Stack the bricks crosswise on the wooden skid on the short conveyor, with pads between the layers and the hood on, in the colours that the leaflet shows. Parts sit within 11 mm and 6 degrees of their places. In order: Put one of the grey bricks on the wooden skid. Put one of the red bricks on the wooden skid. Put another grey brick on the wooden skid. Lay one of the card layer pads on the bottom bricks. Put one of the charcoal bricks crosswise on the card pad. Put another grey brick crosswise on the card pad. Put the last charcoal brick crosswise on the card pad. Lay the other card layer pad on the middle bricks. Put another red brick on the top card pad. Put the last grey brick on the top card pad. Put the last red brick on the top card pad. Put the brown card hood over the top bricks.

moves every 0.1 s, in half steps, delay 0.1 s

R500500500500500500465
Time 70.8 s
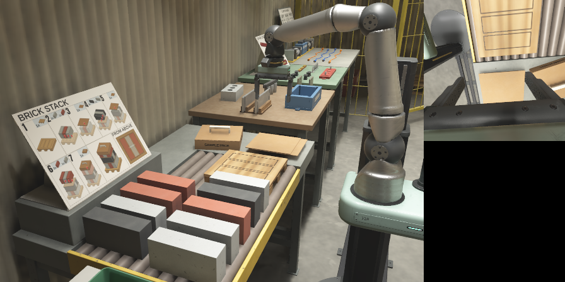C522 R557599601500600500409500541110e620524538

R496506489500506500500
R488516471500518500500
R481526450500530500500
R474536436500540500500
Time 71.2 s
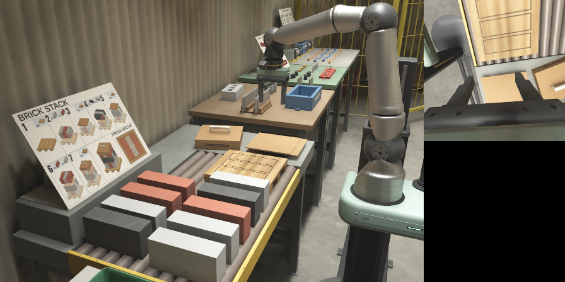C522 R555602595500600500415500553075e621523537

R470542425500546500500
R469546419500550500500
R468546417500552500500
R466546416500552500500
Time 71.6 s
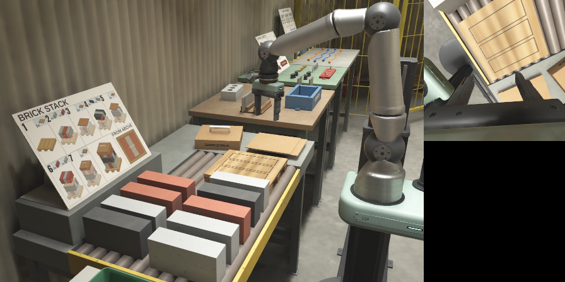C522 R549611580500600500437500578075e621523534

R466546416498552500500
R468546417498552501500
R468546417500552502500
R468546417500554500500
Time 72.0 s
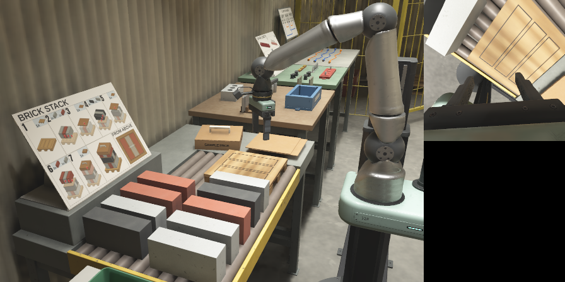C522 R541621561500600500473500596075e618523532

R466548416500554500500
R466548416500552500500
R468544419500550502500
R471542423500548502500
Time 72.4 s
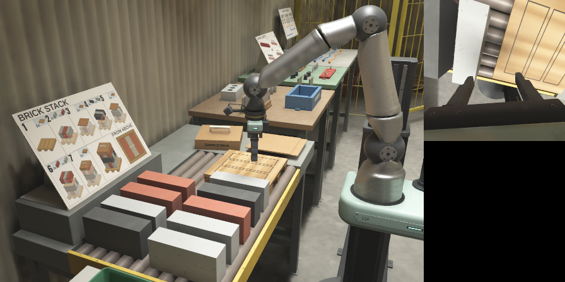C522 R532633540500600501518499598075e608525530

R474536434498542500500
R479528450498532500500e468510497
R487518468500520502500
hold
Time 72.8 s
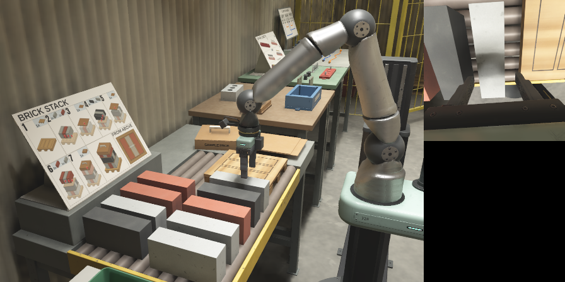C522 R528640529500600500542500591075e601527528

hold
hold
R500502502
R491512504
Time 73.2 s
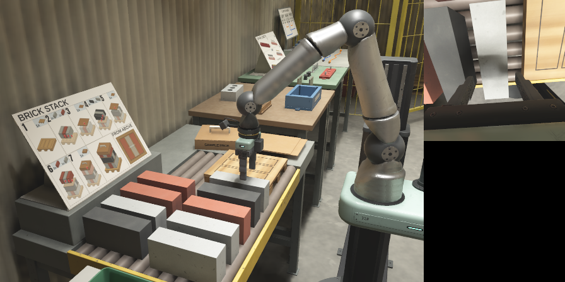C522 R528640529500600500542500591075e601527528

R484522509
R481532510
R483538510
R486536507
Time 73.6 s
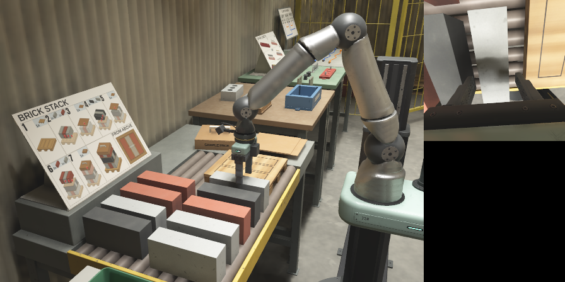C522 R525645530500600500542500591075e596529529

R491532504
R494530501
R496532501
R495538503
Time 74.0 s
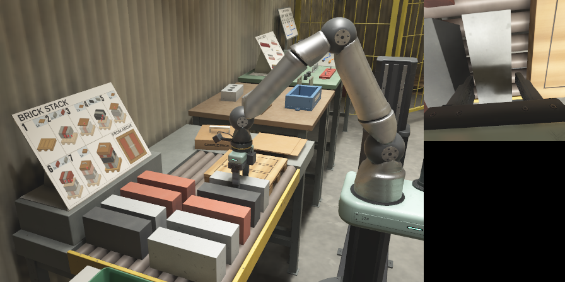C522 R523653531500600500542500591075e590532530

R495546503
R496544501
R498536500
R500520500
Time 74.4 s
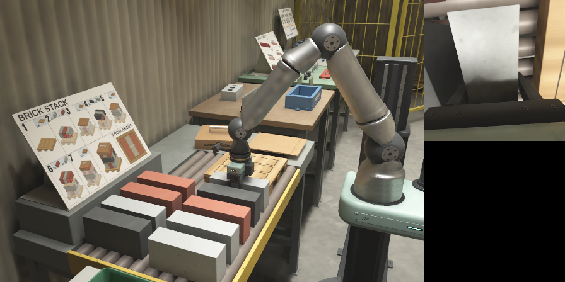C522 R522662532500600500542500591075e583536530

hold
hold
hold
R500500500500500500460
R500500500500500500460
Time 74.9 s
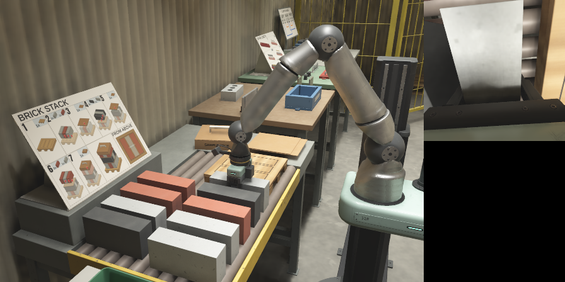C522 R522664532500600500542500591075e582537530

R500500500500500500460
R500500502500500500490
R500498502500500500490
R500486502500500500490
R500472502
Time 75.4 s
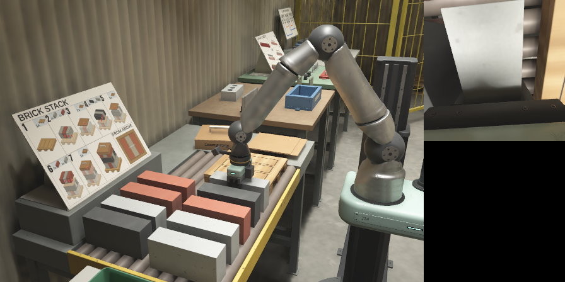C522 R522664532500600500542500591057e582537530

R498466500
R498472500
R498470500
hold
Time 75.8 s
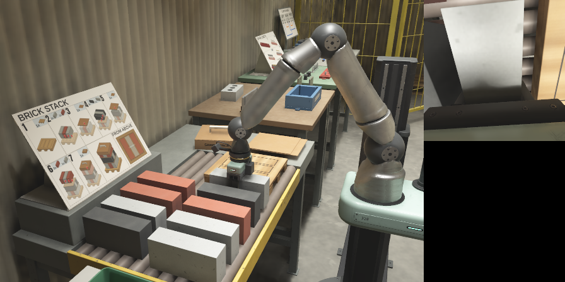C522 R522661532500600500542500591057e584536530

hold
hold
R500468500
R501446502
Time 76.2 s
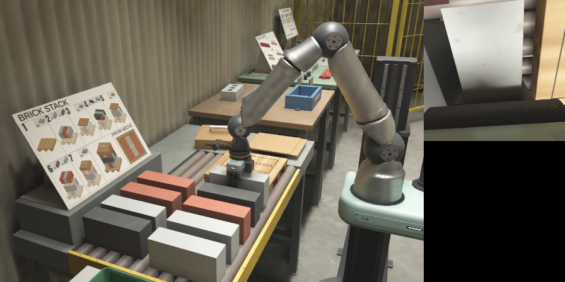C522 R521659532500600500542500591057e585535530

R501436513
R502438525
R504442544
R508450561
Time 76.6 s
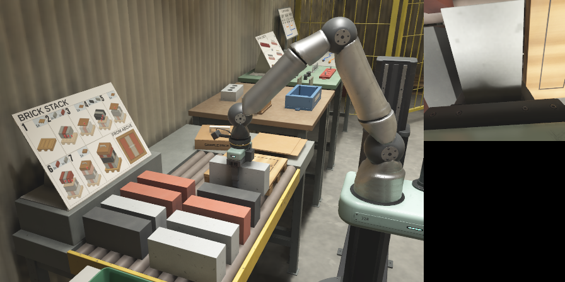C522 R522649534500600500542500591057e591532530

R510468580e516496530
R510482591
R510496591
R510504580
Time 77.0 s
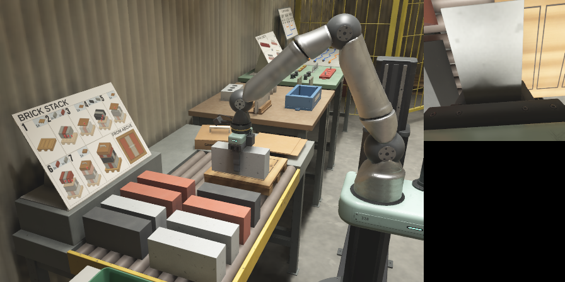C522 R524643551500600500542500591057e595530536

R508510561
R504514544
R502518525
R502516511
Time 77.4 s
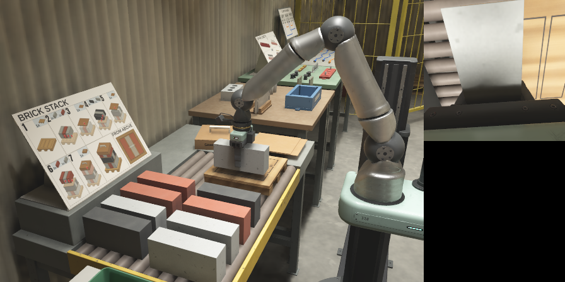C522 R525648566500600500542500591057e592533541

R502510500
R500502500
R500498500
R502494499
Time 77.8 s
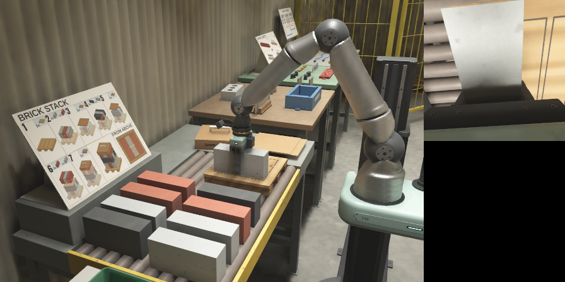C522 R525653567500600500542500591057e589534543

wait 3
R500492500
hold
hold
R502504499498500500518
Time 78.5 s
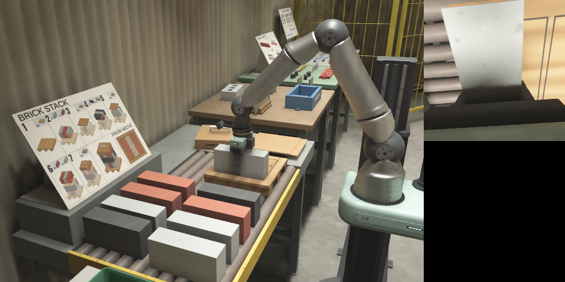C522 R525653567500600500542500591057e589534543

hold
R502502500
R502496500
R500478500
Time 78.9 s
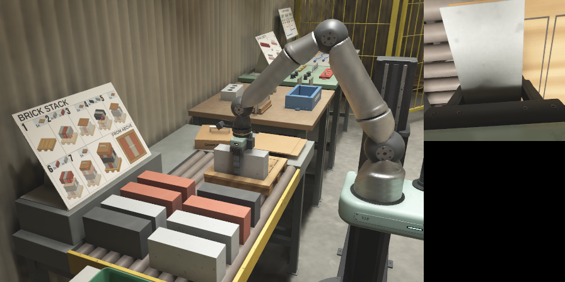C522 R526654567500600499542501591075e589534543

R500454498
R502424499
R500406500
R500410500500500498500
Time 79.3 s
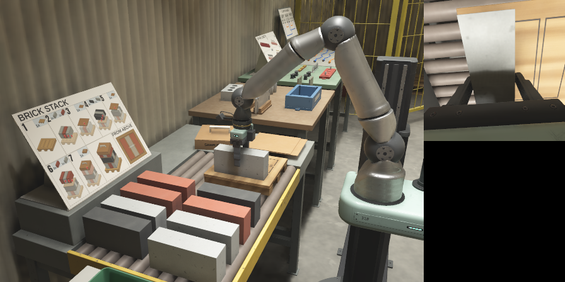C522 R526640567500600499542501591075e597530540

R500428500
R500460500
R500488500
hold
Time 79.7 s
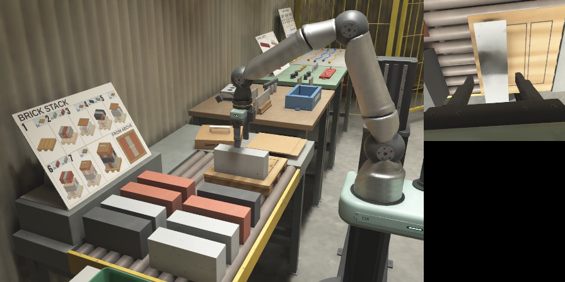C522 R526628567500600500542500591075e601528538

hold
R476500486
R449500470
R424502454
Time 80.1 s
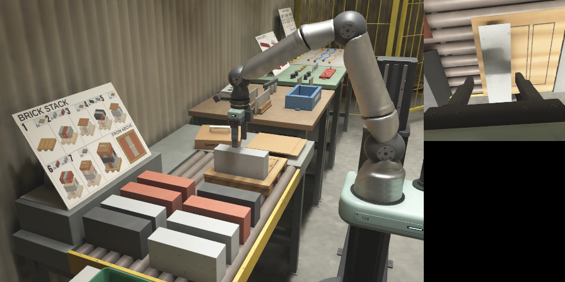C522 R522628565501600499542500591075e599529538

R409504442e438530500
R398510435
R394516434
R393526432
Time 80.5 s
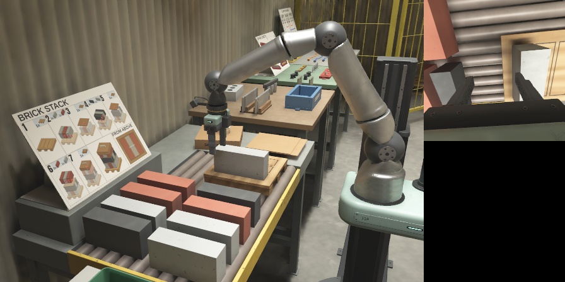C522 R501629552501600500542500591075e586535538

R394532434
R397534437
R405532441
R423528451
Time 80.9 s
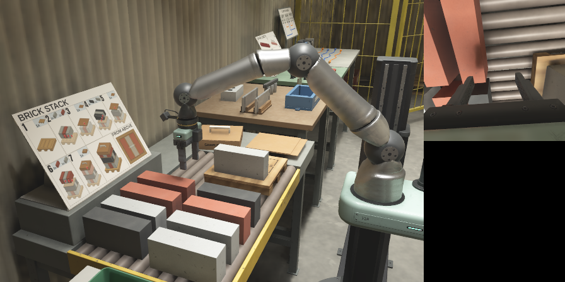C522 R478636538501600500542500591075e566550533

R444520467
R471510483
R491504496
hold
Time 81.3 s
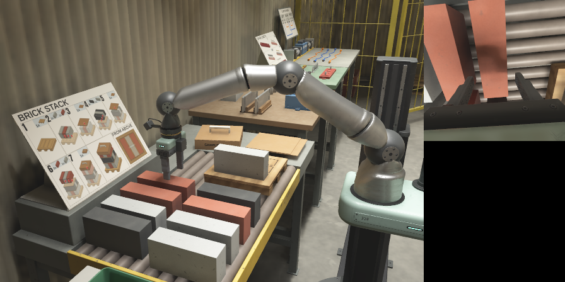C522 R468640531501600500542500591075e556562530

hold
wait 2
R500498500
R500496500
hold
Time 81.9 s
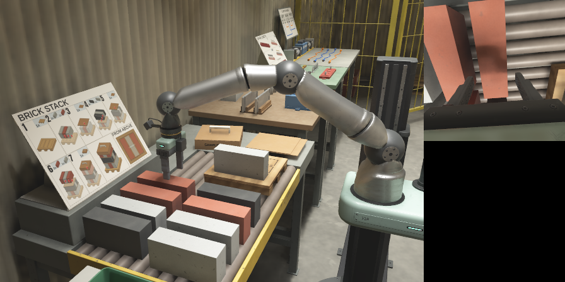C522 R468640531501600500542500591075e556562530

hold
hold
R493510504501500502500
R484520507
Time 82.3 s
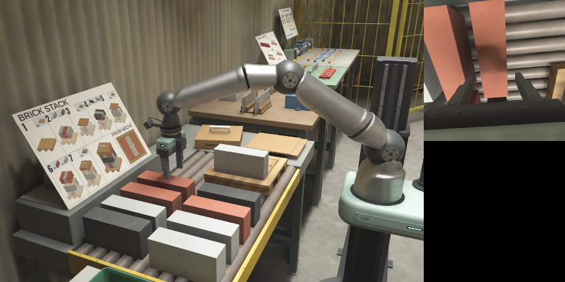C522 R468639532500600500542500591075e556562530

R480530508
R480536508
R484534507
R491530504
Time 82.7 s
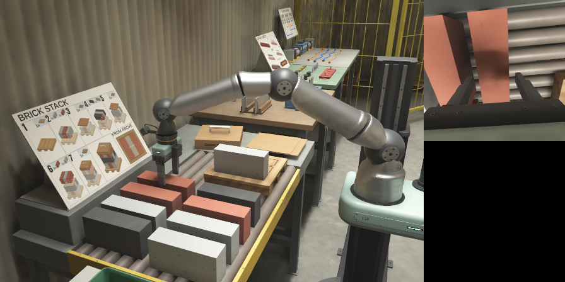C522 R463647533500600500542500591075e551569530

R493526503
R493524503
R495526503
R498532501
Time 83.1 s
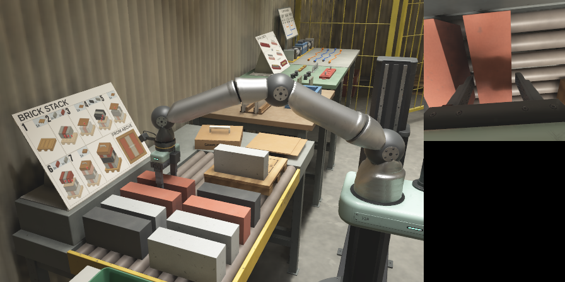C522 R462652534500600500542500591075e550571531

R496538501
R496542501
R498538501
R498530501
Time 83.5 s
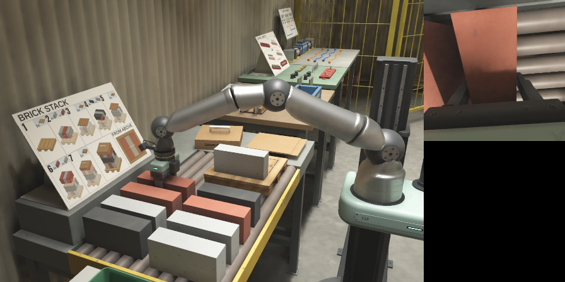C522 R461662534500600500542500591075e548576531

R498518500
hold
R500498500
hold
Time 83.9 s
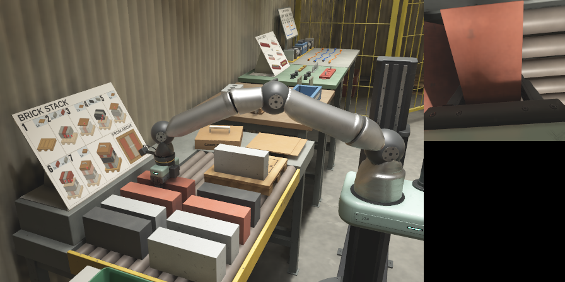C522 R461664534500600500542500591075e547577531

R500500500500500500460
R500500500500500500460
R500500500500500500460
R500500500500500500490
R500498500500500500490
R500486500500502500490
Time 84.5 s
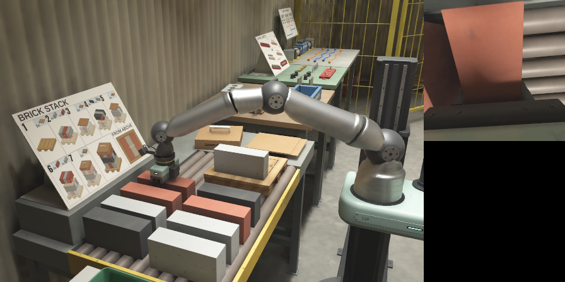C522 R461664534500600500542500591057e547577531

R500472500e506488508
R500460500
R498454501
R500456500
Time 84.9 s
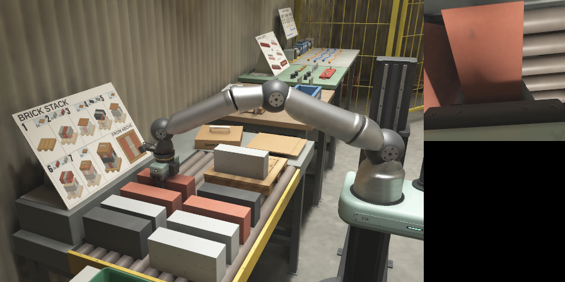C522 R461660534500600500543500590057e548576532

hold
R500480500
hold
R501482502
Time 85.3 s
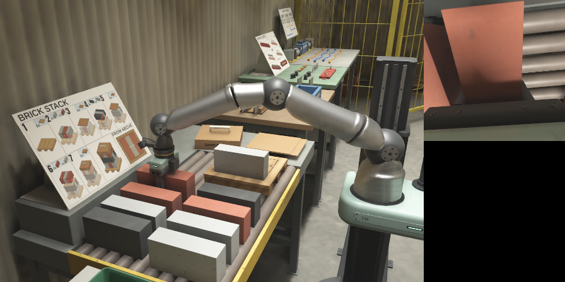C522 R461658534500600500543500590057e548575532

R506468510
R510450519
R519434531
R532430540498500501500
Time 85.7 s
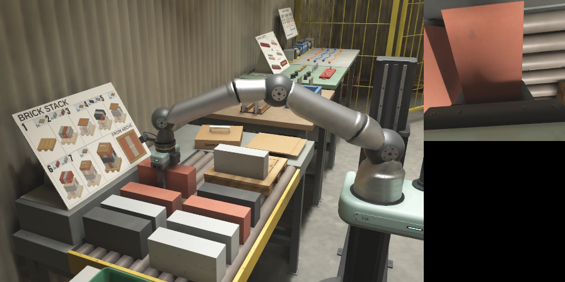C522 R462652537500600500543500590057e550572533

R545426547
R558424552495500503500
R570426553493500503500
R578432553493500503500
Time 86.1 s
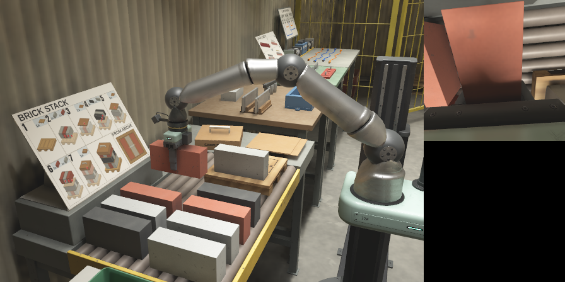C522 R473638548498600497542503591057e559558538

R580438551493500503500
R582440552493500504500
R584444552491500504500
R586448553491500502500
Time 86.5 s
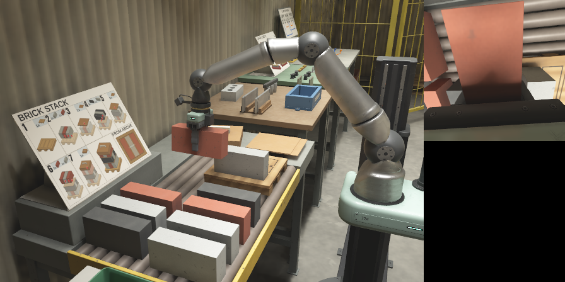C522 R491628560495599492542510590057e576543543

R588458555493500503500
R588468555493500503500
R590476556491502502500
R590484556491502502500
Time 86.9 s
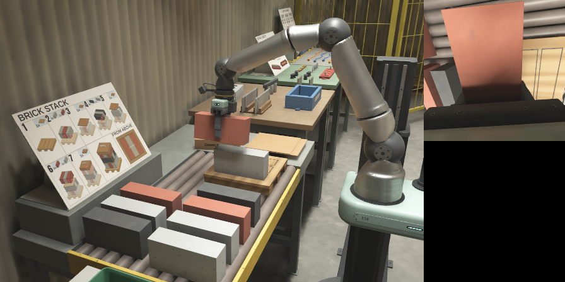C522 R510622572492599486541516590057e591534546

R588492555493500503500
R579498549493500503500e544488514
R563508539493500503500
R547520529
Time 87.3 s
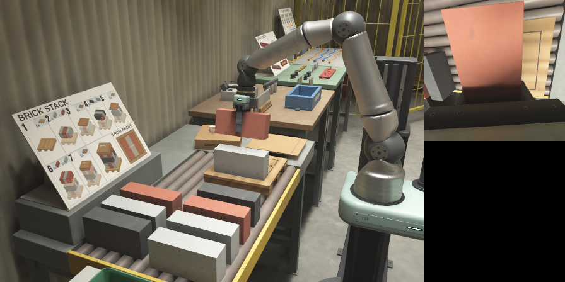C522 R528623583490597480541522588057e603530548

R529534515498500500500
R513544505
R504550499
R501552496
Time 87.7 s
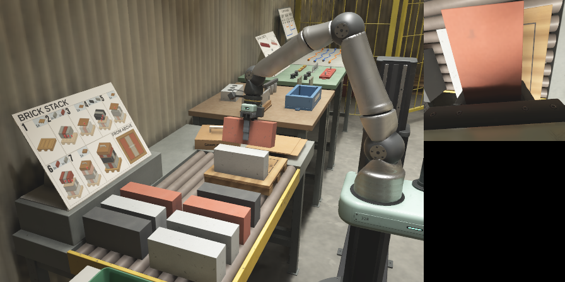C522 R533635585489597478541524588057e602531552

R499548494
R499542494
R499532496
R499524496
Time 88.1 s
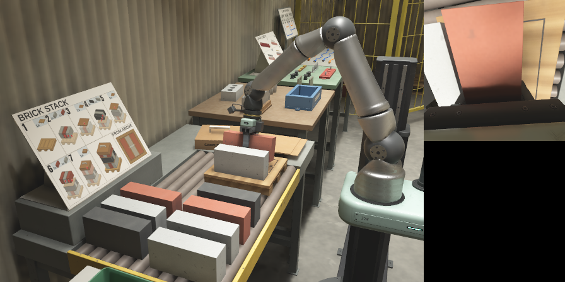C522 R533647584490597479541524588057e598533555

R499512498
R500504498
R502498500
R502494499
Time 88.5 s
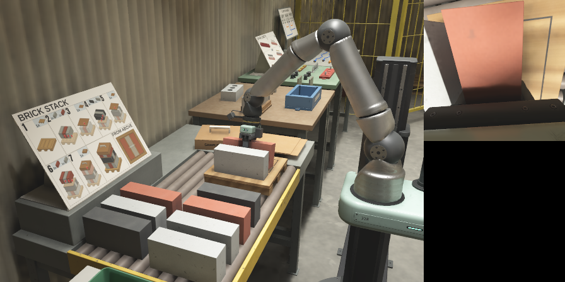C522 R533652584490597479541524588057e595535557

hold
hold
R502488500
R501488502500500500500
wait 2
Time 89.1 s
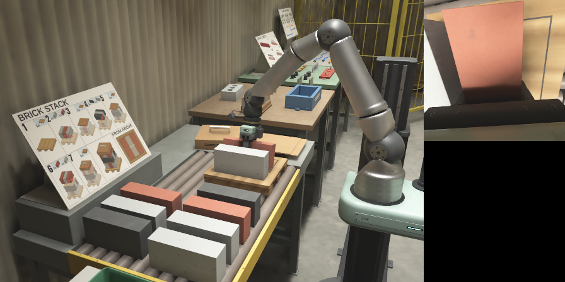C522 R533652584490597479541523588057e595535557

R502488500
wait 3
R500500500500500500510
R500502500498500501504
R502502499
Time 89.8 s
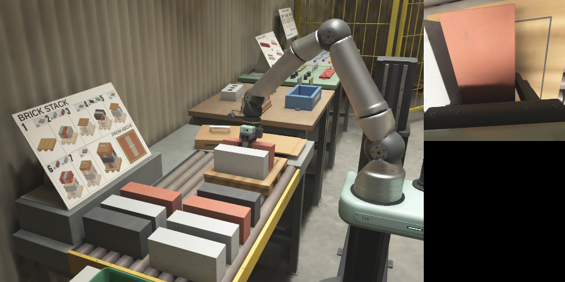C522 R533652584489597479541523588067e595535557

R503502503
R505496503500500498500
R505486505502500499500
R505470505507500497500
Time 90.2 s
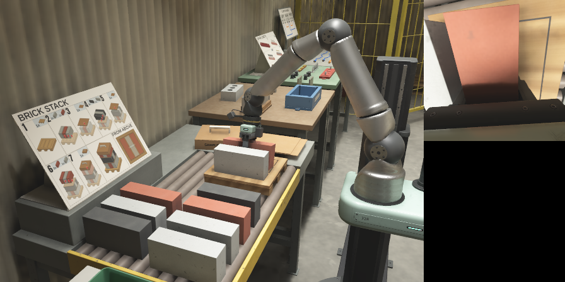C522 R533650584490597480541523588061e595535556

R505456505510500494500
R503448503512500493500
R500450502514500493500
R499452498513500495500
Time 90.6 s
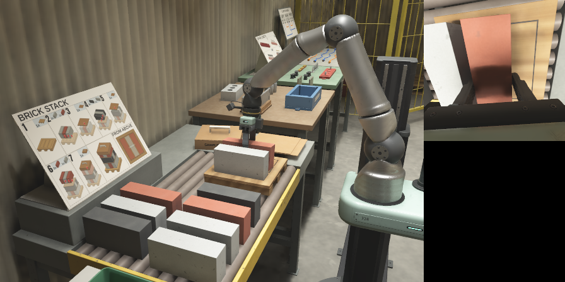C522 R533641584494599488542513590061e598532551

R499452496512500494500
R497446493510500494500
R496446493509500496500
R499468494507500497500
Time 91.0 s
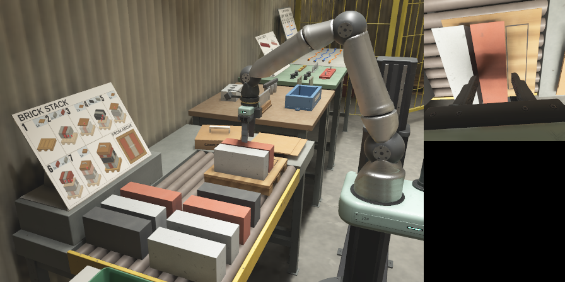C522 R533628583498600498542503591061e603528543

R500490498
hold
hold
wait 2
R490502473500500500514
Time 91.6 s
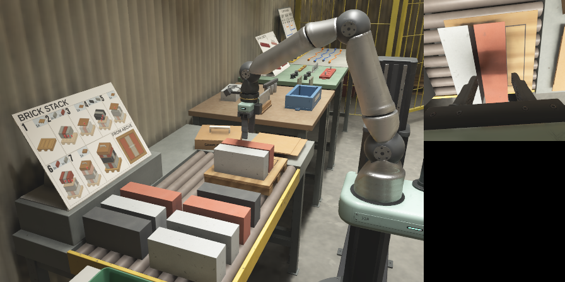C522 R533627583498600499542501591061e604528542

R481504442
R473508414
R469510396
R463510383
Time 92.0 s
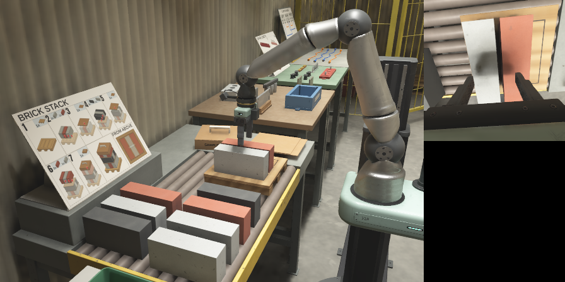C522 R528628568499600499542501591075e603528539

R463510376
R461512374e478506479
R461512376e472510479
R461512376e467512474
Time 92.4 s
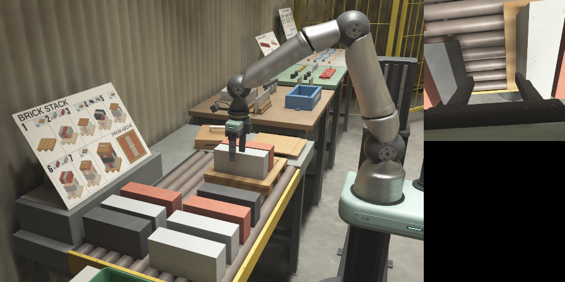C522 R519631541499600499542501591075e600528533

R461510374
R463510375
R463512376500500498500
R461512376
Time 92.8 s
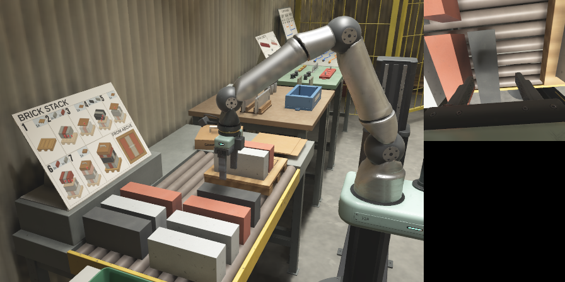C522 R511633513499600500542501591075e592531526

R461512376
R461512374
R461512376e449542453
R461512376
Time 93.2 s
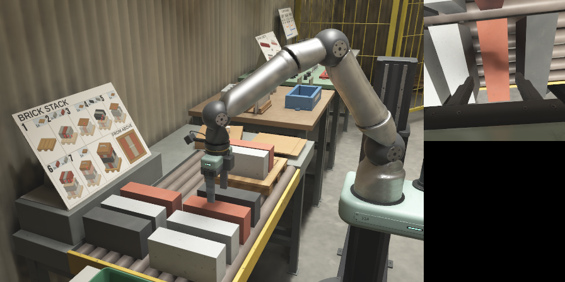C522 R502636485500600500542500591075e580539515

R461510376
R464512379
R466512390
R472508409
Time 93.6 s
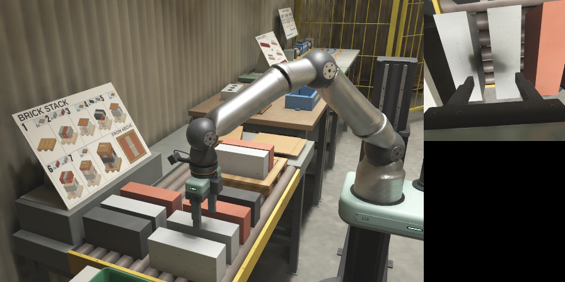C522 R494639457500600500542500591075e570551502

R480506434
R489504467
R496502491
hold
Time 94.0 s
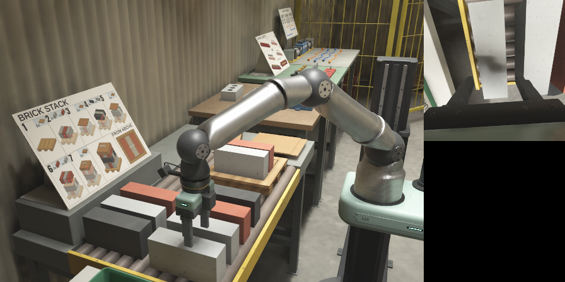C522 R490640445500600500542500591075e564561493

hold
R491512502
R480524506
R477534509500498498500
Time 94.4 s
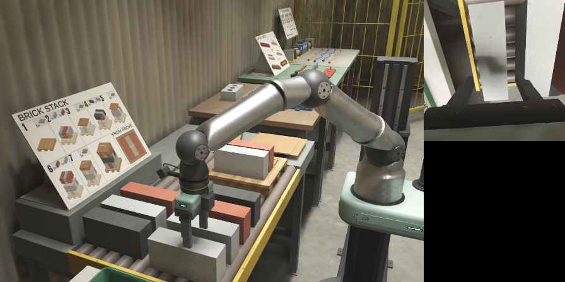C522 R489642446500600500542500591075e564561493

R480538508
R485536505
R491532502
R495530503
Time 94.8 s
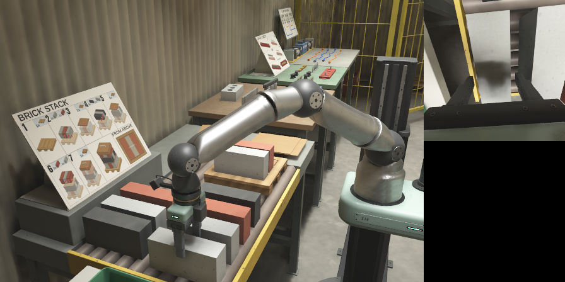C522 R484649447501600500542500591075e560567492

R495532503
R495538503
R496546501
R496546501
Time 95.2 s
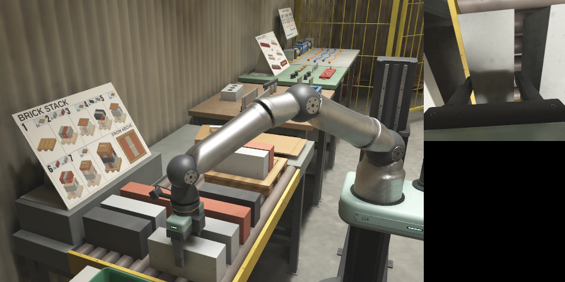C522 R483657448501600500542500591075e558571492

R498536501e491514504
R498520500e494508507
hold
R500498500
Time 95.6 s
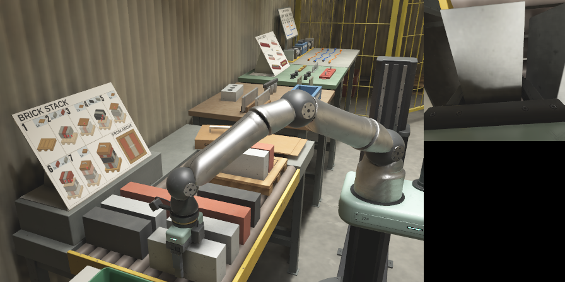C522 R483664448500600500542500591075e555574492

hold
R500500500500500500460
R500500500500500500460
R500500500500500500460
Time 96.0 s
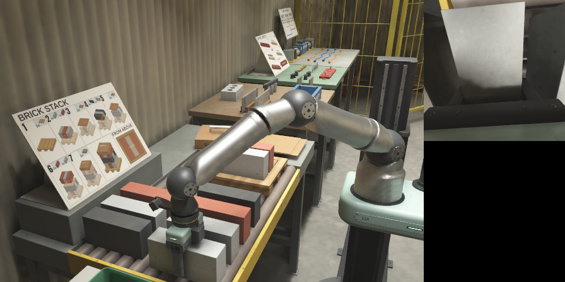C522 R483664448500600500542500591057e555574492

R500500500500500500490
R500498500500500500490
R500486500500500500490
R500472500
R500460500
R498454500
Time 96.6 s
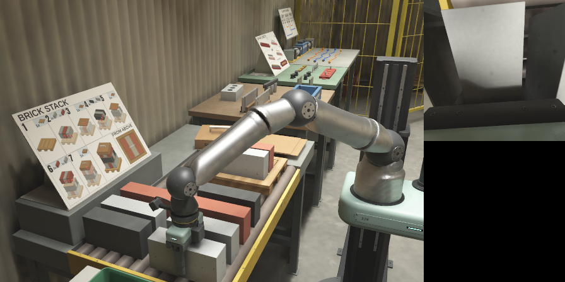C522 R483663448501600500542499591057e556574492

R498456500
R500470500
hold
hold
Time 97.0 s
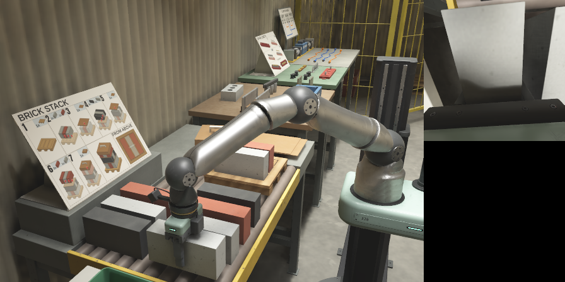C522 R483657448501600500542500591057e557572492

R503466505
R506440510
R507418516498502500500
R510410521
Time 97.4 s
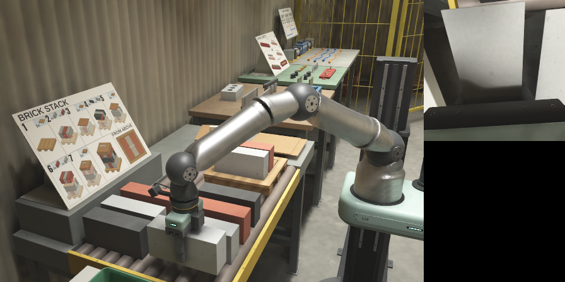C522 R483653449500600500542500591057e558569493

R511398523
R514392528
R518400539
R521416552
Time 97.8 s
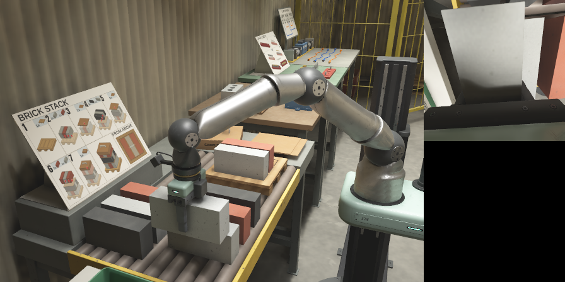C522 R486633454501600499542500591057e563559498

R526436564498500501500
R530452575
R535468588496500501500e544446559
R535478596495500503500e547448562
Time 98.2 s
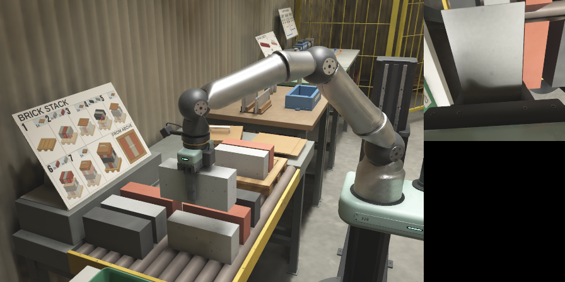C522 R491621468500600498542502591057e572547507

R538484603
R541486600496500501500
R539488599496502501500
R538486603496502501500
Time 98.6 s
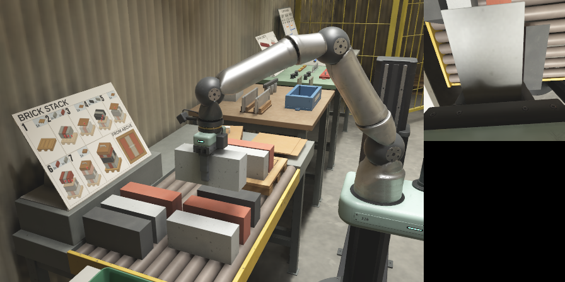C522 R499620489499600494542506591057e583536519

R538486601496500501500
R538486601498500501500
R539486599498500501500
R538486601495502503500
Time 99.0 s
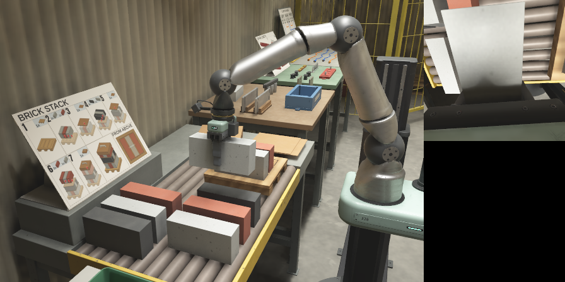C522 R508620512497600491542509590057e594530527

R538488601495502503500
R540488602496500501500
R538488601
R538490601498500501500
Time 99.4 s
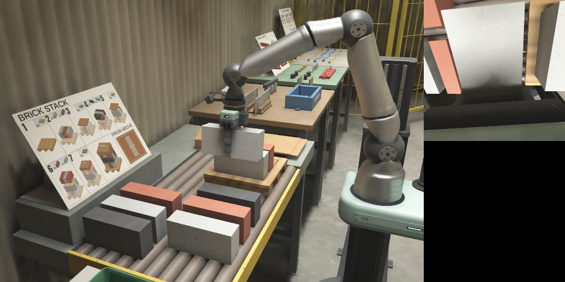C522 R516620535495599487541513590057e602527532

R539492599496500501500e518496529
R538494601496502501500
R538496601495502503500
R539498597
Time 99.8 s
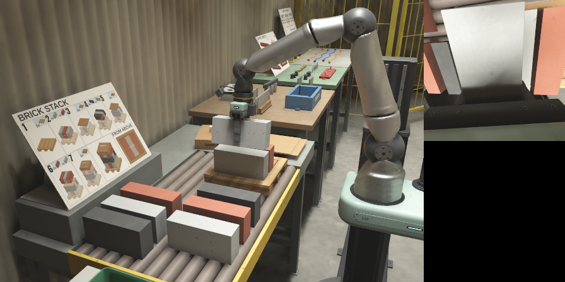C522 R525621557494599484541517590057e606527538

R539500599498502501500
R537502599496500501500
R537504599496500501500
R537504597498502501500
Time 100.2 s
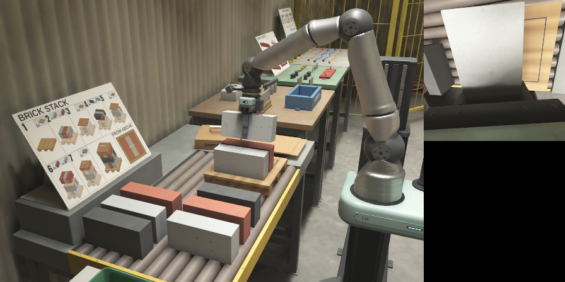C522 R534624582493598480541521589057e605528547

R534508586498502501500
R527516570498500501500
R518526547498500501500
R510534527e491516531
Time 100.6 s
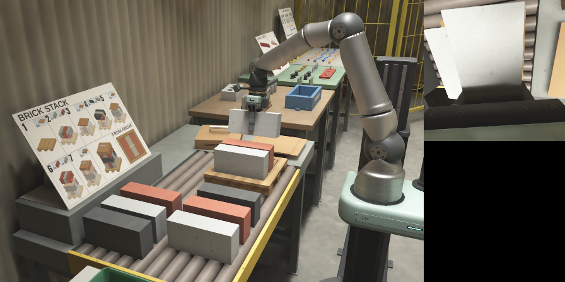C522 R540628598492597478541523588057e603531553

R502542509
R499546496
R497544487
R495538487
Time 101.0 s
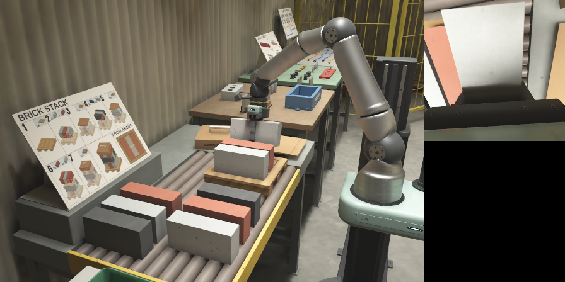C522 R541640601491597478541524588057e599535559

R496530489
R498522491
R499512494
R500504498
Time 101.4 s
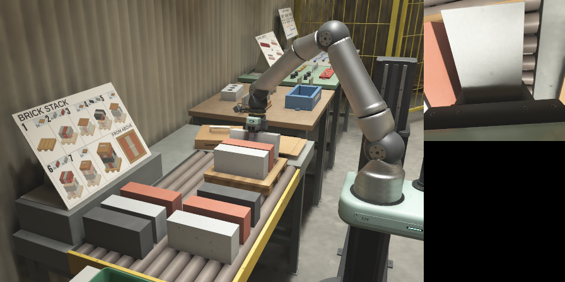C522 R540650599491597478541524588057e596537561

R500496500
R502494500
hold
hold
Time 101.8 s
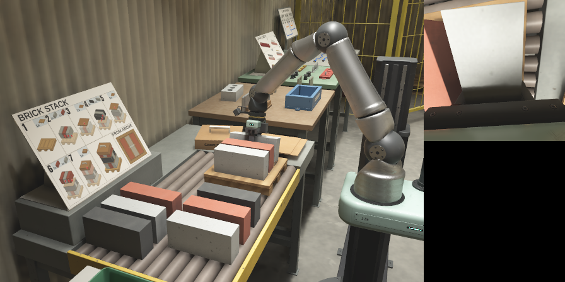C522 R540652598490597478541524588057e595537562

R502488500500500500500
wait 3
R500490502500500500510
R500502500498500500504
R502506499
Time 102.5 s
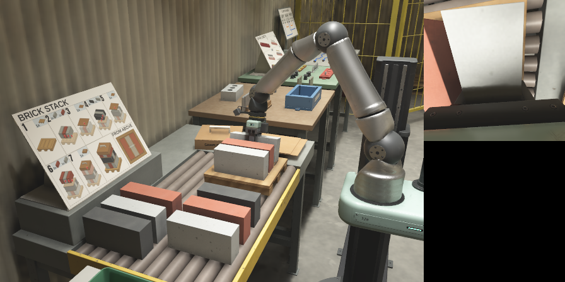C522 R540651599490597478541524588067e595537561

R502506499
R503498503
R505488505502500499500
R504470507507500496500
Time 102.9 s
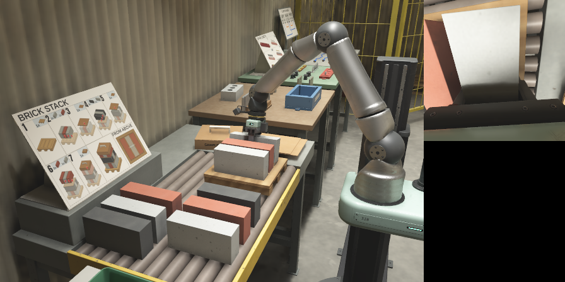C522 R540651598491597478541524588061e595537561

R505454505512500494500
R503450503513500495500
R502448500512500493500
R499452498512500493500
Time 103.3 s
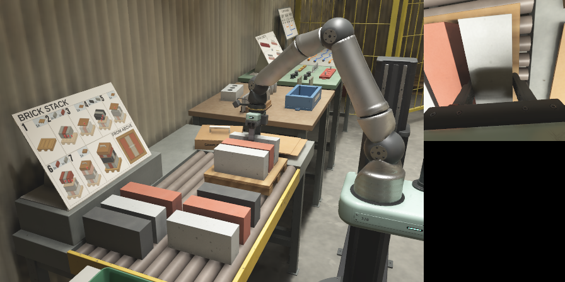C522 R540642599494599486541515590061e598534555

R499452496512500494500
R497446493511500496500
R497446493509500496500
R499466494
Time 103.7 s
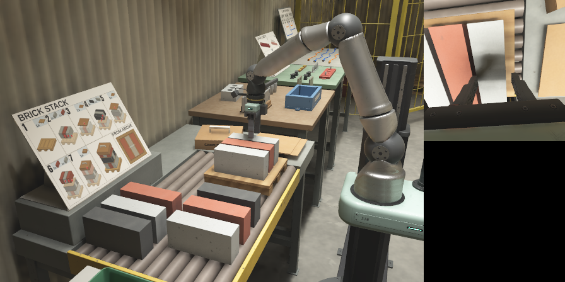C522 R540630598499600497542504591061e602530547

R499490498502500499500
hold
hold
hold
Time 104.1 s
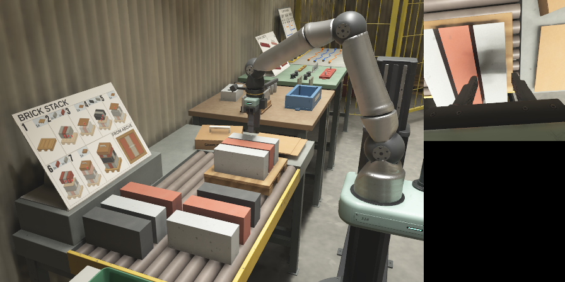C522 R540627598500600499542501591061e603529546

hold
R500502500
hold
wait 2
R500496498
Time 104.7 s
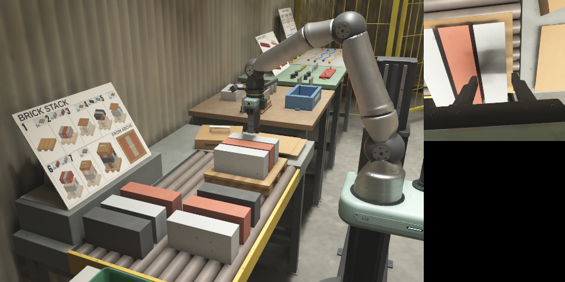C522 R540627598500600498542502591061e603529546

R500488498e501488502
R500474500e499472504
R500460502e500462502
R500452500e502460500
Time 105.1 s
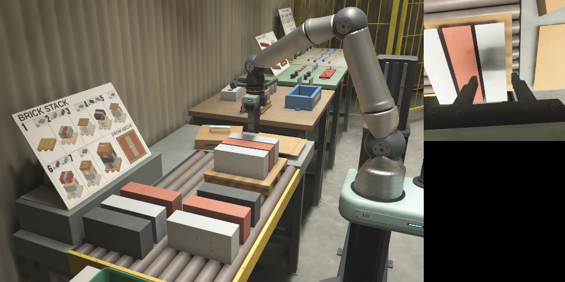C522 R540621598500600498542502591061e603524547

R500452500e502460499
R500458500e498460500
R498458500e498460500
R500460500e500460502
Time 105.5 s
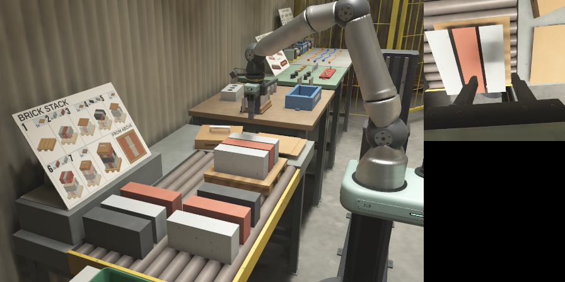C522 R540612598500600498542502591061e603517546

R500460500e500460502
R500460500e498460501
R500460500e498460500
R500460500e500460502
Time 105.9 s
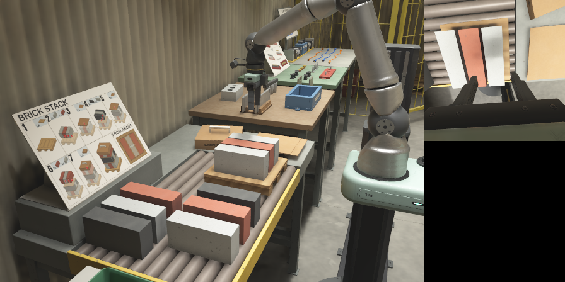C522 R539603598500600498542502591061e603508546

R500460500e500460502
R500464500e498460501
R500474500e493464503
hold
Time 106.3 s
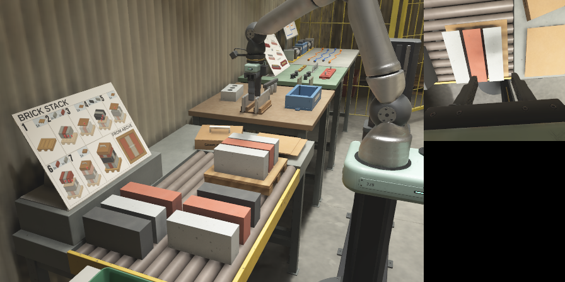C522 R539594598500600498542502591061e603497547

hold
hold
hold
R500498500
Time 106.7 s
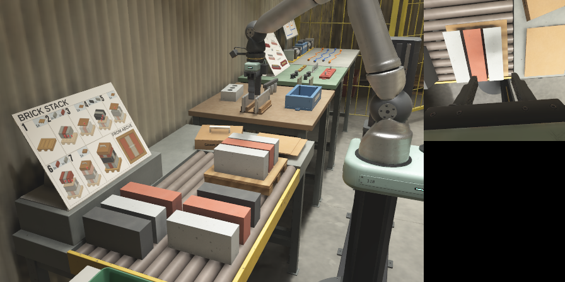C522 R540594598500600498542502591061e603497547

hold
B500500496
B500500487
B500500476
B500500466
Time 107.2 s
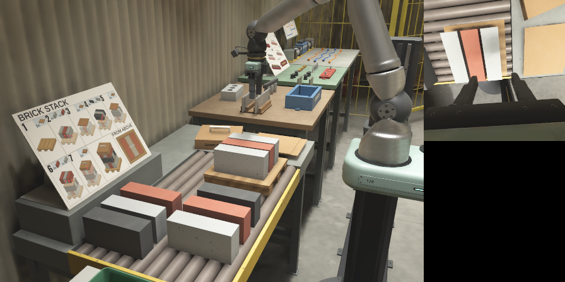C522 R541594600500600498544502590061e603497547

B500500457
B500500449
B500500441
B500500434
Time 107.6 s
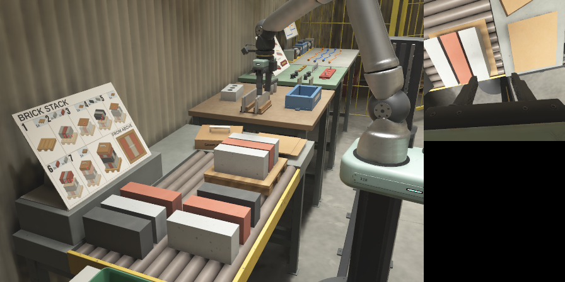C522 R553594615499600498559502581061e606497553

B500500429
B500500426
B500500424
B500500423
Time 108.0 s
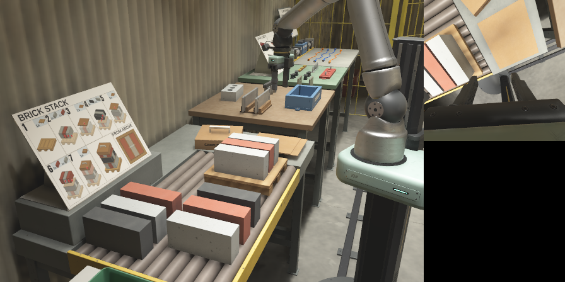C522 R571594631499600498573502568061e609497558

B500500423
B500500426
B500500429
B500500434
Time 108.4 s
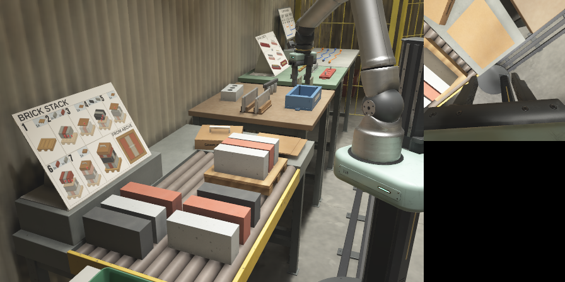C522 R595594644499600499587502549061e615497564

B500500441
B500500449
B500500457
B500500466
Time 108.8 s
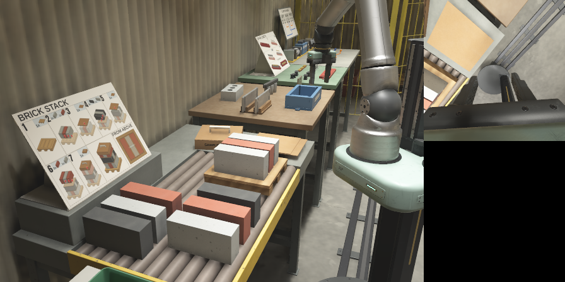C522 R615594649499600499595502533061e621497568

B500500476
B500500486
hold
hold
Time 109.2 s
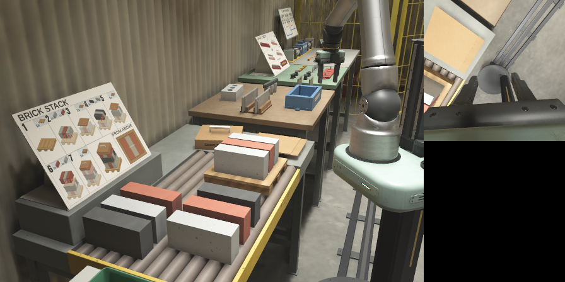C522 R622594651499600499596502526061e624497569

B500500500
R498502500500502500500
R490512500498508501500
R479526501495518505500
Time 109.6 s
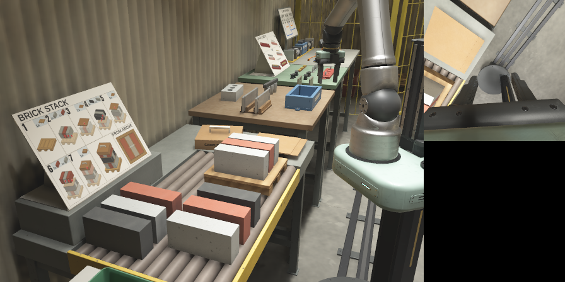C522 R622595651498600499597502525061e624497569

R467538501492528506500e479514528
R455550498488538506500e465520535
R445564498487548505500e458526542
R439572496485558503500e448532546
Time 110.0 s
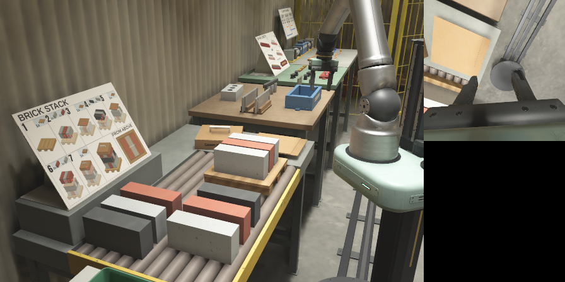C522 R613604650493599492600507500061e619500575

R436578493484564500500e436538545
R432582491482568496500e425544540
R432584491483574492500e416550534
R436582491488576489500e408554524
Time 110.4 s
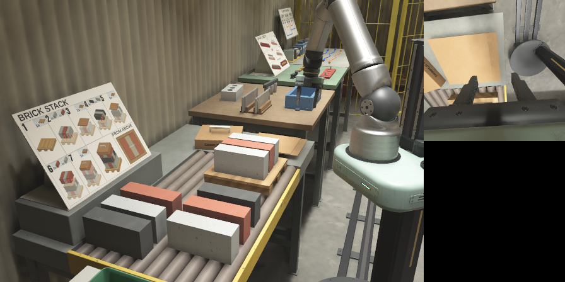C522 R599622649489598484587502450061e605508585

R440578492491576484500e403556510
R446572494496574483500e402558500
R449564497500572482500e402560488
R455554500504568482500e408558479
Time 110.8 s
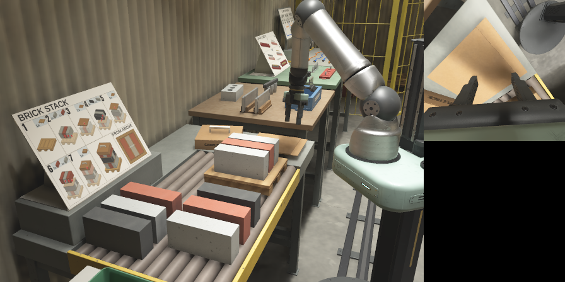C522 R586639647491598485544490411061e584521589

R460546505509560486500e418554473
R466536506511552488500e427550469
R468526505510544490500e438544467
R474518506512536493500e451536470
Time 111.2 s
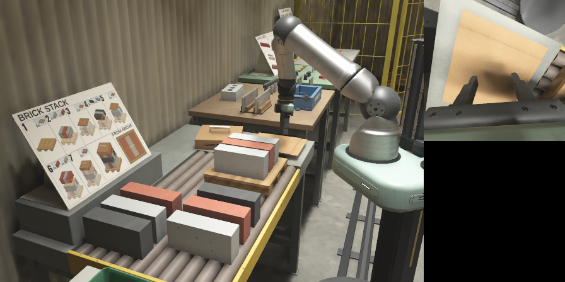C522 R577649648497600493500493400061e565534583

R480512506509526496500e465528475
R487508505507516497500e477518482
R493504503504508499500
hold
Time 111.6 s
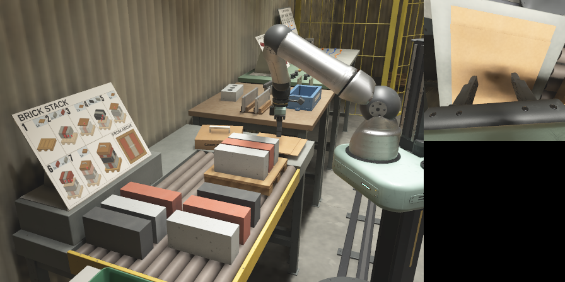C522 R573651650500600500482500402061e556540578

R500500500
hold
hold
R500512500500500500540
R500526500500500500540
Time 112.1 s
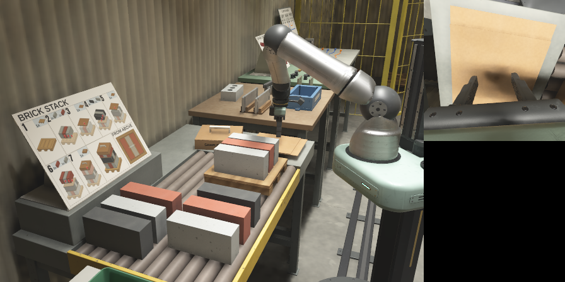C522 R573651650500600500481500402061e556540578

R500532500500500498540
R502534500500500498511
R500532500
R500526500
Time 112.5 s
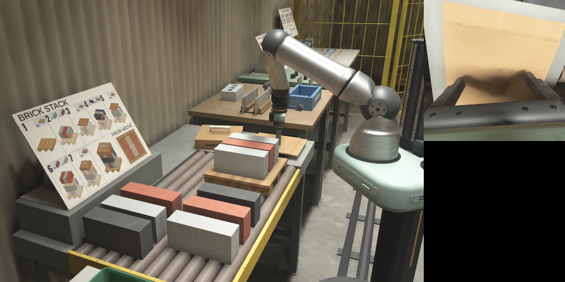C522 R573659649501600500481500402110e555544580

R500518500
R500512500
hold
hold
R500510500500478500500
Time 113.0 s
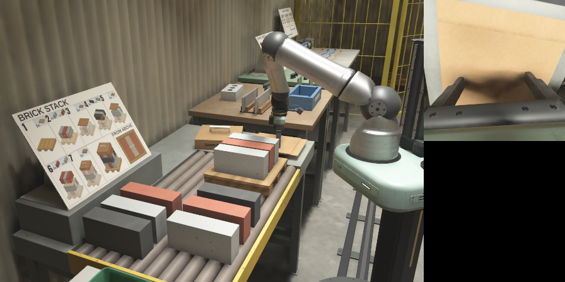C522 R573662650500600500481500402110e555546581

R500512500500454500500
R502514499500430500500
R497514497500408500500e516488512
R497514497500398500500
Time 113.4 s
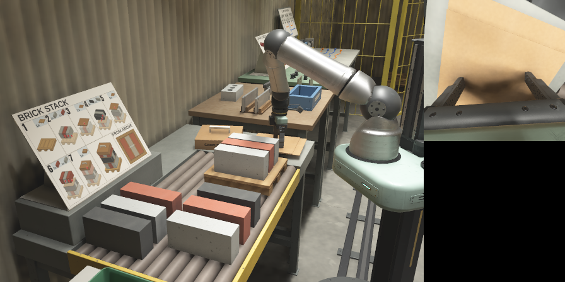C522 R574661650500600500512500401110e558544583

R500512498500398500500
R500512498500398500500
R499512498500396500500
R499512498500398500500
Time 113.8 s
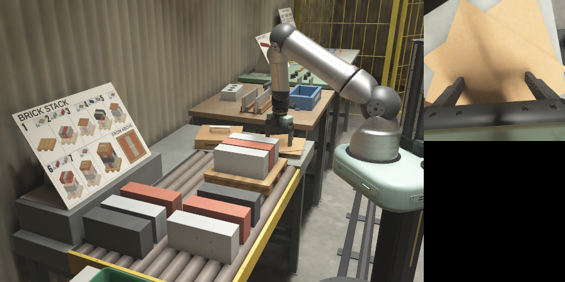C522 R573662650500600500583500445110e565538587

R500512498500398500500
R501514496500398500500
R499514494498398500500e528490521
R500502502500500500500
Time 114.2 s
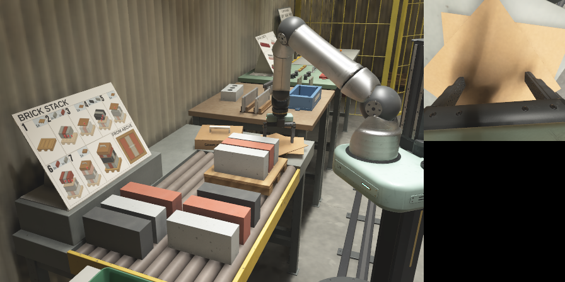C522 R573661649500600500600500507110e570535590

hold
hold
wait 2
R500500500
R500492500
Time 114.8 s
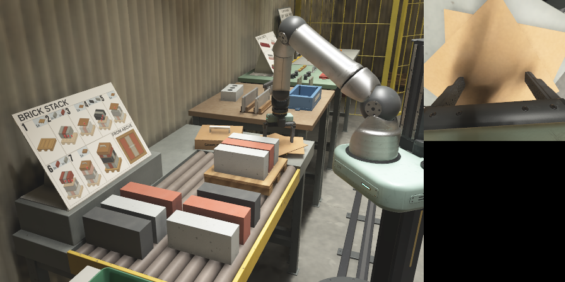C522 R573662650500600500600500507110e570535590

R500484500
R500472500
R500466500
R500478500
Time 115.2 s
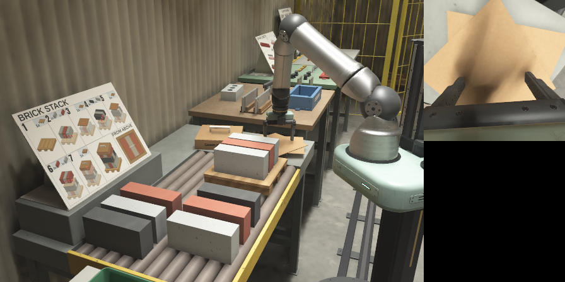C522 R573658650500600500600500507110e571532589

R500494500
hold
hold
R511492498500502510460
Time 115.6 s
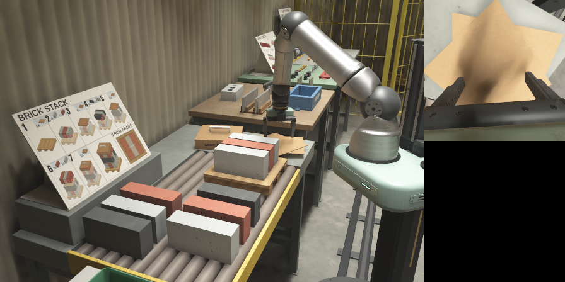C522 R573655650500600500600500507110e571531587

R521486497499502520460
R534478496499504531460
R539472493499506539460
R547470492500506543460
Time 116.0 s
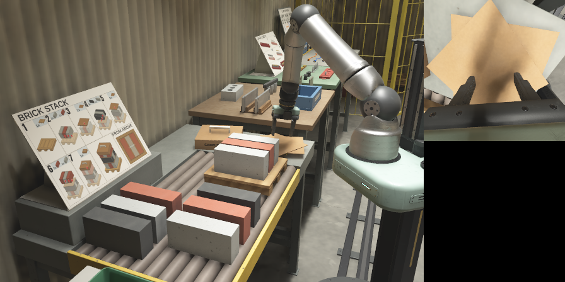C522 R577652649486599500599514505070e583524591

R549474491499506547474
R552484489499506549500
R556492490499506549500
R556500490499506549500
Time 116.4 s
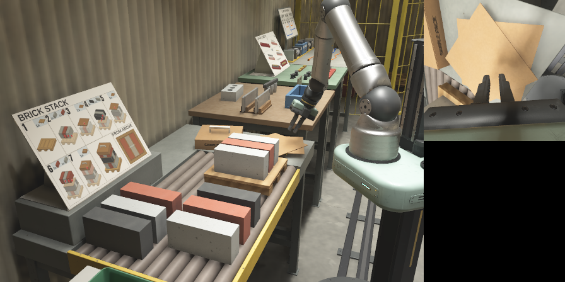C522 R588647647453588502588547501015e610518599

R558506491501506549500
R555508492502506546500
R551506493501506541500
R541504493498504534500
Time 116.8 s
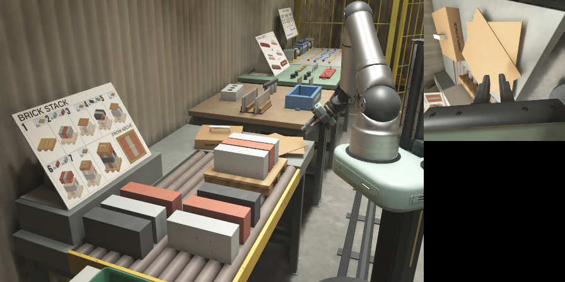C522 R601647645425566505566575498015e632526608

R532504495498504524500
R517504498499502512500
R506502499501500504500
R500500500
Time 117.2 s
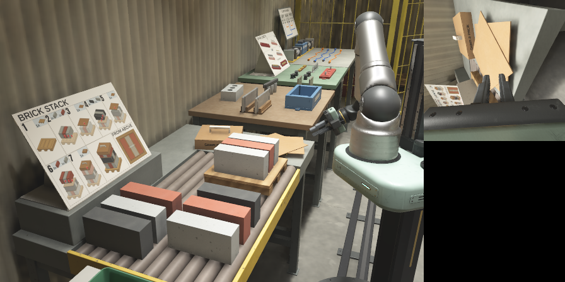C522 R608648644414550507550586496015e643534612

hold
R498502500500500502500
R500512498501502513500
R505522495502504525500
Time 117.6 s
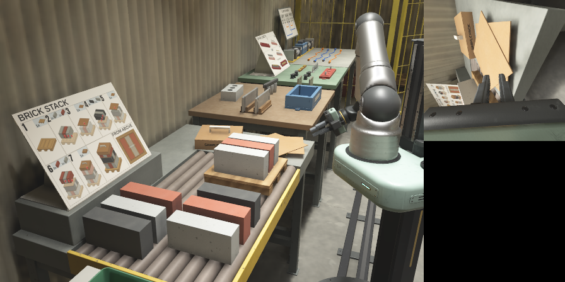C522 R608649644413548508548588496015e644534612

R510534494504506538500
R510542492506508546500
R508542492506508546500
R506536493505508542500
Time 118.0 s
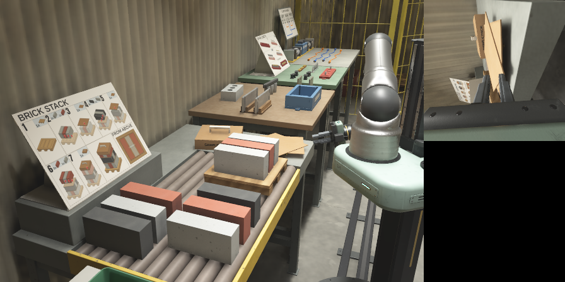C522 R610658642402516514516599498015e660559619

R495526497503506530500
R486514499502502517500
R475506502
R472502504
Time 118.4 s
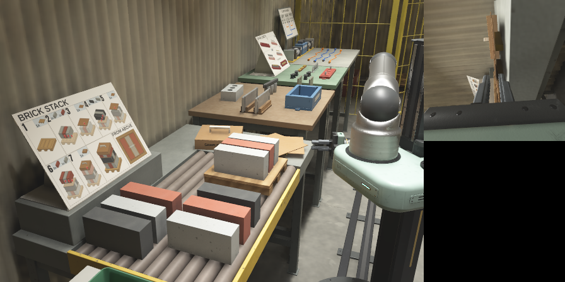C522 R608661642401500516500600500015e664571620

R474500504
R483500502
R492500500
hold
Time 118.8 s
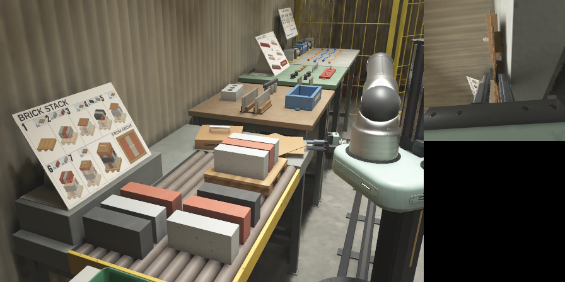C522 R603661642401500516500600500015e662572621

hold
hold
R500502500500500500485
hold
R500500500
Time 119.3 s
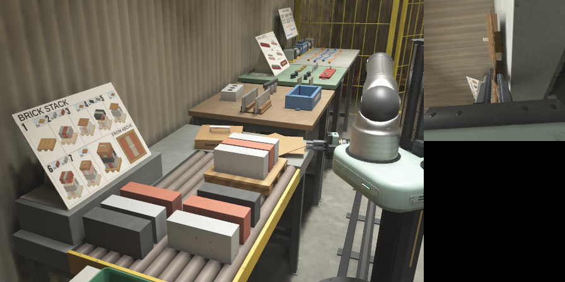C522 R603662642401500516500600500002e662572621

hold
R500492500
R500480500
R500458502500498502500
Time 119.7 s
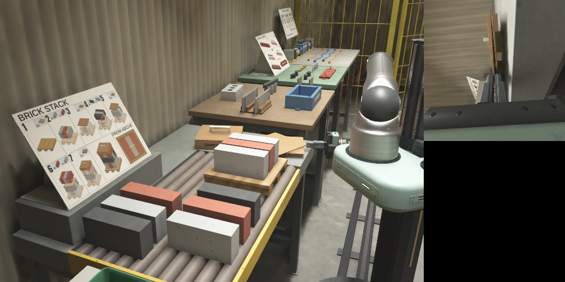C522 R603660642401500516500600500002e662571621

R498432501500494502500
R494412499500488500500
R489396495500482500500
R479400483500480502500
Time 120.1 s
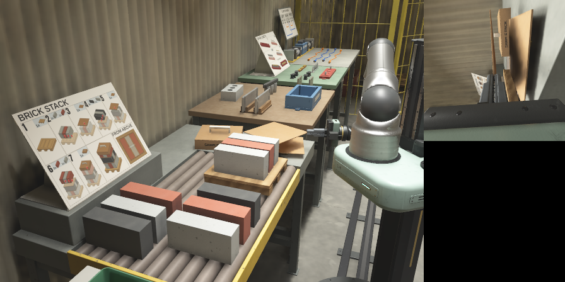C522 R602644642401501510500600499002e660558619

R468418462501478502500
R455448436501478502500
R440474414500478502500
R433490400500478500500
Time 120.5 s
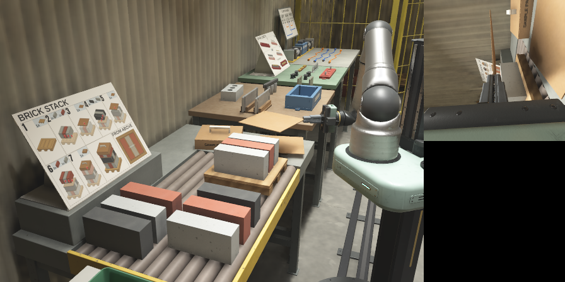C522 R593629631400500494500600500002e653541614

R430498394500478500500
R430502395500478500500
R431504400500478500500
R438508412500482500500
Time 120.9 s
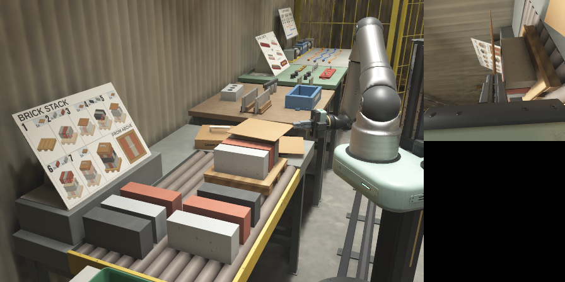C522 R578628608403500478500600500002e644538615

R452514433500488500500
R465518457500492500500
R476522478
R484520490500498500500
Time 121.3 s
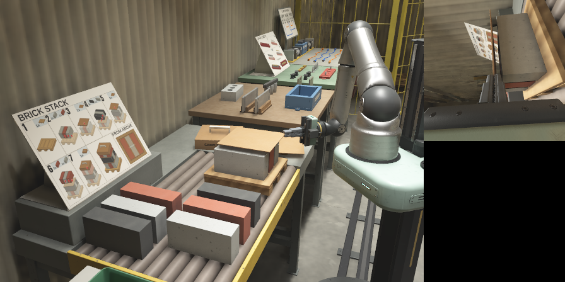C522 R567631595405500469500600500002e637541617

R487514495
R489506495
R492502498
R494502499
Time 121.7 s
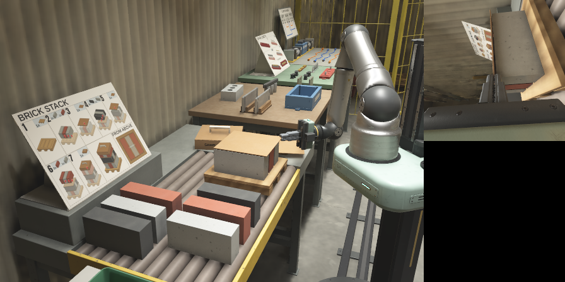C522 R565634594405500469500600500002e635545619

hold
hold
hold
R502500500500500500514
hold
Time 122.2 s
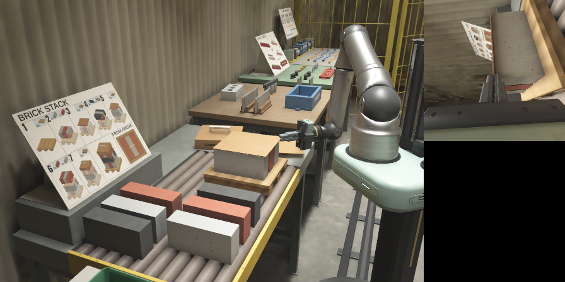C522 R564634594405500469500600500003e634545620

R502500500
R506500501
R517500506
R526500510
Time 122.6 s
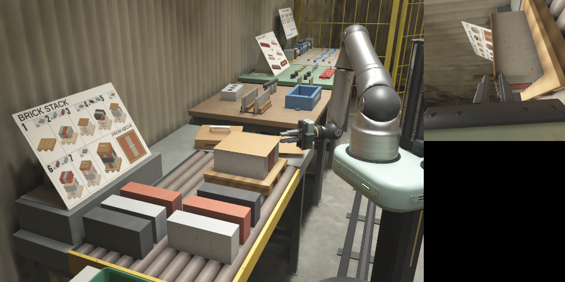C522 R565634594405500469500600500016e635545619

R530492511
R529484509
R519488505
hold
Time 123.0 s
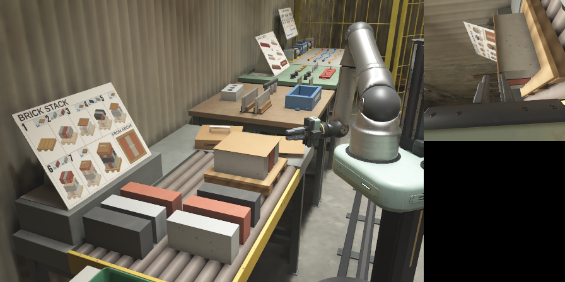C522 R572632596405500469500600500016e638543618

hold
hold
R500488500506496491540
R500476498514492483540
R501464496522488476540
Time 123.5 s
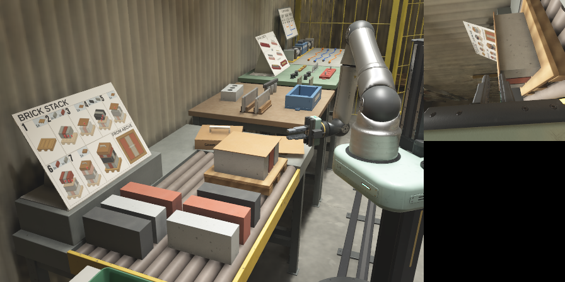C522 R572631597405503468502600502030e637539616

R499458494527484471519
R490458483530482466500
R476466472531482464500
R459478456531480464500
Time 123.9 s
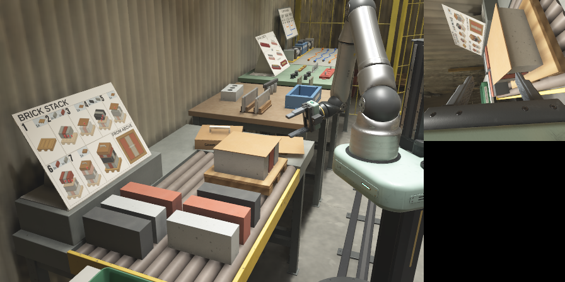C522 R571622594413530461523595523075e629516599

R444488440531480464500
R434496429533480464500
R431500427533480464500
R431500427533482464500
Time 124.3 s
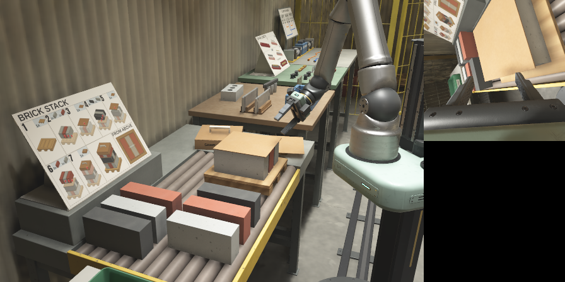C522 R560619582433562460542577549075e617499574

R431500425531482464500
R434502423530482468500
R436508420528482469500
R446516416525486473500
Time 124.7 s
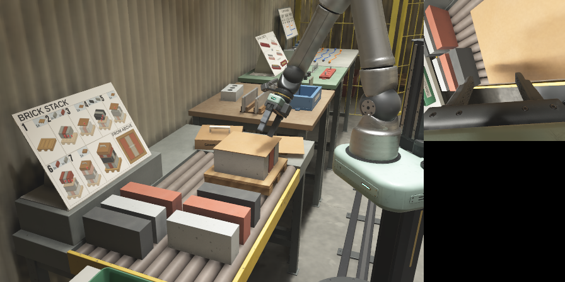C522 R544620565458586470550549572075e610494554

R451526409522488476500
R459532402517490479500e438514475
R462538399514492483500e434520476
R464540399514492485500e428524467
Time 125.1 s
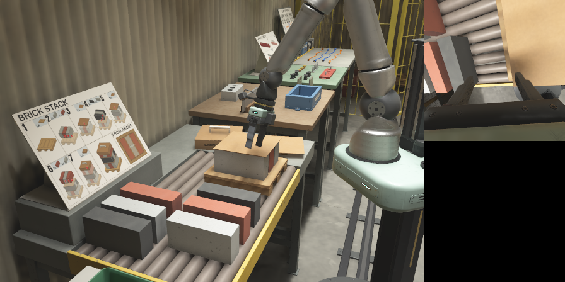C522 R533625545478596483549526583075e598495547

R466538400516492485500e426528448
R467538402516492485500
R467538404514492483500
R470532417511494486500
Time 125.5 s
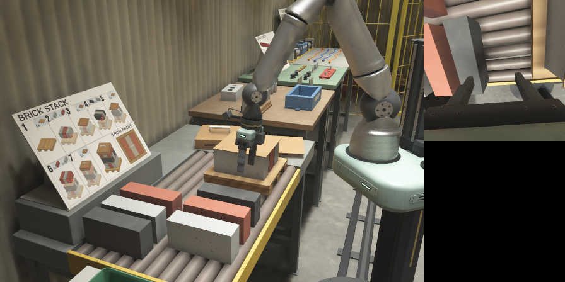C522 R525634522491599493545511589075e581501536

R478524435509496490500
R489514460506496493500
R493508484
hold
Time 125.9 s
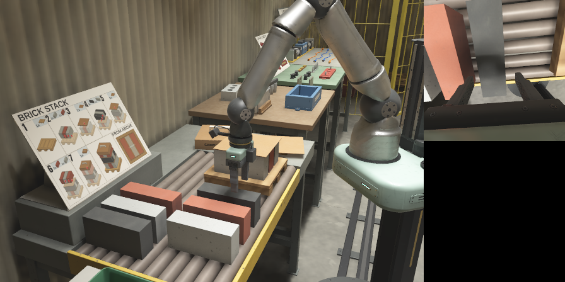C522 R520639508500600500542500591075e572508524

hold
hold
R491508502
R482518506
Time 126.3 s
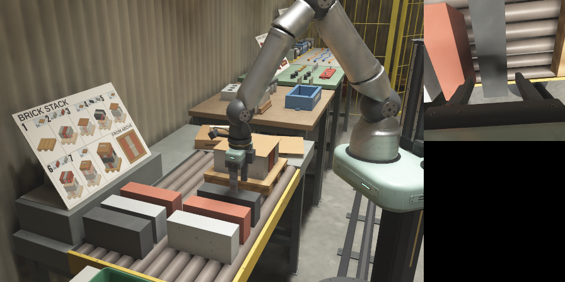C522 R520640508500600500542500591075e571508524

R477526509
R479530510
R482532508
R488532506
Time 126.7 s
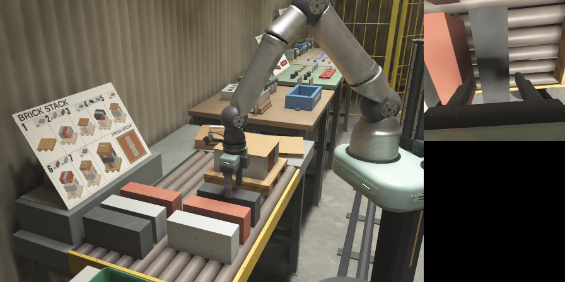C522 R515645509500600500542500591075e566513524

R493526504
R495524503
R495526503
R495532503
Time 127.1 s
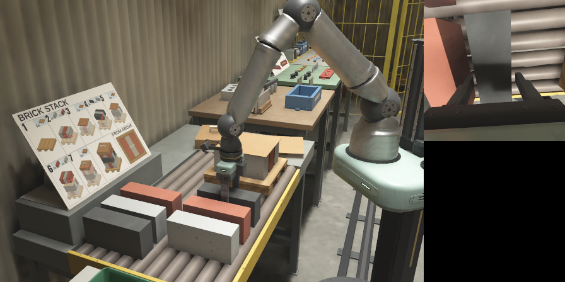C522 R513651510500600500542500591075e561517524

R496538501
R496542501
R496538501
R498530501
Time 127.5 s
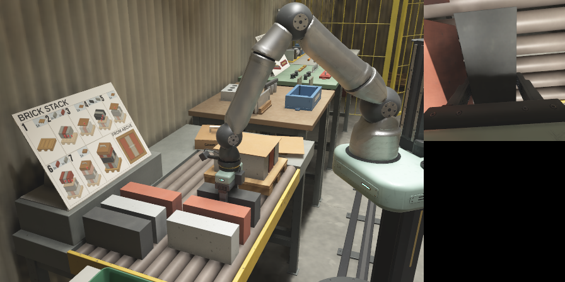C522 R512660511500600500542500591075e556523523

R500516500
hold
hold
R500500500
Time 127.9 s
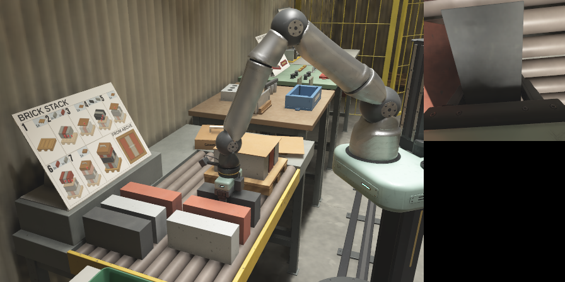C522 R512664511500600500542500591075e554526522

R500500500500500500460
R500500500500500500460
R500500500500500500460
R500500500500500500490
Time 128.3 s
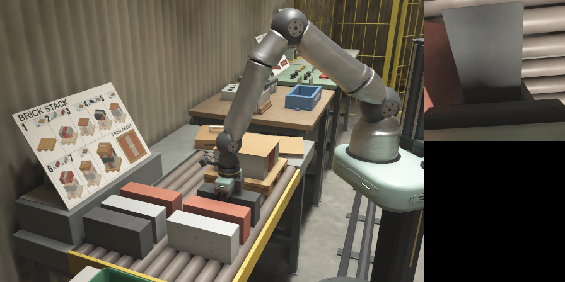C522 R512664511500600500542500591057e554526522

R500498500500500500490
R500486500500500500490
R500472500
R498460500
R498460500
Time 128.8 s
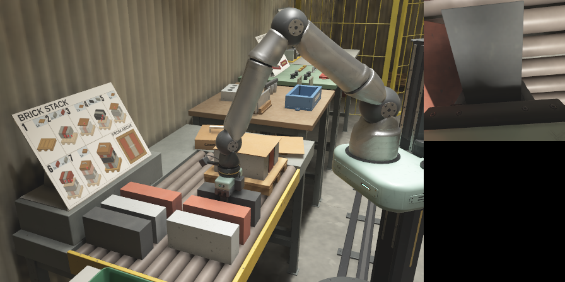C522 R512663511500600500542500591057e555525522

R498462500
R500472500
hold
hold
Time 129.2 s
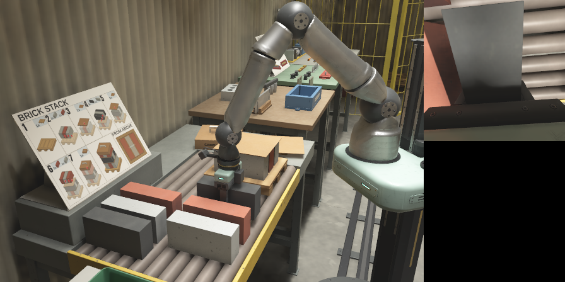C522 R512657511500600500542500591057e557521523

R500470500
R501446502500502502500
R504432507500506502500
R507430512500510500500
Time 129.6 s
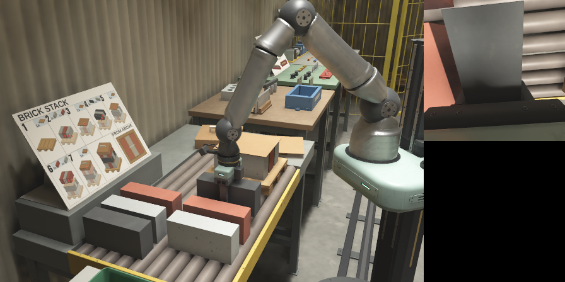C522 R512653511500600500543500590057e560518524

R512430521500516500500
R516432528500522500500
R520440537500528500500
R523448542500532500500
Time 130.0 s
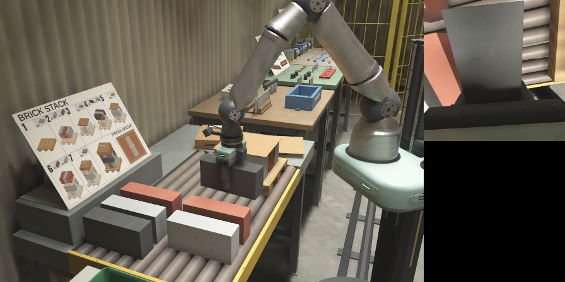C522 R514640515500600500553500585057e569510526

R526452547500534500500
R526452547500536500500
R526452547500536500500
R527452545500534500500
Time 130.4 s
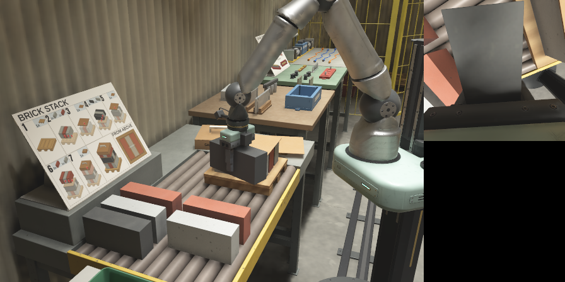C522 R520631525500600500574500567057e579503529

R526454547502534500500
R526460549502536500500
R528466549500536500500
R527472551500534500500
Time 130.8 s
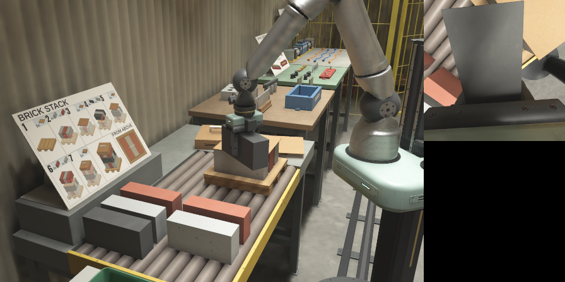C522 R526623536500600500590500544057e588498532

R531478554500534500500
R531484554500536500500
R532488557500536500500
R530488556500534500500
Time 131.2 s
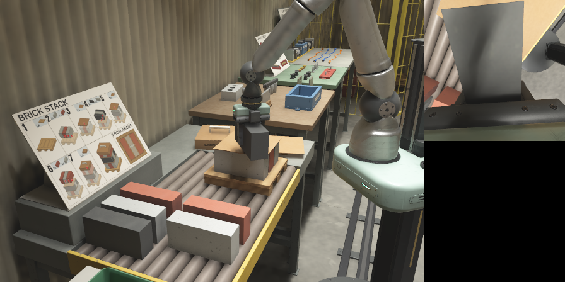C522 R532620548500600500599500517057e593496534

R532488557500534500500
R532488557502536500500
R530488556502536500500
R531490554500534500500
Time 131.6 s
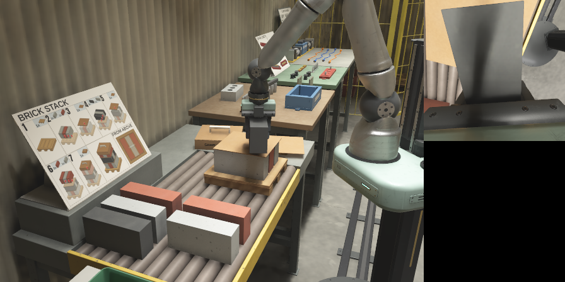C522 R539620561500600500599500489057e596495537

R528496549500530500500
R525502543500526500500
R519508533500520498500
R513512524500514500500
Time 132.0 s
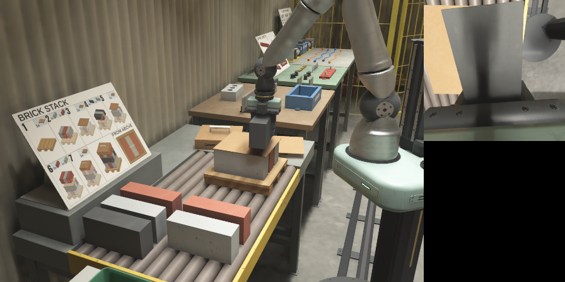C522 R545622572500600500594500465057e596495540

R507516514500508500500
R505516505500504500500
R502510500
R502504500e493506511
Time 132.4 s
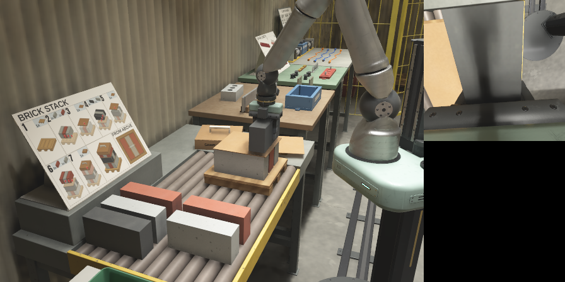C522 R547628575500600500591500458057e591497542

R500498500e496504509
R500494500e500504502
Re500504500
hold
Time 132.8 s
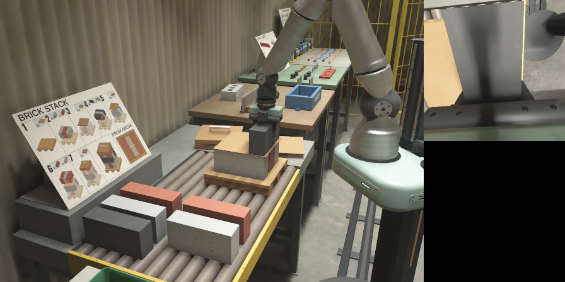C522 R547630575500600500591500458057e590498544

hold
R500488500
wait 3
R500500500500500500518
hold
R502502499
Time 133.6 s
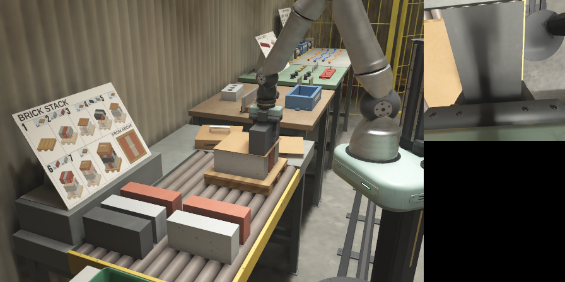C522 R547630575500600500591500458071e589498544

hold
hold
hold
R500498500
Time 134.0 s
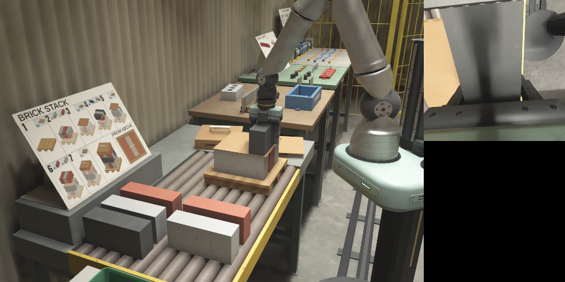C522 R547630575500600500591500458075e589498544

R500480500
R500458500
R500432500
R500410500
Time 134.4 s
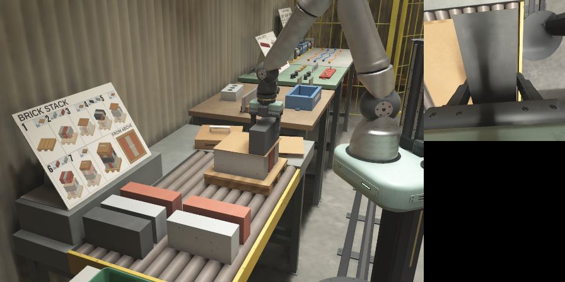C522 R547624575500600500591500458075e593496542

R502408500
R500422500
R500452500
hold
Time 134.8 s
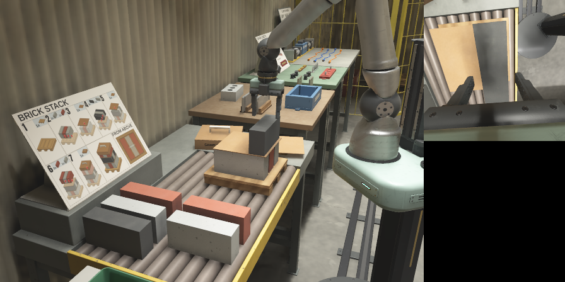C522 R548605575500600500591500458075e610491539

hold
hold
R480500481502492500489
R456500461504482501500
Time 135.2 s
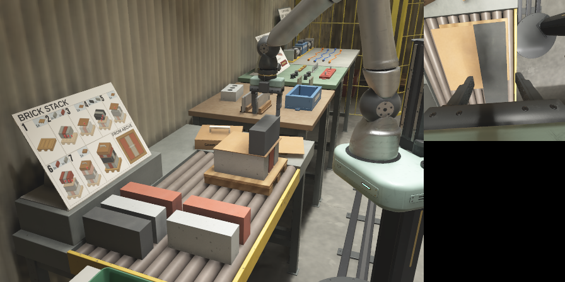C522 R547604575500600500591500459073e610491539

R435500446504472501500
R423500433504466501500
R413500424505462503500
R408500419505460503500
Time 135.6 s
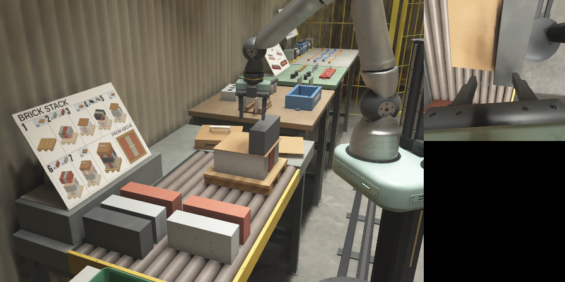C522 R532604562499600503598502480064e603492536

R406502417505460503500
R406508419505458503500
R408518419505458503500
R409528422505460503500
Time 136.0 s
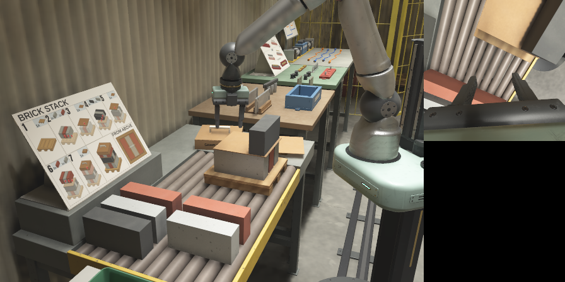C522 R511606543495600507599504513064e590497531

R411538422505460503500
R413546424505458503500
R413550424505458503500
R412550426505460503500
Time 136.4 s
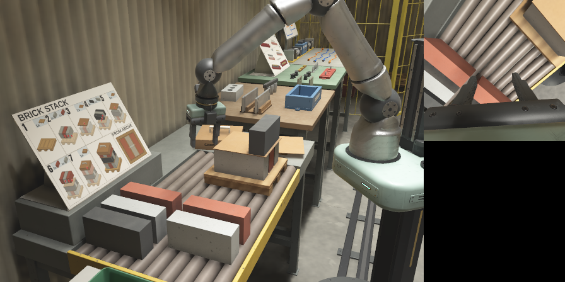C522 R491615526491599509590504544064e574506525

R413552424505460503500
R413552424505458503500
R413552424505458503500e433580478
R412552426505458503500
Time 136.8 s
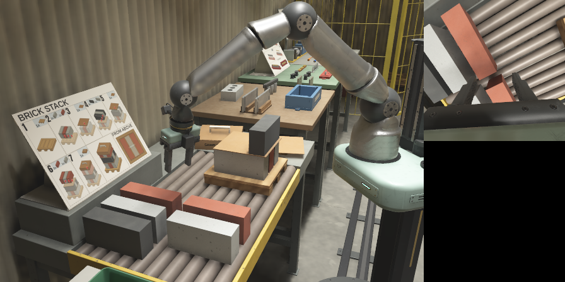C522 R471626509487599510571502570064e558521518

R415548431505462503500
R423544433503464503500
R438538447503470505500
R453528463503478505500
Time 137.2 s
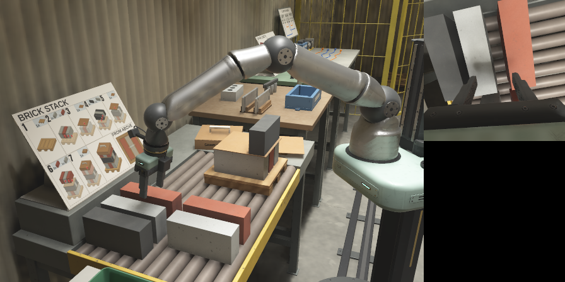C522 R454637493483598509549500587064e545542512

R474512480501488502500
hold
hold
R500500502
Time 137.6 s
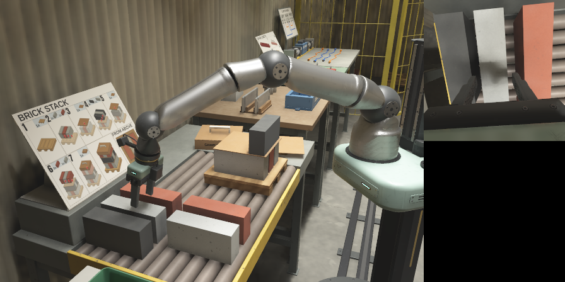C522 R449639489481598509542500591064e542551510

R497502503
R490510506
R484518507
R480524508
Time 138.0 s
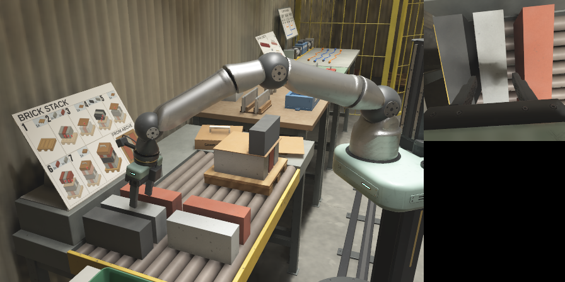C522 R448641490481598509542500591064e541553510

R479526510
R482526508
R487522505
R489520504
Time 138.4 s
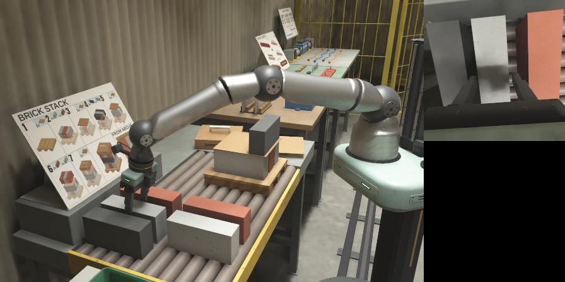C522 R443647492481598509542500591064e538563510

R490522506
R491518504
R493514503
hold
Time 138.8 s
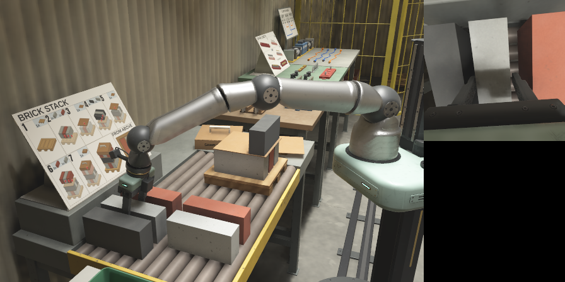C522 R441651493481598509542500591064e537568511

hold
R500500500
hold
R500500500500500500460
R500500500500500500460
R500500500500500500460
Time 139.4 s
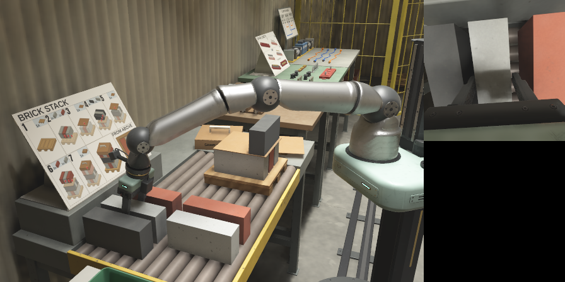C522 R441651493481598509542500591056e536569511

R500500502500500500490
R500498502500500500490
R500486502498500500490
R500472502
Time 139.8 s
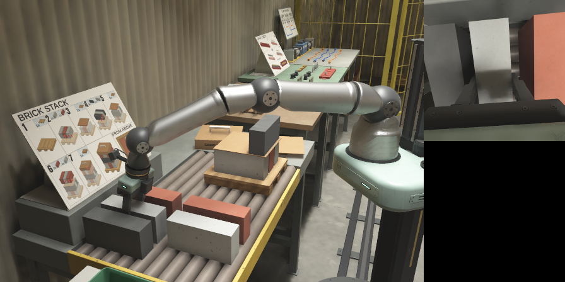C522 R441651493481598509542500591057e536570510

R500460502
R498454500
R499464498
R500466498
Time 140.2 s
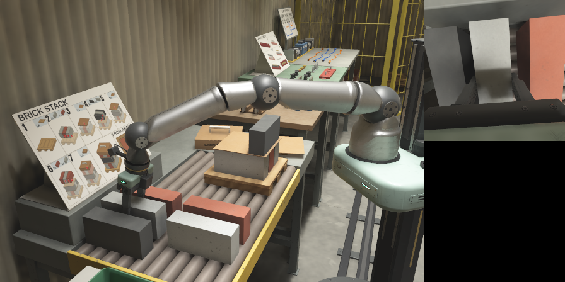C522 R441647493482598508542500591057e537567511

hold
hold
R500468498
R500444500
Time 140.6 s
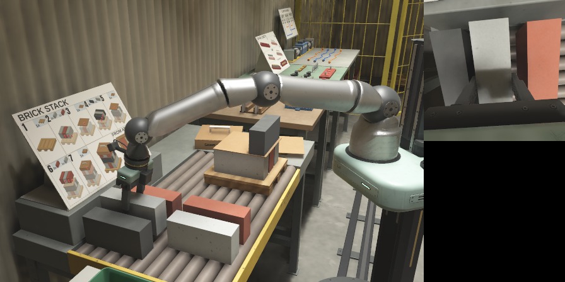C522 R441645493482598508542500591057e537566511

R500418500
R503410503501502502500
R510408509501506502500
R520410519500510500500
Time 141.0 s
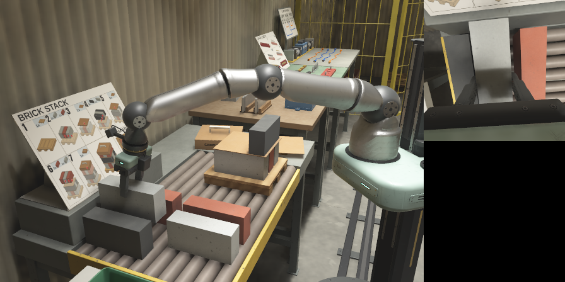C522 R441632493482598509543500590057e538559511

R533424534500516500500
R545440547502522500500
R558456561502528499500
R566468569501532496500
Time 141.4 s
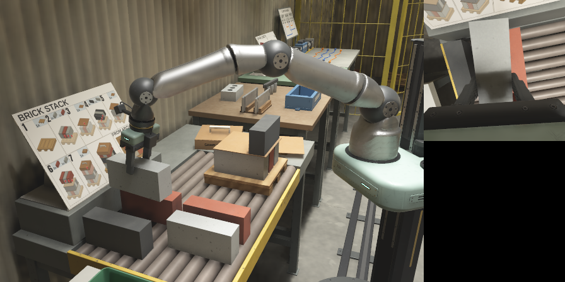C522 R449618502484598512556499583057e546538515

R571474576501534496500
R573474574501536496500
R574474572502536499500
R572478572502534499500
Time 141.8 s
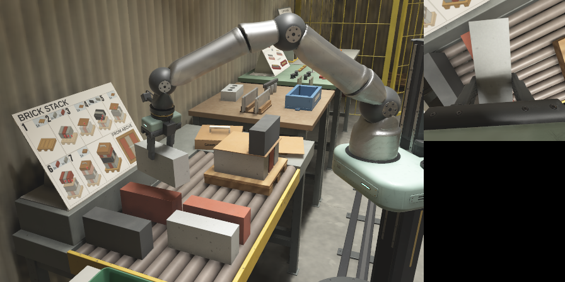C522 R463615516490598516574497567057e553526519

R572478572501534496500e535454527
R571476574501536496500
R571476574503536497500
R574478572503536497500
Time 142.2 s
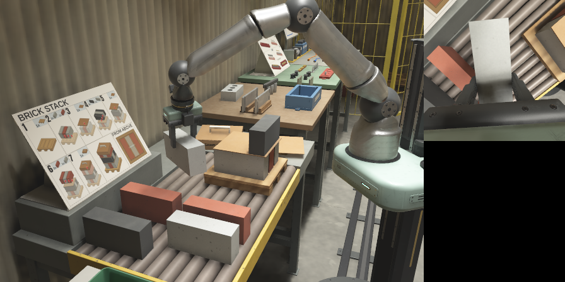C522 R479613533497598518590495544057e562516524

R572480572501536496500
R571478574501534496500
R571478574503534497500
R572478572503536497500
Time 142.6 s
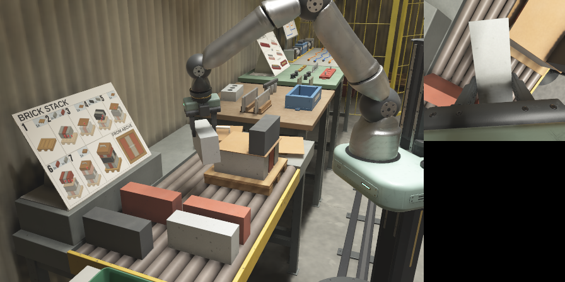C522 R495611549505598519598492517057e570508529

R572478570501536496500
R572480572501536496500
R570480572503536495500
R568482569503534495500
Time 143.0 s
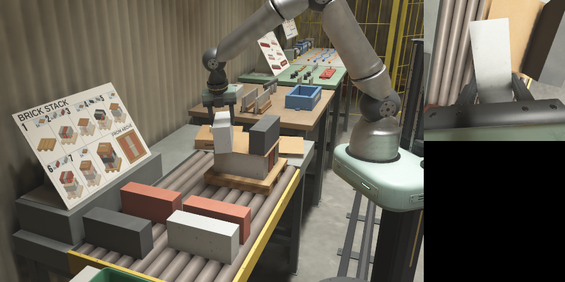C522 R513609568513598517598489485057e579503534

R562488561501530496500
R555494554500526498500
R542504540500520498500
R531510528501514496500
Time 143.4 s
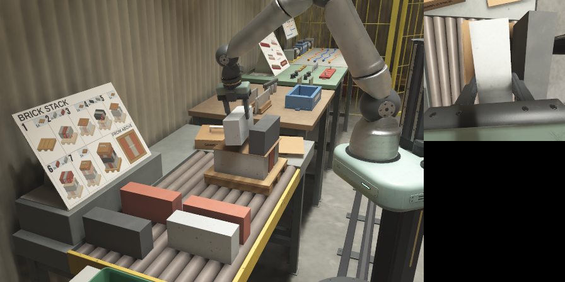C522 R525609580518597514593487465057e581501537

R518514512501508496500
R509514504
R506510499
R504504499
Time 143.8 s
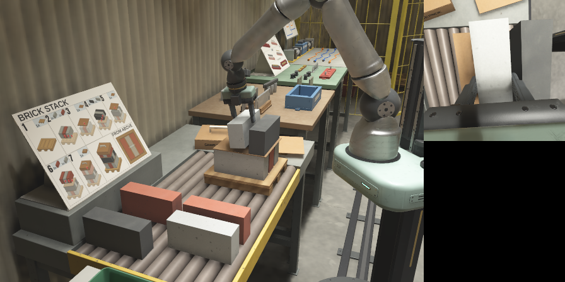C522 R530615584520597513590487459057e579502539

R500498498
hold
hold
R500488500500500500500
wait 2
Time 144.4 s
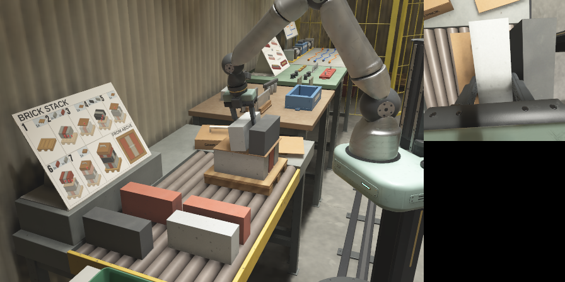C522 R530617584521597513590487459057e578503539

hold
R500502498500500500510
R500502498500500498504
hold
R496500501
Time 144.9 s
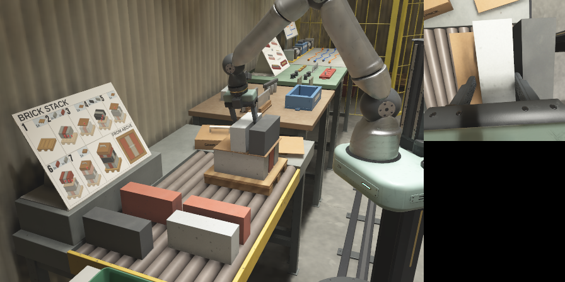C522 R531616584521597514590486459062e578503539

R498498501500502502500
R498494500
R500488498503500505500
R503484497504500509500
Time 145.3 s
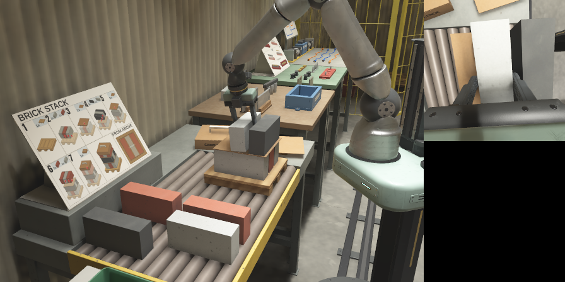C522 R530616584520597513590487458061e579503539

R507476497504500509500
R504468499504500509500
R503452497504500509500
R507448497503500507500
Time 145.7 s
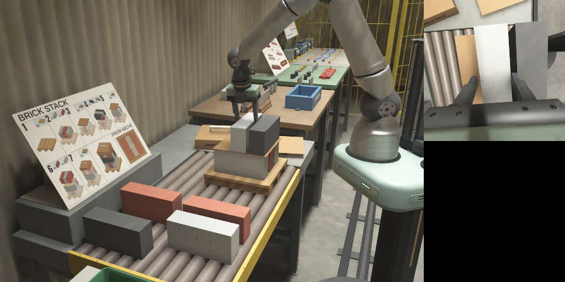C522 R531611583513598517591495458061e586499537

R504468499501500502500
R500490498
hold
hold
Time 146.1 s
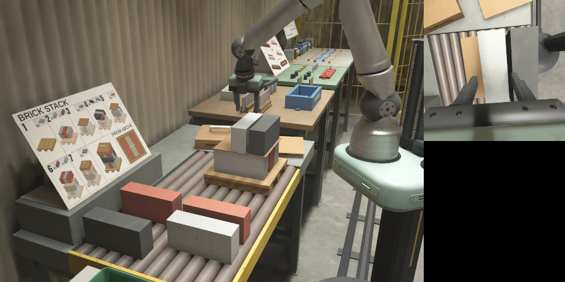C522 R532603583510598518591498458061e592496536

R484500480502492500514
R465500457504482501500
R449500437505476503500
R438500424507470504500
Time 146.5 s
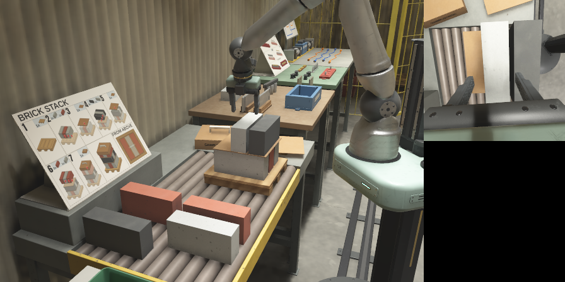C522 R527603577508597521594500466075e591496533

R428500412510466502500
R423500406509464504500
R424500404507462504500
R424502404507462504500
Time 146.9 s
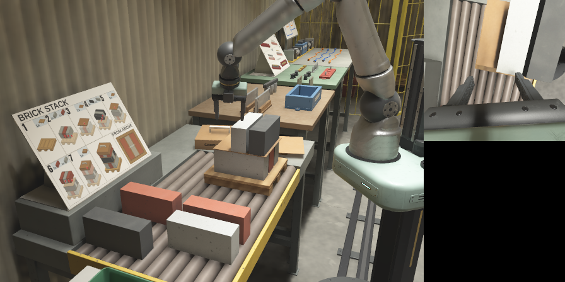C522 R513603559500596528599503489075e587498528

R421510406509464504500
R423516406509462504500
R425528407509462506500
R427536409509462506500
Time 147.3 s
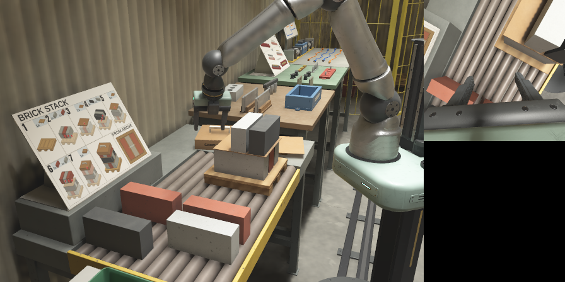C522 R495605538489594533598505518075e579503519

R427542409509462504500
R428546412507464504500
R428548412507464504500
R426548411509462506500e453556463
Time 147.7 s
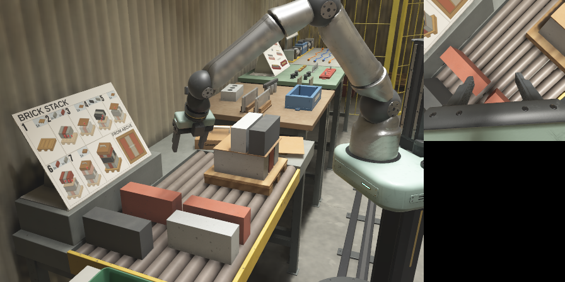C522 R479614518476591534589506546075e569513509

R427548409509462506500
R428546412509462504500
R427548409509462504500
R427548409507462506500
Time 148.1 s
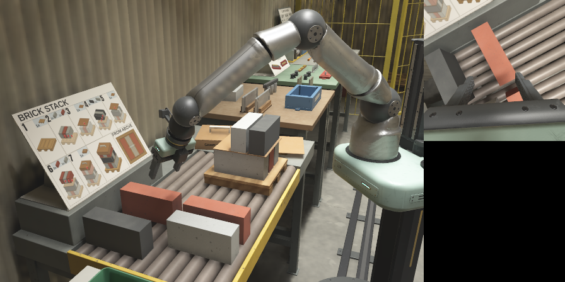C522 R460626495463588531569504572075e556532498

R432544414507464506500
R438540422507468504500
R449532437507474504500
R461524454505480503500
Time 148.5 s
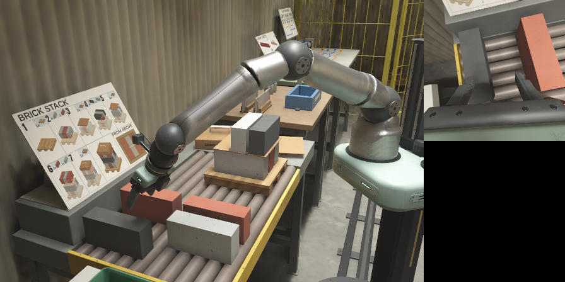C522 R448635478454585526550501586075e550546493

R479512477501488502500
R491504494
hold
hold
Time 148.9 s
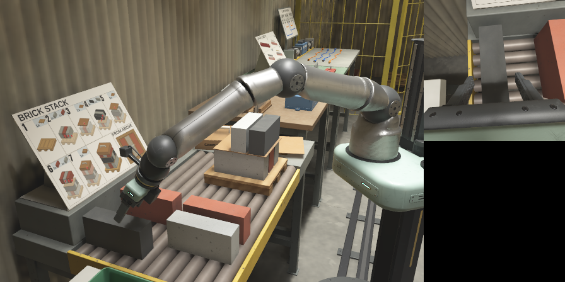C522 R442638472451584523542499591075e547554492

R491510504
R479522510
R470532514
R468532513500500502500
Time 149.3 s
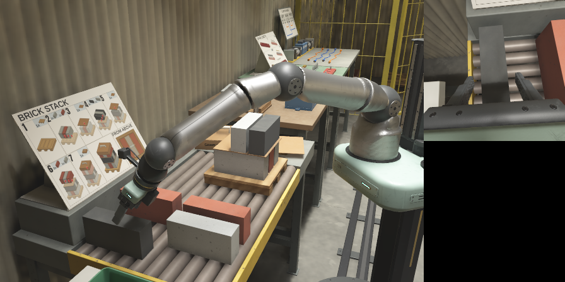C522 R440641472451584523542500591075e546557492

R475532511
R479528510
R484524509
R486524507
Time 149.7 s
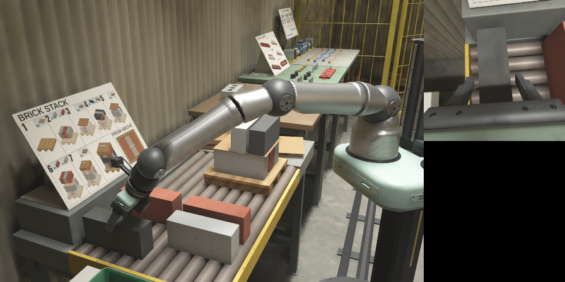C522 R434648475450584523542500591075e542568494

R489528504
R489534504
R491536504
R493532504
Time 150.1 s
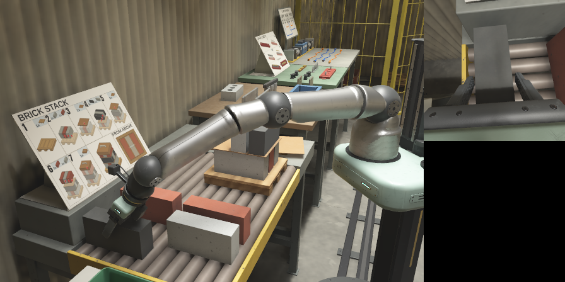C522 R431655476450584523542500591075e540580495

R495518503
hold
hold
hold
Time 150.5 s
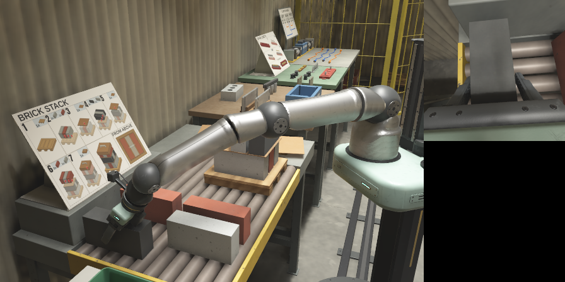C522 R430658477450584523542500591075e540583496

R500500500500500500460
R500500498500500500460
R500500498500500500460
R500500500498500500490
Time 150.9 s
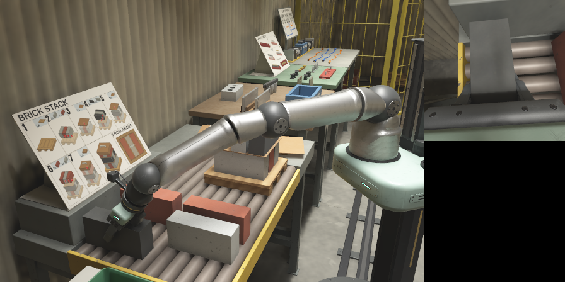C522 R430658477450584523542500591057e540583496

R500492500498500500490
R500480500500500500490
R500466500
R500456500
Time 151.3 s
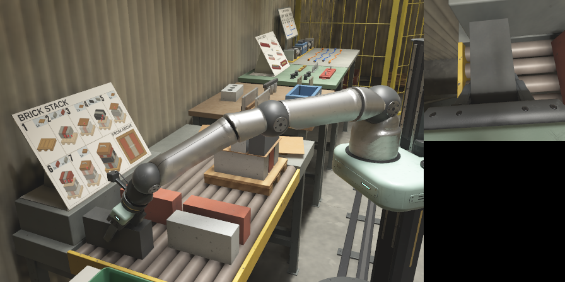C522 R431658477451584523541500591057e540581496

R499454498
R503462497
hold
R500480498
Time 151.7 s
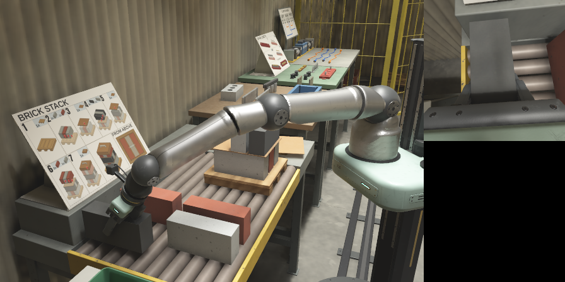C522 R431652477450584523541500591057e540576496

hold
hold
hold
hold
R502484499
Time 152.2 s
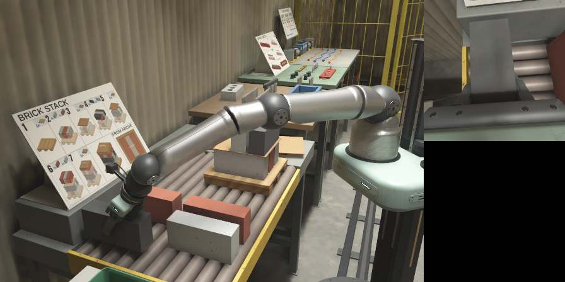C522 R430652477450584523542500591057e540577496

hold
hold
hold
R504466501
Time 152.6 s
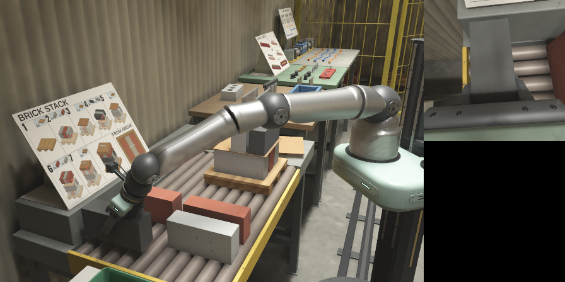C522 R430652477450584523541500591057e540577496

R506444501500502500500
R510430510498506500500
R519434523500510498500
R529432542500516498500
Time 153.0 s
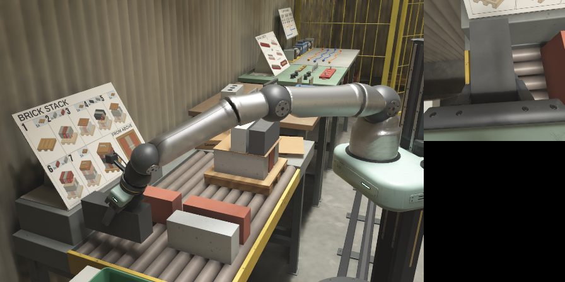C522 R431644478452584523543500590057e541570496

R541432555501520496500
R551440571503526497500e517416522
R557452581503530497500e519420523
R562458586501532494500e522426519
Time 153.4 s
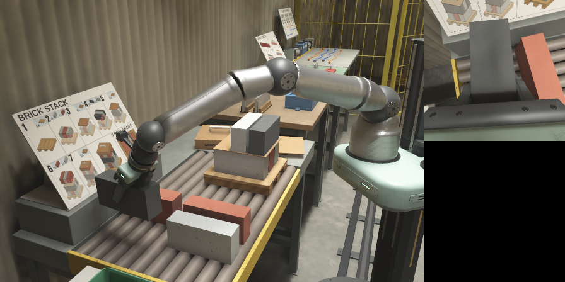C522 R439633490458585531557498582057e545552499

R564456587501534494500
R566460587503534495500
R566460587503534495500
R564458587503534495500
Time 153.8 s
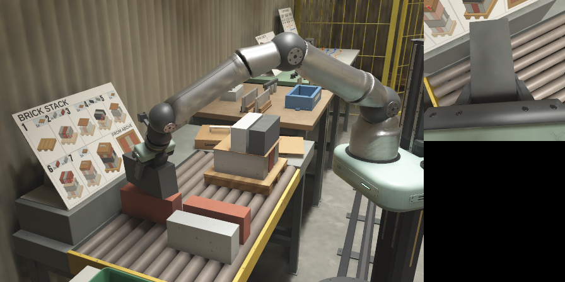C522 R453626509471586541576494565057e550537504

R564458589501534494500
R566460587501532494500
R566460587503532495500
R565462585503534495500
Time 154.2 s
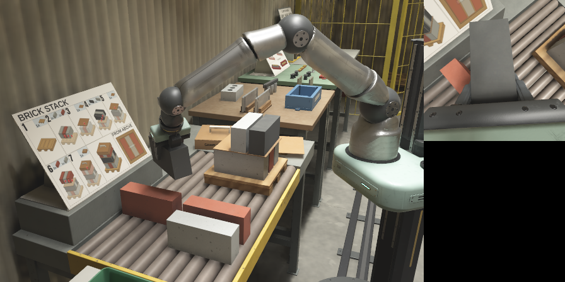C522 R467620529486587548589490544057e555527509

R565466585503534495500
R567472585503534495500
R568476588504534493500
R566480587504534493500
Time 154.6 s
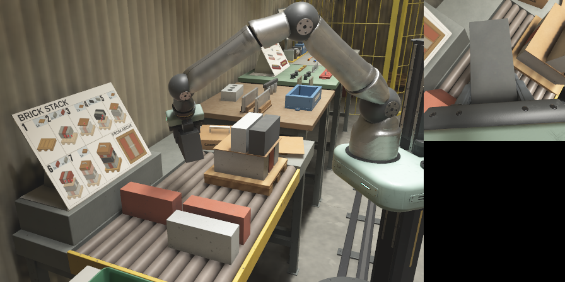C522 R481615548502586551597486519057e559521515

R567486585501534494500
R565488585501532494500e504488538
R566488587503532495500e499492539
R565490585503532495500e498496536
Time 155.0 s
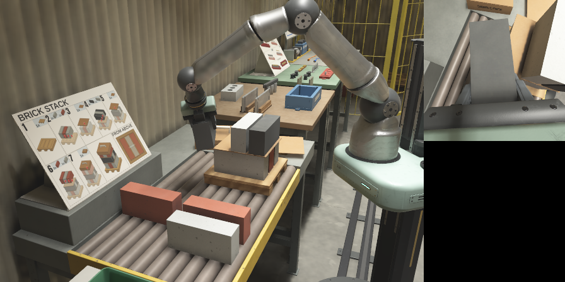C522 R496613567519585549598481493057e561518522

R564490580503532495500e496500536
R557494573503530495500e492504533
R550502561501524496500
R537510545501518496500
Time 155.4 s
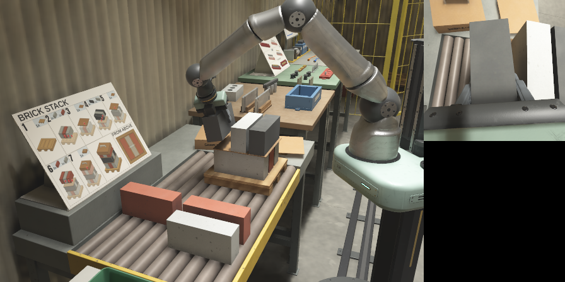C522 R509614586534583544593478469057e560517530

R528514531501514496500
R515518514
R509516504
R504510499502502500500
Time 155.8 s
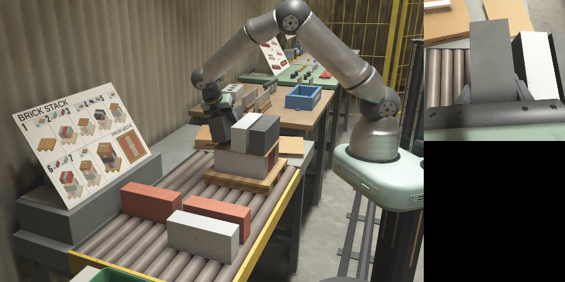C522 R516619594540582540588476460057e558520534

R501504496
R499498496
R500494498500498498500
R500492498
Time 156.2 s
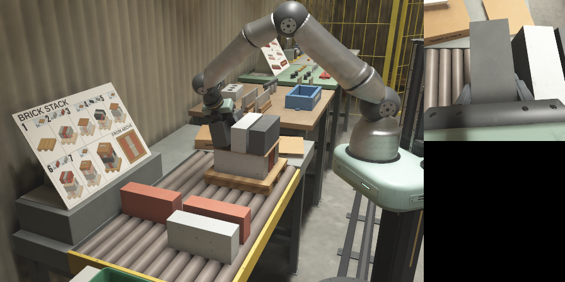C522 R517623594541582540588477459057e557521534

R500492498498500500500
hold
hold
R500500498498500500510
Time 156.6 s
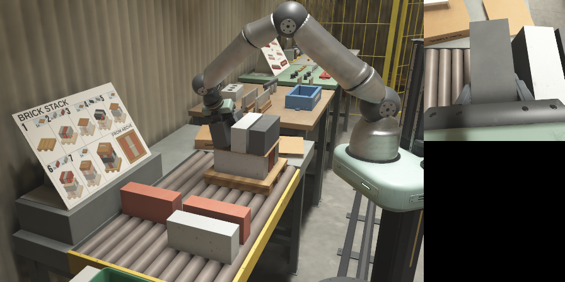C522 R517623594541582541588476459057e556521534

R500500500500500500504
R500498498498500500500
R499498498
R496494499
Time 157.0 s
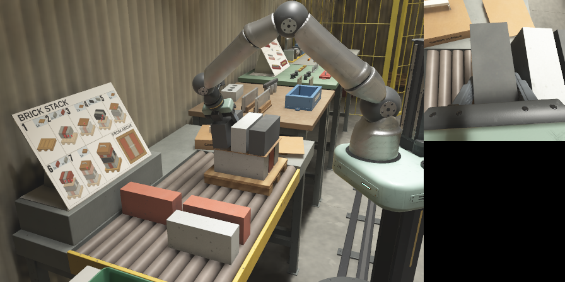C522 R517622594541582541588477459063e557521534

R496486499500502502500
R498474500503500507500
R500466500506500512500
R502462499505500513500
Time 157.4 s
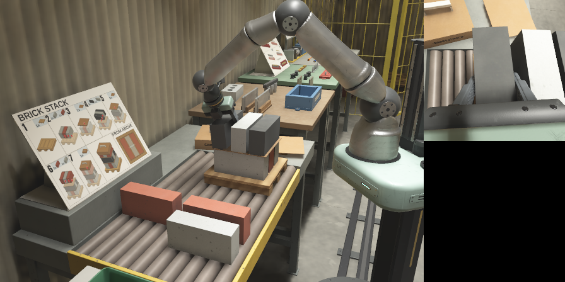C522 R516620594538582542589480459062e558519533

R503460497505500513500
R505462497506500512500
R507464496506502512500
R509456496506502512500
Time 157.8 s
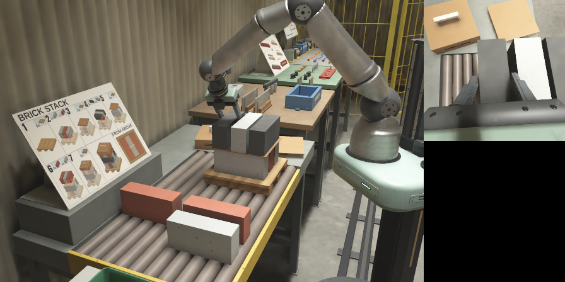C522 R517611594529584546591491458061e566512530

R509448496504500509500
R505466497503500505500
hold
hold
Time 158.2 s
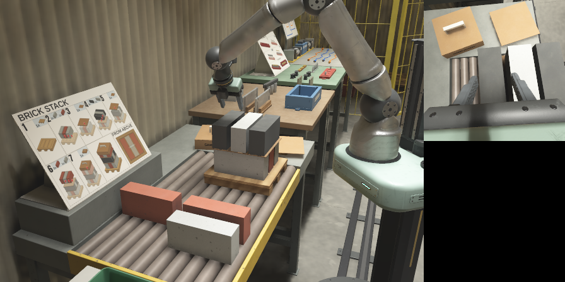C522 R519602593524584548591499458061e574506529

hold
hold
hold
R500502500
hold
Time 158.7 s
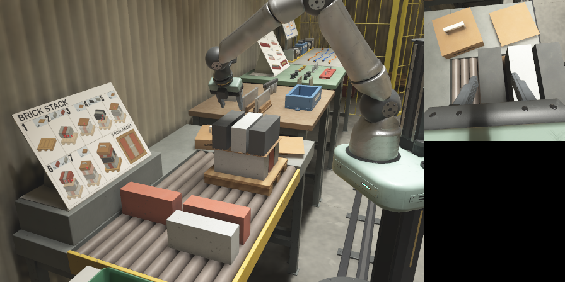C522 R519602593524584549591499458061e574506529

hold
hold
R522504513497498505460
R545508529493498511460
R570508543488498516460
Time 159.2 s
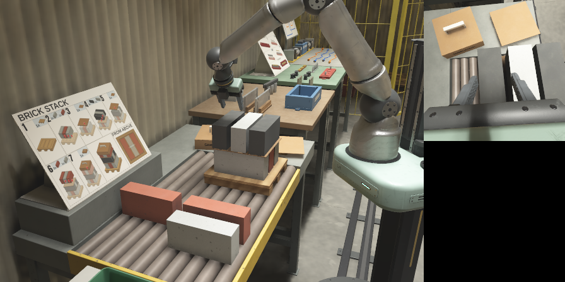C522 R520603594522585548591500458057e575505529

R584510552485496519490
R595512561484496523500
R599514562484496525500
R601512562484496525500
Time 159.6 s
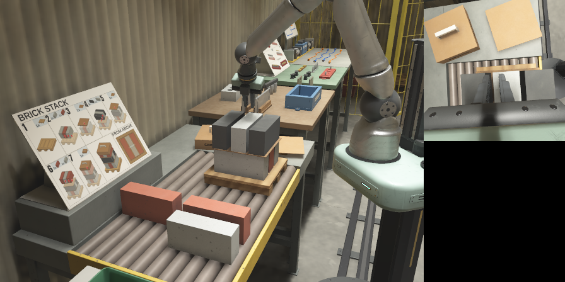C522 R538605605508592539591509460016e590497537

R603510563484496525500
R595510561484496523500
R589510558487496522500
R588512553487496522500
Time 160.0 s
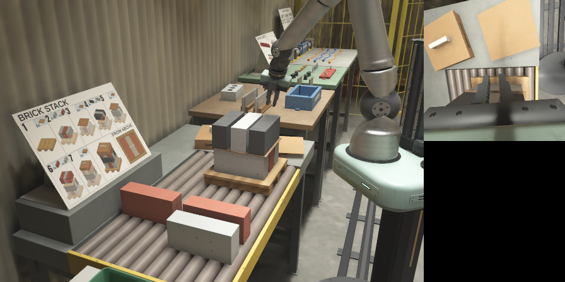C522 R561608619489595528589521461016e606493547

R589514551487494522500
R580524545490494524500
R569536530497494530500
R556546515503494533500
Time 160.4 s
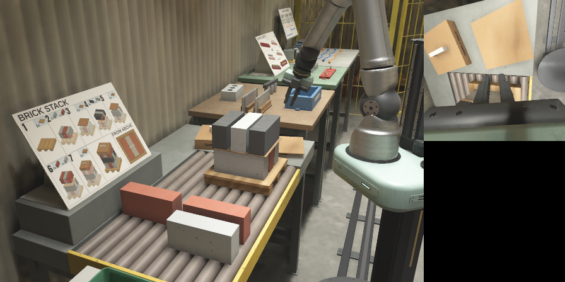C522 R579612630472594518586533461016e613493557

R541554499507494532500
R531560491511496531500
R528562486515496534500
R529570482516496539500e544556611
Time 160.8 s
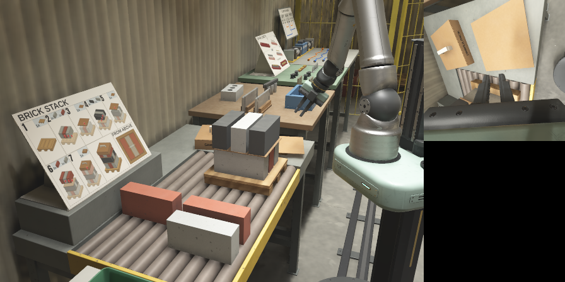C522 R589624631449583521576555466016e620498571

R529576480517496541500
R531578481519496541500
R532574479519496541500
R527562480517496535500
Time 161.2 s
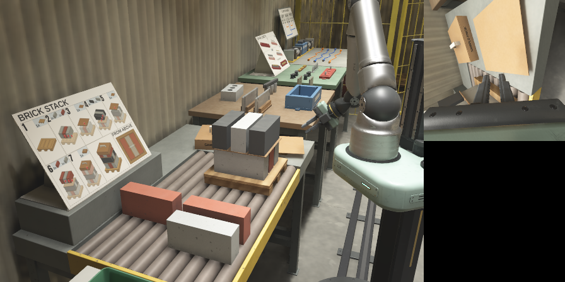C522 R596640626425560528556580477016e631515599

R518544484511496525500
R508522492505498513500
hold
hold
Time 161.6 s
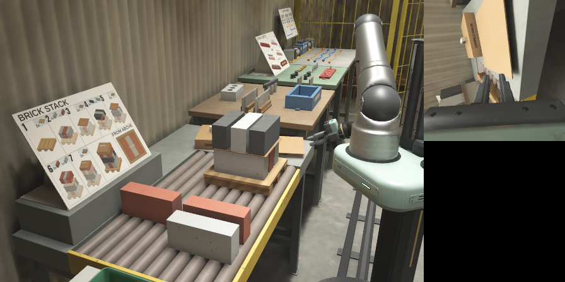C522 R600650623415542531539591486016e643536614

hold
R499508496505508505500
R498518489509516512500
R498524483512524521500e557588530
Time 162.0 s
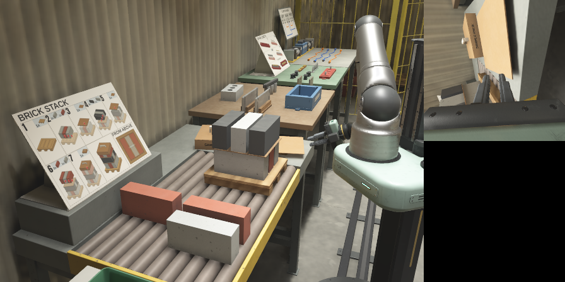C522 R600652622415538536536592487016e647542616

R498528481515532526500e569620530
R501530480518536527500e573644523
R499530477518536527500
R498528481517532524500
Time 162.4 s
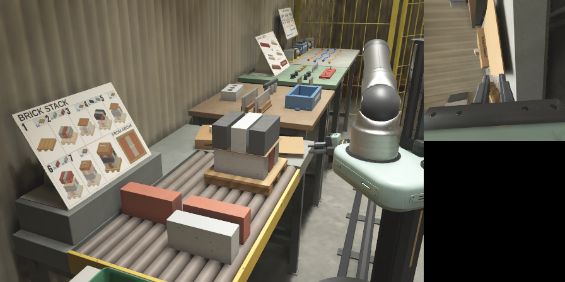C522 R600657619420520556518598491016e658563621

R494522488514526520500
R490514500507516512500
R485508511503506507500
R482504516501502502500e505510497
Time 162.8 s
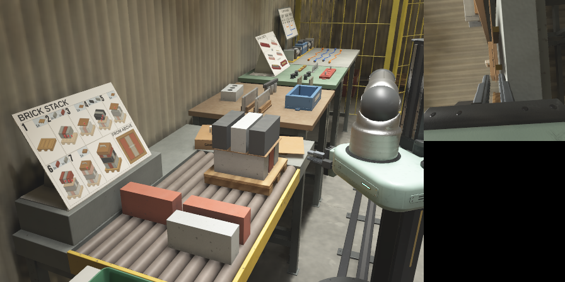C522 R599662616431502572502600499016e666588620

R482500516e509500496
R486500515500500500500e506494499
R489500512e498496501
R494500507
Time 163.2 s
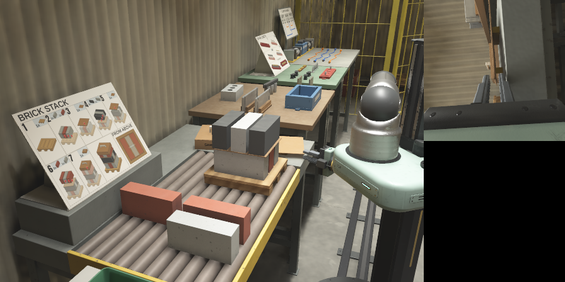C522 R595662620432501573501600500016e667589620

hold
hold
hold
R500500500500500500484
hold
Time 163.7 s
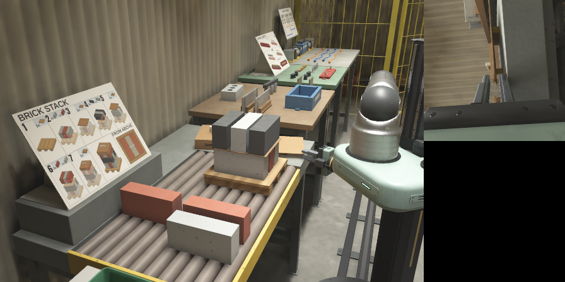C522 R594662621431501573501600500016e666589620

hold
hold
R500492500
R500480500500498500500
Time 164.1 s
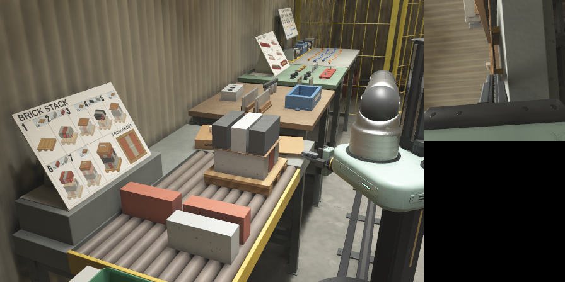C522 R594662621431501573501600500002e666589620

R501458502500492500500
R501434506500484502500
R499414512501474502500
R500396518502464500500e482338473
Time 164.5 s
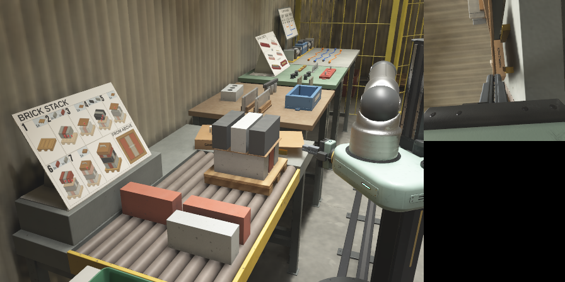C522 R594651622425501566500600499002e664568620

R501384521500456500500e474322453
R504380519500452500500e463332438
R504382519502452500500e459358431
R502380519501452502500e459382431
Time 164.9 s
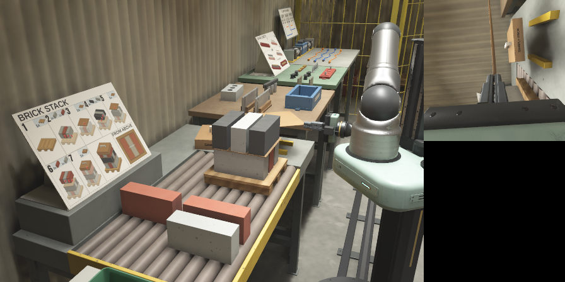C522 R595628626409501542501600500002e659539611

R495392505500452502500e462414442
R481414483500450502500e464442459
R461442456500450502500e464466477
R441470427500452502500e463482493
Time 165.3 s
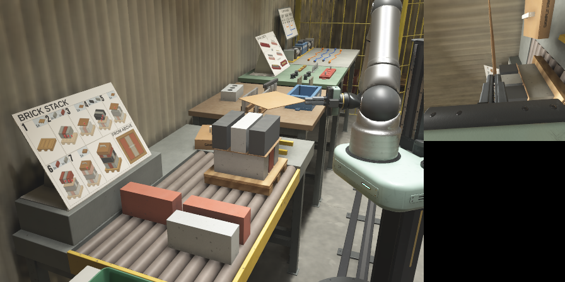C522 R593605626400501505501600500002e650518598

R429488408500452502500
R424498400500452500500
R431506408500458500500
R445512428500468500500
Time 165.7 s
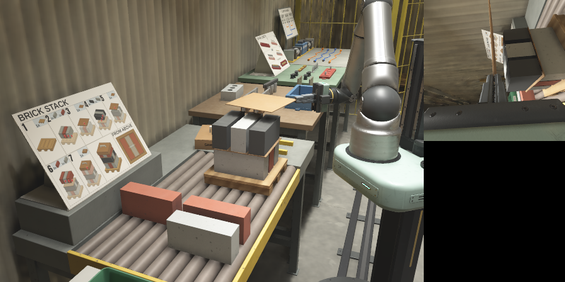C522 R578601607405500468500600500002e640515597

R460520452500478500500
R474528471500488500500
R482530488
R487528495
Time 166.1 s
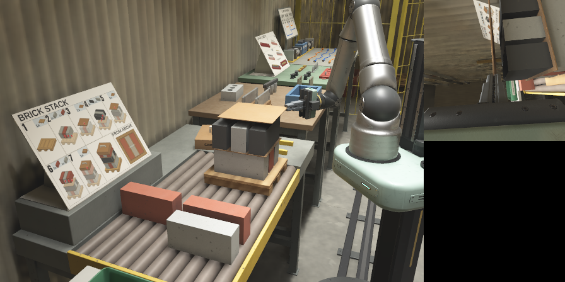C522 R568605595413500451500600500002e633518602

R489522495
R491514496
R491508496
R492504498
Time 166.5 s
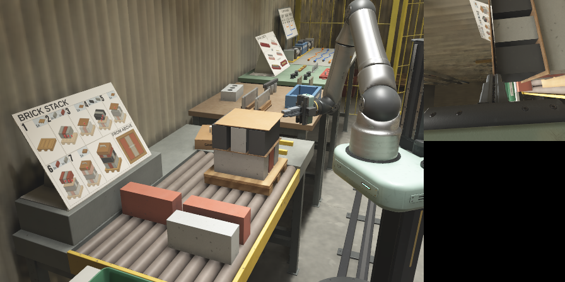C522 R566610594413500451501600500002e632522605

R496502499
R498500500
hold
hold
hold
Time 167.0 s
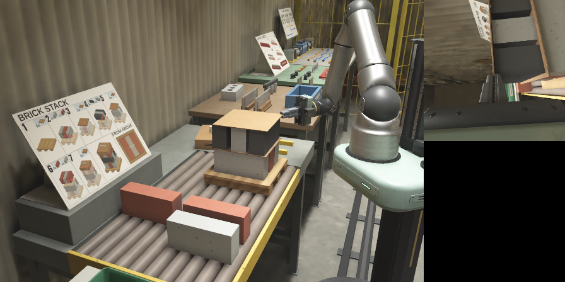C522 R564611593413500451501600500002e631523606

R500500500500500502514
hold
R501500502
R505500503
R515502508
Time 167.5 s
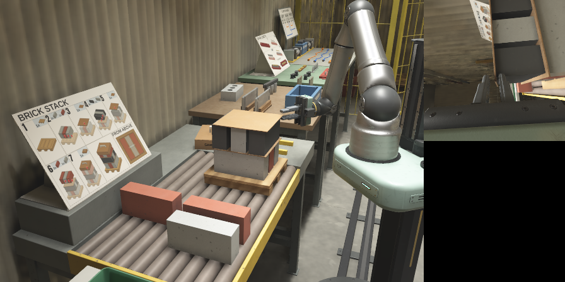C522 R565611594413500451500600500016e631523606

R524500514
R529492517
R527484515
R517488508
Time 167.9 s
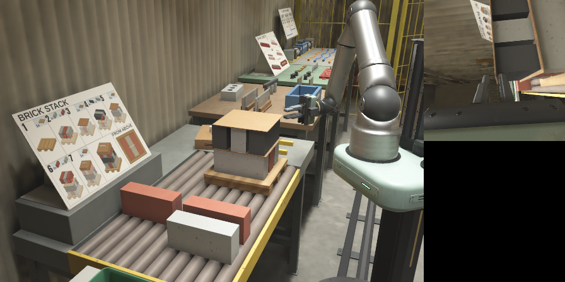C522 R570610597413500451500600500016e634522605

R505496503
hold
R500500500
R498498500502500500540
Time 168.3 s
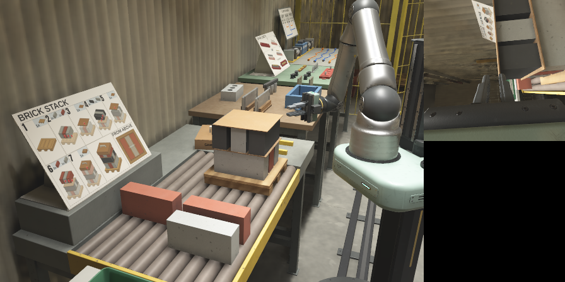C522 R571609597413500451500600500016e634522604

R490480491505498495540
R481456483509496490540
R469434474513494487519
R462422469518492484500
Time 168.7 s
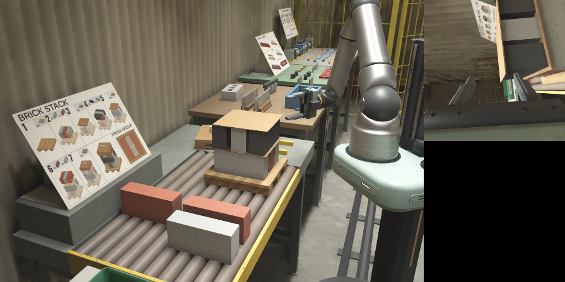C522 R569604596414505450504600504073e632515598

R450422458521492482500
R441434452521492482500
R431456445521490480500
R420474438521490480500
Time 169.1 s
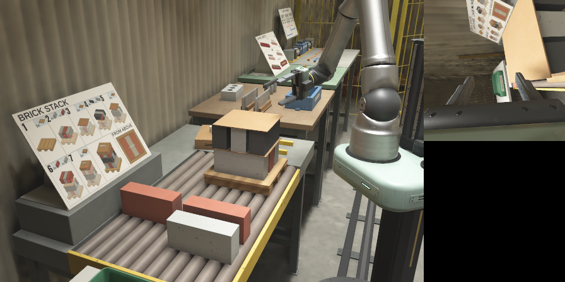C522 R558587587419524447516597519075e625497572

R413492431523492481500
R408502427523492481500
R406506427521490480500
R406508429521490480500
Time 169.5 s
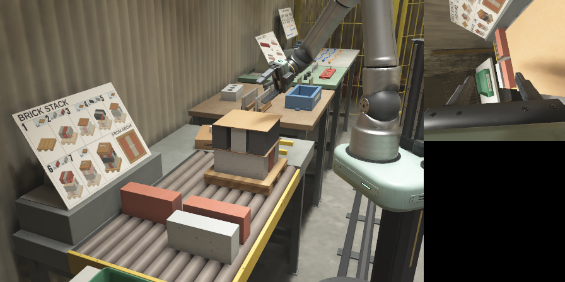C522 R536585570430548447530587539075e618491552

R406506427523492481500
R408506427523492481500e479502495
R408506429523492481500
R407506433521492480500
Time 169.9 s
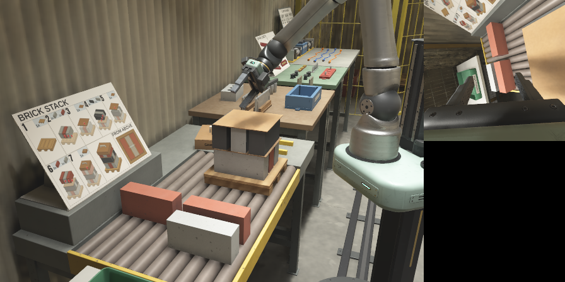C522 R518586555441565452539575553075e614491549

R406510429521492480500
R409516432523492481500
R416532437523490481500
R421550443521490480500
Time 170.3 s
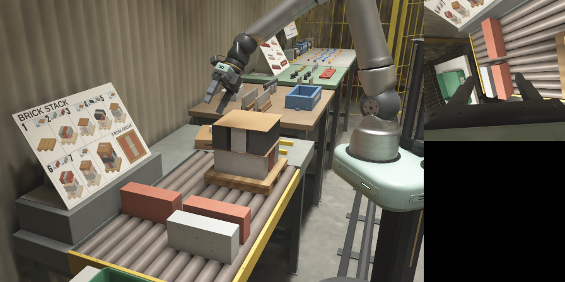C522 R498588540455580460545558568075e601495552

R428570448521492480500
R437586453523492481500
R441594455523492481500
R440598457523492481500
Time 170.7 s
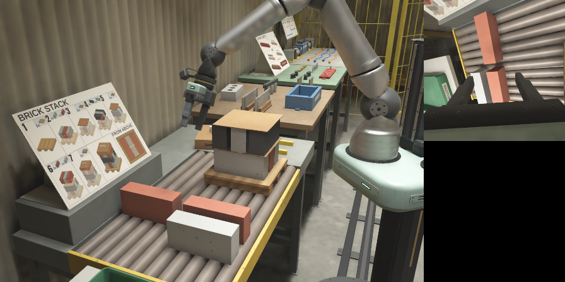C522 R482602527471592472547539579075e578505549

R440598457523492481500
R442598458523490479500
R445592461523490481500
R449584464520492484500
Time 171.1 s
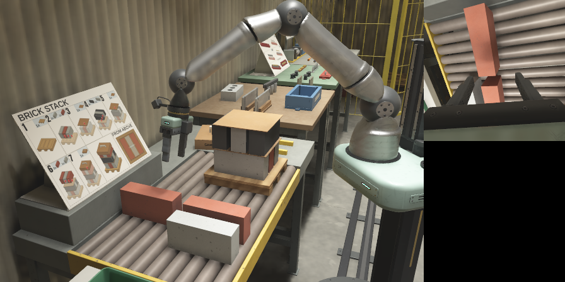C522 R468623517488598487546517587075e554524537

R460568470515494487500
R470552481512496491500
R484528490507498496500
hold
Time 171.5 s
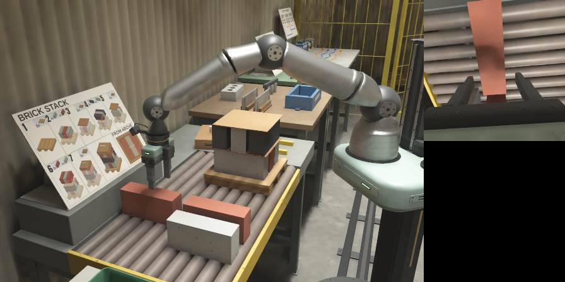C522 R458639510500600500542500591075e541546525

R500500502500500500500
hold
R500500500
R500500502
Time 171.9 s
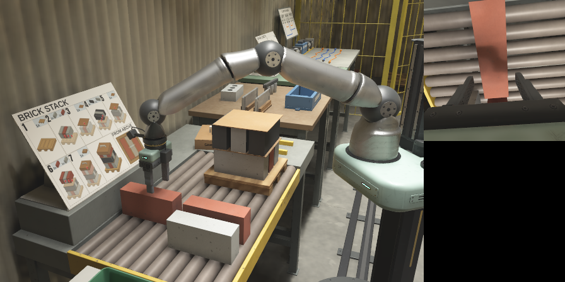C522 R458640510500600500542500591075e541547525

R491510504
R482524508
R477534509
R479538510
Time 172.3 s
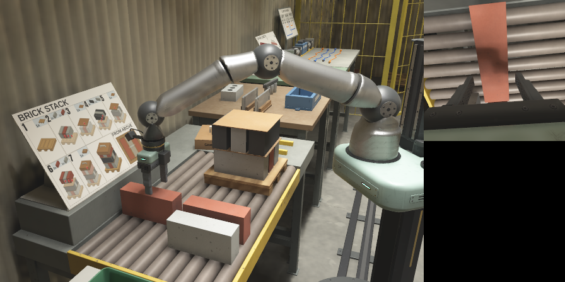C522 R456642511500600500542500591075e539550525

R486536507
R491532504
R493530503
R493532503
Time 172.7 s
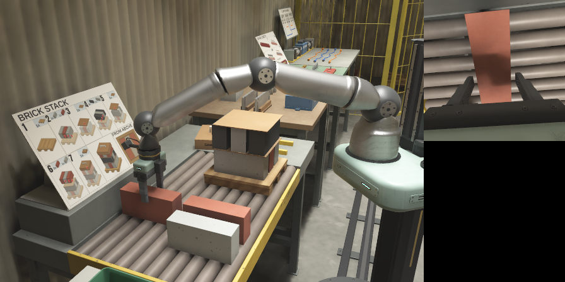C522 R453650513500600500542500591075e536559526

R495540503
R495546503
R496544501
R498536500
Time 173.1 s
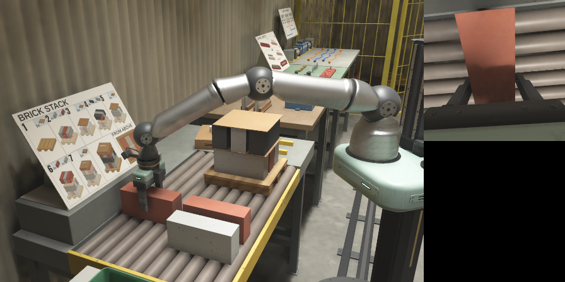C522 R451659513500600500542500591075e535566525

R498520500
hold
R500500500
hold
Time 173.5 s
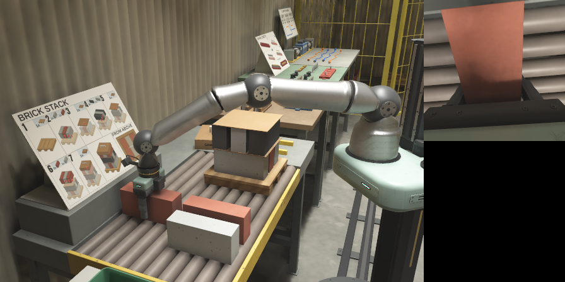C522 R451664513500600500542500591075e534570525

R500500500500500500460
R500500500500500500460
R500500500500500500460
R500500500500500500490
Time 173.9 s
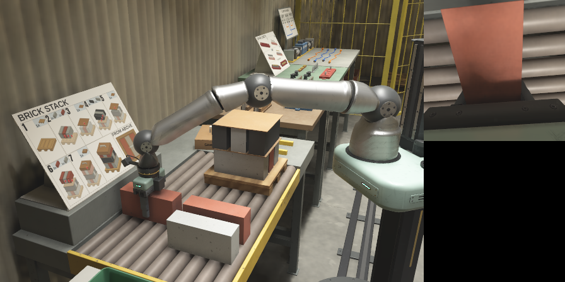C522 R451664513500600500542500591057e534570525

R500498500500500500490
R500486500500500500490
R500472500
R500460500
R496454499
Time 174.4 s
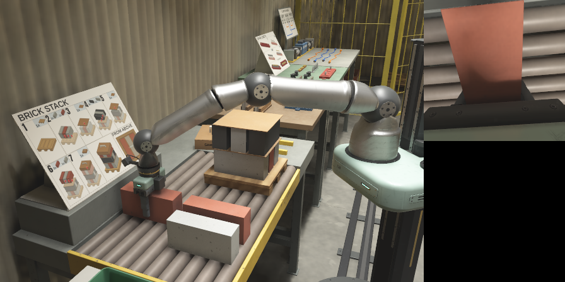C522 R452663513501600500542500591057e534569525

R498454500
hold
hold
hold
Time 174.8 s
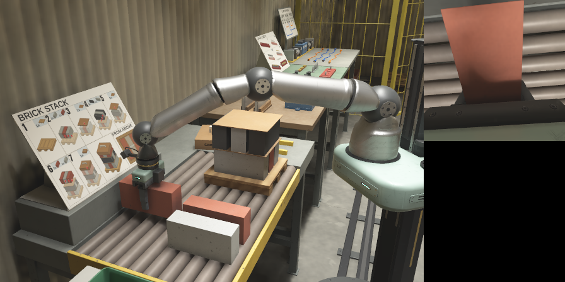C522 R451657513500600500542500591057e535565525

R504470509
R510448521
R519432533
R530428540
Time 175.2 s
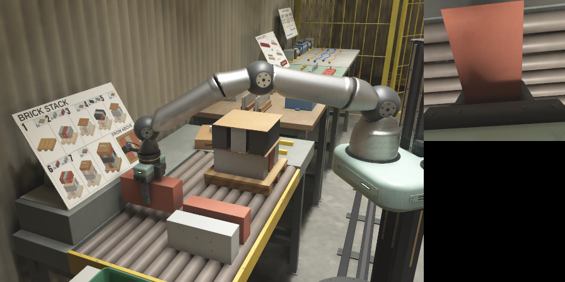C522 R453652516500600500542500591057e536561527

R541420544
R552416551
R564420552e548402540
R572424552
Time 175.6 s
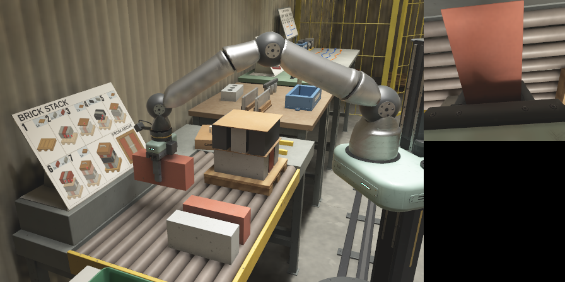C522 R463638527500600500542500591057e543542533

R575426550
R577426549
R579428549
R579428549
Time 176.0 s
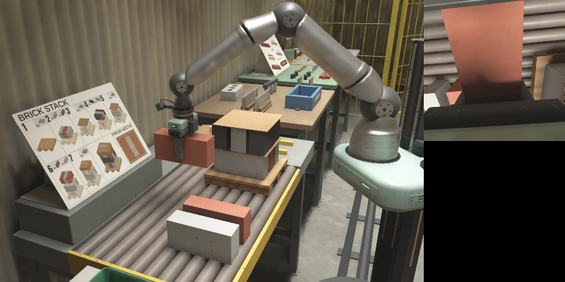C522 R479624538500600500542500591057e556522540

R577430549
R577430551
R577428551
R577430549
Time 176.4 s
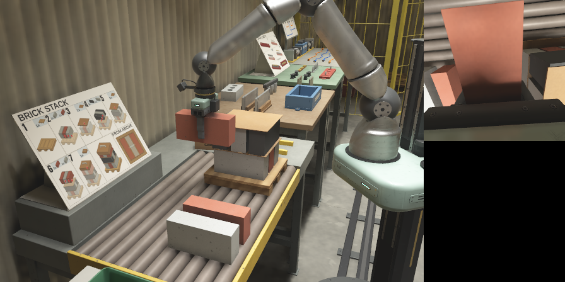C522 R497611549500600500542500591057e573507544

R579436549
R579444551
R575458548
R568474542
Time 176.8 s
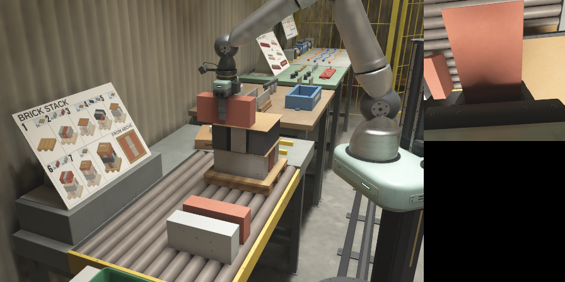C522 R514600560500600500542500591057e590498545

R554494535
R539508527
R525516516
R513516507
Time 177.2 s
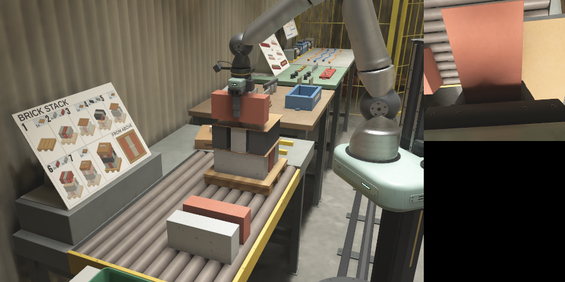C522 R525602567500600500542500591057e598495545

R504510501
R502504500
R500498500
R500494500
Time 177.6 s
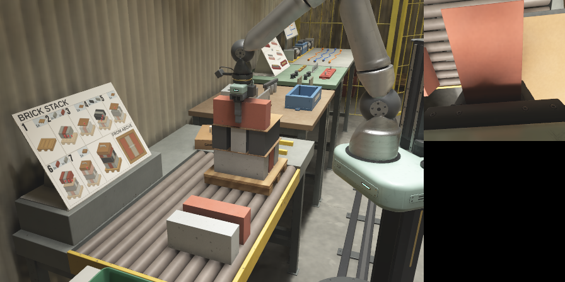C522 R525607567500600500542500591057e596495546

R500492500
hold
hold
R500488500
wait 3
R502500500500500500518
hold
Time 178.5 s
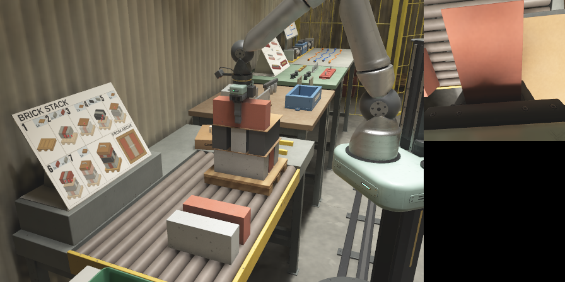C522 R525607567500600500542500591057e596495546

R502502499
hold
hold
hold
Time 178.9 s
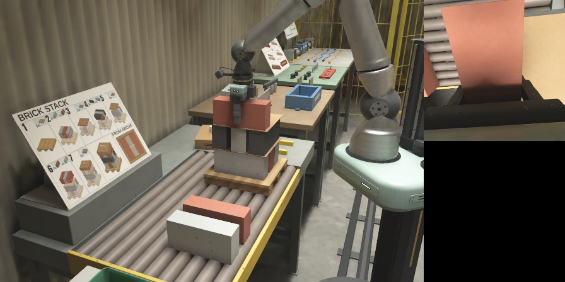C522 R526607567500600500542500591075e596495546

R500498500
R500482500
R500460500
R502434500
R500410500
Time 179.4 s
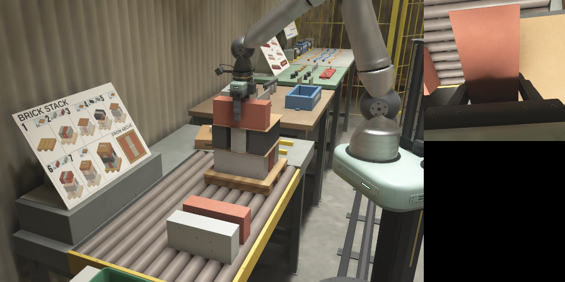C522 R525603567500600500542500591075e598495545

R500406500
R500420500
R500450500
R500480500
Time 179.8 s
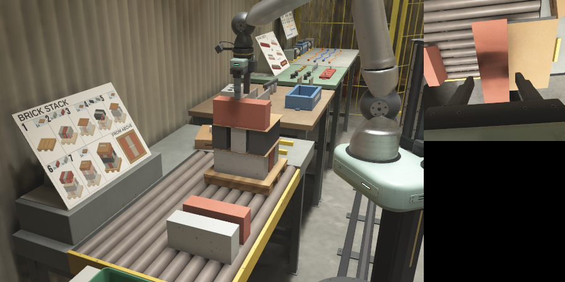C522 R526584567500600500542500591075e606492541

hold
hold
R492500473
R484500443
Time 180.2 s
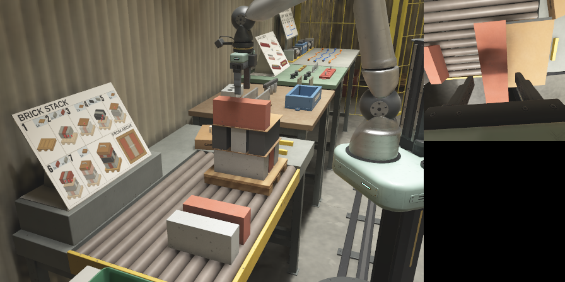C522 R526581567500600500542500591075e607492541

R479500415
R472502397
R469504384
R468508380
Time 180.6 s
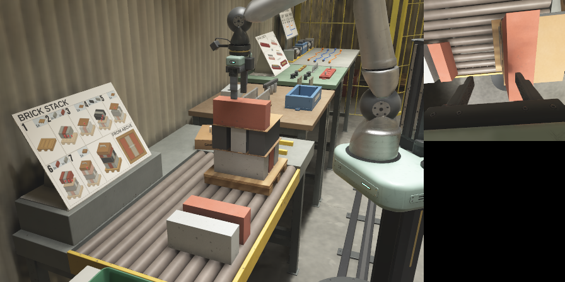C522 R520581546500600500542500591075e604492537

R472522383
R472542391
R472560397
R475576402
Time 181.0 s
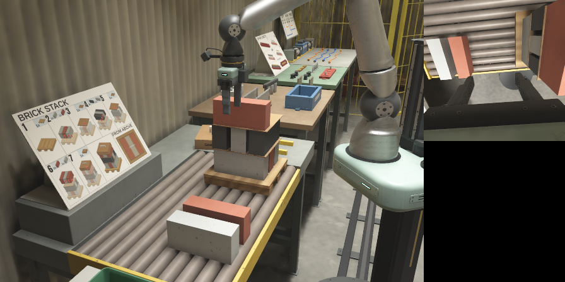C522 R513588521500600501542499591075e594495533

R477584406
R478586411
R478588411e429540471
R476588408
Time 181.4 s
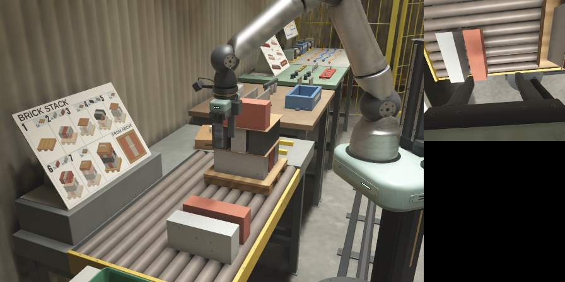C522 R508607500500600501542499591075e578503527

R476588408
R476586410
R477584415
R477578421
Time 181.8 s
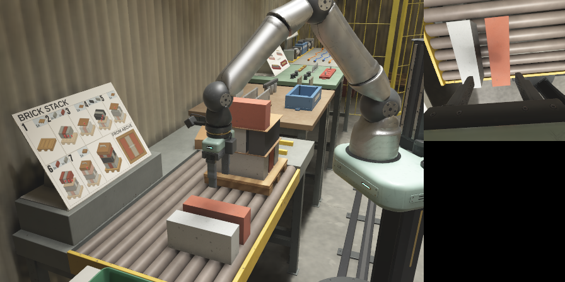C522 R504625482500600500542499591075e567512518

R482562434
R486546454
R493524476
hold
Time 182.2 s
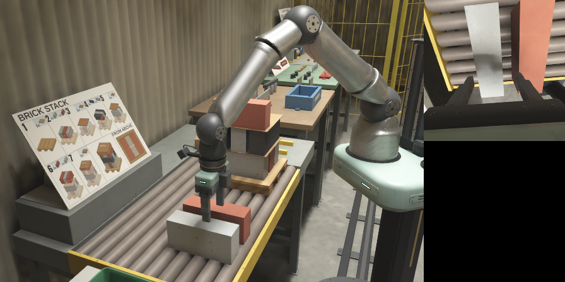C522 R500639467500600500542499591075e558524508

hold
hold
R489512504
R480524506498500500500
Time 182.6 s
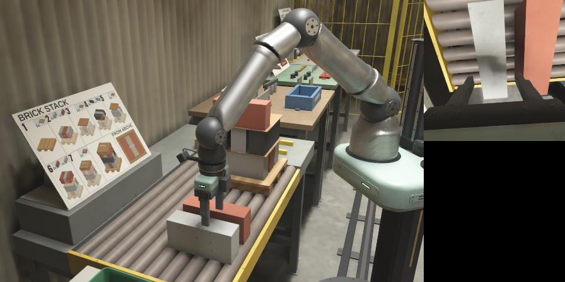C522 R500640466500600500542500591075e558525507

R478534507
R480538508
R484536507
R490532506
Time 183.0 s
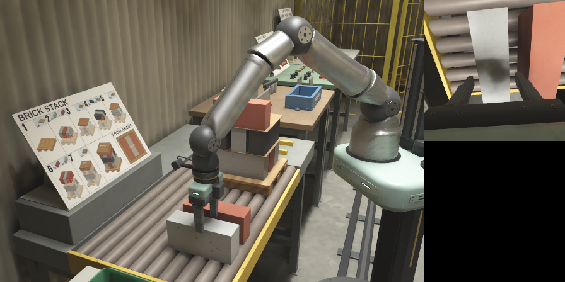C522 R495647468500600499542500591075e553531507

R495528503
R495532503
R495540503
R496546501
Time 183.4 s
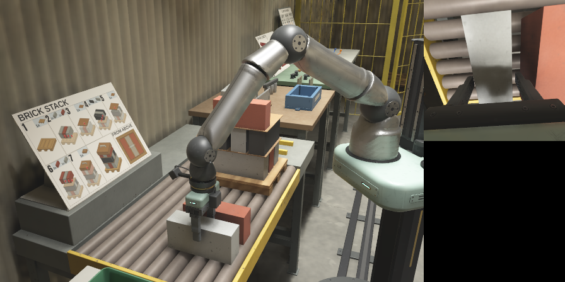C522 R493654469500600499542501591075e550535506

R496544501
R498536501
R500520502
hold
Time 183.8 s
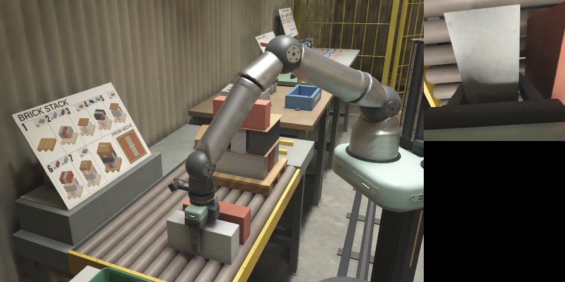C522 R493664469500600499542500591075e547542505

R500500500
hold
R500500500500500500460
R500500500500500500460
R500500500500500500460
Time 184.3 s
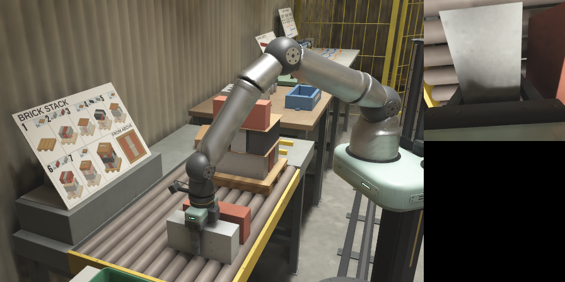C522 R493664469500600499542501591067e547542505

R500500500500500500490
R500498500500500500490
R500486500500500500490
R500472500
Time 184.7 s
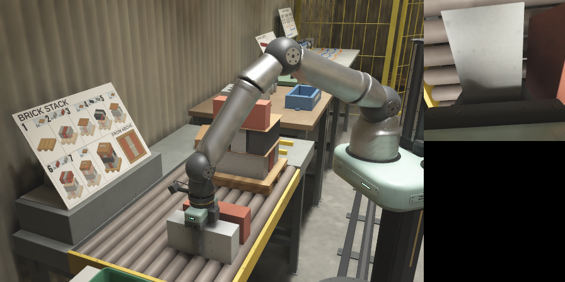C522 R492664469500600500542500591057e547542505

R500460500
R498456500e509476514
R498458500
hold
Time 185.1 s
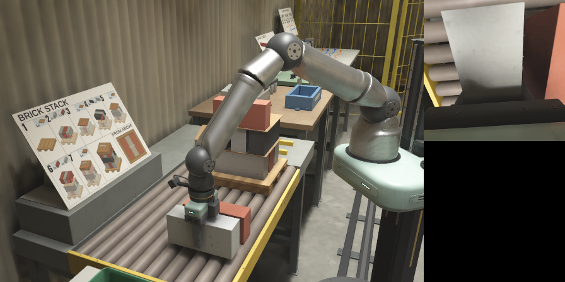C522 R493659469501600500542500591057e548539506

hold
hold
R503466505
R504442509
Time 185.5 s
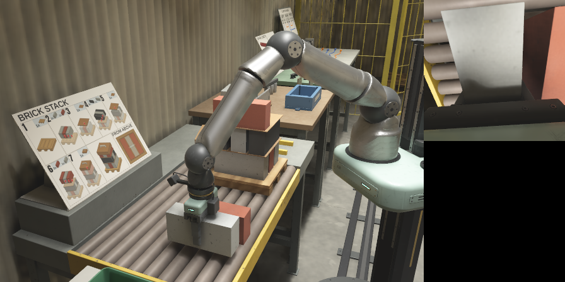C522 R493657469501600500542500591057e549538507

R505420513
R508410518
R511396523
R514390530
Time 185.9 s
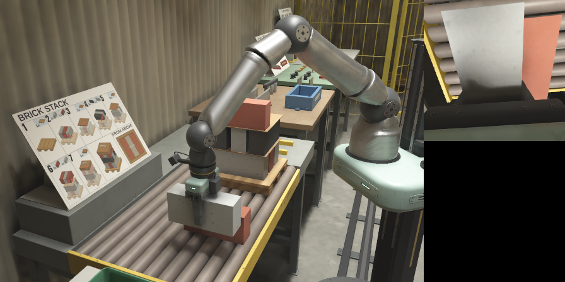C522 R494641473500600500542500591057e554529510

R516392537
R520400548498500500500
R523410559498500501500
R525418571498500501500
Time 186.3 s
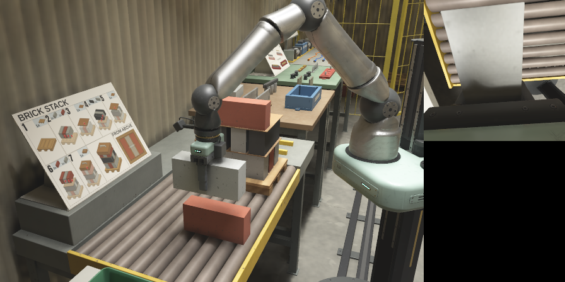C522 R498621482500600499542501591057e564515518

R529426581496500501500
R529434587495502503500
R530436591495502503500
R533436590493500503500e561462547
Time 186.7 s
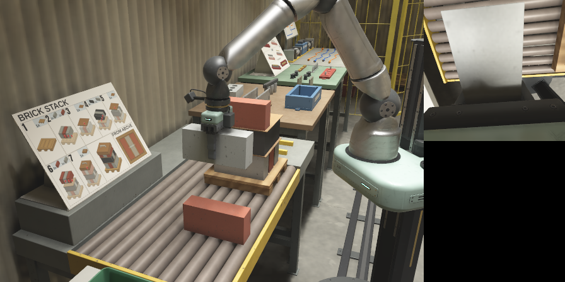C522 R505606502498600495542506591057e581502530

R532436592
R532436592495500503500
R531436589495500503500
R530436591496502501500
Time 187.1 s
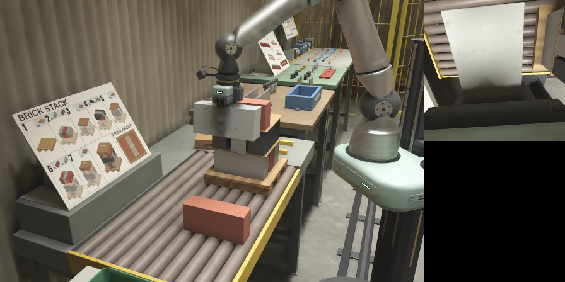C522 R511595519496599491541510591057e591496536

R530438591494502501500
R530438591495500503500
R532438592495500503500
R532442592495502503500
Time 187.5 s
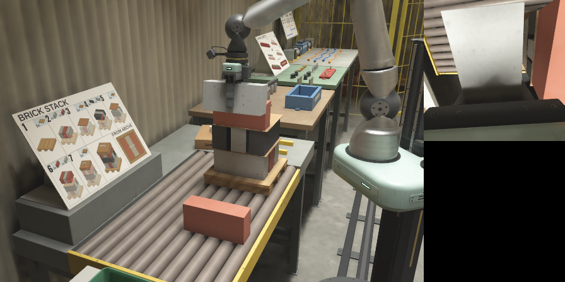C522 R519582542494599486541515590057e606492539

R531450596495502503500
R531458597495500503500
R533470598495500503500
R534480600495502503500
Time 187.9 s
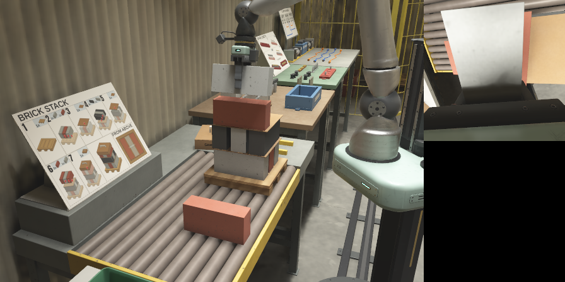C522 R525576560492598482540519589057e611491541

R534488594496502501500
R529498587496500501500
R524510567496500501500
R517522549498502501500
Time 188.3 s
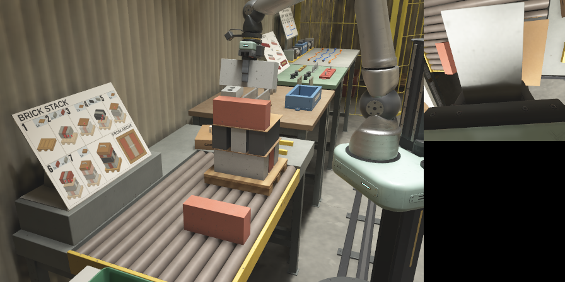C522 R532577582491597478540524588057e609492546

R510534527
R506544512
R500550500
R499552494
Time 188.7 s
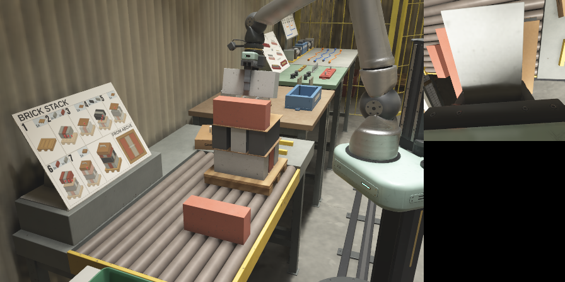C522 R534587586490597478541524588057e607493549

R499548494
R499542494
R499532494
R499522494e490508516
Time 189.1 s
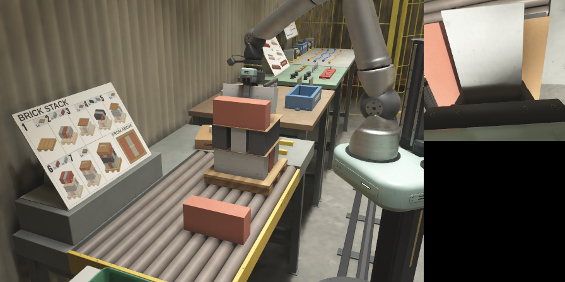C522 R533601584490597478541524588057e601495553

R501512496
R502504500
R500496498
R500494500
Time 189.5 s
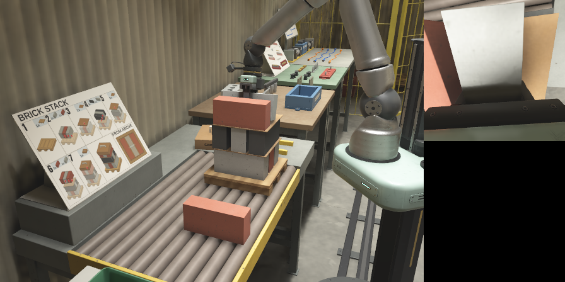C522 R533605584490597478541524588057e600496555

hold
hold
R502488500500500500500
hold
hold
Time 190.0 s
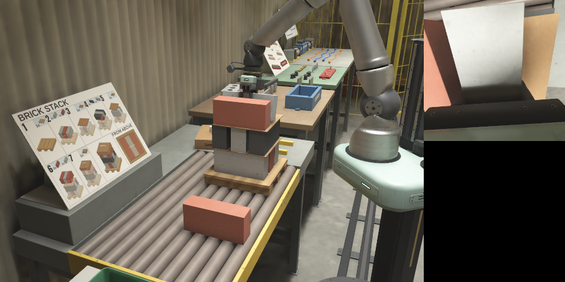C522 R533605583490597478541524588057e600496555

hold
R500502500500500500510
R500502500498500500504
R502502500
R502500500
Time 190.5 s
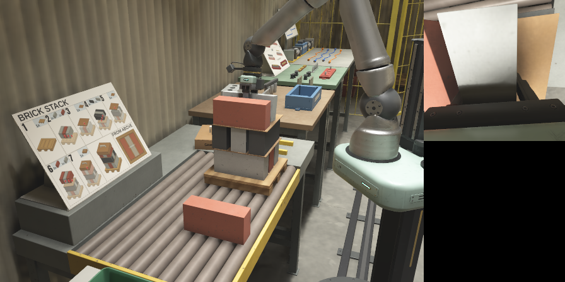C522 R532605583491597478541524588061e600496555

R505494503500500500500
R505484505
R505470505505500497500
R503456507512500494500
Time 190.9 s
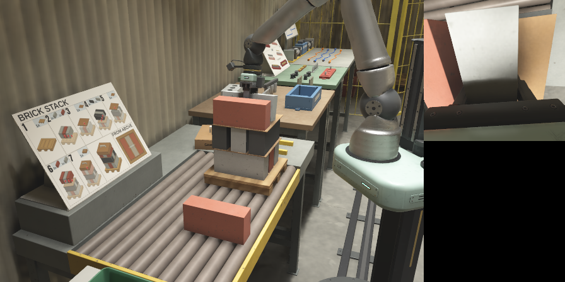C522 R533603584491597480541522588061e601495554

R501448502514500493500
R502448500514500493500
R500450498512500494500
R499452496512500494500
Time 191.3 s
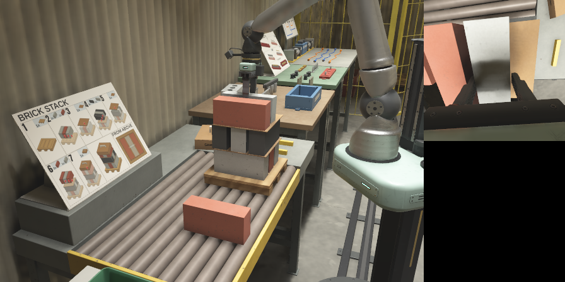C522 R533591584496600491542509590061e605493548

R497448493512500494500
R497446493509500496500
R497466495
R499490498500500498500
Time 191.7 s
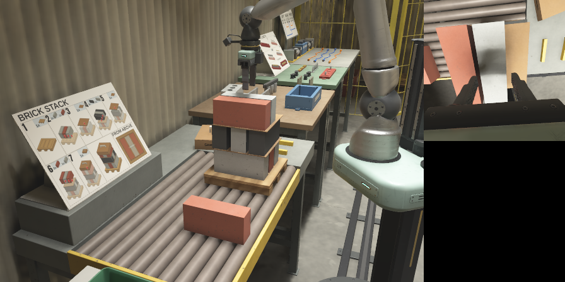C522 R533581583499600498542502591061e608492545

hold
hold
R494496474500500500514
R486492443
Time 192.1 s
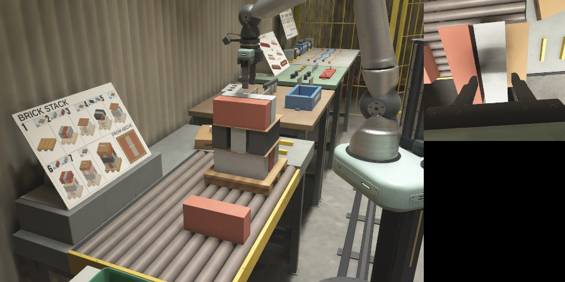C522 R532580582500600498542502591063e608492544

R479486413
R475484396
R473488385
R472496383500498500500
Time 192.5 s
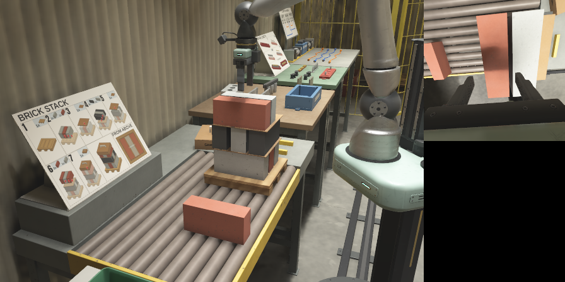C522 R527577558500600498542501591075e610491539

R472516389
R475540396500500500500
R477566406
R478584411
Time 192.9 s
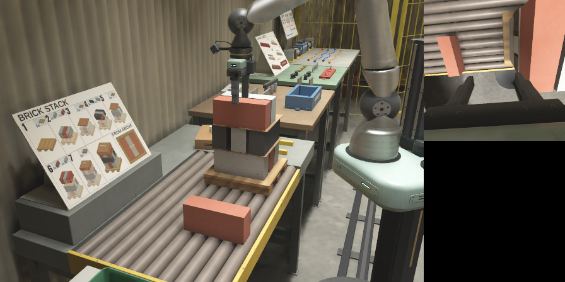C522 R521586535500600499542501591075e604492537

R479592415500500500500
R480594417
R481596415e427530489
R479596415e422536484
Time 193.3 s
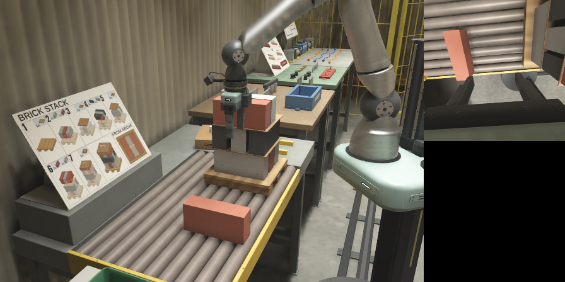C522 R517604518501600500542500591075e593496535

R478594417e422540472
R480594417e423546462
R480590419501500502500e428550457
R480586426e437552455
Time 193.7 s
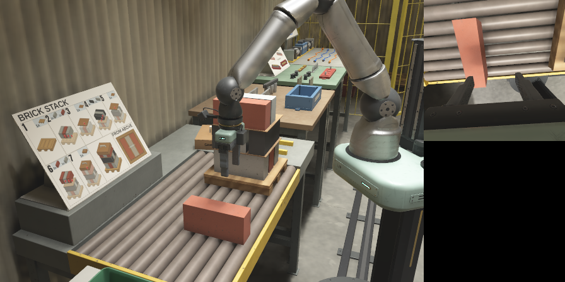C522 R512626499501600500542500591075e575505529

R485568439
R490550457
R493526478
hold
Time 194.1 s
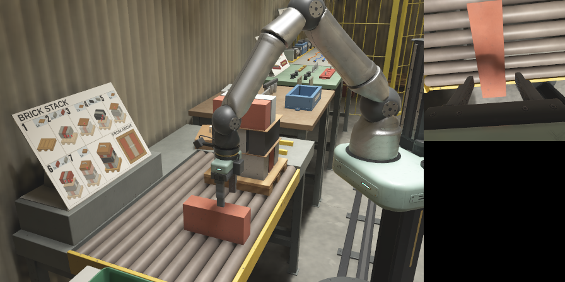C522 R509640487500600500542500591075e564515520

hold
hold
R491512504
R482524508
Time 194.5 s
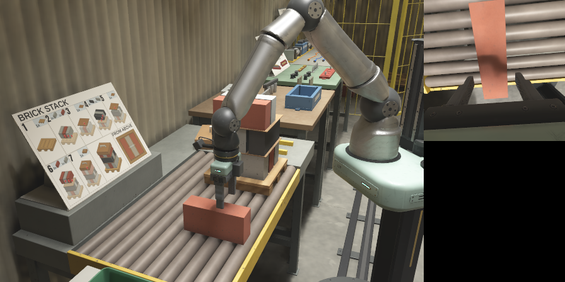C522 R509640487500600500542500591075e563516519

R477534509
R480538508
R486536507
R491532504
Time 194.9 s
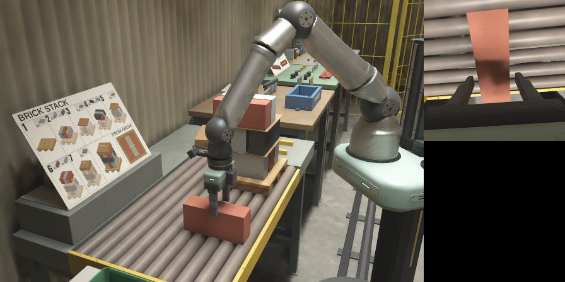C522 R504648489500600500542500591075e558521519

R493528503
R496532501
R496540501
R496546501
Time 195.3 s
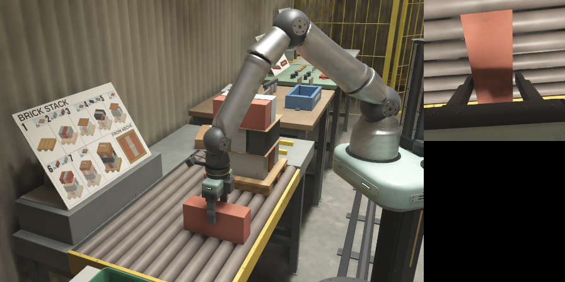C522 R503655490500600500542500591075e554526518

R495544503
R496534501
R500520502
hold
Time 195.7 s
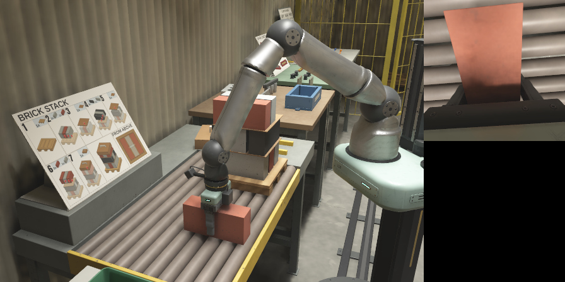C522 R502664490500600500542500591075e549532516

R500500500
hold
R500500500500500500460
R500500500500500500460
R500500500500500500460
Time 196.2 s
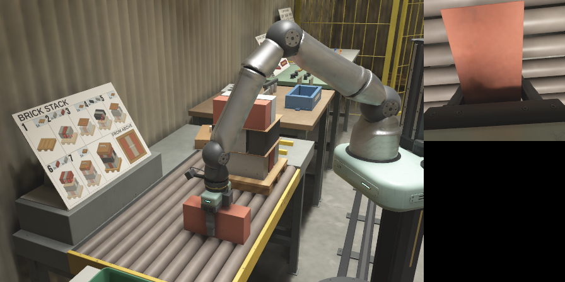C522 R502664490500600500542500591059e549533516

R500500500500500500490
R500498500500500500490
R500486500500500500490
R500472500
R500460500
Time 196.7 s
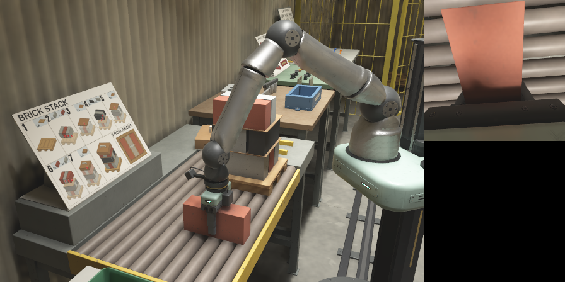C522 R502664490500600500542500591057e550532516

R498458500
R498460500
hold
hold
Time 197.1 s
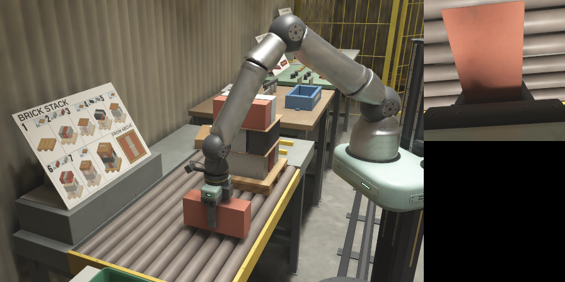C522 R502658490500600500542500591057e552528517

hold
R500464500
R501440502
R504422509
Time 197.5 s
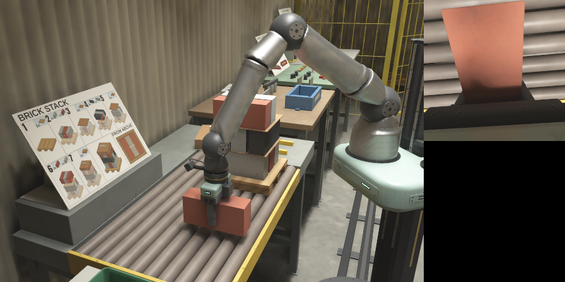C522 R502656490500600500542500591057e553527518

R508416520498500500500
R511404531e543448543
R515398542498500501500
R518400554495502503500
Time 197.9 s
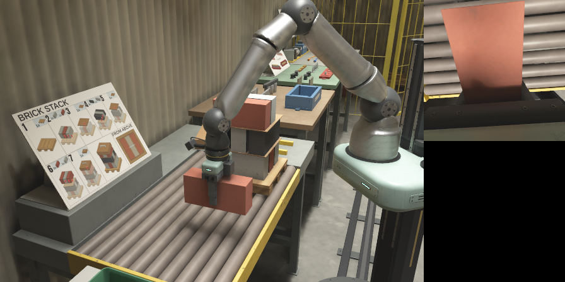C522 R504639494500600499542501591057e561517524

R521402560495502503500
R522404565496500501500
R522404565495500503500
R522404565495500503500
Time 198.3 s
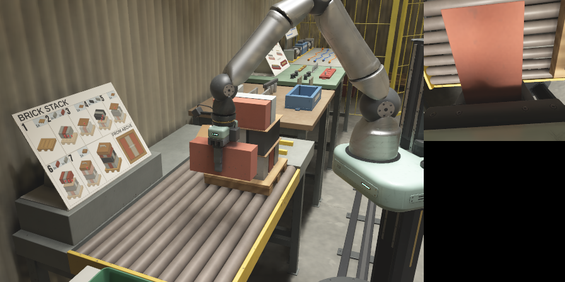C522 R508620507498600495542505591057e576504534

R522404565496500501500
R522404565496500501500
R522404567497500503500
R522404565497502503500
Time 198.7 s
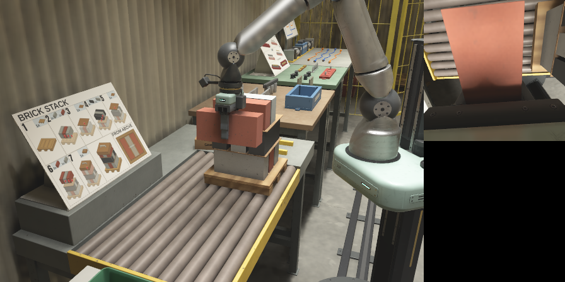C522 R514598523497600491541509591057e596495539

R522406567495502503500
R523416571495500503500
R526428576496500501500
R528442582496500501500
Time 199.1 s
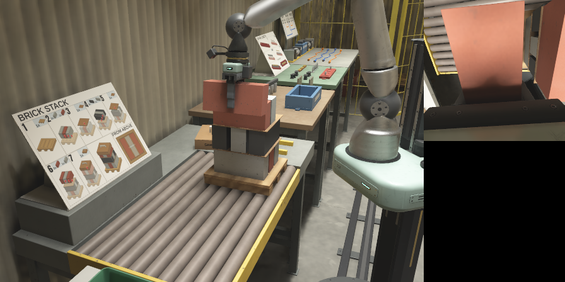C522 R518583535495599488541513590057e606492539

R530456591495502503500
R533472598495502503500
R536482601
R536488603498500501500
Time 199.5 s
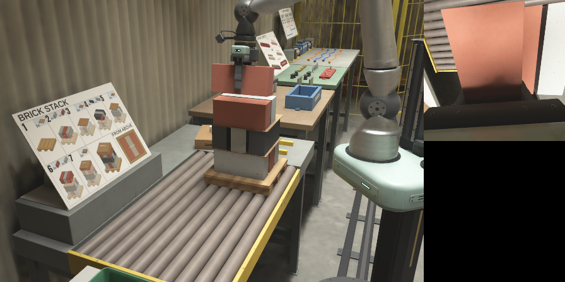C522 R526575558493598484541517590057e613490540

R536490603495500503500
R536490603495502503500
R536488601498502501500
R535492596498500501500
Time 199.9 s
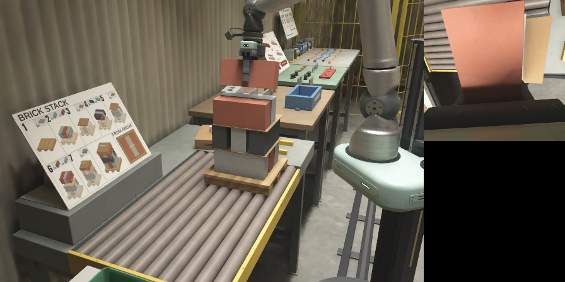C522 R534575580491598481541521589057e611491545

R531500587496500501500
R523510569498502501500
R517520549500502502500e490508533
R511534525
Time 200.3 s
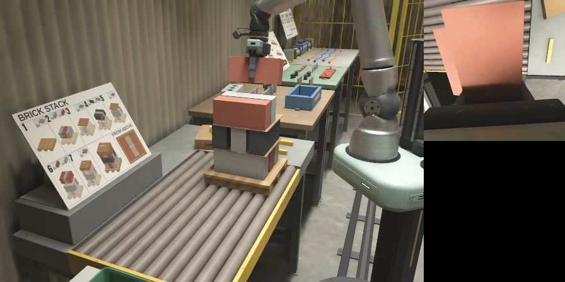C522 R539577597490597478540524588057e609493551

R506544512500500500500
R500550498
R499550494
R499548494
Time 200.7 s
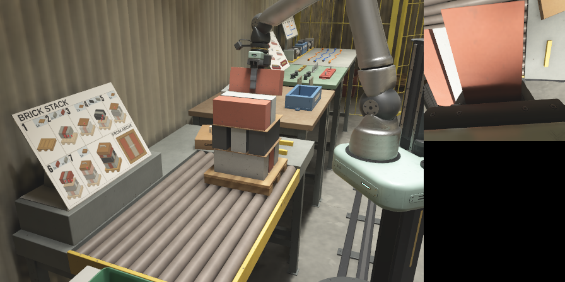C522 R540591600490597478540524588057e605495557

R499540494
R499532494
R499522494
R499514496
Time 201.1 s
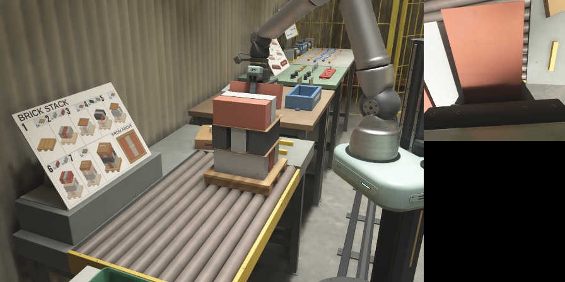C522 R540601599490597478541524588057e603496560

R500504498
R502496499
R502494500
hold
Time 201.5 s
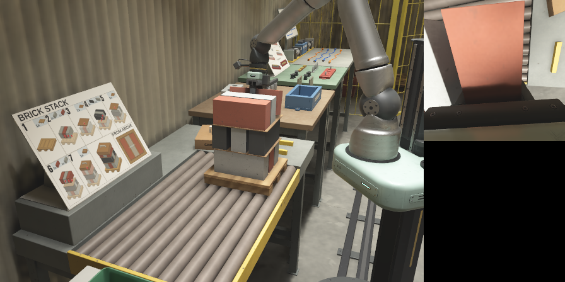C522 R540605598490597478540524588057e601497561

hold
R502488500500500500500
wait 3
R500500500500500500510
R500500500498500500504
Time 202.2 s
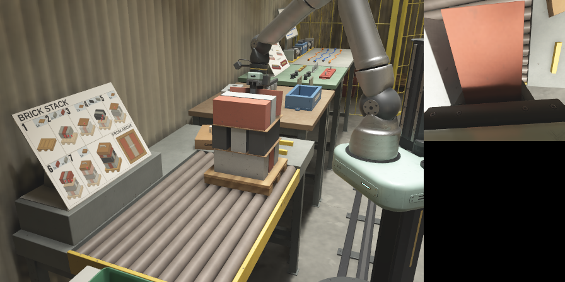C522 R540605598490597478540524588057e601497561

hold
R502500500
R503496505
R505486505502500499500
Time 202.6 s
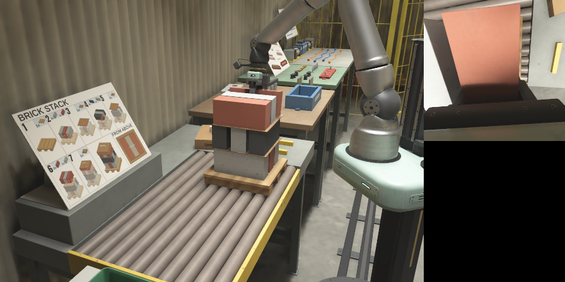C522 R540605598490597478540524588061e601497561

R505470505507500496500
R505456505512500494500
R503448503512500494500
R502446500512500494500
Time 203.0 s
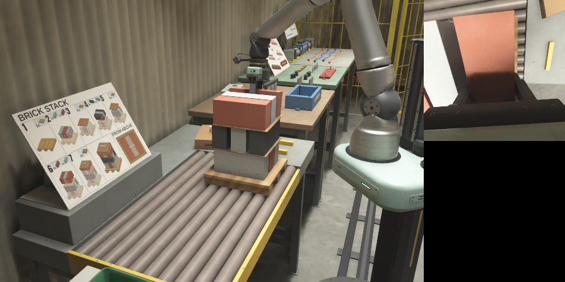C522 R540599599493598484541518590061e603495557

R499452498512500493500
R499452496512500493500
R497446495512500494500
R497446493509500496500
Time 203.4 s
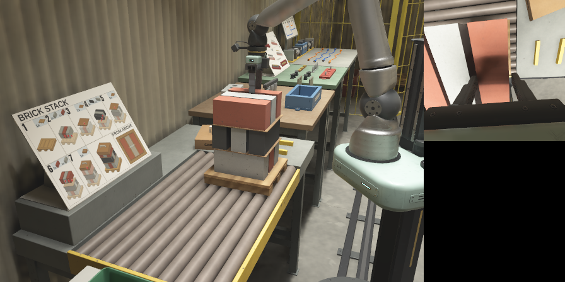C522 R540588598497600494542507591061e607493551

R497468493
hold
R500500500500500500500
hold
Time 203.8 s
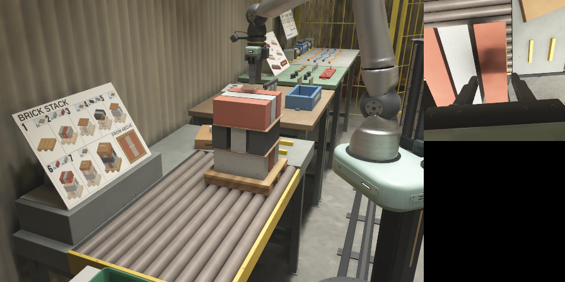C522 R540580598499600498542502591061e609492548

B499499500
B494493500
B486483500
B476472500
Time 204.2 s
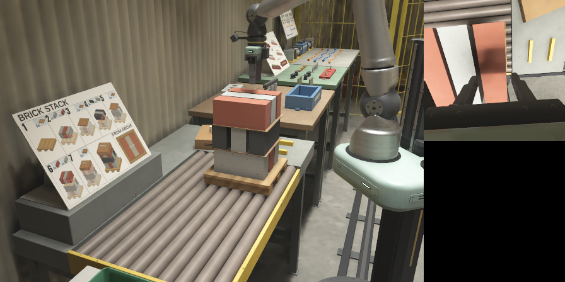C522 R540580598499600498542502591061e610492549

B469463500
B465459501
B465459501
B470463500
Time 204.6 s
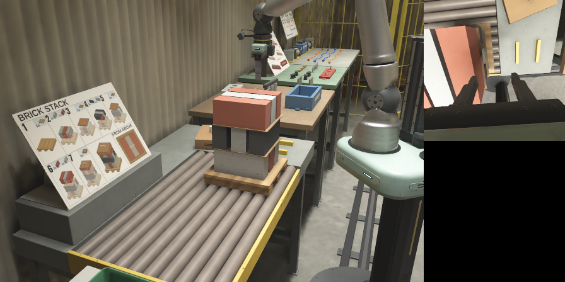C522 R548581617499600498542502591061e618492567

B476472500
B485484500
hold
R497500497
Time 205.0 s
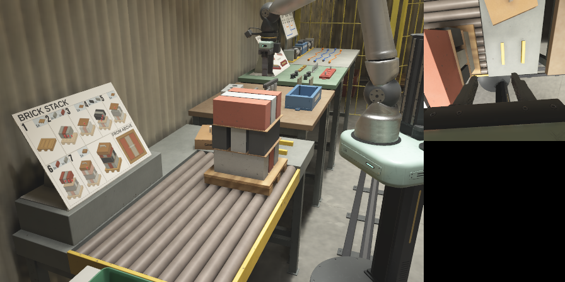C522 R556580632499600498542502591061e625492583

hold
hold
hold
hold
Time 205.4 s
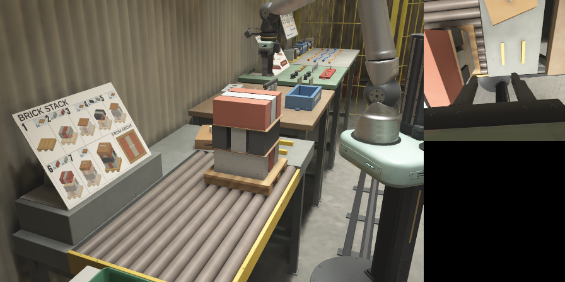C522 R555580632499600498542502591061e625492582

R485518513500498500500
R467540527500494500500
R449560542500492500500
R441572552502490500500
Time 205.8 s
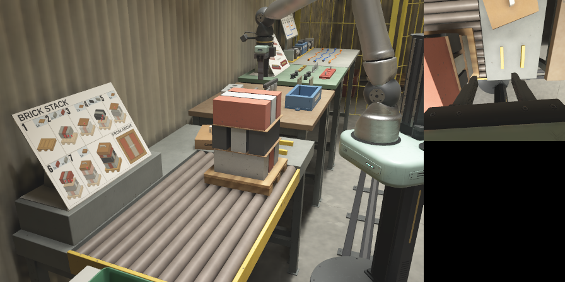C522 R550586636499600498539502592061e620494586

R431582558502488500500
R427586559500488500500
R426588561502488500500
R426588561502488500500
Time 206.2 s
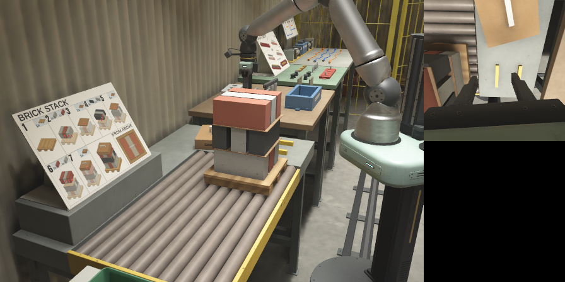C522 R535605649500600498530502595061e603504600

R426586561502488500500
R428588561501488502500
R431584560501488502500
R434578555502488500500
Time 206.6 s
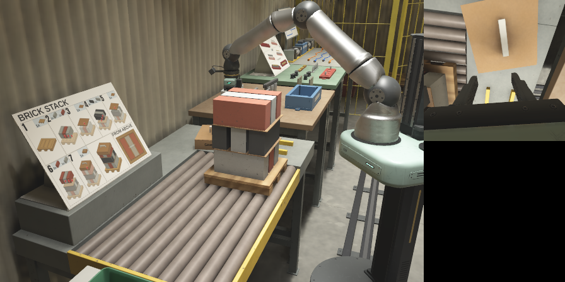C522 R519624662500600499521501598061e587523613

R447562543502490500500
R462546532501494502500
R479524520
hold
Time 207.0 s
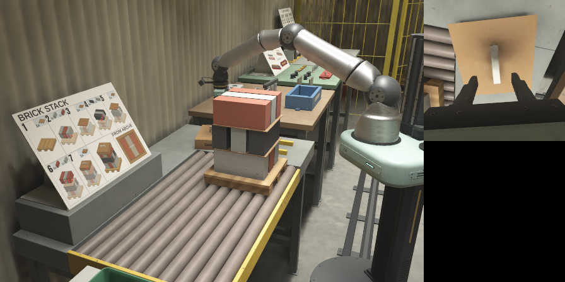C522 R509637671500600499515501599061e577543621

R500498500502500500500
hold
R500504500500500500489
R500516502
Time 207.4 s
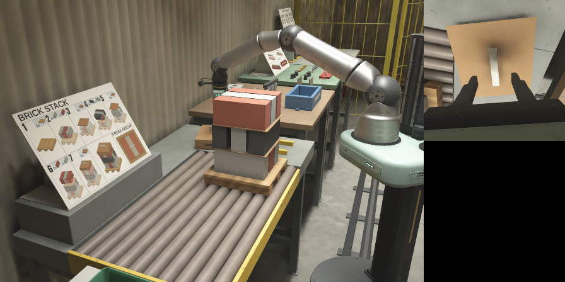C522 R509637671500600500515500599061e576544622

R498532501
R500544500
R500546500
R500542500
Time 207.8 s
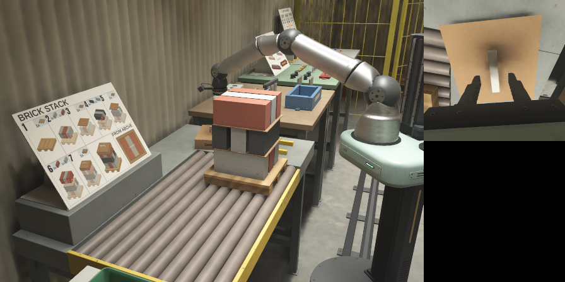C522 R509644671500600500515500599050e575548623

R500538500
R500528500
R500520500
R500510500
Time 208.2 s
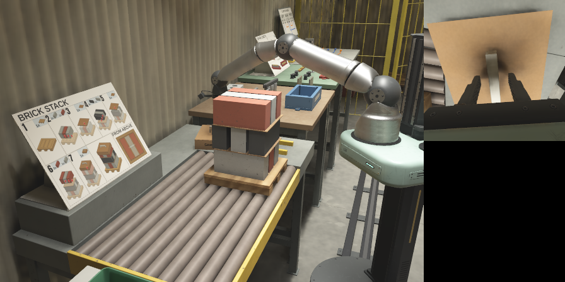C522 R509652672500600500515500599050e574553624

hold
hold
hold
R500500500500500500460
R500500500500500500460
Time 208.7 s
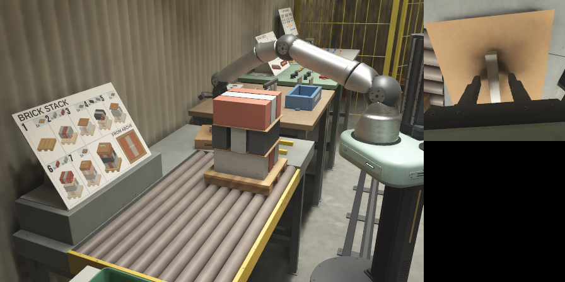C522 R509653672500600500515500599036e574553624

R500500500500500500464
hold
R500492500
R500476500
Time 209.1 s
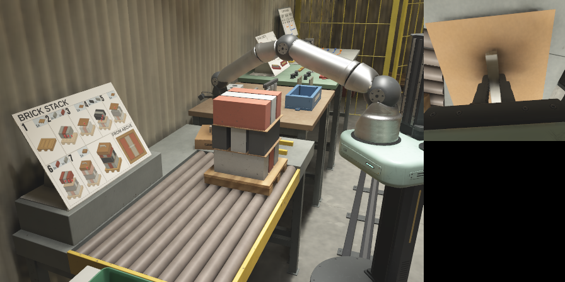C522 R509653672500600500515500599017e574553624

R501454496502498500500
R500434492500494500500
R501416486498488500500
R502402482498480500500
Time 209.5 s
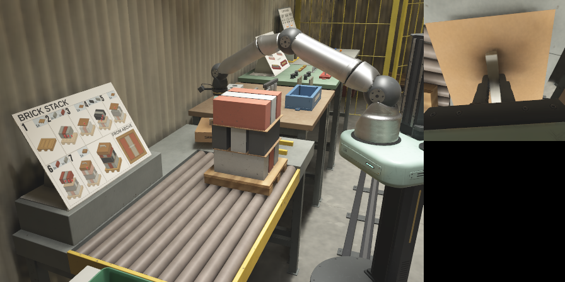C522 R509641670500600500512500599017e575547622

R504390474499476498500
R505382468499472498500
R506380466498468500500
R506380466498466500500
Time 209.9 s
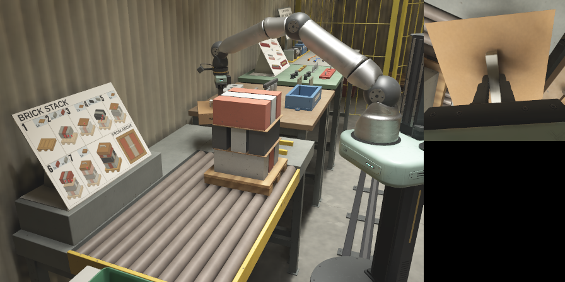C522 R510616664501600499492501600017e581533617

R506382466499468498500
R506382466499468498500
R504382464498468500500
R507386463498468500500
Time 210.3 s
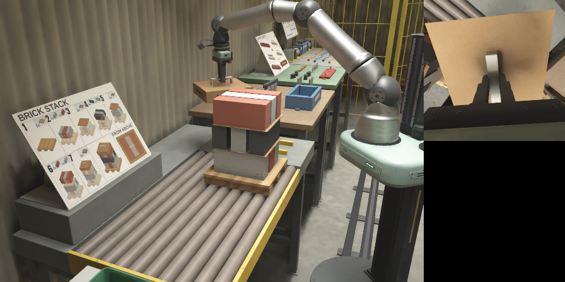C522 R511589657501600498467502594017e586522612

R511404451499468498500e523468481
R519426437499468498500
R527450418498468500500
R534472399496468499500
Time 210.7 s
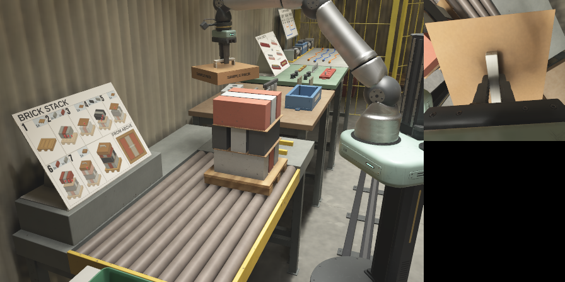C522 R514570644503600498444503583017e592514606

R538488390497468497500
R539498386499468498500
R540500382498468500500
R542498382498468500500
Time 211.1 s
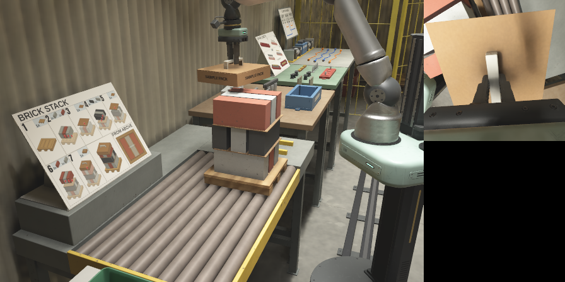C522 R523568619504600498425505566017e604502594

R539500386499470498500
R533502393499472498500
R524504407496476499500
R514506423496484499500
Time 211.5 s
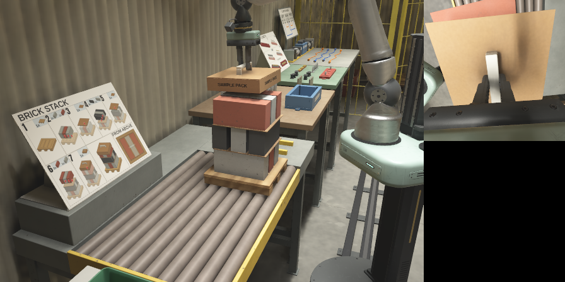C522 R531568594505600498412506547017e615495582

R503508443498490500500
R494510464
R494506482
R497502493
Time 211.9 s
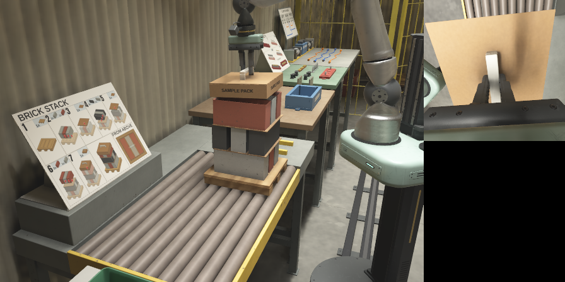C522 R531570583506600497409507542017e616494579

hold
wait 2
R500502500
R498506501
R498510501
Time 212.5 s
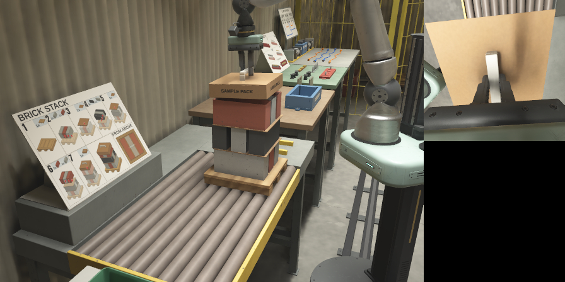C522 R531570583506600497409507542017e616494579

R500510500500500498500
R502508499
R502508499502500500500
R506506499501500502500
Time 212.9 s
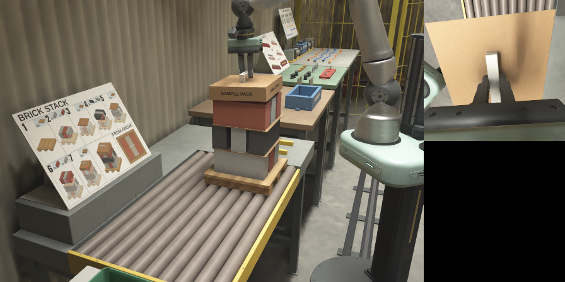C522 R531572583507600497409507542017e615494579

R509504498
R507504496501500504500
R505506497503500507500
R505506497504500507500
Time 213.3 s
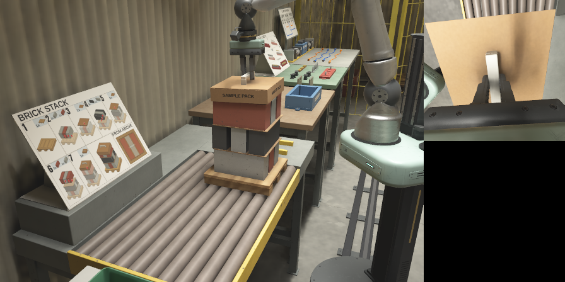C522 R532574582504600498409505542017e617493578

R504508499503500505500
R502508500501500502500
R500508502
R498506500
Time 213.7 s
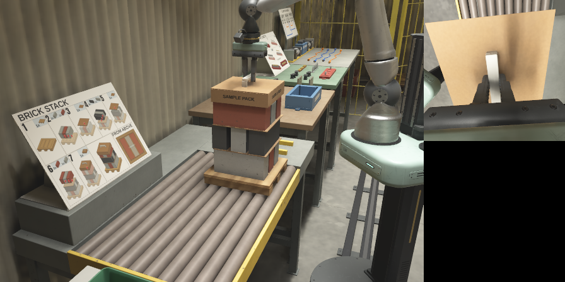C522 R533576582500600500409500542017e620492577

R498502500
hold
hold
hold
R500508500
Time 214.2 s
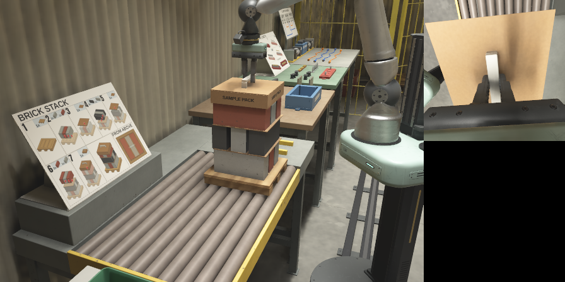C522 R533576582500600500409500542017e619493577

R500518500
R500526500
R500528500
R498524500
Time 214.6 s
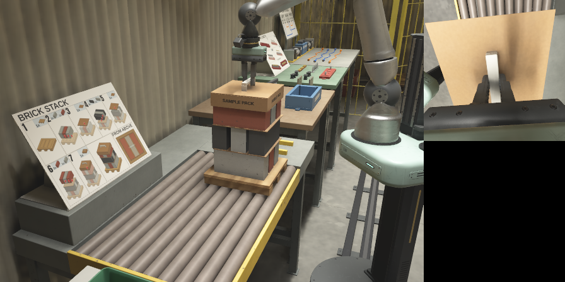C522 R533580582500600500409500542017e618493577

R498520500
R500514500
R502510500
hold
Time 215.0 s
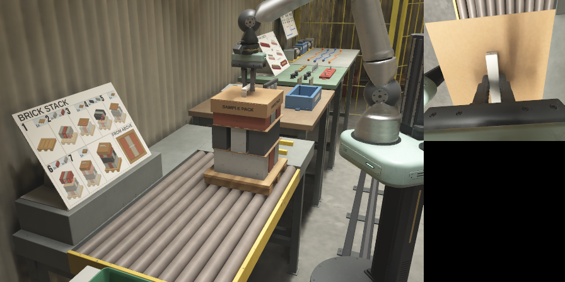C522 R532585582500600500409500542017e617493578

R500502502
hold
hold
R500500500
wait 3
R500500500500500500540
R500500500500500500540
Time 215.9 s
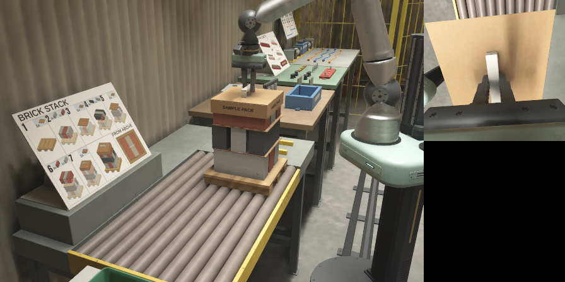C522 R532585582500600500409500542017e617493578

R500500500500500500540
R500500500500500500540
R500500500500500500540
R500500500500500500518
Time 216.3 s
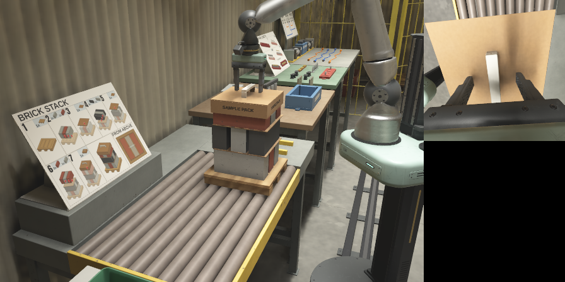C522 R532585582500600500409500542092e617493578

hold
hold
R500496500
R500484500
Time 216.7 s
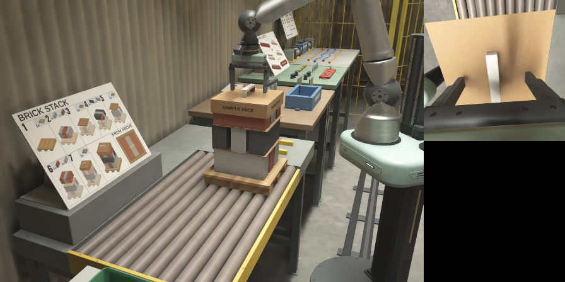C522 R532585582500600500409500542110e617493578

R500470500
R505454497
R512440494
R523428489
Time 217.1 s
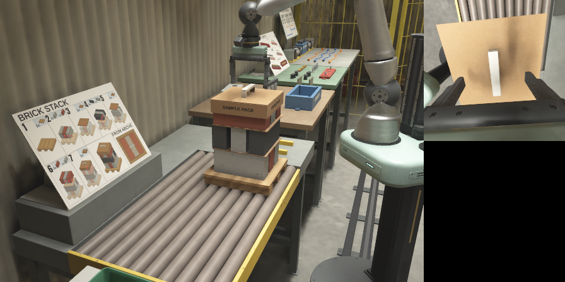C522 R533577582500600500409500542110e619493577

R532428487
R530436484
R523454489
R512478494
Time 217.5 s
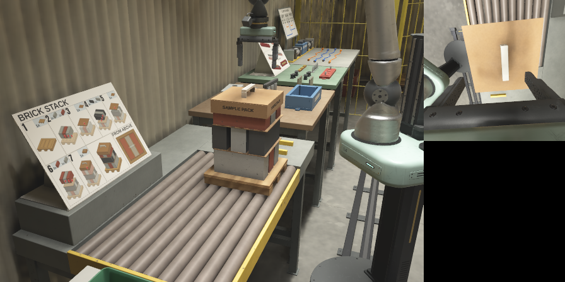C522 R539562579500600500409500542110e628490572

hold
hold
hold
hold
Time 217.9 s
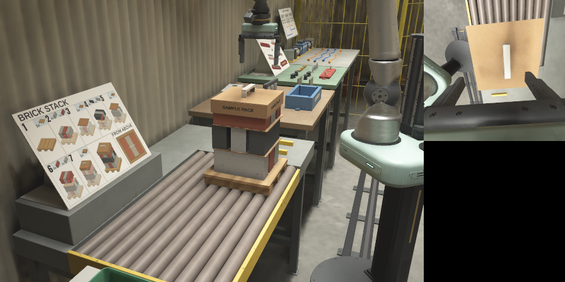C522 R540560578500600500409500542110e630490571

hold
hold
hold
hold
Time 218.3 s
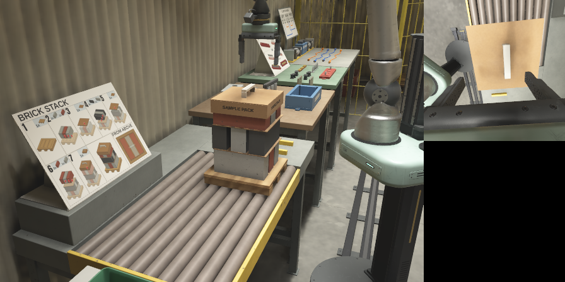C522 R540560578500600500409500542110e630490571

hold
hold
hold
hold
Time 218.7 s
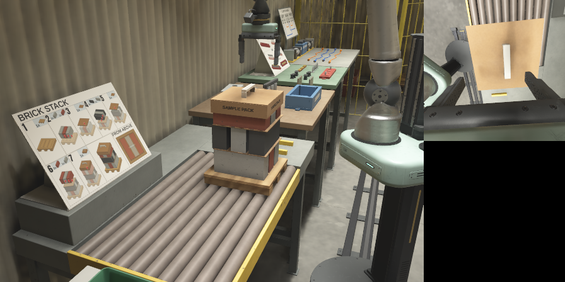C522 R540560578500600500409500542110e630490571

done
